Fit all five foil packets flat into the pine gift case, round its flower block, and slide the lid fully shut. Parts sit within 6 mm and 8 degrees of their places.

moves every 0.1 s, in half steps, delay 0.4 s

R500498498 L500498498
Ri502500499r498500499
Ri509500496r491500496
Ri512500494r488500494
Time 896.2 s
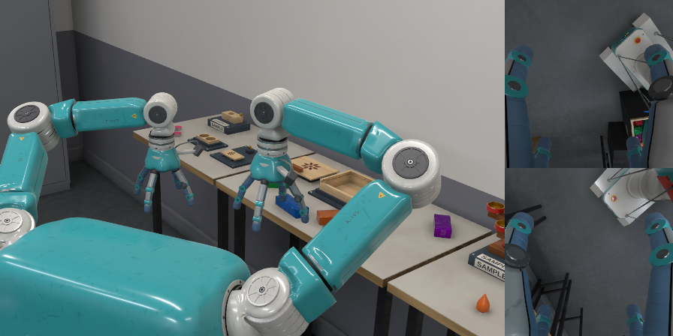C522 R513637545500600500408500538126t500427623i572500623m500572623r428500623e571598503 L451656603500600500592500461126t500573623i573500623m500427623r427500623e381614599

Ri519500488r481500488
Ri515500490r485500490
Ri511500492r489500492
Ri506500495r494500495
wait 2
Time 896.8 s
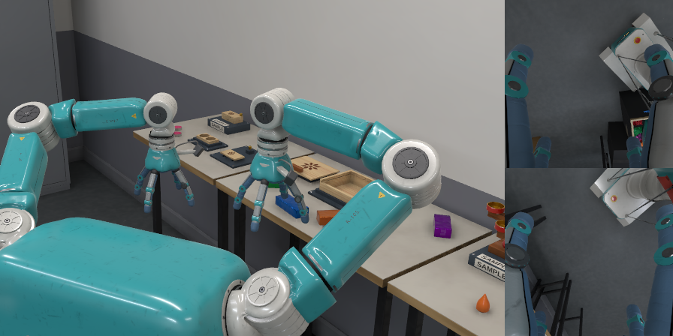C522 R513637545500600500408500538126t500427623i584500618m500572623r416500618e571598503 L451656603500600500592500461126t500573623i573500623m500427623r427500623e381614599

B502500503
B509500510
B518500521
B526501532
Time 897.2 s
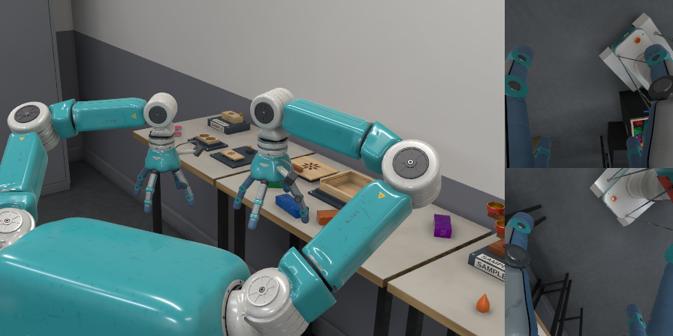C522 R513637545499600500408500538126t500427623i595500610m500572623r405500610e571598502 L451656603500600500592500461126t500573623i573500623m500427623r427500623e381614599

R499498504 L498498502 B534502541
B541504547
L498498502 B548505551
B555507554
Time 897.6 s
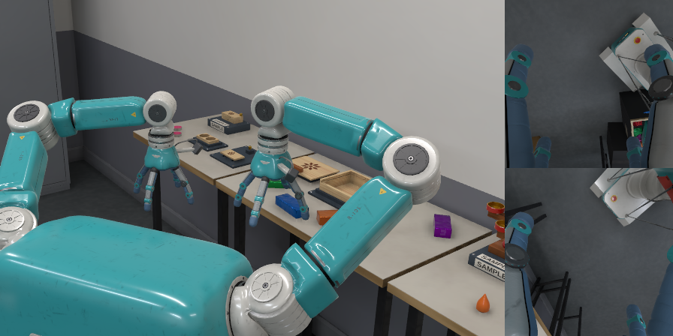C522 R513636550500600500407499536126t500427623i596500609m500572623r404500609e572598509 L450656606500600500593500463126t500573623i573500623m500427623r427500623e380614601

L498500502 B560508555
B564509557
R498498500 B567511556
B569513556
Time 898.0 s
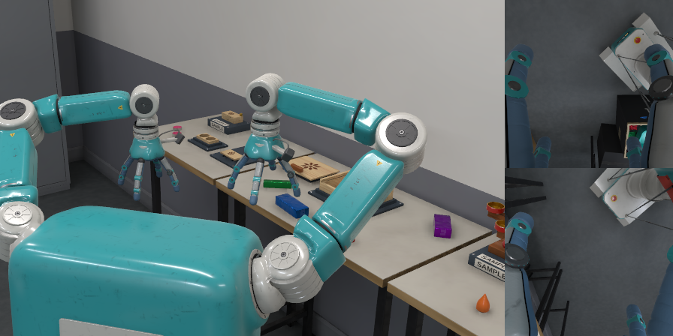C522 R509636576499600500402499521126t500427623i596500609m500572623r404500609e574598546 L438656621500600500598500479126t500573623i573500623m500427623r427500623e369614605

B570515557
B570516557
B568517554
B565519550
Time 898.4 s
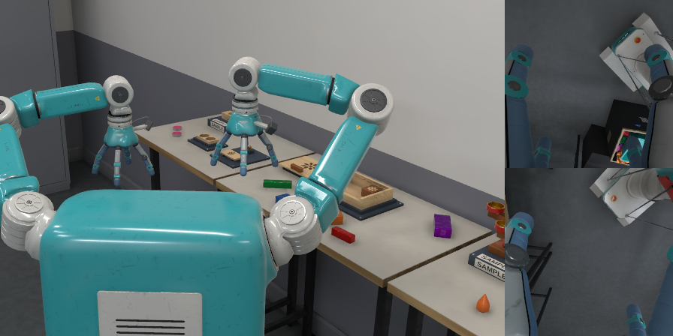C522 R497636615500600500400500498126t500427623i596500609m500572623r404500609e567598600 L417656643500600500600500502126t500573623i573500623m500427623r427500623e354614611

R500498498 B561521545
B556522539
B550523532
B542525525
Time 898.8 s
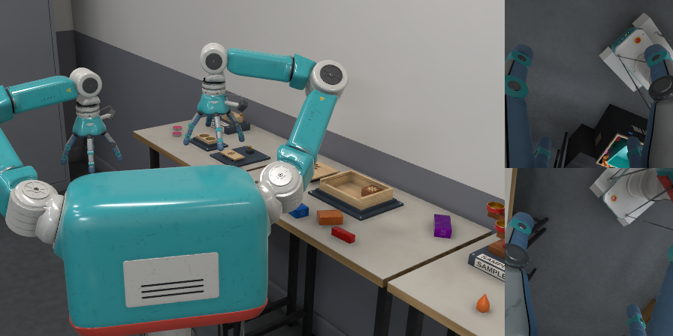C522 R476637653500600500403499474126t500427623i596500609m500572623r404500609e547598655 L392656661500600500597500525126t500573623i573500623m500427623r427500623e338614615

B534526516
B526527507
B517528498
L503496497 B507529489
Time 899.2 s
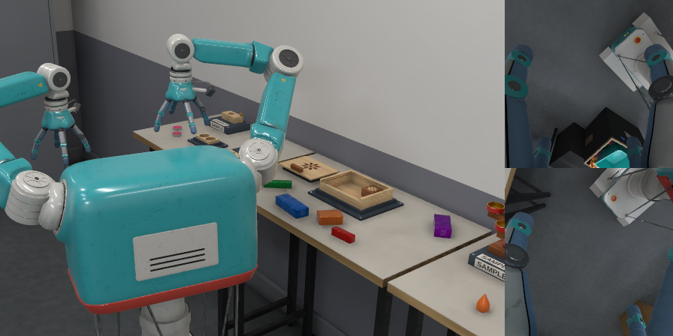C522 R452637681500600499410500456126t500427623i596500609m500572623r404500609e522598696 L368656673500600500590500543126t500573623i573500623m500427623r427500623e324614617

R505496495 B500530479
B499530477
B501528481
B504528472
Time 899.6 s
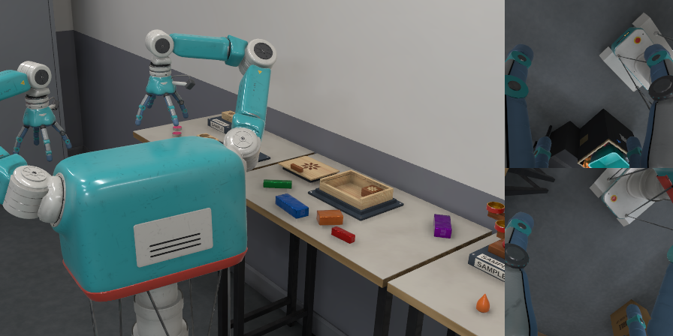C522 R438637693500600499415500448126t500427623i596500609m500572623r404500609e507598715 L355656677500600500586500552126t500573623i573500623m500427623r427500623e317614617

B507527457
L504496499 B510527440
R505496497 L506496499 B512525429
R502498500 B515523421
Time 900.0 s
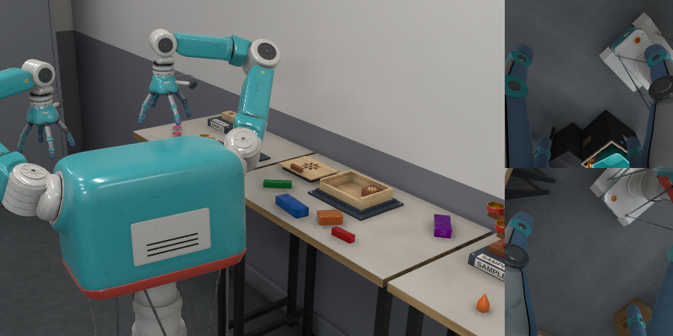C522 R440636694500600500413499451126t500427623i596500609m500572623r404500609e509598714 L357656681500600500587500549126t500573623i573500623m500427623r427500623e316614623

B517521413
L500498502 B519518407
R502498500 B520515404
B522512400
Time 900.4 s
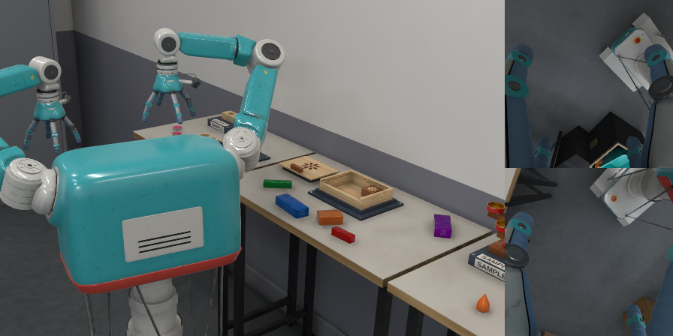C522 R444636698500600500409500458126t500427623i596500609m500572623r404500609e514598713 L360656692500600500591500541126t500573623i573500623m500427623r427500623e315614638

L502498502 B523509396
B525505393
B526501392
R502498502500502500500 L502500502500502500500 B527498394
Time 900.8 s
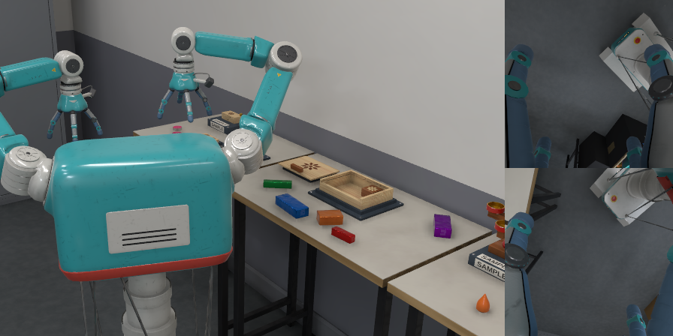C522 R456636704500600500403500475126t500427623i596500609m500572623r404500609e527598705 L372656714500600500597500524126t500573623i573500623m500427623r427500623e318614669

B528494402
B529491413
B530488426
B530485441
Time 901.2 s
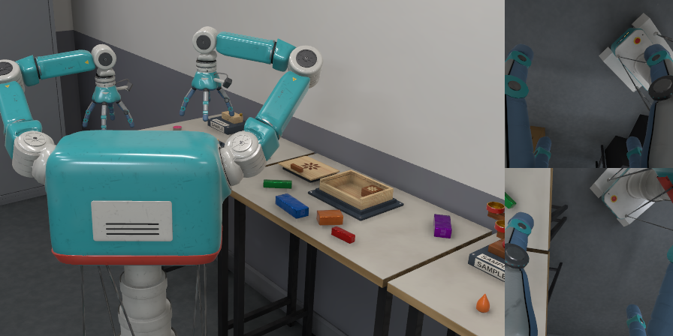C522 R472637708500600500400500501126t500427623i596500609m500572623r404500609e542598690 L394656738500600500600500499126t500573623i573500623m500427623r427500623e330614708

R498498500500498500500 L498496500500498500500 B529483449
B527481452
L500498498 B525479456
B522476461
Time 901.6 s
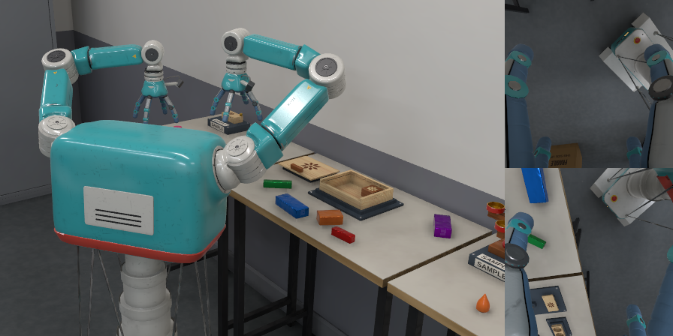C522 R494636704500600500405500532126t500427623i596500609m500572623r404500609e554598666 L428656758500600500594500467126t500573623i573500623m500427623r427500623e358614749

B520474467
B517473473
B514471479
B511469486
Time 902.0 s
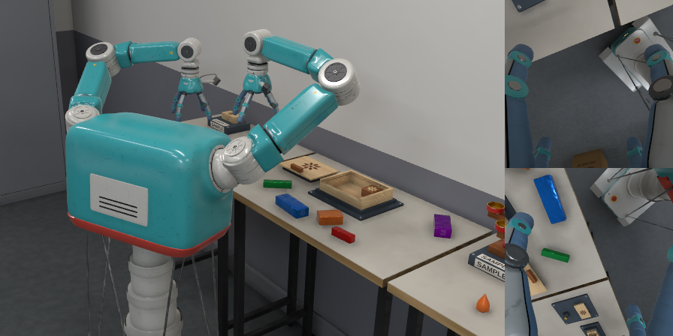C522 R508637703500600500414500551126t500427623i596500609m500572623r404500609e560598653 L456656769500600500586500448126t500573623i573500623m500427623r427500623e385614775

B508468494
B505467502
B502466509
R498496498
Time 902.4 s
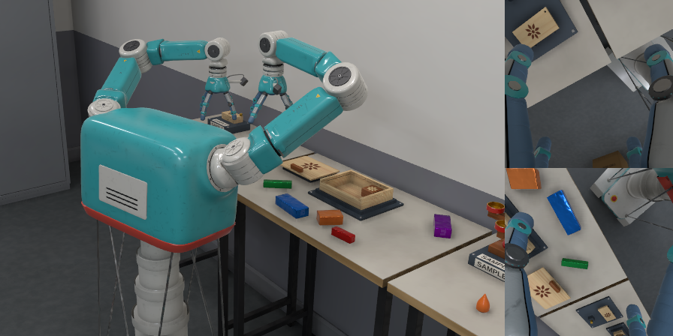C522 R517637700500600500422500562126t500427623i596500609m500572623r404500609e561598643 L474656773500600500578500437126t500573623i573500623m500427623r427500623e408614790

L496496499
hold
hold
hold
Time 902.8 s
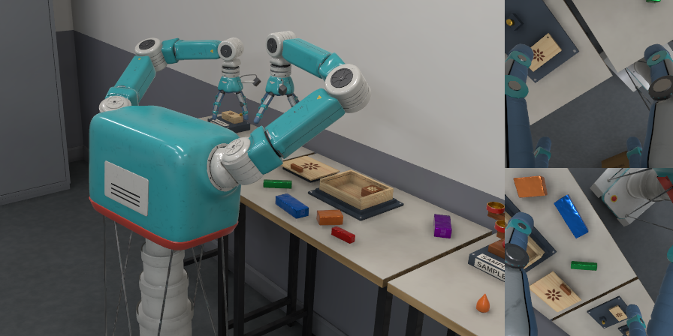C522 R523637699499600500426499568126t500427623i596500609m500572623r404500609e562598640 L485656775500600500573500432126t500573623i573500623m500427623r427500623e417614795

hold
hold
hold
R508488488500502500500t500504500m500496500 B500500500
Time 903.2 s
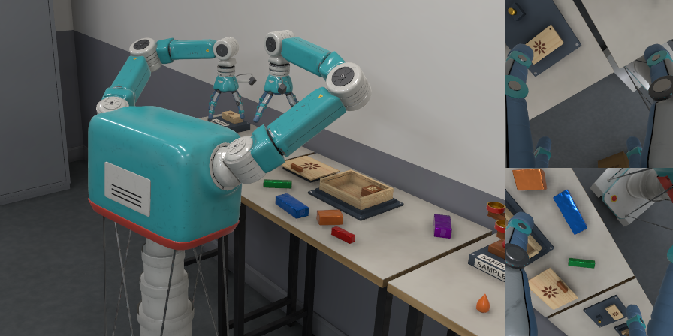C522 R522636702500600500424500565126t500427623i596500609m500572623r404500609e564598643 L482656775500600500575500434126t500573623i573500623m500427623r427500623e413614794

R521482475500504500500t500512500m500488500
R548502458500504500500t500512500
R568524429500506500500t500510499m500490499 L501496494
R577534415t500507500m500490500
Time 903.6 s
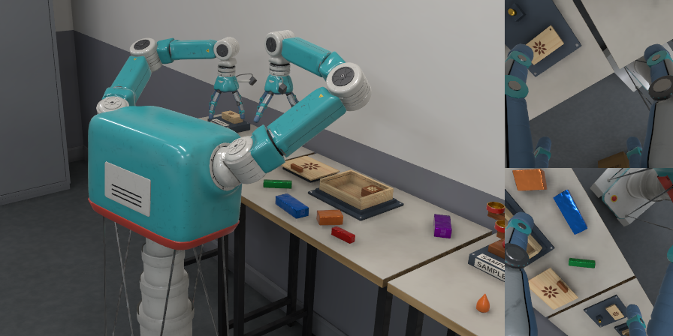C522 R522637702500600500424500566126t500427623i596500609m500572623r404500609e563598643 L482656776500600500575500434126t500573623i573500623m500427623r427500623e413614794

R581538422500504500500t500505500m500490500e508544391
R581538426500504498500t500505500m500495500
R579536422500504498500t500506500m500496500
R578536420500504500500t500499500m500494500 L495496497
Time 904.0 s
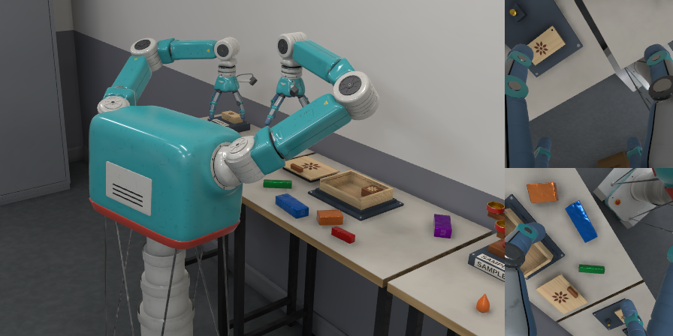C522 R532637693499600500427499568106t500440623i596500609m500560623r404500609e568603631 L482656776500600500575500434126t500573623i573500623m500427623r427500623e413614795

R579538422498504500500t500509500i497500503m500479498r503500503
R572546430498504498500t500502500i501500500m500499500r499500500 L498498500
R562556441500504498500t500506500i500500501m500495500r500500501
R545568455t500498500i501500499m500510501r499500499
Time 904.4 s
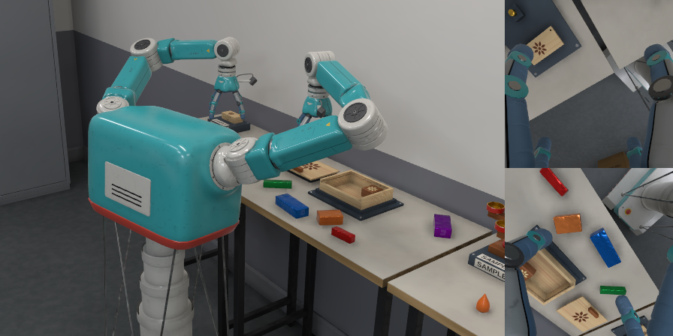C522 R548645678500600501429499570092t500446623i596500609m500552623r404500609e567613607 L482656776500600500575500434126t500573623i573500623m500427623r427500623e414614794

R532576468500502500500t500499500m500507500
R518580481
R506580492
R499578496
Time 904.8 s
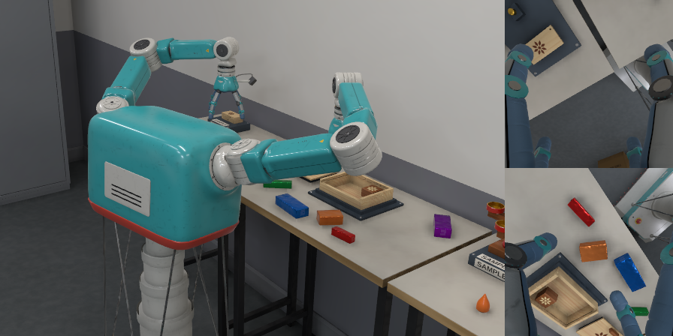C522 R565655662500600500431500572077t500451623i596500609m500542623r404500609e561620590 L482656776500600500575500434126t500573623i573500623m500427623r427500623e413614794

R500576498500502498500
R500564500
R498550500
R498526500
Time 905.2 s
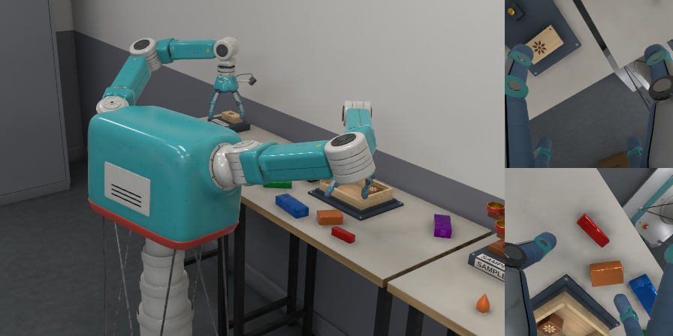C522 R572673656499600500432499573085t500451623i596500609m500549623r404500609e558623585 L482656776500600500575500434126t500573623i573500623m500427623r427500623e413614794

hold
hold
hold
hold
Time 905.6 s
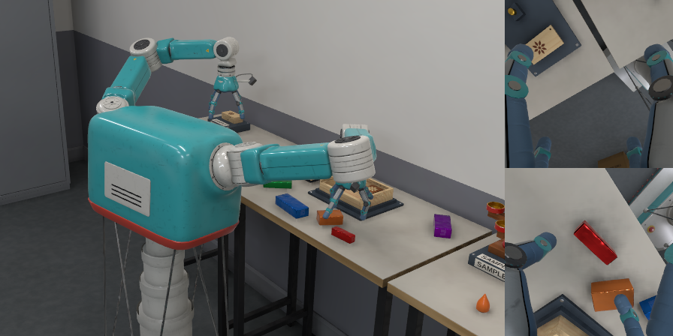C522 R572689656500600500432500573086t500451623i596500609m500550623r404500609e559624585 L482656776500600500575500434126t500573623i573500623m500427623r427500623e413614794

hold
R500494498
hold
hold
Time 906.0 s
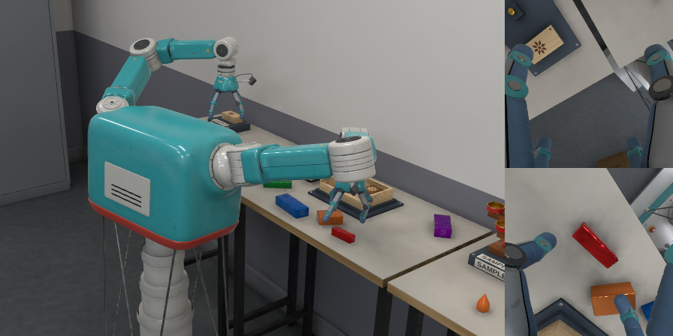C522 R572691656500600500432500574086t500451623i596500609m500550623r404500609e559624586 L481656776500600500575500434126t500573623i573500623m500427623r427500623e413614794

hold
R493518497
R487540497500502500500
R487550497
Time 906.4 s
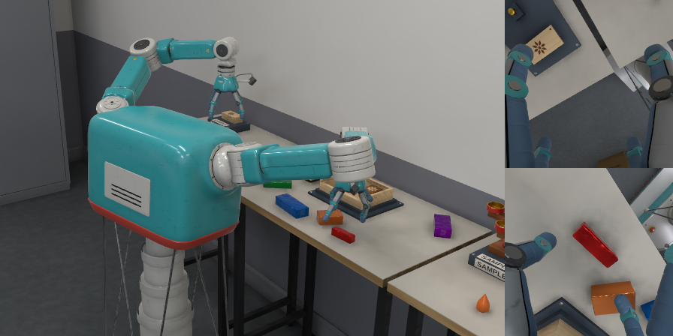C522 R572691656500600500432500574086t500451623i596500609m500550623r404500609e559624585 L481656776500600500575500434126t500573623i573500623m500427623r427500623e413614794

R489548496
R493540497
R498532498500502500500
R500516500
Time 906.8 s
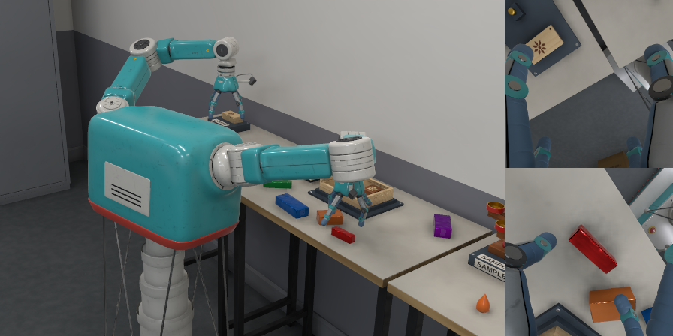C522 R571695656500600500433500574086t500451623i596500609m500550623r404500609e559624586 L481656776500600500575500434126t500573623i573500623m500427623r427500623e413614794

R500502498
R498498498
hold
Rt500504500m500496500
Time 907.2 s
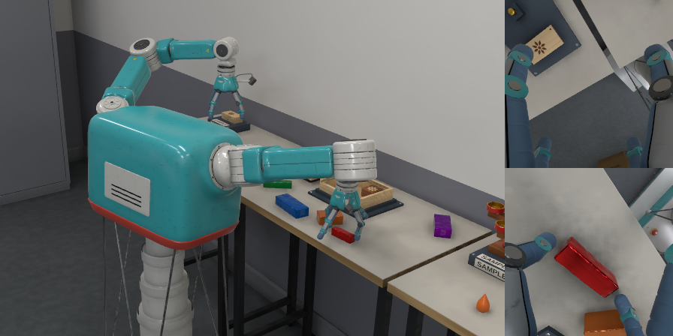C522 R569705656500600500433500574086t500451623i596500609m500550623r404500609e561625588 L481656776500600500575500434126t500573623i573500623m500427623r427500623e413614794

Rt500512500m500488500
hold
Rt500503500m500496500
Rt500503499i498500502m500494499r502500502
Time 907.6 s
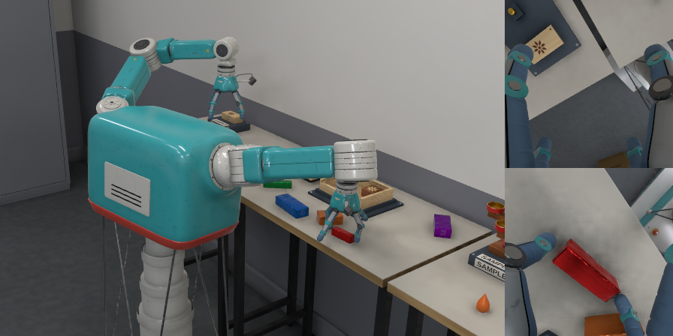C522 R569706656500600500434500575086t500451623i596500609m500550623r404500609e562626588 L481656776500600500575500434126t500573623i573500623m500427623r427500623e413614794

Ri496500503r504500503
R500492498t500504499i496500504m500494499r504500504
R500472498500508500500t500504499i496500503m500494499r504500503
R500448500500518500500i495500503r505500503
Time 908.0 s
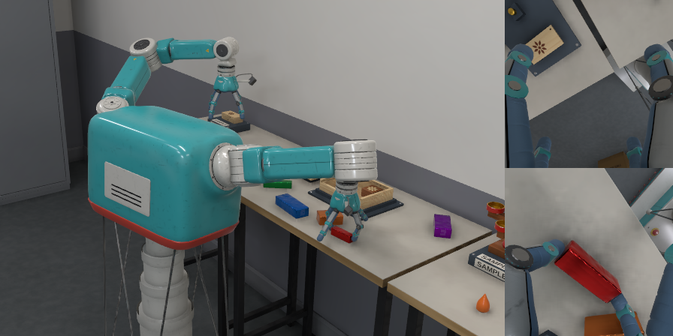C522 R569706656500600500434500575068t500460624i596500609m500541623r404500609e562626588 L481656776500600500575500434126t500573623i573500623m500427623r427500623e413614794

R504430509502528500500i496500503r504500503
R511422520502540500500i496500503r504500503
R524438540500550500500
R537462561498558500500
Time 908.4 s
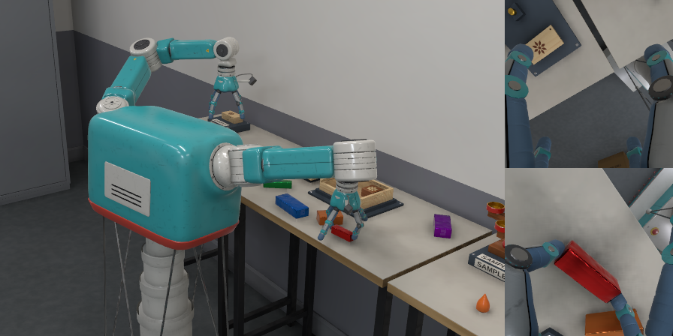C522 R569703655500600500435500576066t500460623i592500612m500540623r408500612e561625587 L482656776500600500575500434126t500573623i573500623m500427623r427500623e413614794

R542480575500560500500e547498571
R544488576500562500500e542494575
R544488576500562498500e538498577
R544490574500562498500e532498577
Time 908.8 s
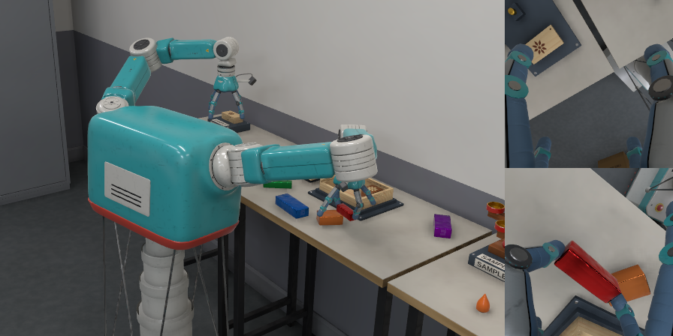C522 R572689660500600500460500592066t500461623i587500615m500540623r413500615e562624589 L481656775500600500575500434126t500573623i573500623m500427623r427500623e413614794

R544490576502562500500
R544488576502562500500
R544490576500560498500
R542490575500560498500
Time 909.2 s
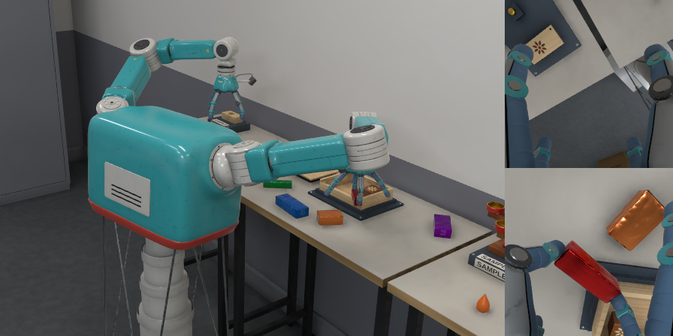C522 R580686675499600500500500600066t500461623i587500616m500540623r413500616e571624605 L481656776500600500575500434126t500573623i573500623m500427623r427500623e413614794

R535496564502558498500
R527506547502552498500
R516520523500536500500
R504528507500518500500
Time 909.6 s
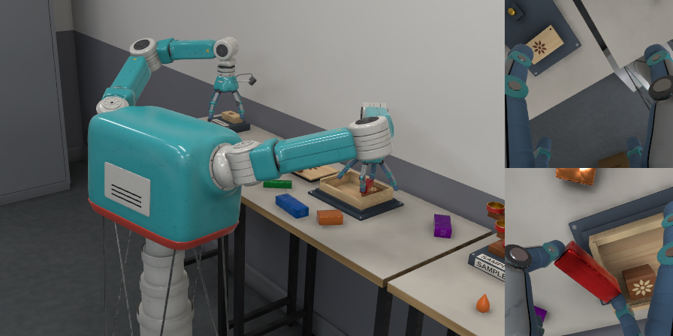C522 R591684695499600500550501586066t500461623i587500616m500540623r413500616e576624623 L482656776500600500575500434126t500573623i573500623m500427623r427500623e413614794

R500520498
hold
hold
hold
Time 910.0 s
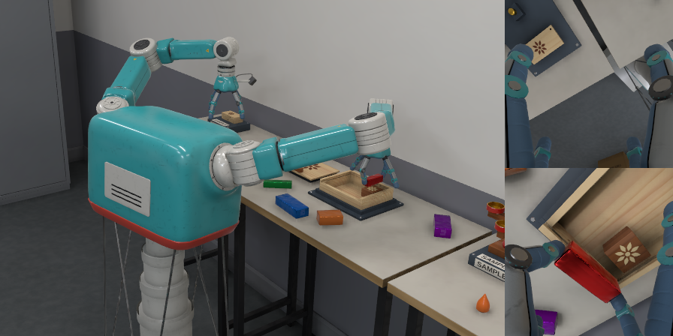C522 R597686706499600500579501562066t500461623i587500616m500540623r413500616e577626635 L482656776500600500575500434126t500573623i573500623m500427623r427500623e413614794

R496500499502500500500e500496498
R493506497e499496496
R495514497
R500524498
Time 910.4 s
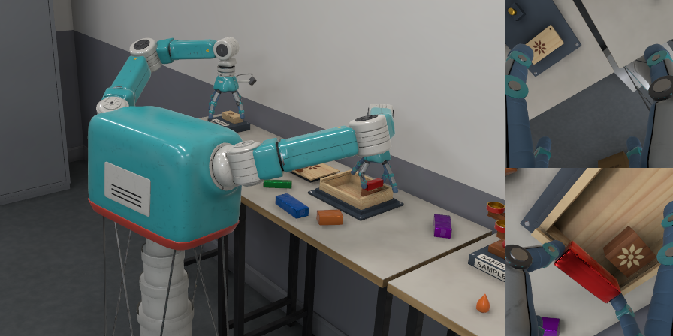C522 R597689706500600500580500560066t500461623i586500616m500540623r414500616e578627635 L481656776500600500575500434126t500573623i573500623m500427623r427500623e413614794

R500528498
R498528498
R498526498
R500526500
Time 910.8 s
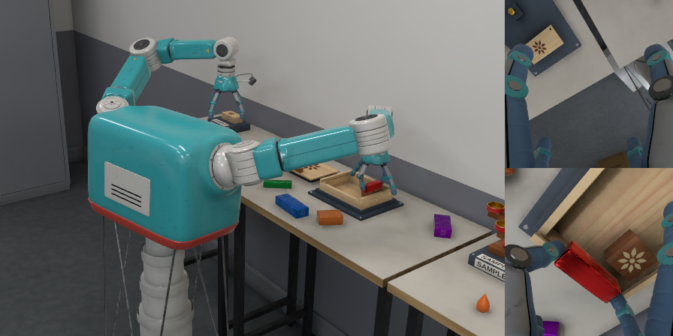C522 R596691705500600501580500560066t500461623i586500616m500540623r414500616e578627635 L481656776500600500575500434126t500573623i573500623m500427623r427500623e413614794

R500522498
R500516498
R500508498
hold
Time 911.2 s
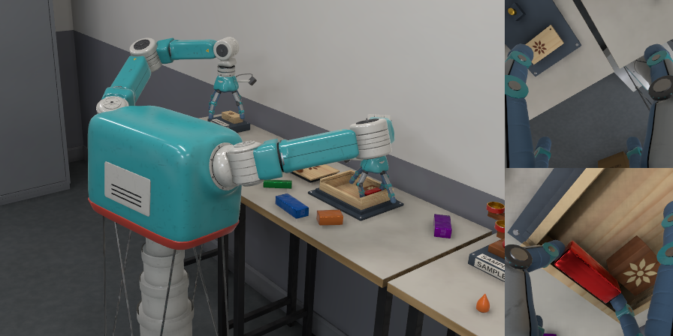C522 R596698705500600501580500560066t500461623i586500616m500540623r414500616e578630635 L481656776500600500575500434126t500573623i573500623m500427623r427500623e413614794

hold
hold
Rt500502500m500497500
Rt500501500m500499500
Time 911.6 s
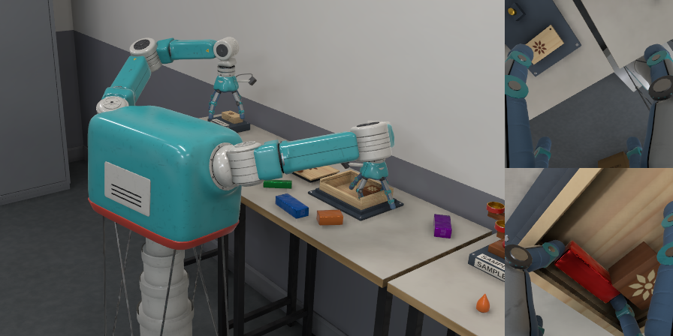C522 R597702705500600501580500560066t500461623i586500616m500540623r414500616e579631636 L482656776500600500575500434126t500573623i573500623m500427623r427500623e413614794

Rt500498500m500502500
Rt500497500m500503500
Rt500497500m500503500
Ri501500500r499500500
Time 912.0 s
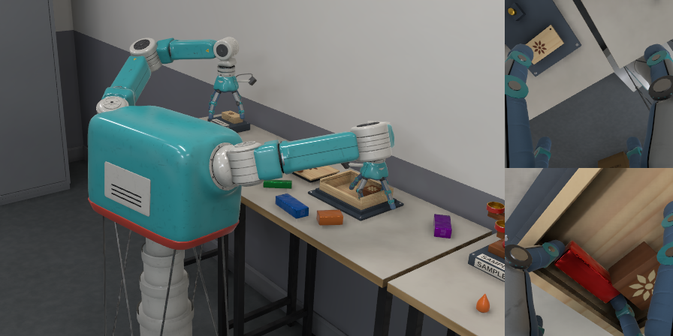C522 R597702705500600501580500560066t500461623i586500616m500540623r414500616e579631636 L482656776500600500575500434126t500573623i573500623m500427623r427500623e413614794

Rt500498500i505500496r495500496
Ri507500495r493500495
R500494498505500495500i507500494r493500494
R500490498513500485500
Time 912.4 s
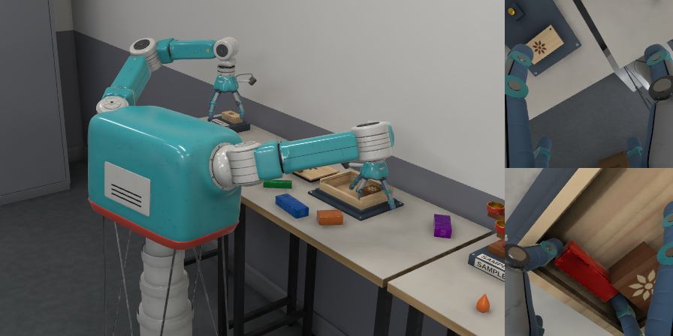C522 R597702705500600501580500560071t500458623i586500616m500543623r414500616e579631636 L482656776500600500575500434126t500573623i573500623m500427623r427500623e413614794

R502484500522500470500i502500498r498500498
R505478503531500456500i503500497r497500497
R505478505533500456500i503500497r497500497e490482449
R505482505528500463500
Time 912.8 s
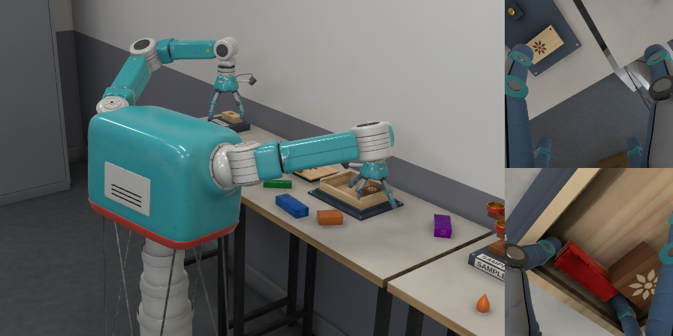C522 R597702705501600502580498560074t500456623i593500611m500544623r407500611e579631635 L482656776500600500575500434126t500573623i573500623m500427623r427500623e413614794

R508486508518500473500
R514494509509500488500i506500495r494500495
R514496509
Ri503500497r497500497
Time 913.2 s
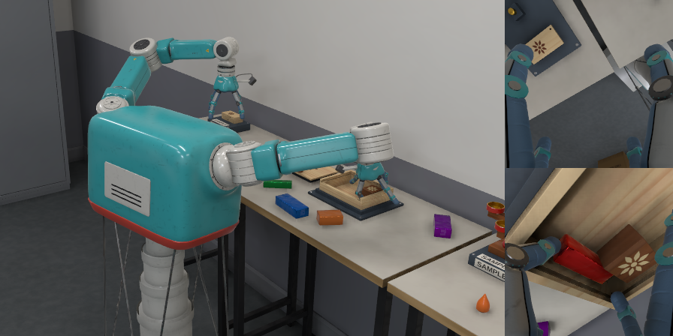C522 R598698706525595520576468557074t500456623i592500612m500544623r408500612e577628624 L481656776500600500575500434126t500573623i573500623m500427623r427500623e413614794

R500496500500500498500i502500498r498500498
hold
Ri503500497r497500497
R497490497t500505500i502500498m500495500r498500498
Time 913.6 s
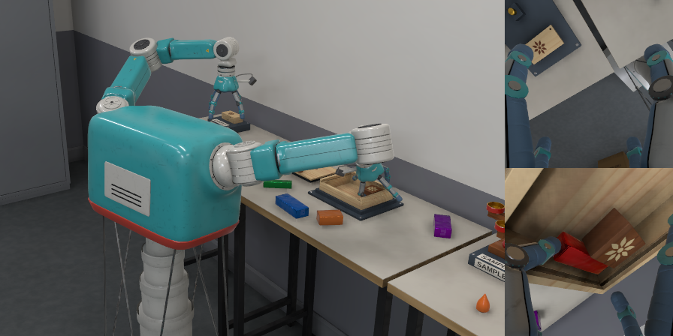C522 R601697709539587531570450552074t500456623i595500610m500544623r405500610e577628622 L482656776500600500575500434126t500573623i573500623m500427623r427500623e413614794

R490474492500502502500
R496460484497512507500t500505500m500495500
R517452476493528514500t500502500m500497500
R544462459493536522500t500504499i500500499m500494499r500500499
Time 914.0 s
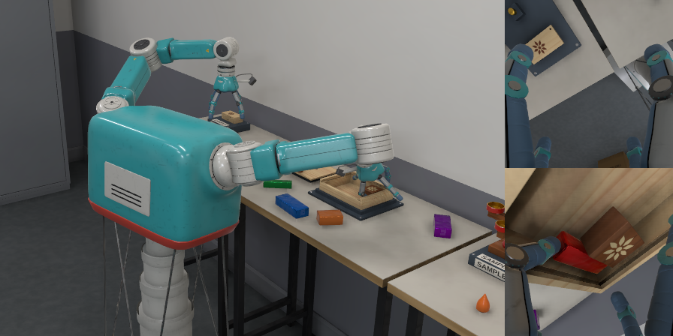C522 R601696709540587531569450552075t500456623i594500610m500544623r406500610e577628623 L481656776500600500575500434126t500573623i573500623m500427623r427500623e413614794

R566484440494538526500t500502500i502500498m500497500r498500498
R581500426494540526500t500504500i501500499m500495500r499500499
R587506423495542524500t500499501i503500497m500502501r494500495e502506498
R587506423495540524500e504508507
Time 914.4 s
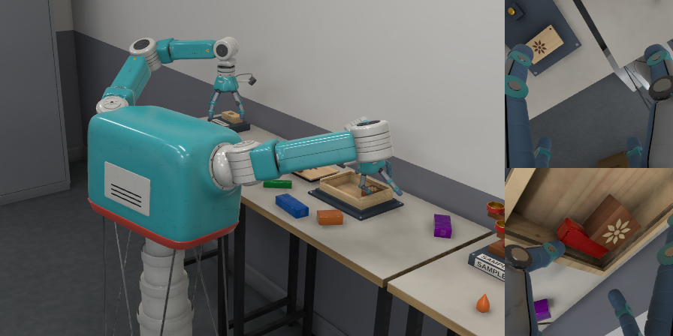C522 R602689706538589524577455545065t500461623i594500611m500539623r406500611e576625621 L481656776500600500575500434126t500573623i573500623m500427623r427500623e413614794

R587504423495540524500m500503500r497500497e506512519
R581504426495538524500r498500498
R575502433495534522500
R563506444496532517500r497500497
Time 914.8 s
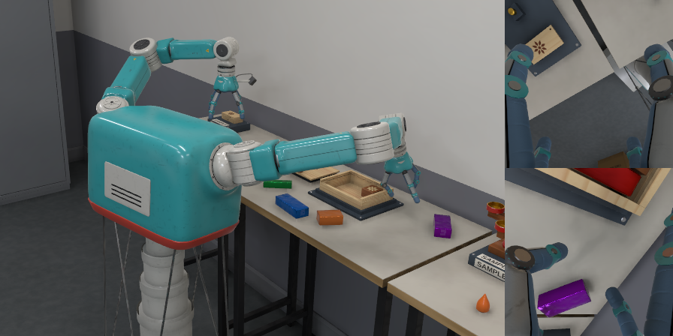C522 R619689691525596511594474520058t500464623i592500612m500535623r408500612e576626619 L482656776500600500575500434126t500573623i573500623m500427623r427500623e413614794

R541514462499526515500
R520518479500520510500
R508510490r498500498
R503500497500504500500
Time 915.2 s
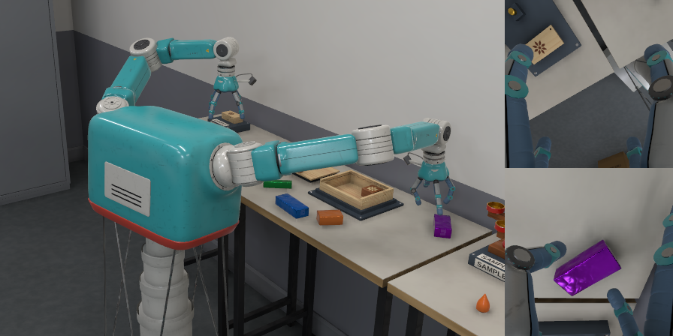C522 R637690675508600502599492494062t500462623i591500613m500538623r406500610e578630626 L481656776500600500575500434126t500573623i573500623m500427623r427500623e413614794

hold
hold
R500512498
R499526496498502500500
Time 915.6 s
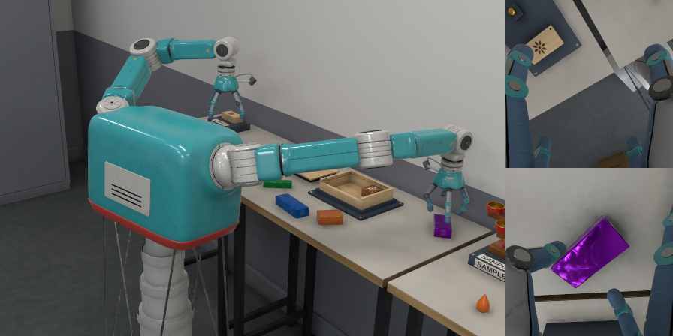C522 R643694670500600501598501479062t500462623i591500613m500538623r406500610e580636634 L482656776500600500575500434126t500573623i573500623m500427623r427500623e413614794

R497532497
R498530498500502500500
R500526498
R500522498
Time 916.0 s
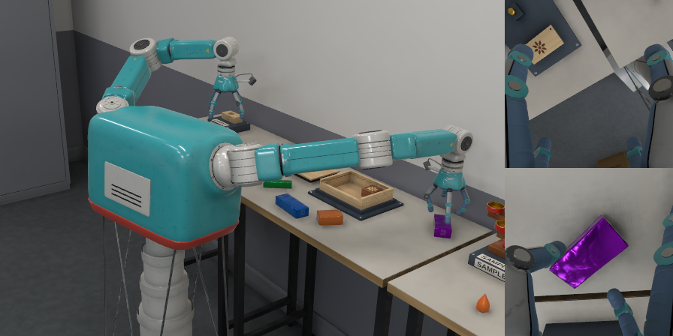C522 R643695670500600501598500478062t500462623i591500613m500538623r406500611e580637634 L481656776500600500575500434126t500573623i573500623m500427623r427500623e413614794

R498512500
hold
hold
hold
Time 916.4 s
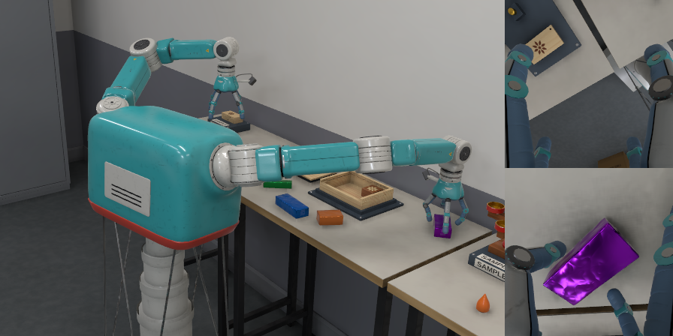C522 R643702670499600500597501477062t500462623i591500613m500538623r406500611e580640634 L481656776500600500575500434126t500573623i573500623m500427623r427500623e413614794

Rt500509500i505500496m500492500
Rt500513500m500488500
Rt500512500m500488500
Rt500503499i502500498m500496499r498500498
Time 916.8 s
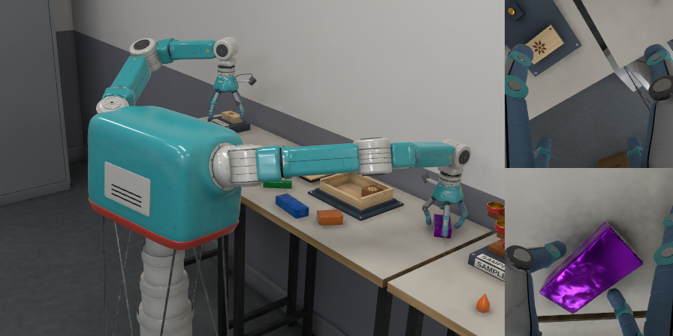C522 R643704670499600500597501477062t500462623i591500613m500538623r406500611e580641634 L481656776500600500575500434126t500573623i573500623m500427623r427500623e413614794

Rt500503498i499500501m500495498r500500499
R500498498t500506498i497500502m500493498r501500501
R500482498500498498500i497500502r501500501
R500456498500494500500t500505499i498500502r501500500
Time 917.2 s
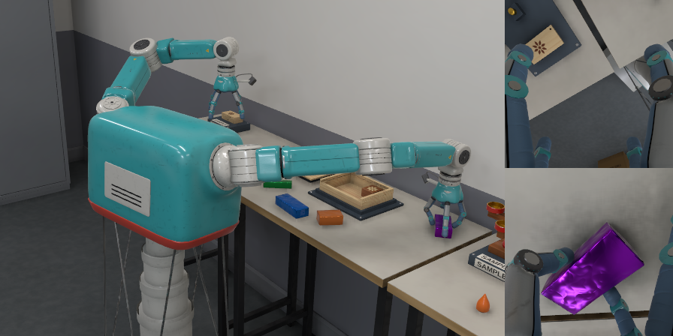C522 R643704670499600500597501477044t500472624i595500610m500529623r406500611e580641634 L481656776500600500575500434126t500573623i573500623m500427623r427500623e413614794

R493432504500488500500i495500504r501500500
R483418514500480500500r501500500
R461424536500474500500i498500502r504500503e491452488
R434452562500472500500e493460485
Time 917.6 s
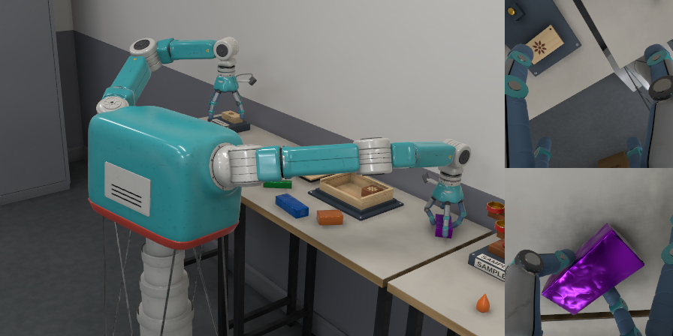C522 R643703670500600500597500478042t500473623i592500612m500529623r408500613e580640634 L482656776500600500575500434126t500573623i573500623m500427623r427500623e413614794

R418476580500470500500e494472491
R413486586500470500500i501500499e495478503
R411488586500470500500e497486515
R411490586500470502500e498490527
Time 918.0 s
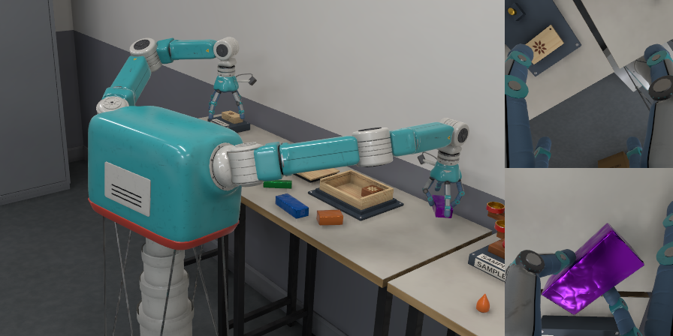C522 R639688674500600500600500492042t500474623i588500615m500529623r410500613e579632632 L482656776500600500575500434126t500573623i573500623m500427623r427500623e413614794

R411490586502470502500i499500501e498488535
R411488586502470500500e495486540
R411488586500470500500
R411488588500470502500i501500499
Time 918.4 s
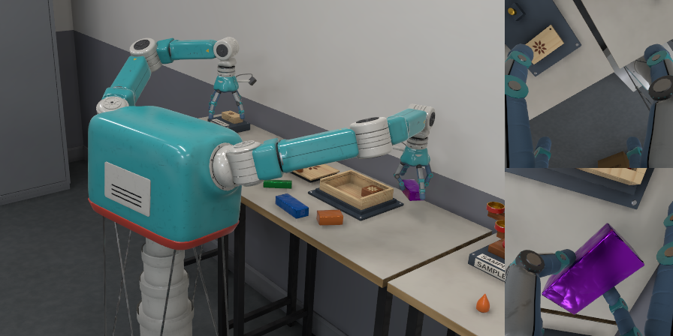C522 R623685690500600500599500512042t500474623i589500614m500529623r413500616e578627632 L482656776500600500575500434126t500573623i573500623m500427623r427500623e413614794

R415490585500470502500
R419492578502470500500
R439504557502474500500
R471526525500482500500e496508528
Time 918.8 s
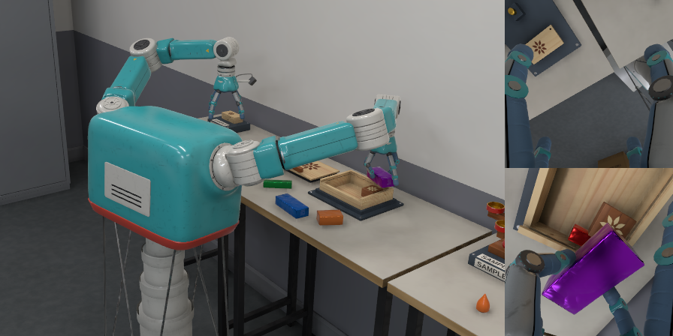C522 R600683711500600500593500537042t500474623i589500615m500529623r414500616e577624642 L481656776500600500575500434126t500573623i573500623m500427623r427500623e413614794

R495532503500490502500
R500516498
hold
hold
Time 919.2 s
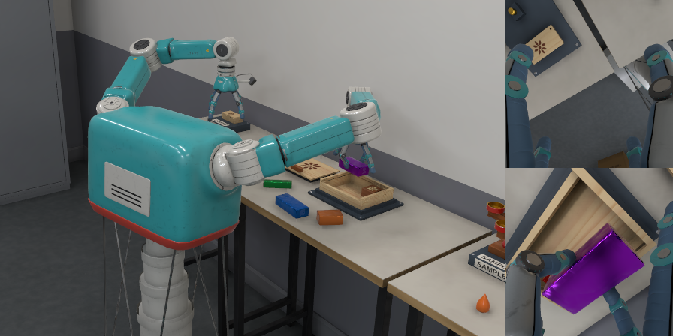C522 R583682728500600500583500556042t500474623i588500616m500529623r414500616e574625655 L481656776500600500575500434126t500573623i573500623m500427623r427500623e413614794

hold
R495500497
R491504496
R491514496
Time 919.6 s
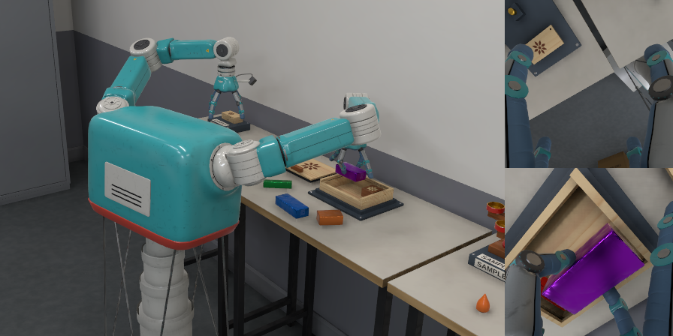C522 R582687728499600500580500560042t500474623i588500616m500529623r414500616e575626655 L481656776500600500575500434126t500573623i573500623m500427623r427500623e413614794

R495524497
R500530498
R500530500500500498500
R498528500
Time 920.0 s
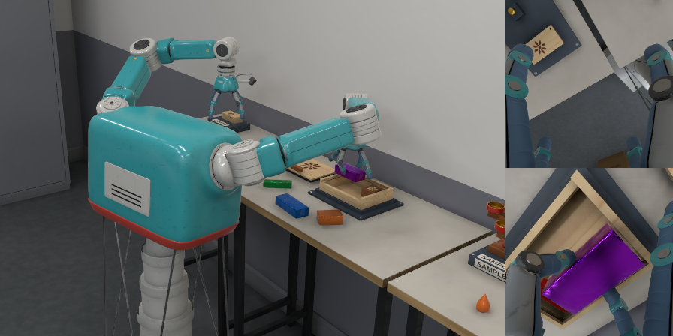C522 R582688728499600501580500560042t500474623i588500616m500529623r414500616e575626655 L481656776500600500575500434126t500573623i573500623m500427623r427500623e413614794

R498528498
R500522498
R500516498
hold
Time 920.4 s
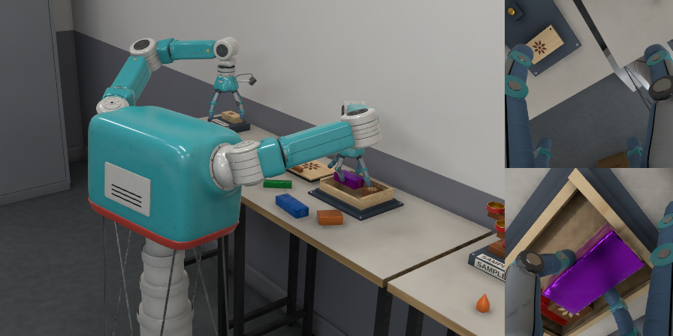C522 R581694728500600500580500560042t500474623i588500616m500529623r414500616e575629655 L482656776500600500575500434126t500573623i573500623m500427623r427500623e413614794

R498500498
hold
hold
Rt500503499m500495498
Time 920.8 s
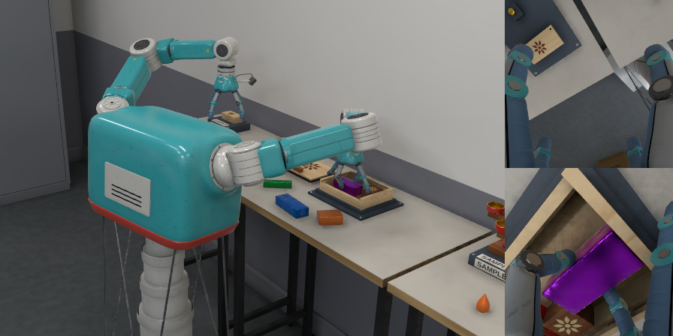C522 R581699728500600500580500560042t500474623i588500616m500529623r414500616e576632656 L482656776500600500575500434126t500573623i573500623m500427623r427500623e413614794

Rt500501500i501500499m500498500
Rt500499500i501500500m500501500
Rt500498500m500502500
Rt500497500i501500499m500503500
Rt500497500m500503500
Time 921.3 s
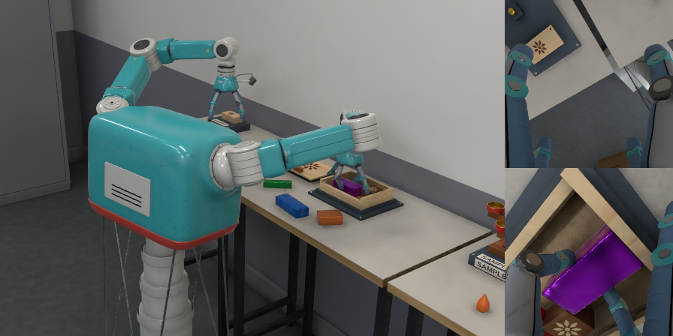C522 R581700728500600500580500560042t500473623i588500615m500529623r414500616e576632656 L481656776500600500575500434126t500573623i573500623m500427623r427500623e413614794

Rt500497500i501500499m500502500r498500498
Ri505500496r494500496
Ri507500495r492500494
R500494500506500492500i506500495r493500495
R502490500514500482500i504500496m500499500r496500497
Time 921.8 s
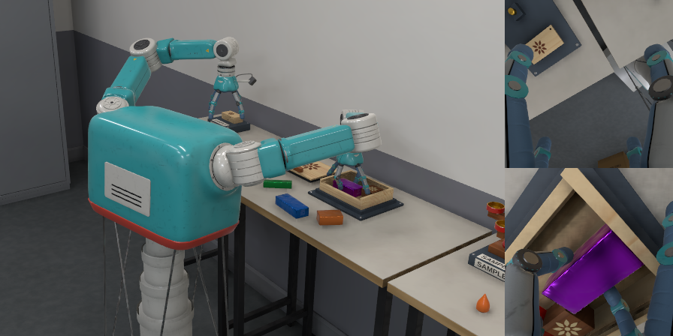C522 R581700728500600500580500560049t500470623i588500615m500532623r414500616e576632656 L481656776500600500575500434126t500573623i573500623m500427623r427500623e413614794

R504488501520500471500e502476471
R507486505526500463500i502500498r498500498e501472467
R510486506528500461500i501500499
R510488506526500463500r498500498
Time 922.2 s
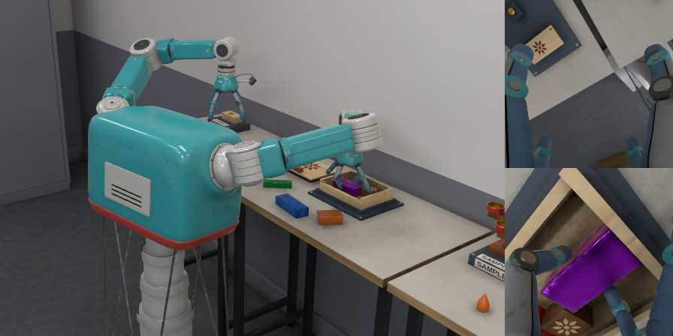C522 R581700728504600504580495560051t500468623i594500610m500533623r406500611e576632655 L482656776500600500575500434126t500573623i573500623m500427623r427500623e413614794

R510490508520500473500
R510492510512500483500
R512494509506500492500
R514496509
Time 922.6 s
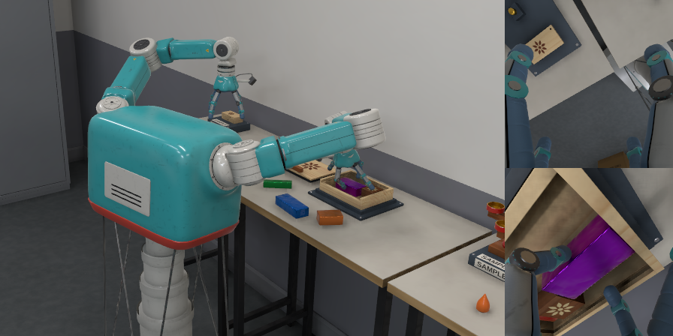C522 R584697730530593523574463556051t500468623i596500609m500532623r406500610e576627648 L481656776500600500575500434126t500573623i573500623m500427623r427500623e413614794

R510496506
hold
hold
R492480494500498500500t500497500m500504500
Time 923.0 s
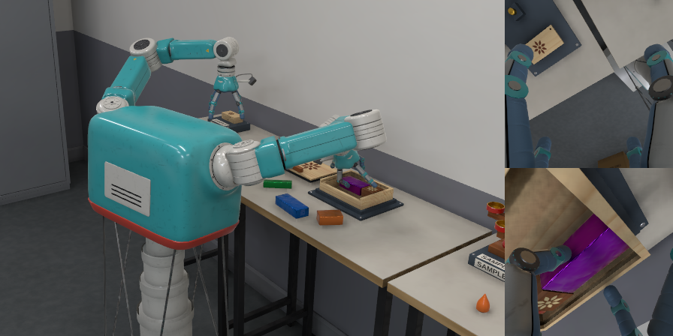C522 R587696732540587531569450552051t500468623i596500609m500532623r406500610e577627647 L481656776500600500575500434126t500573623i573500623m500427623r427500623e413614794

R488460491498492500500t500487500m500512500r497500497
R490434492496478501500t500480500m500520500
R493420495493464504500t500475500m500525500
R486426501490452502500t500482499m500520499e492468475
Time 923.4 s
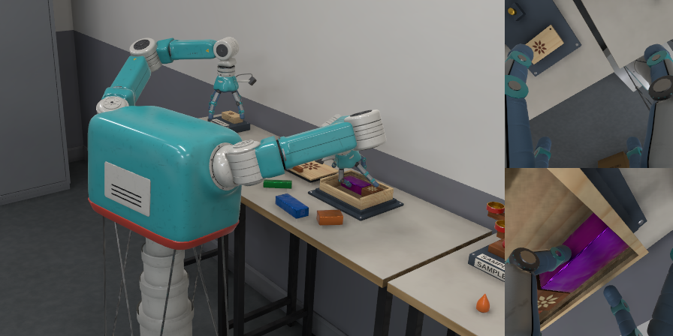C522 R587696733539587530569450552051t500468623i596500609m500532623r406500610e577627647 L481656776500600500575500434126t500573623i573500623m500427623r427500623e413614794

R470444505487444499500
R453472509487440497500
R443496509487438495500
R437510510486438491500m500501500
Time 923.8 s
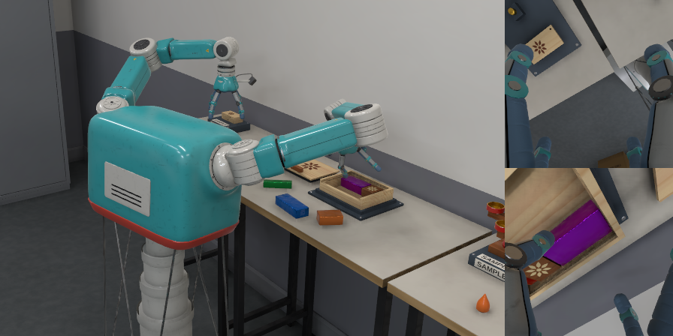C522 R585682732532588534558453567095t500445624i596500609m500553624r406500610e576622642 L481656776500600500575500434126t500573623i573500623m500427623r427500623e413614794

R435514513486438491500
R435514513486438491500e497502530
R433516511486438491500e495500532
R435514511486438491500e494502536
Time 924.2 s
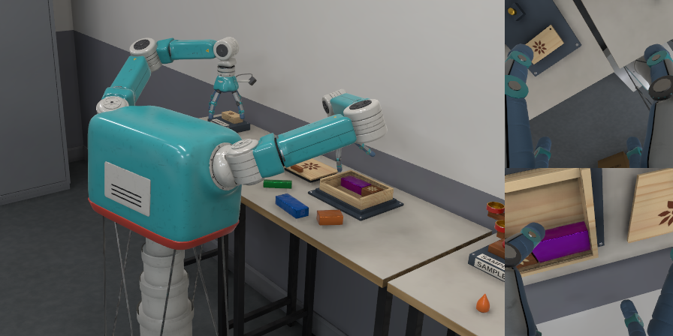C522 R574678733518591537520460589109t500439623i596500609m500561623r406500610e575620641 L482656776500600500575500434126t500573623i573500623m500427623r427500623e413614794

R435514513486438493500e494502536
R435514513486438493500
R435514513488438491500
R435516513488438491500
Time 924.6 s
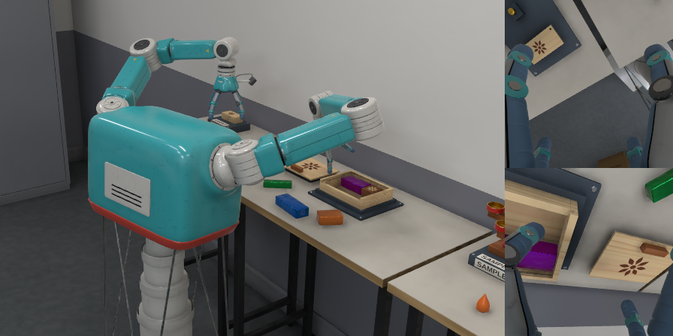C522 R560682736509594533474470592110t500439623i596500609m500562623r406500610e574620648 L481656776500600500575500434126t500573623i573500623m500427623r427500623e413614794

R435516513486438491500
R433514513486440491500
R435514513486440491500
R441516511488440492500e475508553
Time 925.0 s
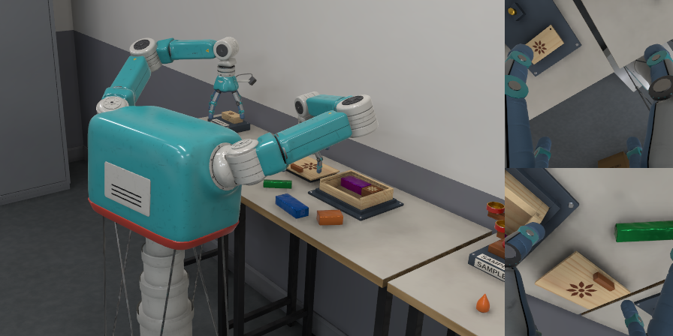C522 R545686739501597526432482571110t500439623i596500609m500562623r406500610e573621657 L481656776500600500575500434126t500573623i573500623m500427623r427500623e413614794

R451518509490444492500e477506544
R472516504496456491500e486508528
R490516500499468494500e496510511
R498510498500484498500
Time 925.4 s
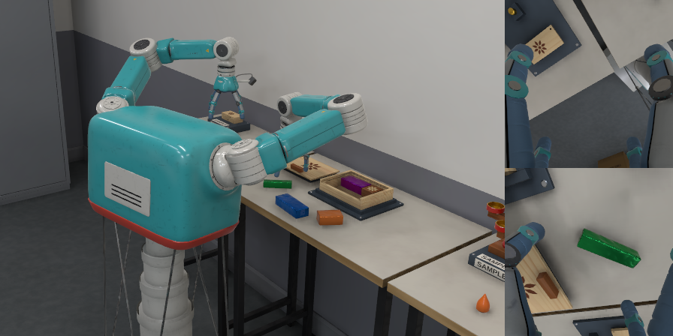C522 R531690741499599515406494534110t500439623i596500609m500562623r406500610e568624669 L481656776500600500575500434126t500573623i573500623m500427623r427500623e413614794

hold
hold
hold
R498512498
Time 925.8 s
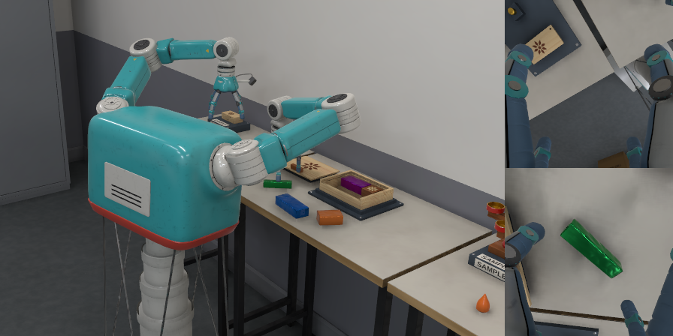C522 R526694742500599511400499505110t500439623i596500609m500562623r406500610e565625676 L481656776500600500575500434126t500573623i573500623m500427623r427500623e413614794

R495526497
R493532497500502498500
R496530499
R498528498
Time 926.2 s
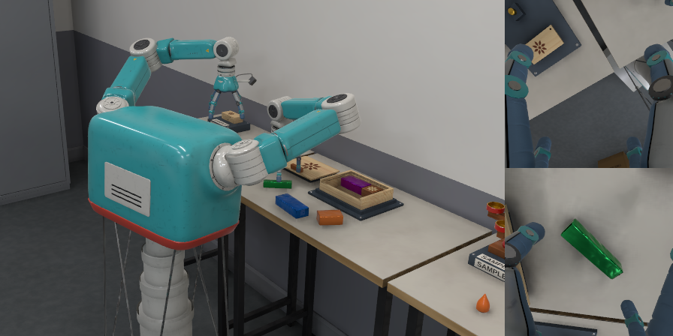C522 R526694742500599511400499505110t500439623i596500609m500562623r406500610e565625676 L481656776500600500575500434126t500573623i573500623m500427623r427500623e413614794

R500524498
R498512498
hold
hold
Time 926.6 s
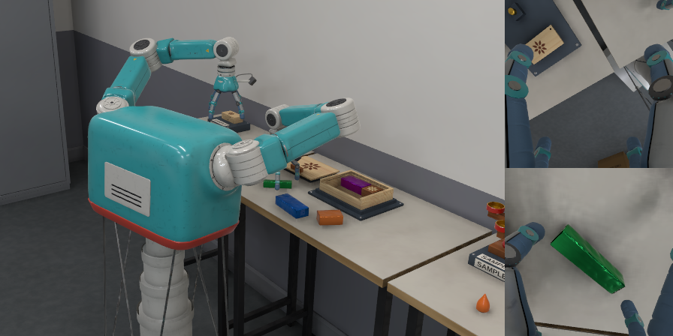C522 R525702742501599511400500505110t500439623i596500609m500562623r406500610e565629678 L481656776500600500575500434126t500573623i573500623m500427623r427500623e413614794

hold
Rt500509500i501500500m500491500r498500498
R500498498t500513500m500487500
Rm500488500
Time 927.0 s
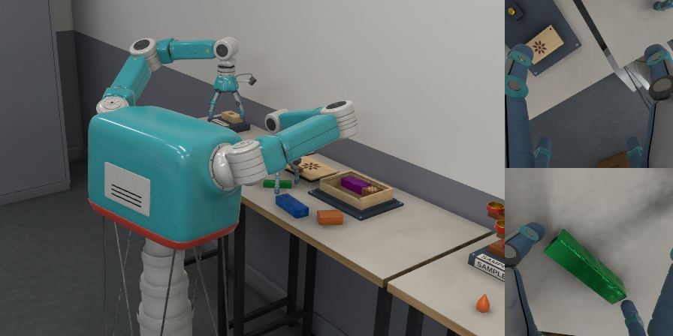C522 R525705742501599511400500505110t500439623i596500609m500562623r406500610e565631678 L481656776500600500575500434126t500573623i573500623m500427623r427500623e413614794

Rt500506500m500495500
Rt500495501i499500501m500496501r498500498
Rt500496501i497500502m500494501r501500500
R500484500500502500500t500500501i496500503m500492500r501500501
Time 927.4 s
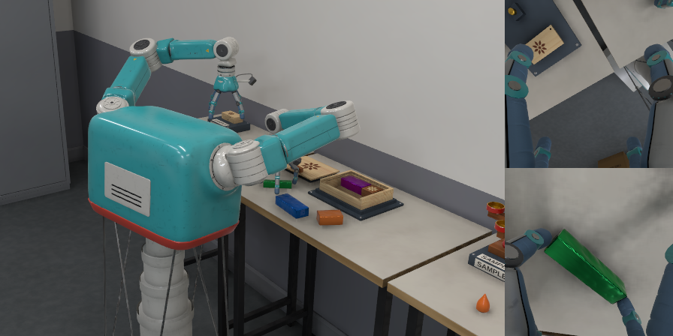C522 R525705742501599511400500505092t500448623i597500608m500553623r406500610e565631678 L481656776500600500575500434126t500573623i573500623m500427623r427500623e413614794

R500460500500506500500t500504500i496500503m500493500r501500501
R503436497500512500500t500505500i495500504m500494500
R513420493500518500500t500505500m500494500r501500500e499450478
R539424483500524500500i496500503
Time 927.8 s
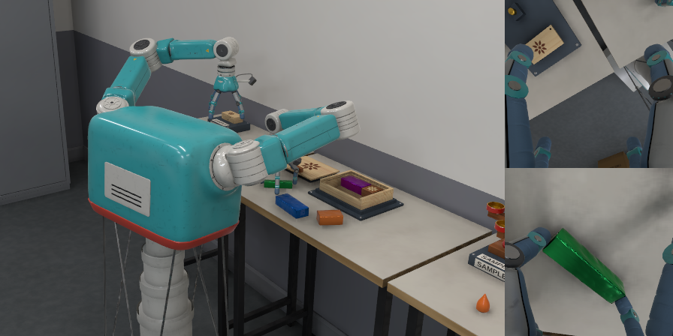C522 R525704742501599511400500506092t500444624i595500610m500550624r408500612e565631678 L481656776500600500575500434126t500573623i573500623m500427623r427500623e413614794

R573450471500532500500i496500503r501500500
R598472463500536500500r504500503
R608484459500538500500
R608486459500538500500
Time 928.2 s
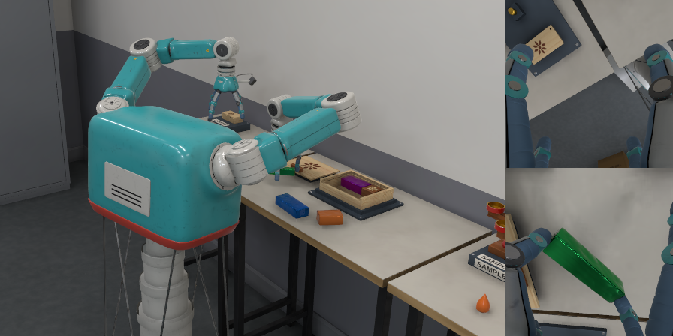C522 R527693742502599511401500514090t500446624i590500613m500549623r409500613e565624675 L481656776500600500575500434126t500573623i573500623m500427623r427500623e413614794

R608488459500538500500e519496438
R609488456500538500500
R608486459500538500500
R604490460500536500500
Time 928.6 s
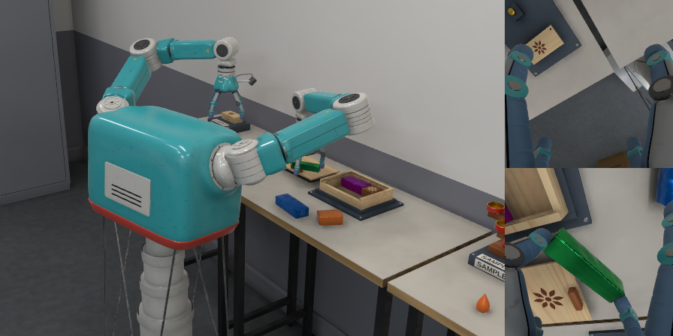C522 R550685734505599510410500543089t500446624i586500616m500549623r413500615e571621662 L481656776500600500575500434126t500573623i573500623m500427623r427500623e413614794

R596494463500536500500
R570508474500530498500
R530526489500518498500e502506500
R505528497500508500500
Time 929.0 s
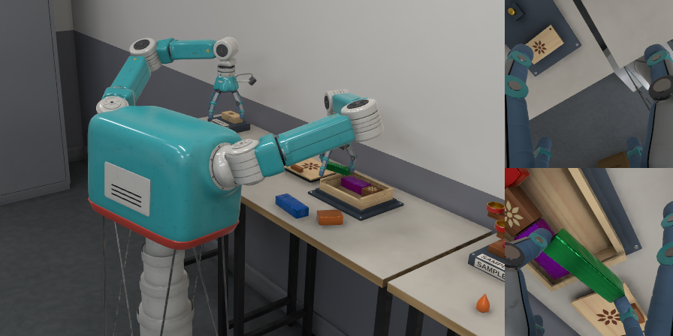C522 R571683726506599509423499564089t500446624i586500616m500549623r414500616e575621649 L481656776500600500575500434126t500573623i573500623m500427623r427500623e413614794

R498512498500504500500
R498502498 L500496498
hold
hold
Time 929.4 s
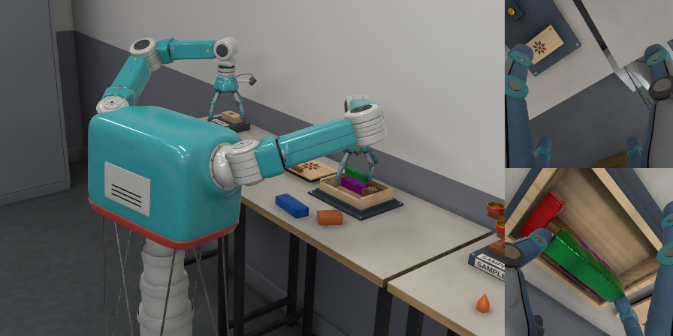C522 R587686721508599507439499579089t500446624i586500616m500549623r414500616e576623645 L481656776500600500575500434126t500573623i573500623m500427623r427500623e413614794

hold
R494500501
R493504504500498498500
R495512503
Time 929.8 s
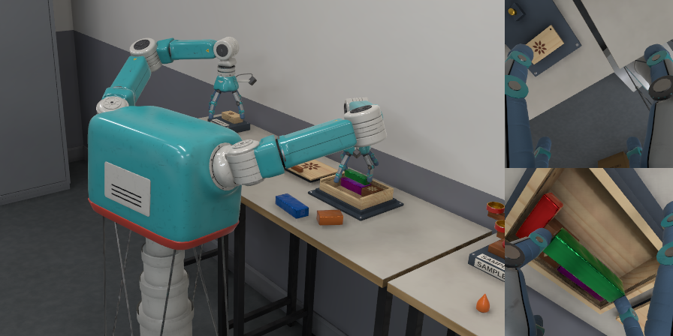C522 R586688721508599507440499580089t500446624i586500616m500549623r414500616e576624645 L482656776500600500575500434126t500573623i573500623m500427623r427500623e413614794

R498522500
R500526498
R500526498
R498526498
R498526498
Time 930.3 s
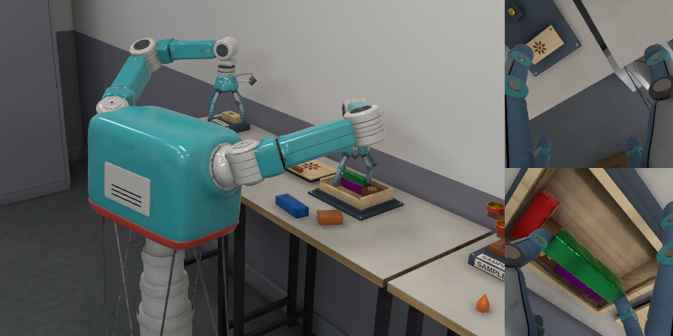C522 R585689722509599506440500580089t500446624i586500616m500549623r414500616e576625646 L482656776500600500575500434126t500573623i573500623m500427623r427500623e413614794

R500522500
R502516500
R500506500
hold
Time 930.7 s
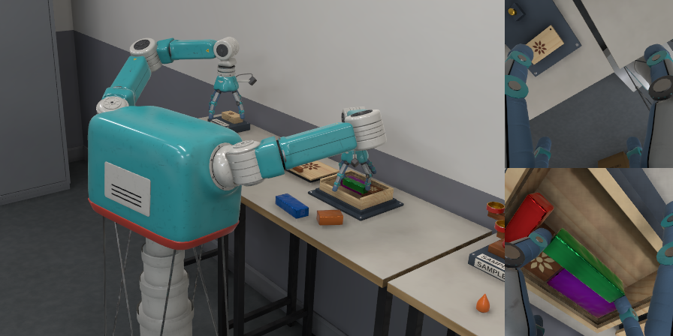C522 R585696722509599507440500580089t500446624i586500616m500549623r414500616e577627647 L482656776500600500575500434126t500573623i573500623m500427623r427500623e413614794

hold
Rt500503500m500495500
Rt500501500m500498500
Rt500499500m500501500
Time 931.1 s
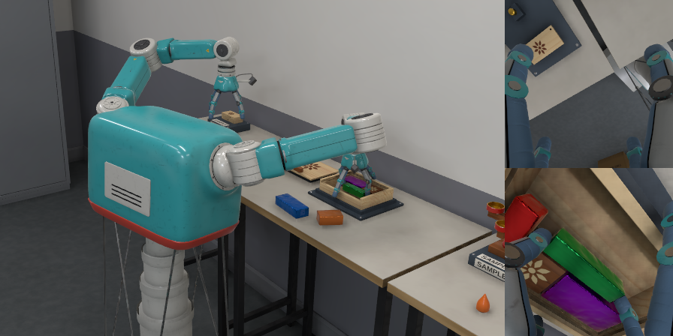C522 R586700722509599507440500580089t500446624i586500616m500549623r414500616e577630647 L482656776500600500575500434126t500573623i573500623m500427623r427500623e413614794

Rt500498500m500502500
Rt500497500m500504500
Rt500496500m500504500
Rt500498500i502500498m500505500r498500498
Rt500501500i506500496r494500496
Ri508500494r492500494
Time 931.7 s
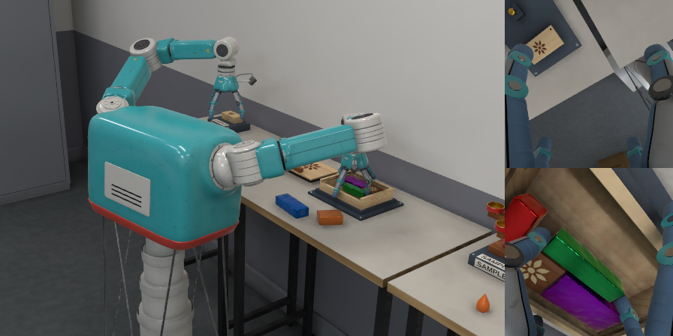C522 R586700722509599507440500580092t500444623i586500616m500550623r414500616e577630647 L482656776500600500575500434126t500573623i573500623m500427623r427500623e413614794

Ri507500495r493500495
Ri504500497r496500497
R502494498490500494500t500501500i503500497r497500497
R502490498480500486500
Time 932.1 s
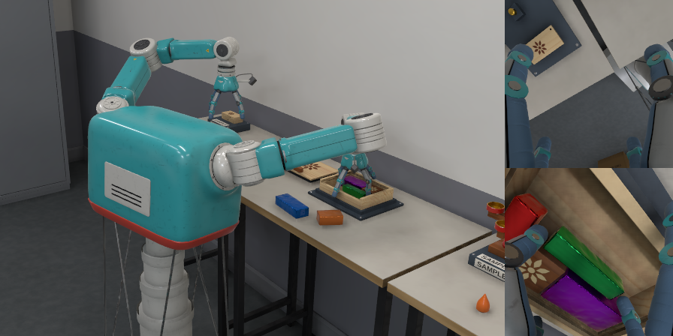C522 R586700722509599507440500580099t500442624i588500615m500555624r412500615e577629647 L482656776500600500575500434126t500573623i573500623m500427623r427500623e413614794

R503490495478500483500i503500497r497500498
R504492491480500484500r498500498
R509494486r497500498e494488512
R511494483497500497500
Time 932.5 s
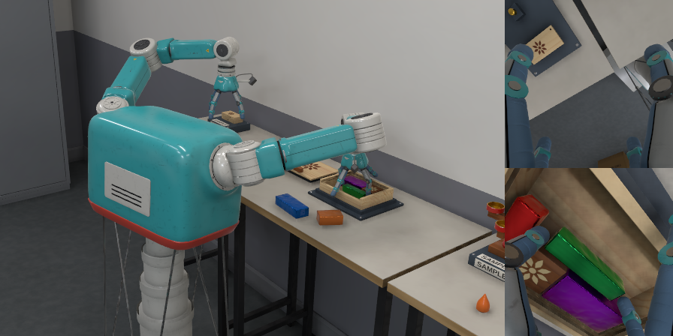C522 R586700722511599504440503580099t500443623i594500610m500555624r406500610e577629649 L482656776500600500575500434126t500573623i573500623m500427623r427500623e413614794

R507496486
hold
hold
hold
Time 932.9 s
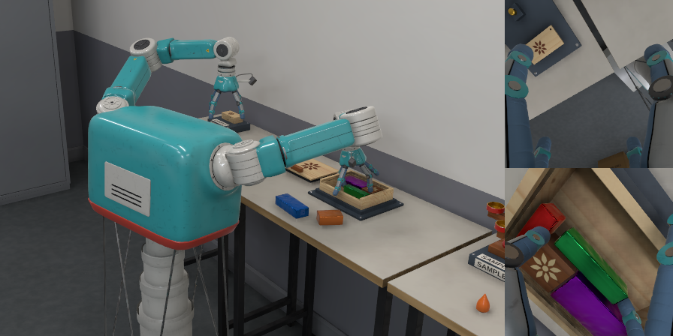C522 R588699720521597491441520578098t500444623i594500611m500555624r404500609e575627654 L482656776500600500575500434126t500573623i573500623m500427623r427500623e413614794

hold
R493480506t500496500m500505500
R488462509500502502500t500487500m500513500
R480442503503502503500t500485500m500516500
R469434489505504503500
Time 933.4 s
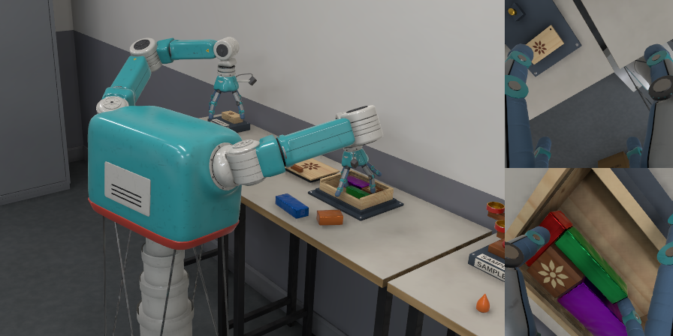C522 R589699718521597491441521578098t500444623i594500610m500555624r405500610e575626653 L482656776500600500575500434126t500573623i573500623m500427623r427500623e413614794

R436458474507504505500t500495499
R405490462510506506500
R390506458510506506500t500499500e500484463
R388508458510506506500e498484472
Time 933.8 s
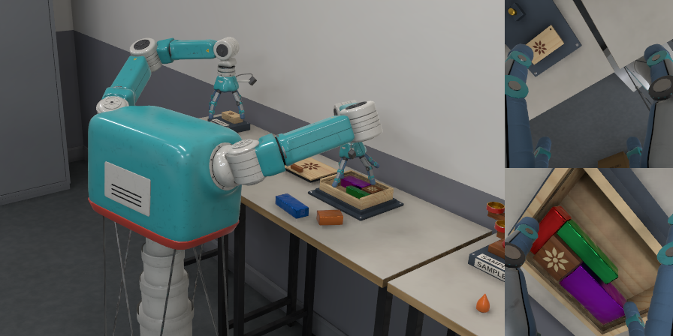C522 R585690719520598492442519579126t500430624i594500610m500570624r405500610e575624652 L482656776500600500575500434126t500573623i573500623m500427623r427500623e413614794

R390508458508504506500e497488480
R390508458508504506500
R394508457508506506500
R401508461507506505500
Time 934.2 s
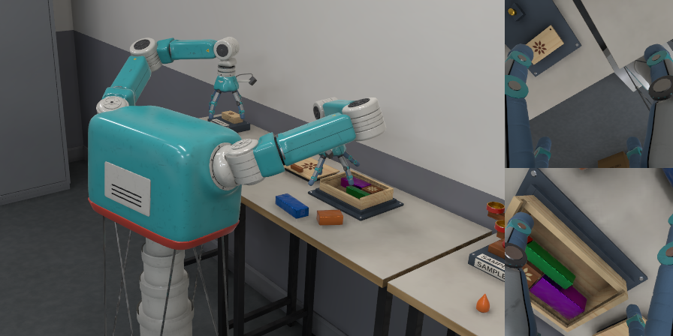C522 R565688711516599498444511582126t500427623i594500610m500573624r405500610e575619644 L482656776500600500575500434126t500573623i573500623m500427623r427500623e413614794

R430516473507504505500
R461522484505502505500
R484514493
hold
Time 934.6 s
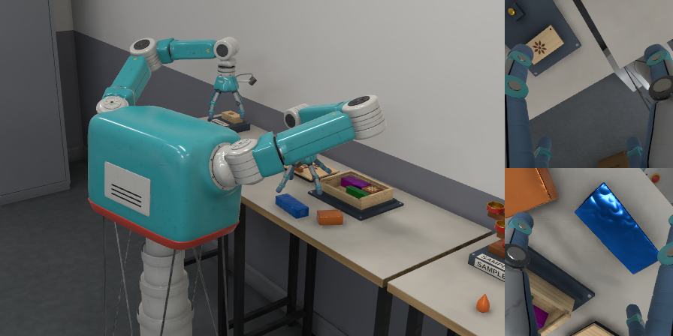C522 R542690702512599503447504585126t500427623i594500610m500572624r405500610e574617641 L482656776500600500575500434126t500573623i573500623m500427623r427500623e413614794

R498498498500500500500
R500498498
R500502498
R500518498
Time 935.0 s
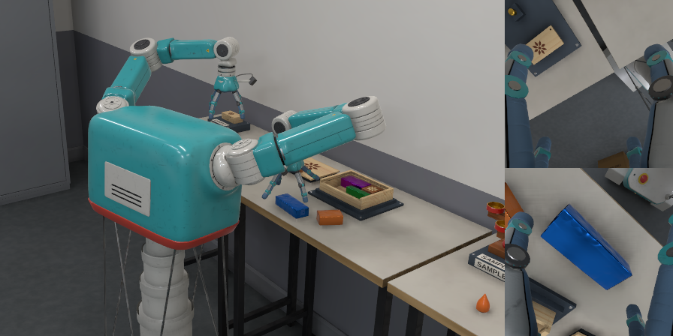C522 R534694699510599506448500586126t500427623i595500610m500572624r405500610e574618643 L482656776500600500575500434126t500573623i573500623m500427623r427500623e413614794

R498536498498502500500e504518518
R498540498e504516518
R498534498
R498518498
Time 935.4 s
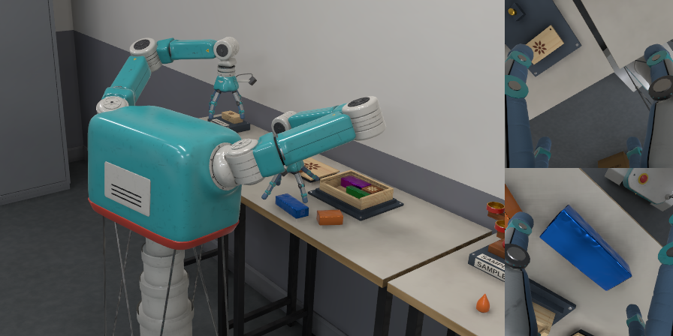C522 R534694699509599506449500586126t500427623i595500610m500572624r405500610e574618643 L482656776500600500575500434126t500573623i573500623m500427623r427500623e413614794

hold
R500498500
hold
R500498498t500504500i501500499m500496500
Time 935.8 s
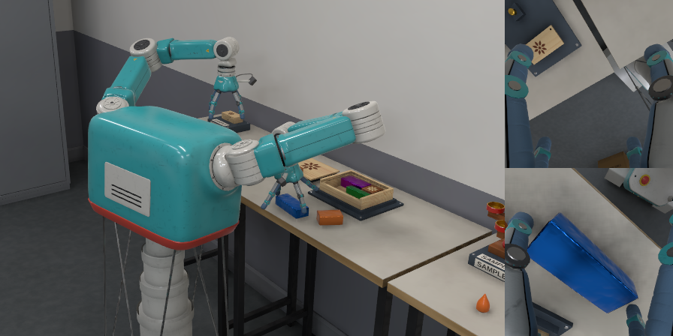C522 R534703698509599505449501586126t500427623i595500610m500572624r405500610e575622647 L482656776500600500575500434126t500573623i573500623m500427623r427500623e413614794

Rt500512500m500488500
hold
Rt500504500m500499500r499500499
Rt500502501i500500499m500495502r501500501
Ri497500502m500494503r503500503
R498492498t500504501i496500503m500491502r505500504
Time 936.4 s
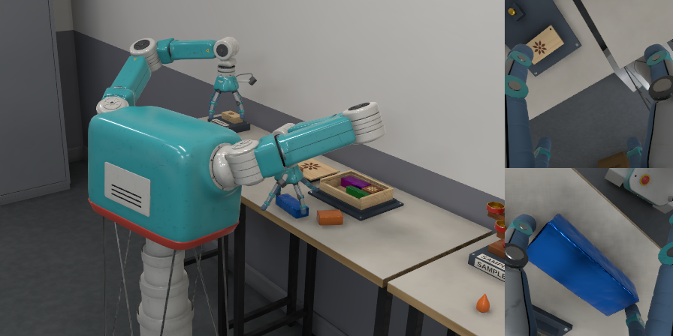C522 R534703698509599505449500586122t500432624i595500610m500567624r405500610e575623647 L482656776500600500575500434126t500573623i573500623m500427623r427500623e413614794

R498474498i497500502r505500504
R500452500500498500500t500505501m500494501r504500503
R507430503i501500499r504500503
R520420506500498500500
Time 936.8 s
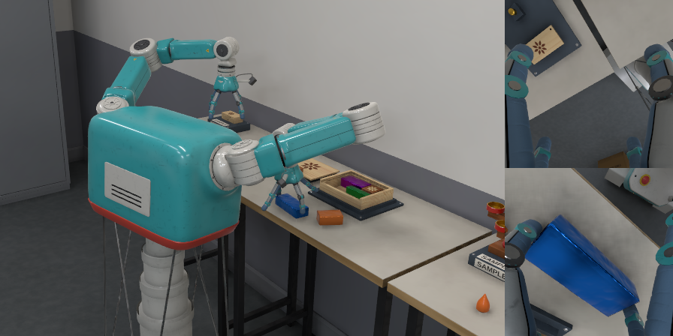C522 R534703698509599505449500586115t500435624i592500612m500564624r406500611e575623647 L482656776500600500575500434126t500573623i573500623m500427623r427500623e413614794

R550436513500496500500r503500502
R583458522500494500500
R601474528500494500500e503504469
R605482529500494500500e502506483
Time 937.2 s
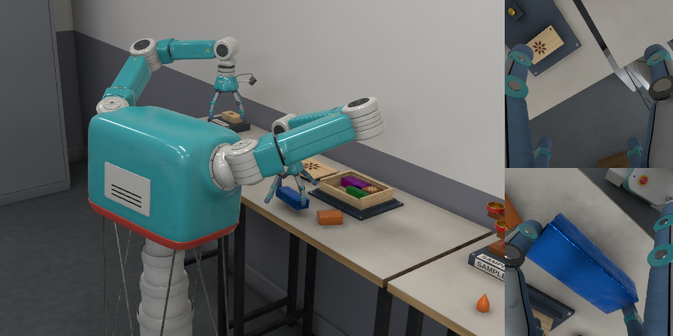C522 R534696699509599505449500586113t500436624i586500617m500563625r411500614e574618643 L482656776500600500575500434126t500573623i573500623m500427623r427500623e413614794

R606484531502494498500i503500498m500494500r502500501e505510493
R605488529502494498500e505514505
R598492527500492498500e505512511
R581500522500494500500t500506501m500493501r502500501
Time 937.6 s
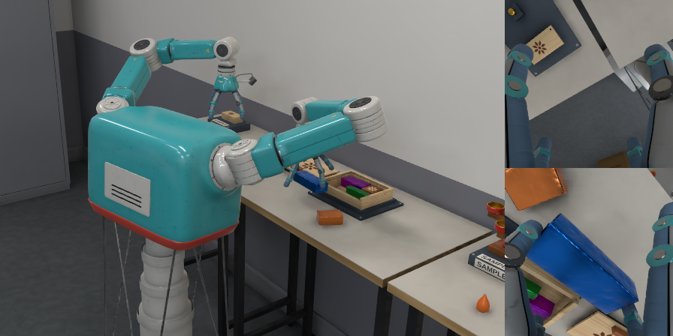C522 R547684703509599506446500584113t500436624i585500618m500563625r414500617e574616635 L482656776500600500575500434126t500573623i573500623m500427623r427500623e413614794

R546516514
R513528503502498498500
R500520500t500506500r502500501
hold
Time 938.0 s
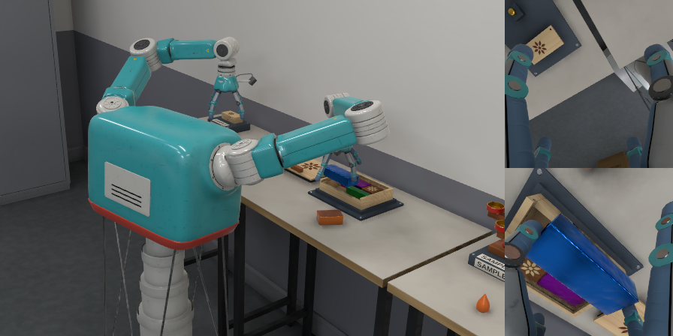C522 R573682711509599506441500581113t500436624i586500617m500563624r416500618e575619635 L482656776500600500575500434126t500573623i573500623m500427623r427500623e413614794

hold
hold
hold
R499500496503500495500
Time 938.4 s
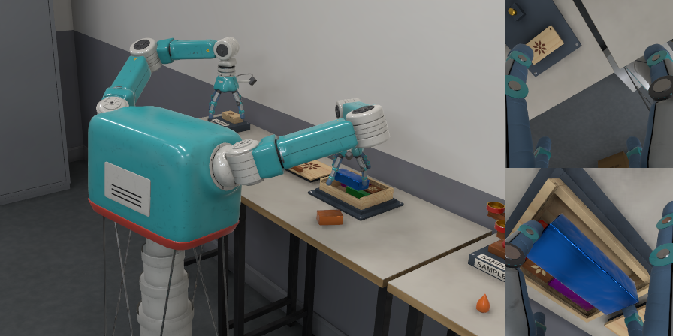C522 R580686713509599507440500580112t500437624i586500617m500563624r418500619e576622637 L482656776500600500575500434126t500573623i573500623m500427623r427500623e413614794

R499504494504500491500
R499514496
R498522498
R498528500
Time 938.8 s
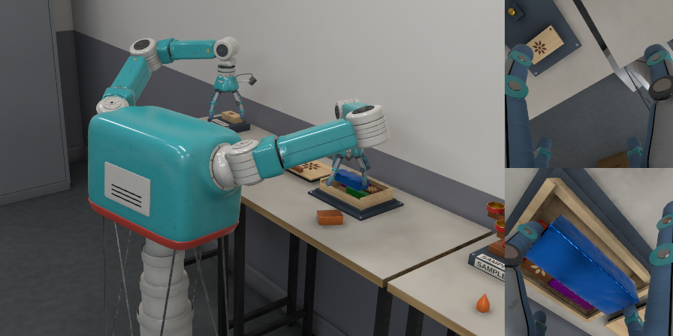C522 R580687713510599507440500580112t500437623i586500617m500563624r419500619e576622637 L482656776500600500575500434126t500573623i573500623m500427623r427500623e413614794

R500528498
R499528496
R498526498
R498522498
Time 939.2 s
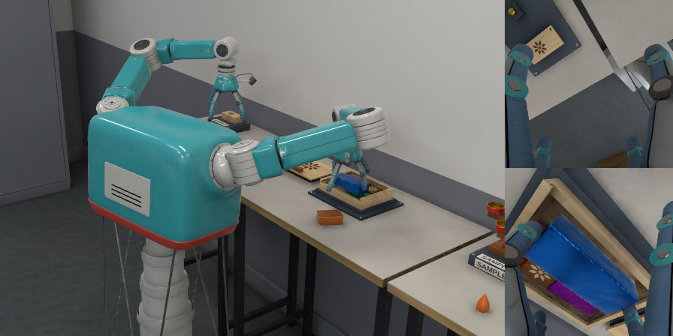C522 R580691713513599509440501580112t500437623i586500617m500563624r419500619e577623636 L482656776500600500575500434126t500573623i573500623m500427623r427500623e413614794

R500516498
hold
hold
R498496500
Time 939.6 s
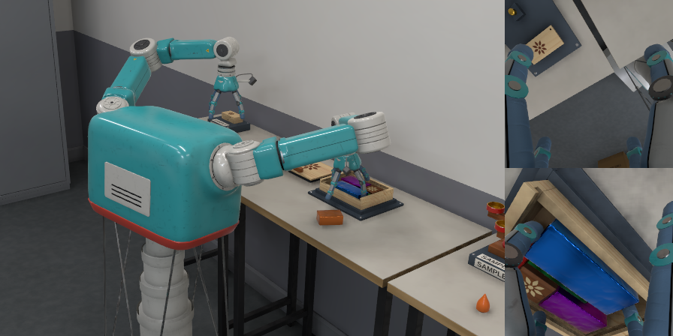C522 R580698713513599509440501580112t500437623i586500617m500563624r419500619e577626637 L482656776500600500575500434126t500573623i573500623m500427623r427500623e413614794

hold
Rt500504501m500494501
Rt500501500m500498500
Rt500499500i501500500m500501500
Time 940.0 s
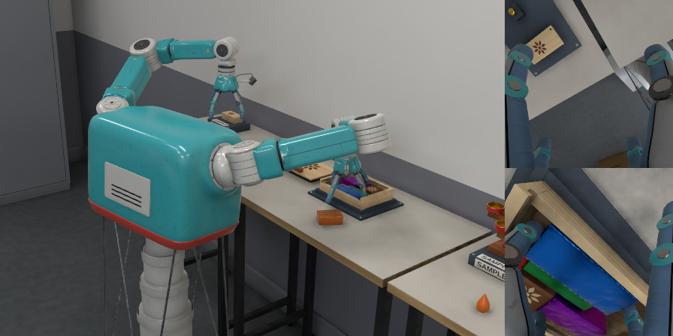C522 R580700712513599509440501580112t500437623i586500617m500563624r419500619e578627637 L482656776500600500575500434126t500573623i573500623m500427623r427500623e413614794

Rt500498500m500502500
Rt500498500m500502500
hold
R500496498500500498500t500499500i501500499m500501500r497500498
R500492500492500494500t500498500i505500496m500502500r491500495
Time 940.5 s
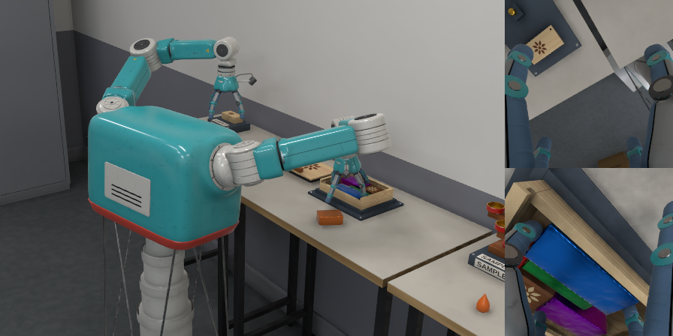C522 R580700713513599509440501580115t500436623i586500617m500564624r419500619e578627638 L482656776500600500575500434126t500573623i573500623m500427623r427500623e413614794

R498486502483500488500i507500495r490500494e494486536
R501480506475500481500r491500494e488478556
R503476505468500477500i505500496r495500496
R504476499468500477500r496500497
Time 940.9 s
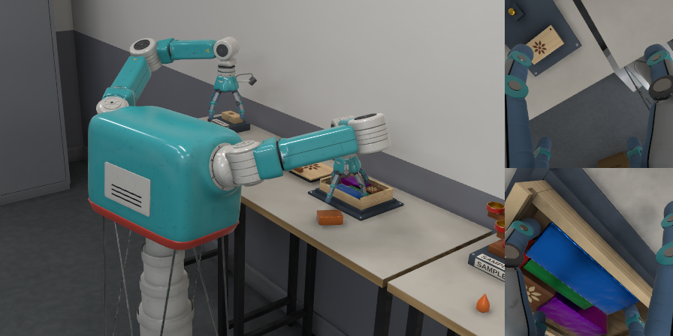C522 R580699712514599508440502580119t500434623i587500616m500566623r418500618e578627638 L482656776500600500575500434126t500573623i573500623m500427623r427500623e413614794

R505480495473500480500i502500498r497500497
R508486492480500486500
R508492490490500492500
R504496491i502500498
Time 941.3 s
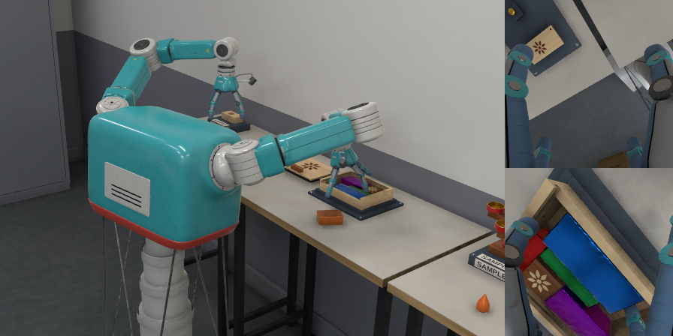C522 R580696713526596491442523578122t500432623i594500611m500568623r408500612e575623648 L482656776500600500575500434126t500573623i573500623m500427623r427500623e413614794

hold
hold
hold
R495484505500506502500t500509500m500501500r499500499
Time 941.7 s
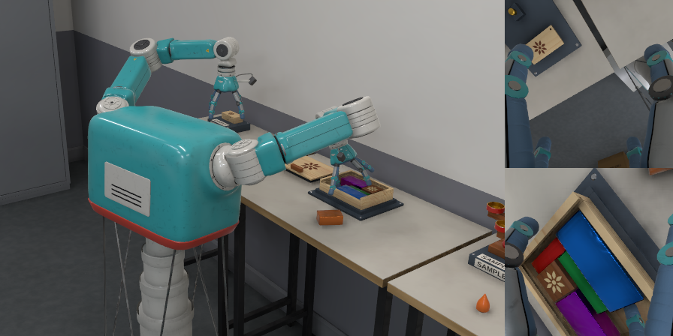C522 R583693711537590477445541573122t500432623i594500611m500568623r405500610e573622655 L482656776500600500575500434126t500573623i573500623m500427623r427500623e413614794

R492470510502514502500t500512500
R493466506505532503500t500511500
R493472495508550506500t500507500
R487484480512560506500t500504500e501492485
R482494465515564501500t500503500
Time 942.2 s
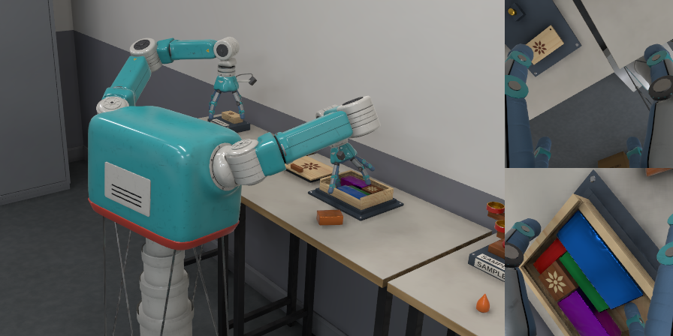C522 R582691712536590476447541575118t500437623i594500611m500569623r405500609e573621655 L482656776500600500575500434126t500573623i573500623m500427623r427500623e413614794

R476498458516564498500t500503500
R476500456516564498500t500498501m500497501
R476502456516564498500t500497501i501500499m500491502r502500502
R474504457516566496500t500499500i502500498m500493500r499500500
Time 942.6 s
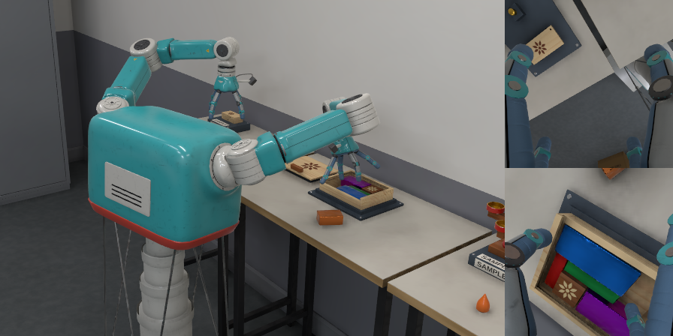C522 R580687710522593471479533592109t500447623i594500611m500569623r404500608e572620655 L482656776500600500575500434126t500573623i573500623m500427623r427500623e413614794

R474504457516566496500t500504499m500490499e502492444
R474502457516566498500i503500497m500492498e498490439
R474500457516566498500t500499499m500490499
R476502456516564498500t500497500m500496500
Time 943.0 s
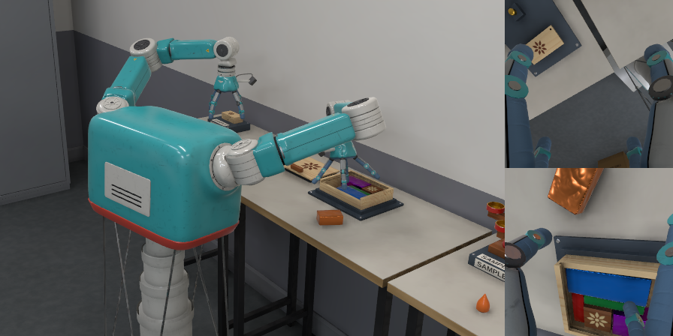C522 R574688700510596475526522594106t500445624i593500611m500565624r405500609e575619644 L482656776500600500575500434126t500573623i573500623m500427623r427500623e413614794

R476502456516564498500t500499500m500495500
R473504455516566498500t500502500r499500499
R474506459516564496500t500499500m500499500
R479508464514560497500t500504500i502500498m500493500r501500500
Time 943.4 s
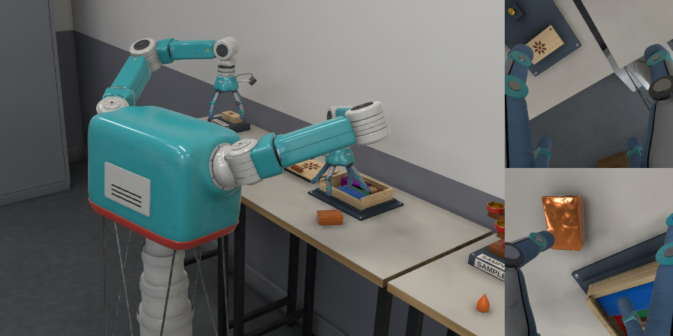C522 R569689691501599484569510572092t500448623i593500611m500554623r405500609e575618631 L482656776500600500575500434126t500573623i573500623m500427623r427500623e413614794

R487514478509548496500t500502500i503500497m500499500r499500499
R494518491505534495500t500503500i503500497m500495500r499500499
R498512498503518497500i502500498m500502500
Rr497500497
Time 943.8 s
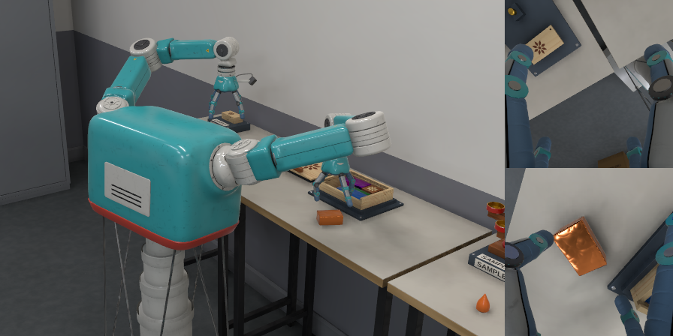C522 R564691682498600497595502533090t500447623i593500611m500551623r405500610e573619615 L482656776500600500575500434126t500573623i573500623m500427623r427500623e413614794

Ri502500498
Ri502500498
R500500498
R500516498498500500500
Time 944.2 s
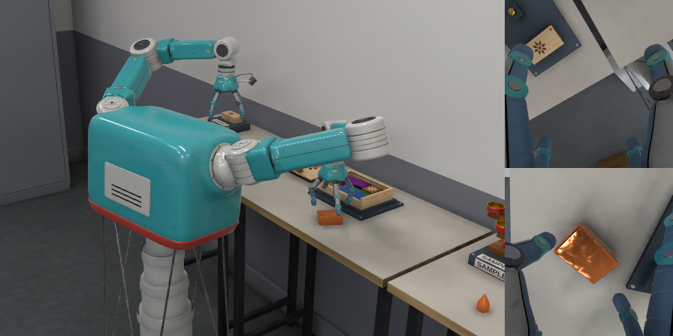C522 R563694681500600501599499511084t500450623i592500612m500548623r407500611e572620610 L482656776500600500575500434126t500573623i573500623m500427623r427500623e413614794

R497534497496500501500i504500497e507502515
R500538498e508504517
R500532498e506506509
R500518498i503500497
R498504498i503500497
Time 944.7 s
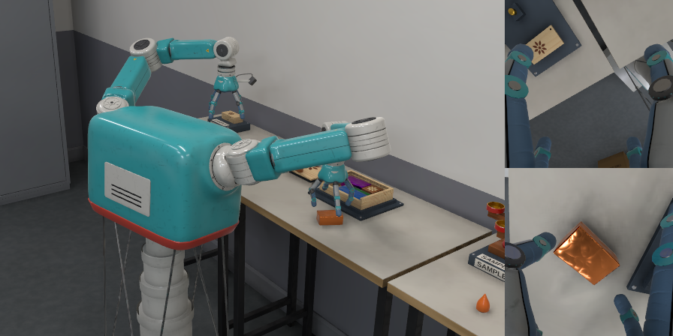C522 R562696680500600501599500512085t500451623i590500614m500549623r407500611e572621611 L482656776500600500575500434126t500573623i573500623m500427623r427500623e413614794

Ri503500497
hold
Rt500504500m500496500
Rt500512500i503500497m500488500
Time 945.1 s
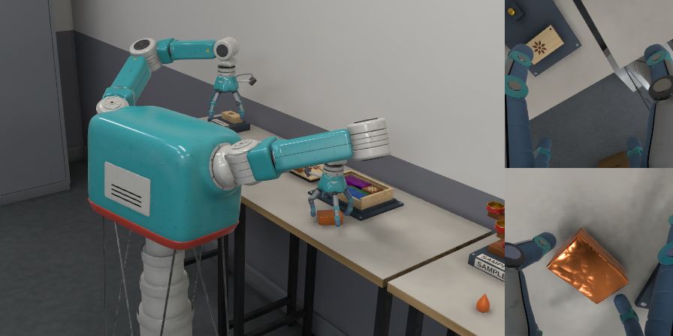C522 R562703680500600499599500512085t500451623i594500611m500549623r407500611e573622613 L482656776500600500575500434126t500573623i573500623m500427623r427500623e413614794

Rm500488500
Rt500501500m500497500
Rt500503499i502500499m500495499r499500499
Ri500500499r501500500
R500494500i499500501m500494500r501500501
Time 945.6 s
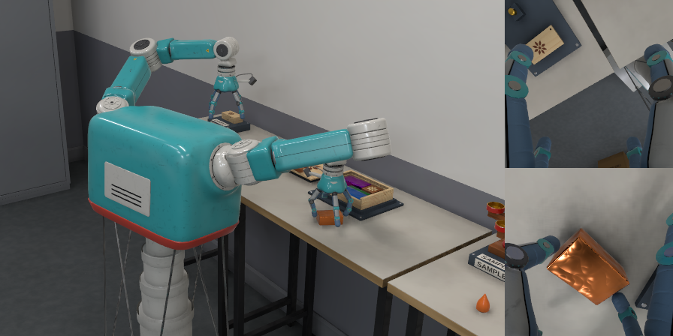C522 R562703680500600499599500512072t500458623i593500611m500543623r407500611e573622613 L482656776500600500575500434126t500573623i573500623m500427623r427500623e413614794

R500474500500496500500i497500502m500494500
R500450500500494500500t500504500i495500504r499500500
R500430508500492500500i496500503
R503420522500486500500i497500502m500495499
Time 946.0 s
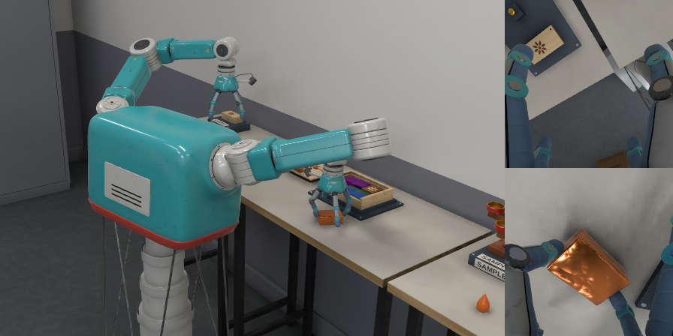C522 R562703680500600499599500512067t500460623i593500611m500540623r408500612e573622613 L482656776500600500575500434126t500573623i573500623m500427623r427500623e413614794

R513436555500480500500i498500501r502500501
R522458587500474500500i498500501r503500502
R524476605500472500500r504500503e513484600
R525484609500472500500e506488607
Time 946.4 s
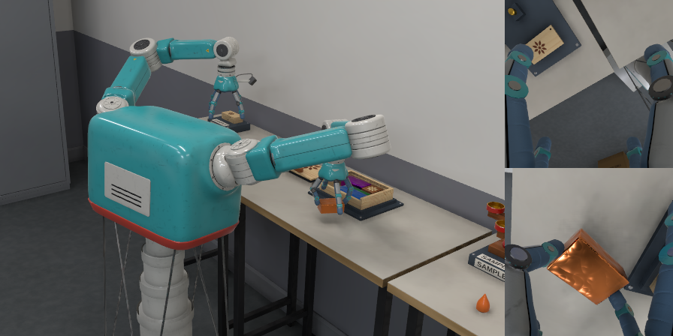C522 R563691682500600500599500517066t500460623i589500615m500539623r409500613e572620612 L482656776500600500575500434126t500573623i573500623m500427623r427500623e413614794

R525486609502472500500
R525486609502472500500
R525492601502472498500
R522498585502476498500
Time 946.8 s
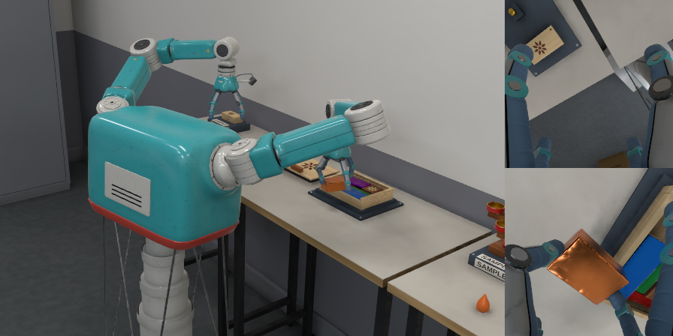C522 R567683701500600499593500536066t500460623i586500616m500539623r412500615e574616627 L482656776500600500575500434126t500573623i573500623m500427623r427500623e413614794

R512516551502484500500
R504530516502492500500
R500522498502496498500
hold
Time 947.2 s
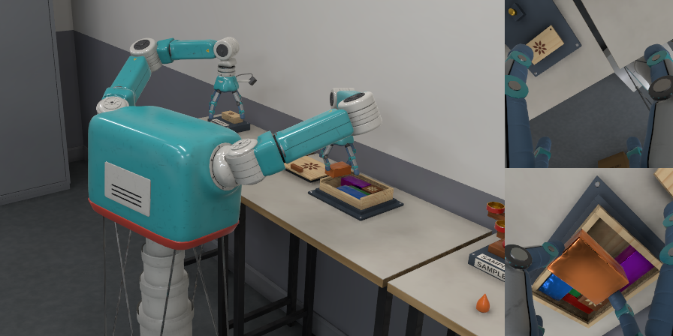C522 R572682722500600500585500553066t500460623i586500616m500539623r414500616e573617650 L482656776500600500575500434126t500573623i573500623m500427623r427500623e413614794

hold
hold
R500504498500502502500
R499510496501502504500
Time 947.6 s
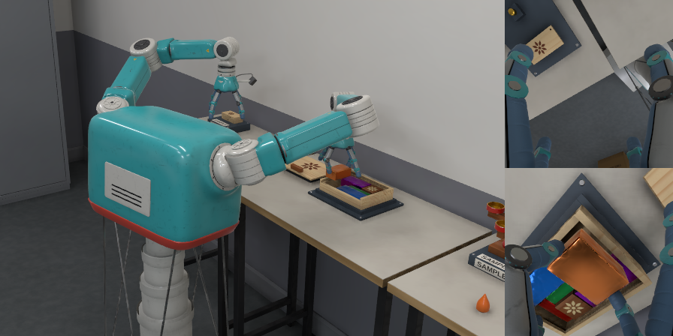C522 R573687729501600500580499560066t500460623i586500616m500539623r414500616e573621656 L482656776500600500575500434126t500573623i573500623m500427623r427500623e413614794

R499516496e502504500
R500520498e500504502
R498522500
R500522498
R500518498
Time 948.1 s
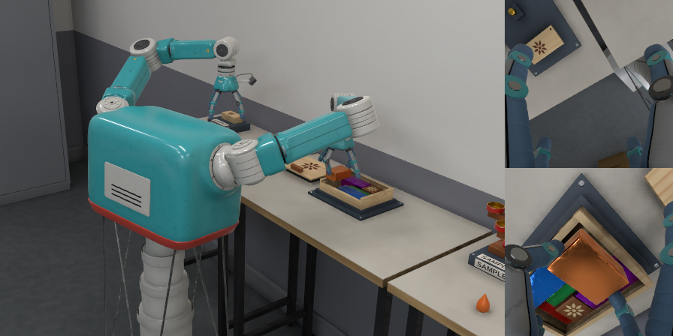C522 R573688729500600501580500559066t500460623i586500616m500539623r414500616e573622656 L482656776500600500575500434126t500573623i573500623m500427623r427500623e413614794

R498514498
R498508498
hold
hold
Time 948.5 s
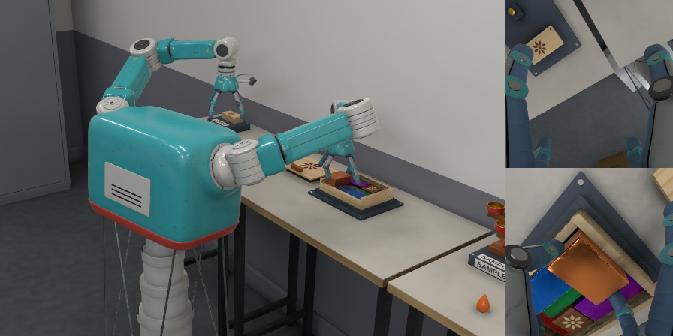C522 R573693729499600501580500559066t500460623i586500616m500539623r414500616e573623657 L482656776500600500575500434126t500573623i573500623m500427623r427500623e413614794

hold
Rt500502500m500497500
R500494500t500501500m500499500
R500492500t500499500m500502500
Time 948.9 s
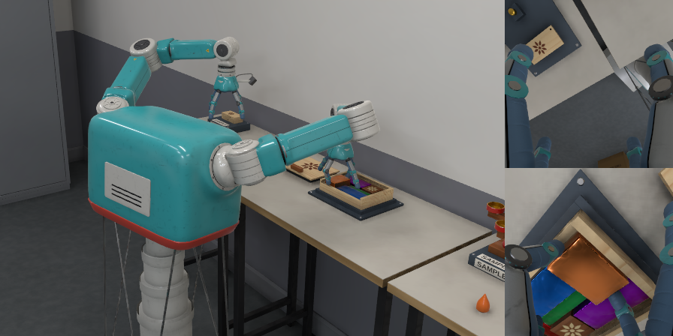C522 R573696728499600501580500559066t500460623i586500616m500539623r414500616e574625657 L482656776500600500575500434126t500573623i573500623m500427623r427500623e413614794

R498492498t500497500m500503500
R498484498t500496500m500503500
R500476498t500497500i501500499m500503500r499500499
R500472498i505500496r495500496
R498472498i507500495r493500494
Ri507500495r492500494
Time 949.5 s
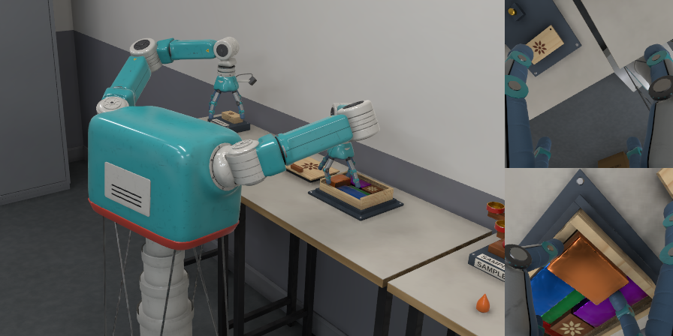C522 R573695729499600501580500559069t500459623i586500616m500541623r414500616e574624657 L482656776500600500575500434126t500573623i573500623m500427623r427500623e413614794

R500492498i506500496
Rr497500497
Rr499500499
R496494501t500504500m500496500
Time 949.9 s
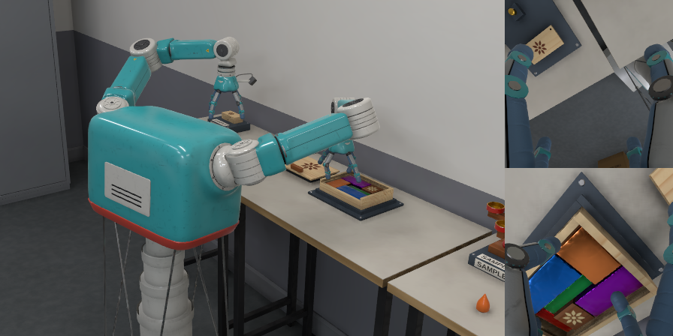C522 R573690729499600501580500559074t500456623i590500613m500544623r410500613e573622656 L482656776500600500575500434126t500573623i573500623m500427623r427500623e413614794

R489484513t500512500m500488500
R478474530t500512500m500488500
R456482559t500512500m500488500e476492557
R433494585t500512500m500488500e463500589
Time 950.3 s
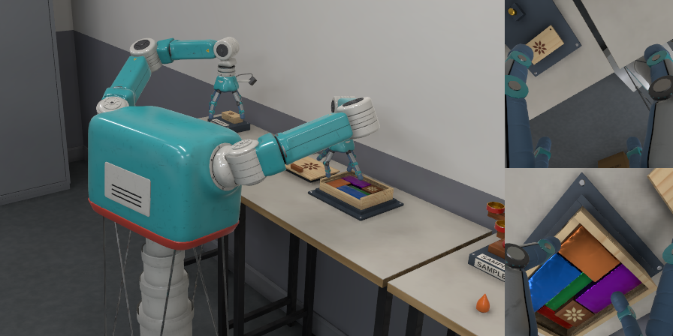C522 R573689728499600501580500559075t500456623i596500609m500544623r405500609e573622656 L482656776500600500575500434126t500573623i573500623m500427623r427500623e413614794

R424500599500498498500m500490500e452510601
R422504600t500504499i499500501m500493498r502500502e442516604
R424502598t500503500i500500499m500497500r499500500e433520602
R429502592t500502499m500497499r501500500e428524590
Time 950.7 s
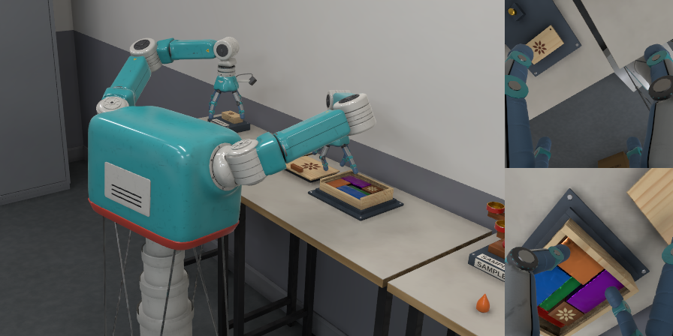C522 R568686736499600501580500559051t500468623i596500609m500533623r404500609e570621663 L482656776500600500575500434126t500573623i573500623m500427623r427500623e413614794

R448512567t500504499i499500501m500495499r502500501
R472520537t500501500i502500498m500499500r499500499
R489514513500500500500t500502500i501500499m500497499r499500499
Rt500500501i503500497m500500501r496500496
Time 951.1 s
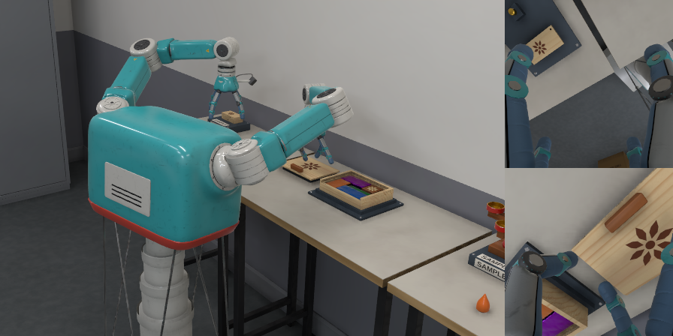C522 R551687757500600500580500560033t500476623i596500609m500523623r404500609e557624685 L482656776500600500575500434126t500573623i573500623m500427623r427500623e413614794

Rt500502499i502500498m500497499r497500498
Rt500499501i503500497m500502501r496500497
Rt500500501i502500498m500501501
Rt500499501
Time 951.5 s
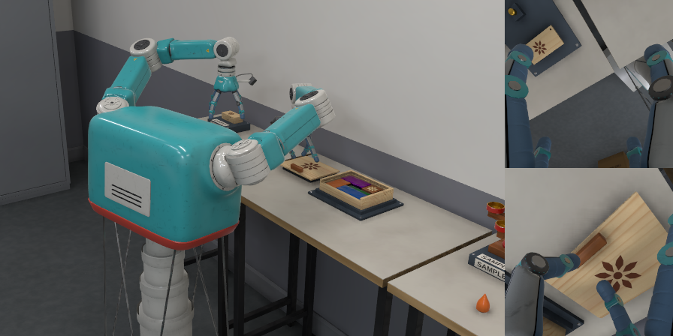C522 R543691767500600500580500560028t500479623i594500611m500521622r407500612e548629695 L482656776500600500575500434126t500573623i573500623m500427623r427500623e413614794

R498506498i502500498
R498520498i502500498
R497532497i502500498
R497534497i502500498
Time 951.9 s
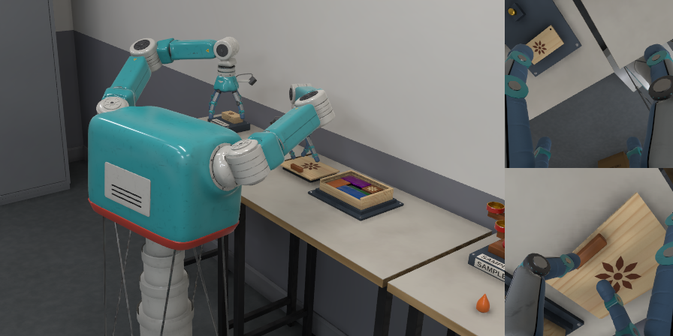C522 R543691767500600500580500560028t500479623i593500612m500521623r405500610e548629695 L482656776500600500575500434126t500573623i573500623m500427623r427500623e413614794

R498530498r498500498
R498526498
R498518498
hold
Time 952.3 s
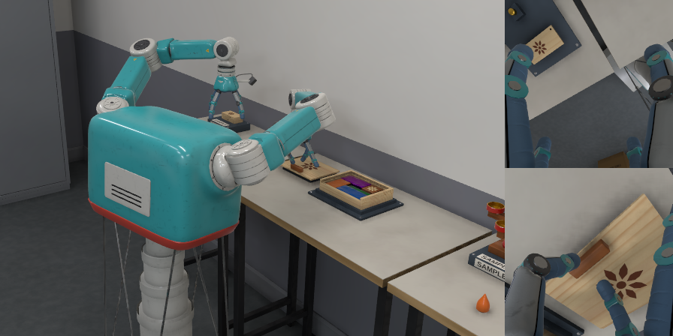C522 R543696767500600500580500560028t500479623i591500613m500521623r405500610e549631695 L482656776500600500575500434126t500573623i573500623m500427623r427500623e413614794

hold
hold
Rt500506500i506500495m500494500r499500499
hold
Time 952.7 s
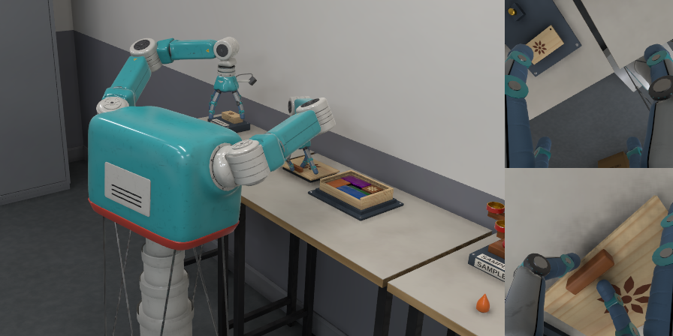C522 R543702767500600500580500560028t500479623i590500614m500521623r405500610e549634695 L482656776500600500575500434126t500573623i573500623m500427623r427500623e413614794

Rt500506500m500494500
Rt500506500m500494500r498500498
Rt500506500m500494500
Rt500506500m500494500
Rt500502499m500497499
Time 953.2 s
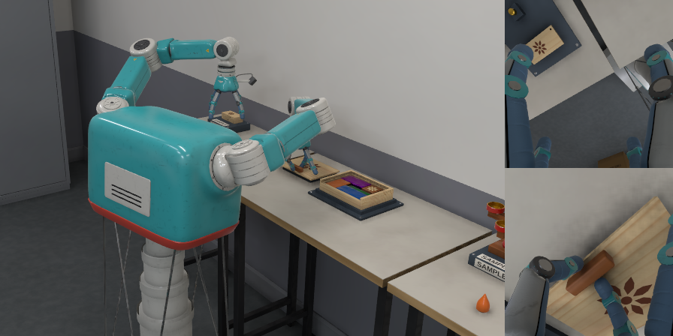C522 R542702767500600500580500560019t500484623i594500610m500517624r406500610e549635695 L482656776500600500575500434126t500573623i573500623m500427623r427500623e413614794

Rt500509495i499500501m500486492r499500499
Rt500516489i497500503m500476483r502500501
Rt500520486i494500505m500471478r504500504
R500484498i493500505m500472479r505500504
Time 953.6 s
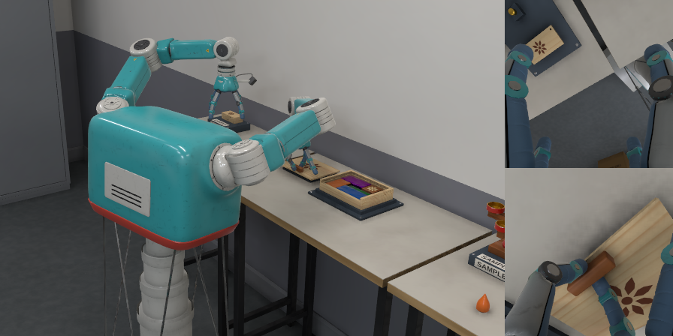C522 R542702767500600500580500560011t500489624i596500609m500513625r406500610e549634695 L482656776500600500575500434126t500573623i573500623m500427623r427500623e413614794

R500458498i494500504r504500503
R500432500i495500504r504500503e493464497
R500414500t500519488i494500504e489454496
R497404497e490452492
R498402492e491454490
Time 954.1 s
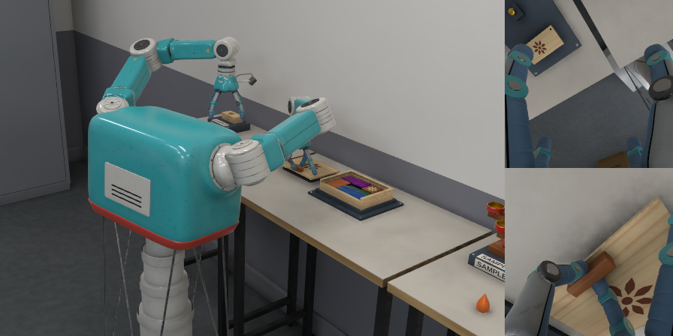C522 R543702767500600500580500560008t500490623i592500612m500511623r410500614e549634695 L482656776500600500575500434126t500573623i573500623m500427623r427500623e413614794

R499412476502500498500i496500502r501500501e507452476
R496424448i496500502m500471479e530446450
R495454417e548450425
R495494397500500498500i496500502e557464411
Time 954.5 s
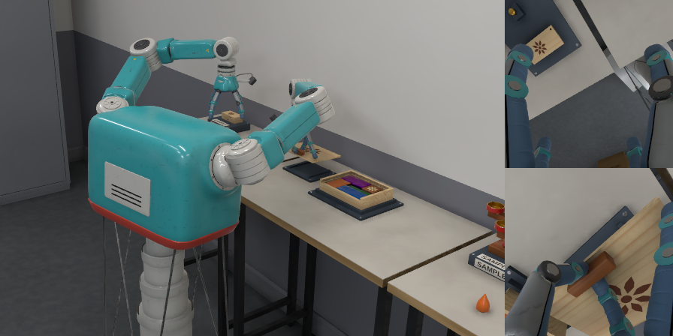C522 R543684767500600500580500560008t500490623i584500618m500511623r414500617e548625694 L482656776500600500575500434126t500573623i573500623m500427623r427500623e413614794

R494522386500500498500e560480404
R492532383502500498500e554488403
R491536381i498500501e544492406
R491536381e536496408
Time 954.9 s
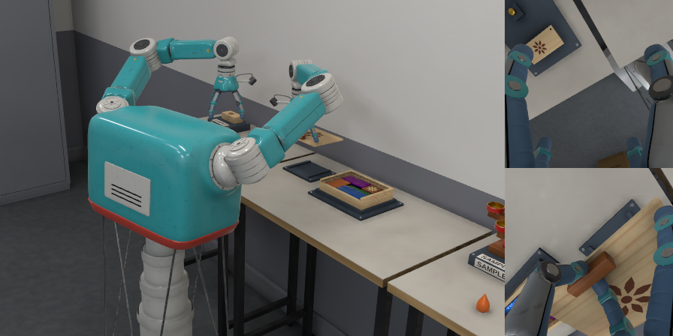C522 R542669756501600501580499560008t500490623i580500620m500511623r415500618e554614683 L482656776500600500575500434126t500573623i573500623m500427623r427500623e413614794

R492536383500500500500e530502409
R492538383500500498500e525506410
R492536385e518508410
R492534385
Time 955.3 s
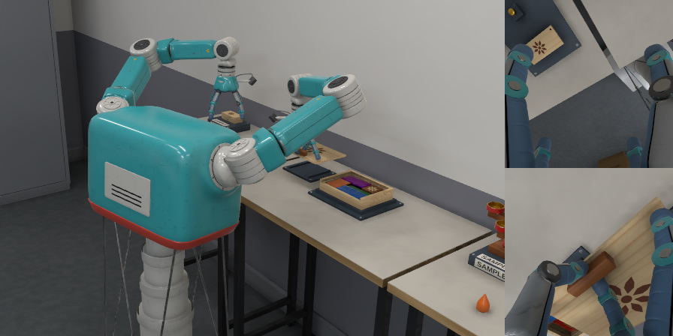C522 R542676731503600502580497560008t500490623i577500621m500511623r415500618e566610662 L482656776500600500575500434126t500573623i573500623m500427623r427500623e413614794

R495536405500500498500
R501544440
R510538473500500500500
R523520493
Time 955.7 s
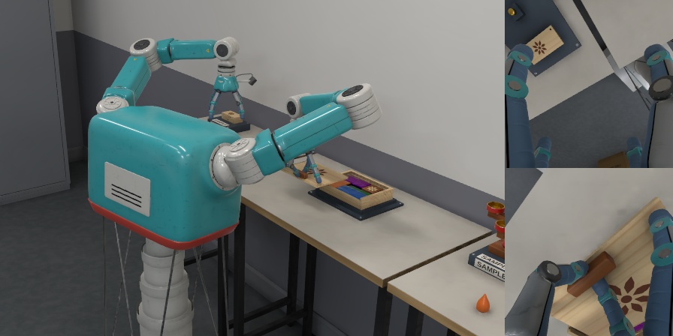C522 R541684706504600502580496560008t500490623i576500622m500511623r415500618e571611642 L482656776500600500575500434126t500573623i573500623m500427623r427500623e413614794

R524504499
hold
R502498500
hold
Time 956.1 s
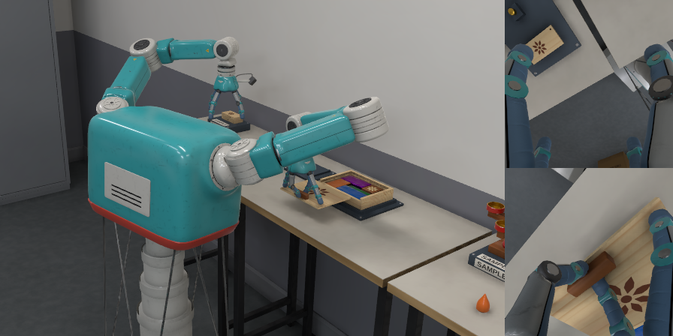C522 R542693691504600503580495560008t500490623i576500622m500511623r415500618e574616630 L482656776500600500575500434126t500573623i573500623m500427623r427500623e413614794

hold
hold
R503498497
R509498496
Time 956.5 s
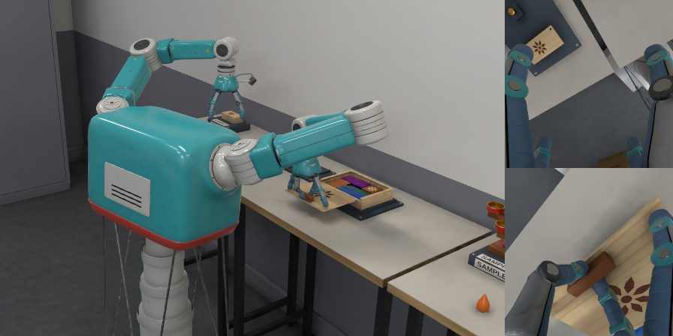C522 R545694691504600503580495560008t500490623i576500622m500511623r415500618e574617628 L482656776500600500575500434126t500573623i573500623m500427623r427500623e413614794

R511500495
R509500496
R508498498
R507496503
R507498505
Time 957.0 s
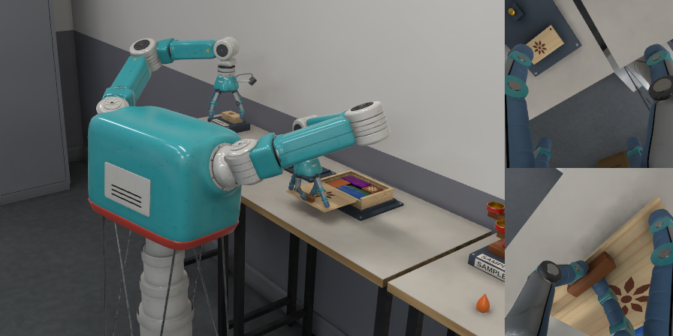C522 R546695691504600503580495560008t500490623i576500622m500511623r415500618e574617628 L482656776500600500575500434126t500573623i573500623m500427623r427500623e413614794

R507498505
R498496498
hold
hold
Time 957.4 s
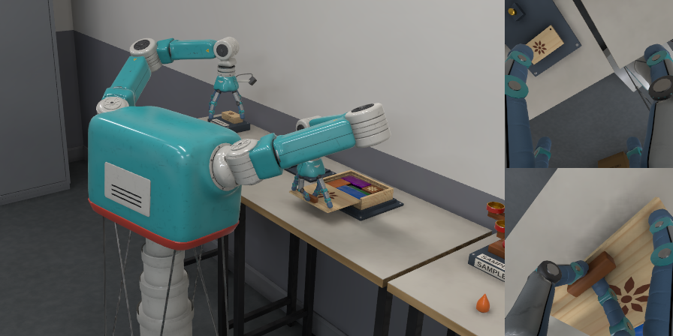C522 R548695691504600503580495560008t500490623i576500622m500511623r415500618e574617627 L482656776500600500575500434126t500573623i573500623m500427623r427500623e413614794

hold
hold
hold
R495498497
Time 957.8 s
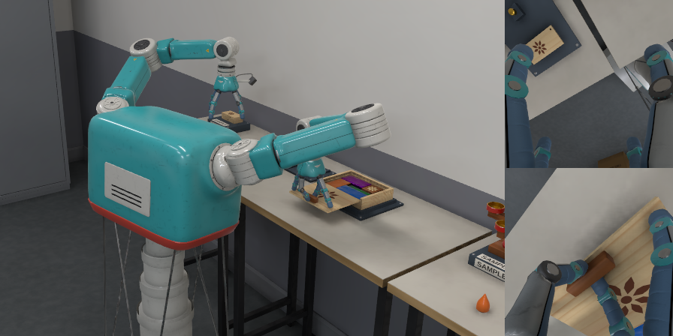C522 R548695691504600503580495560008t500490623i576500622m500511623r415500618e574618627 L482656776500600500575500434126t500573623i573500623m500427623r427500623e413614794

R492498494
R490496492
R490496492
hold
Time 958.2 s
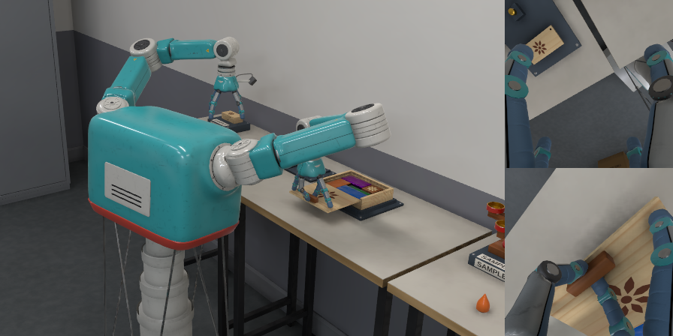C522 R548695691504600503580495560008t500490623i576500622m500511623r415500618e574618627 L482656776500600500575500434126t500573623i573500623m500427623r427500623e413614794

hold
hold
R500498500502498500500
R503498503
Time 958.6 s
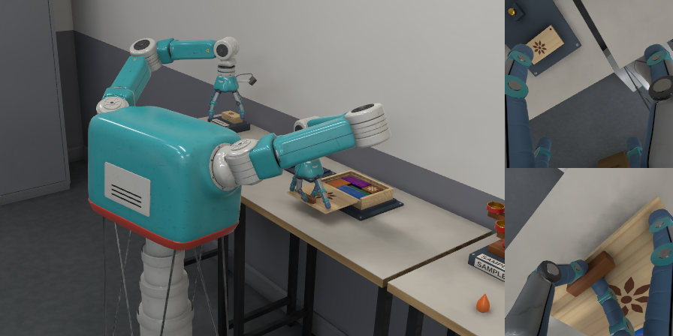C522 R547695690504600503580495560008t500490623i576500622m500511623r415500618e574617626 L482656776500600500575500434126t500573623i573500623m500427623r427500623e413614794

R505498505
R507498505
R507498503
R505498503
R505498505
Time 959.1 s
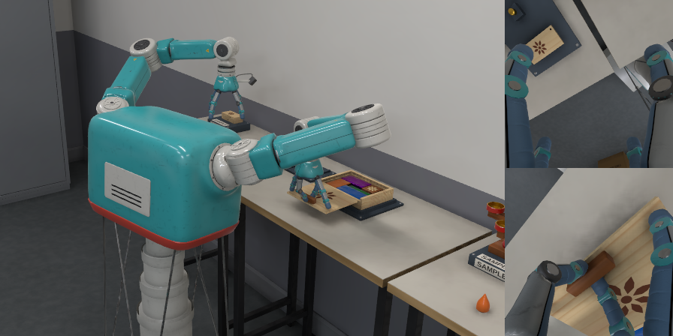C522 R547695690504600504580495560008t500490623i576500622m500511623r415500618e574618626 L482656776500600500575500434126t500573623i573500623m500427623r427500623e413614794

R507496505
R507496505
hold
hold
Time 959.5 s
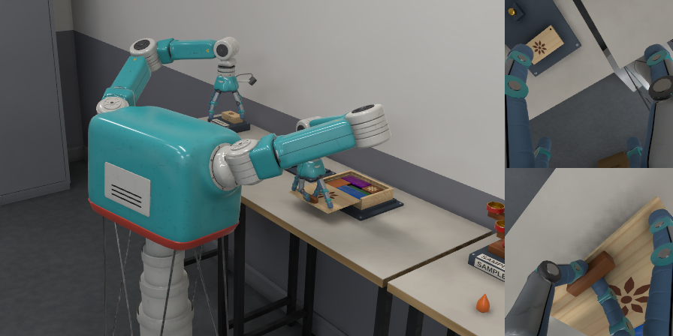C522 R549695691504600503580495560008t500490623i576500622m500511623r415500618e574618626 L482656776500600500575500434126t500573623i573500623m500427623r427500623e413614794

hold
R510494506498500502500
R520492514
R527494518498502502500
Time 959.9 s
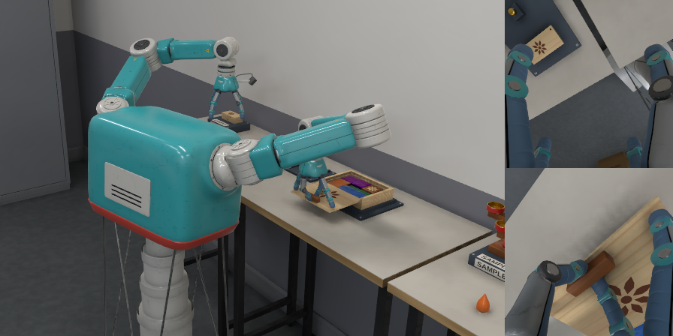C522 R550695692504600503580495560008t500490623i576500622m500511623r415500618e575618627 L482656776500600500575500434126t500573623i573500623m500427623r427500623e413614794

R530496522498502502500
R527496520
R522496517
R514496509
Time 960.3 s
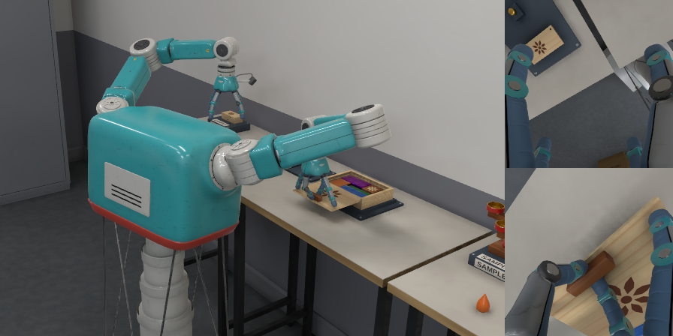C522 R552695694503600503580496560008t500490623i576500622m500511623r415500618e575618628 L482656776500600500575500434126t500573623i573500623m500427623r427500623e413614794

hold
hold
hold
hold
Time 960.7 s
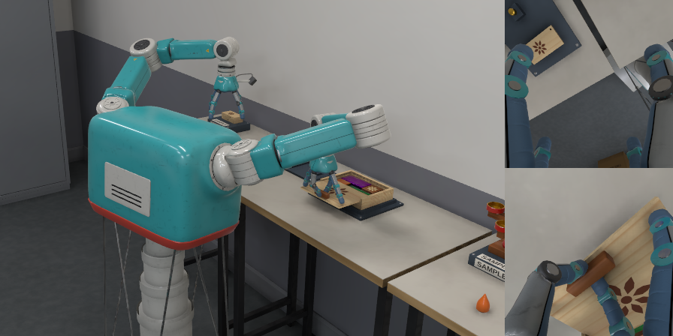C522 R558695699502600502580498560008t500490623i576500622m500511623r415500618e575619630 L482656776500600500575500434126t500573623i573500623m500427623r427500623e413614794

R505498505t500516491i499500500m500478486
R515498511t500505497m500492496
R522496517t500499500i501500500m500501500
R527496520t500498500i501500500m500502500
R532496521t500497500m500503500e500498518
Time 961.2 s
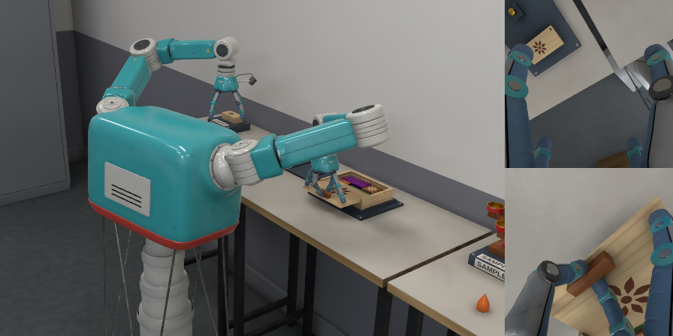C522 R559694699502600502580498560008t500490623i576500622m500511623r415500618e575619630 L482656776500600500575500434126t500573623i573500623m500427623r427500623e413614794

R532496521t500496499m500503499
R532496523t500495499i509500495m500504499r494500496
R534498523i514500491r492500494
R532498521i514500491r492500494
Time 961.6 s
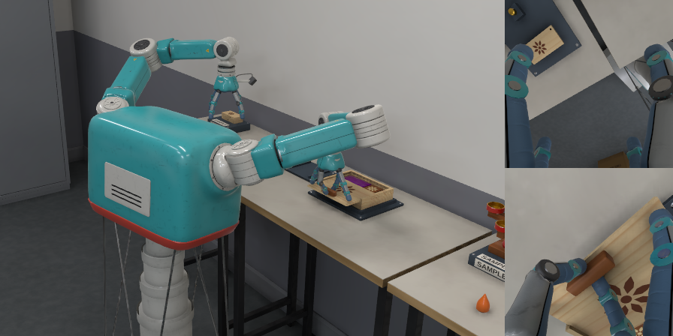C522 R564694704502600502580498560013t500487624i577500622m500513624r415500618e576620633 L482656776500600500575500434126t500573623i573500623m500427623r427500623e413614794

R529496520i511500492
R522496517t500501500i508500494r496500496
R517498512r497500497
R510498506i503500497r497500497
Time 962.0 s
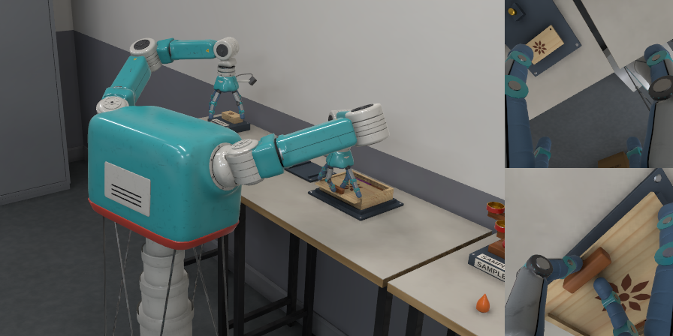C522 R572694709502600502580498560021t500482623i586500617m500517623r410500614e576621637 L482656776500600500575500434126t500573623i573500623m500427623r427500623e413614794

hold
hold
hold
R495488497t500492500m500509501
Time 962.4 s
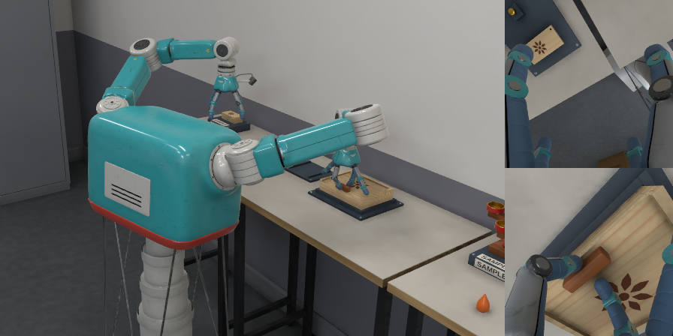C522 R576694713502600502580498560023t500481623i595500609m500517623r407500612e576622641 L482656776500600500575500434126t500573623i573500623m500427623r427500623e413614794

R490474492t500488499m500512500
R490452492
R488432492t500495500m500506500
R475426481t500500501e487466478
R460428470e485464469
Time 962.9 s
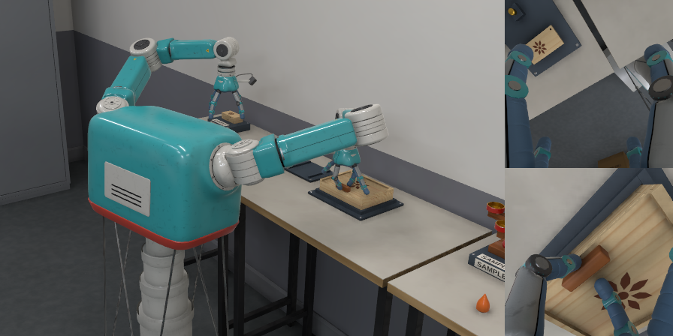C522 R576694713502600502580497560026t500480623i596500608m500519623r407500611e576622641 L482656776500600500575500434126t500573623i573500623m500427623r427500623e413614794

R460440470t500501500
R468456477
R482476486
hold
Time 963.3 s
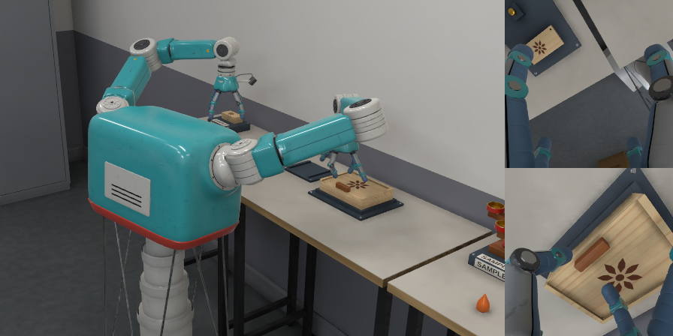C522 R573681710502600502580497560045t500470623i596500608m500529623r407500611e574616637 L482656776500600500575500434126t500573623i573500623m500427623r427500623e413614794

hold
hold
hold
hold
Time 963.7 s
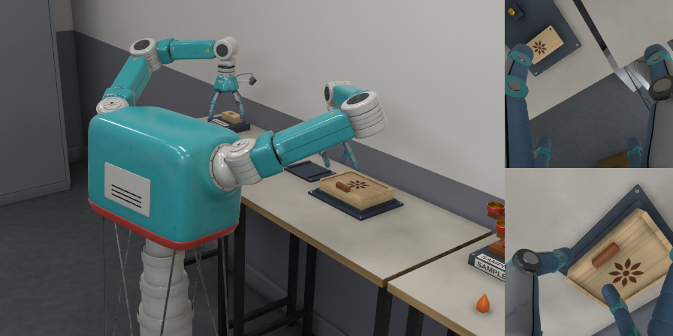C522 R567672705502600502580497560045t500471623i596500608m500529623r407500611e572612631 L482656776500600500575500434126t500573623i573500623m500427623r427500623e413614794

hold
hold
hold
hold
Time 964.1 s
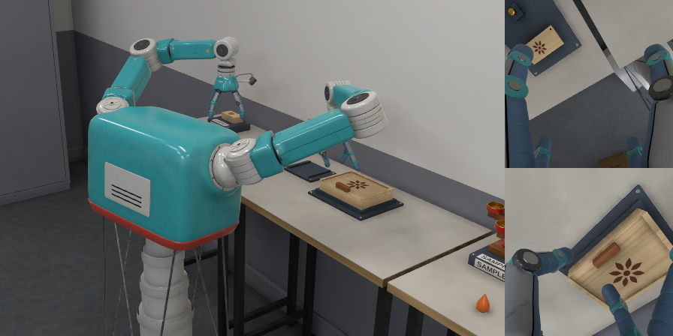C522 R567672705502600502580497560045t500471623i596500608m500529623r407500611e572612631 L482656776500600500575500434126t500573623i573500623m500427623r427500623e413614794

hold
hold
hold
hold
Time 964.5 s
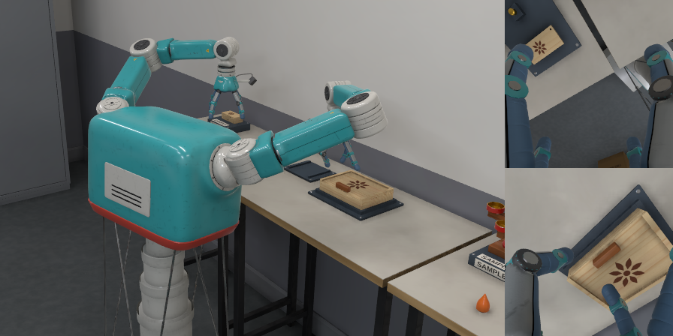C522 R567672705502600502580497560045t500471623i596500608m500529623r407500611e572612631 L482656776500600500575500434126t500573623i573500623m500427623r427500623e413614794

done
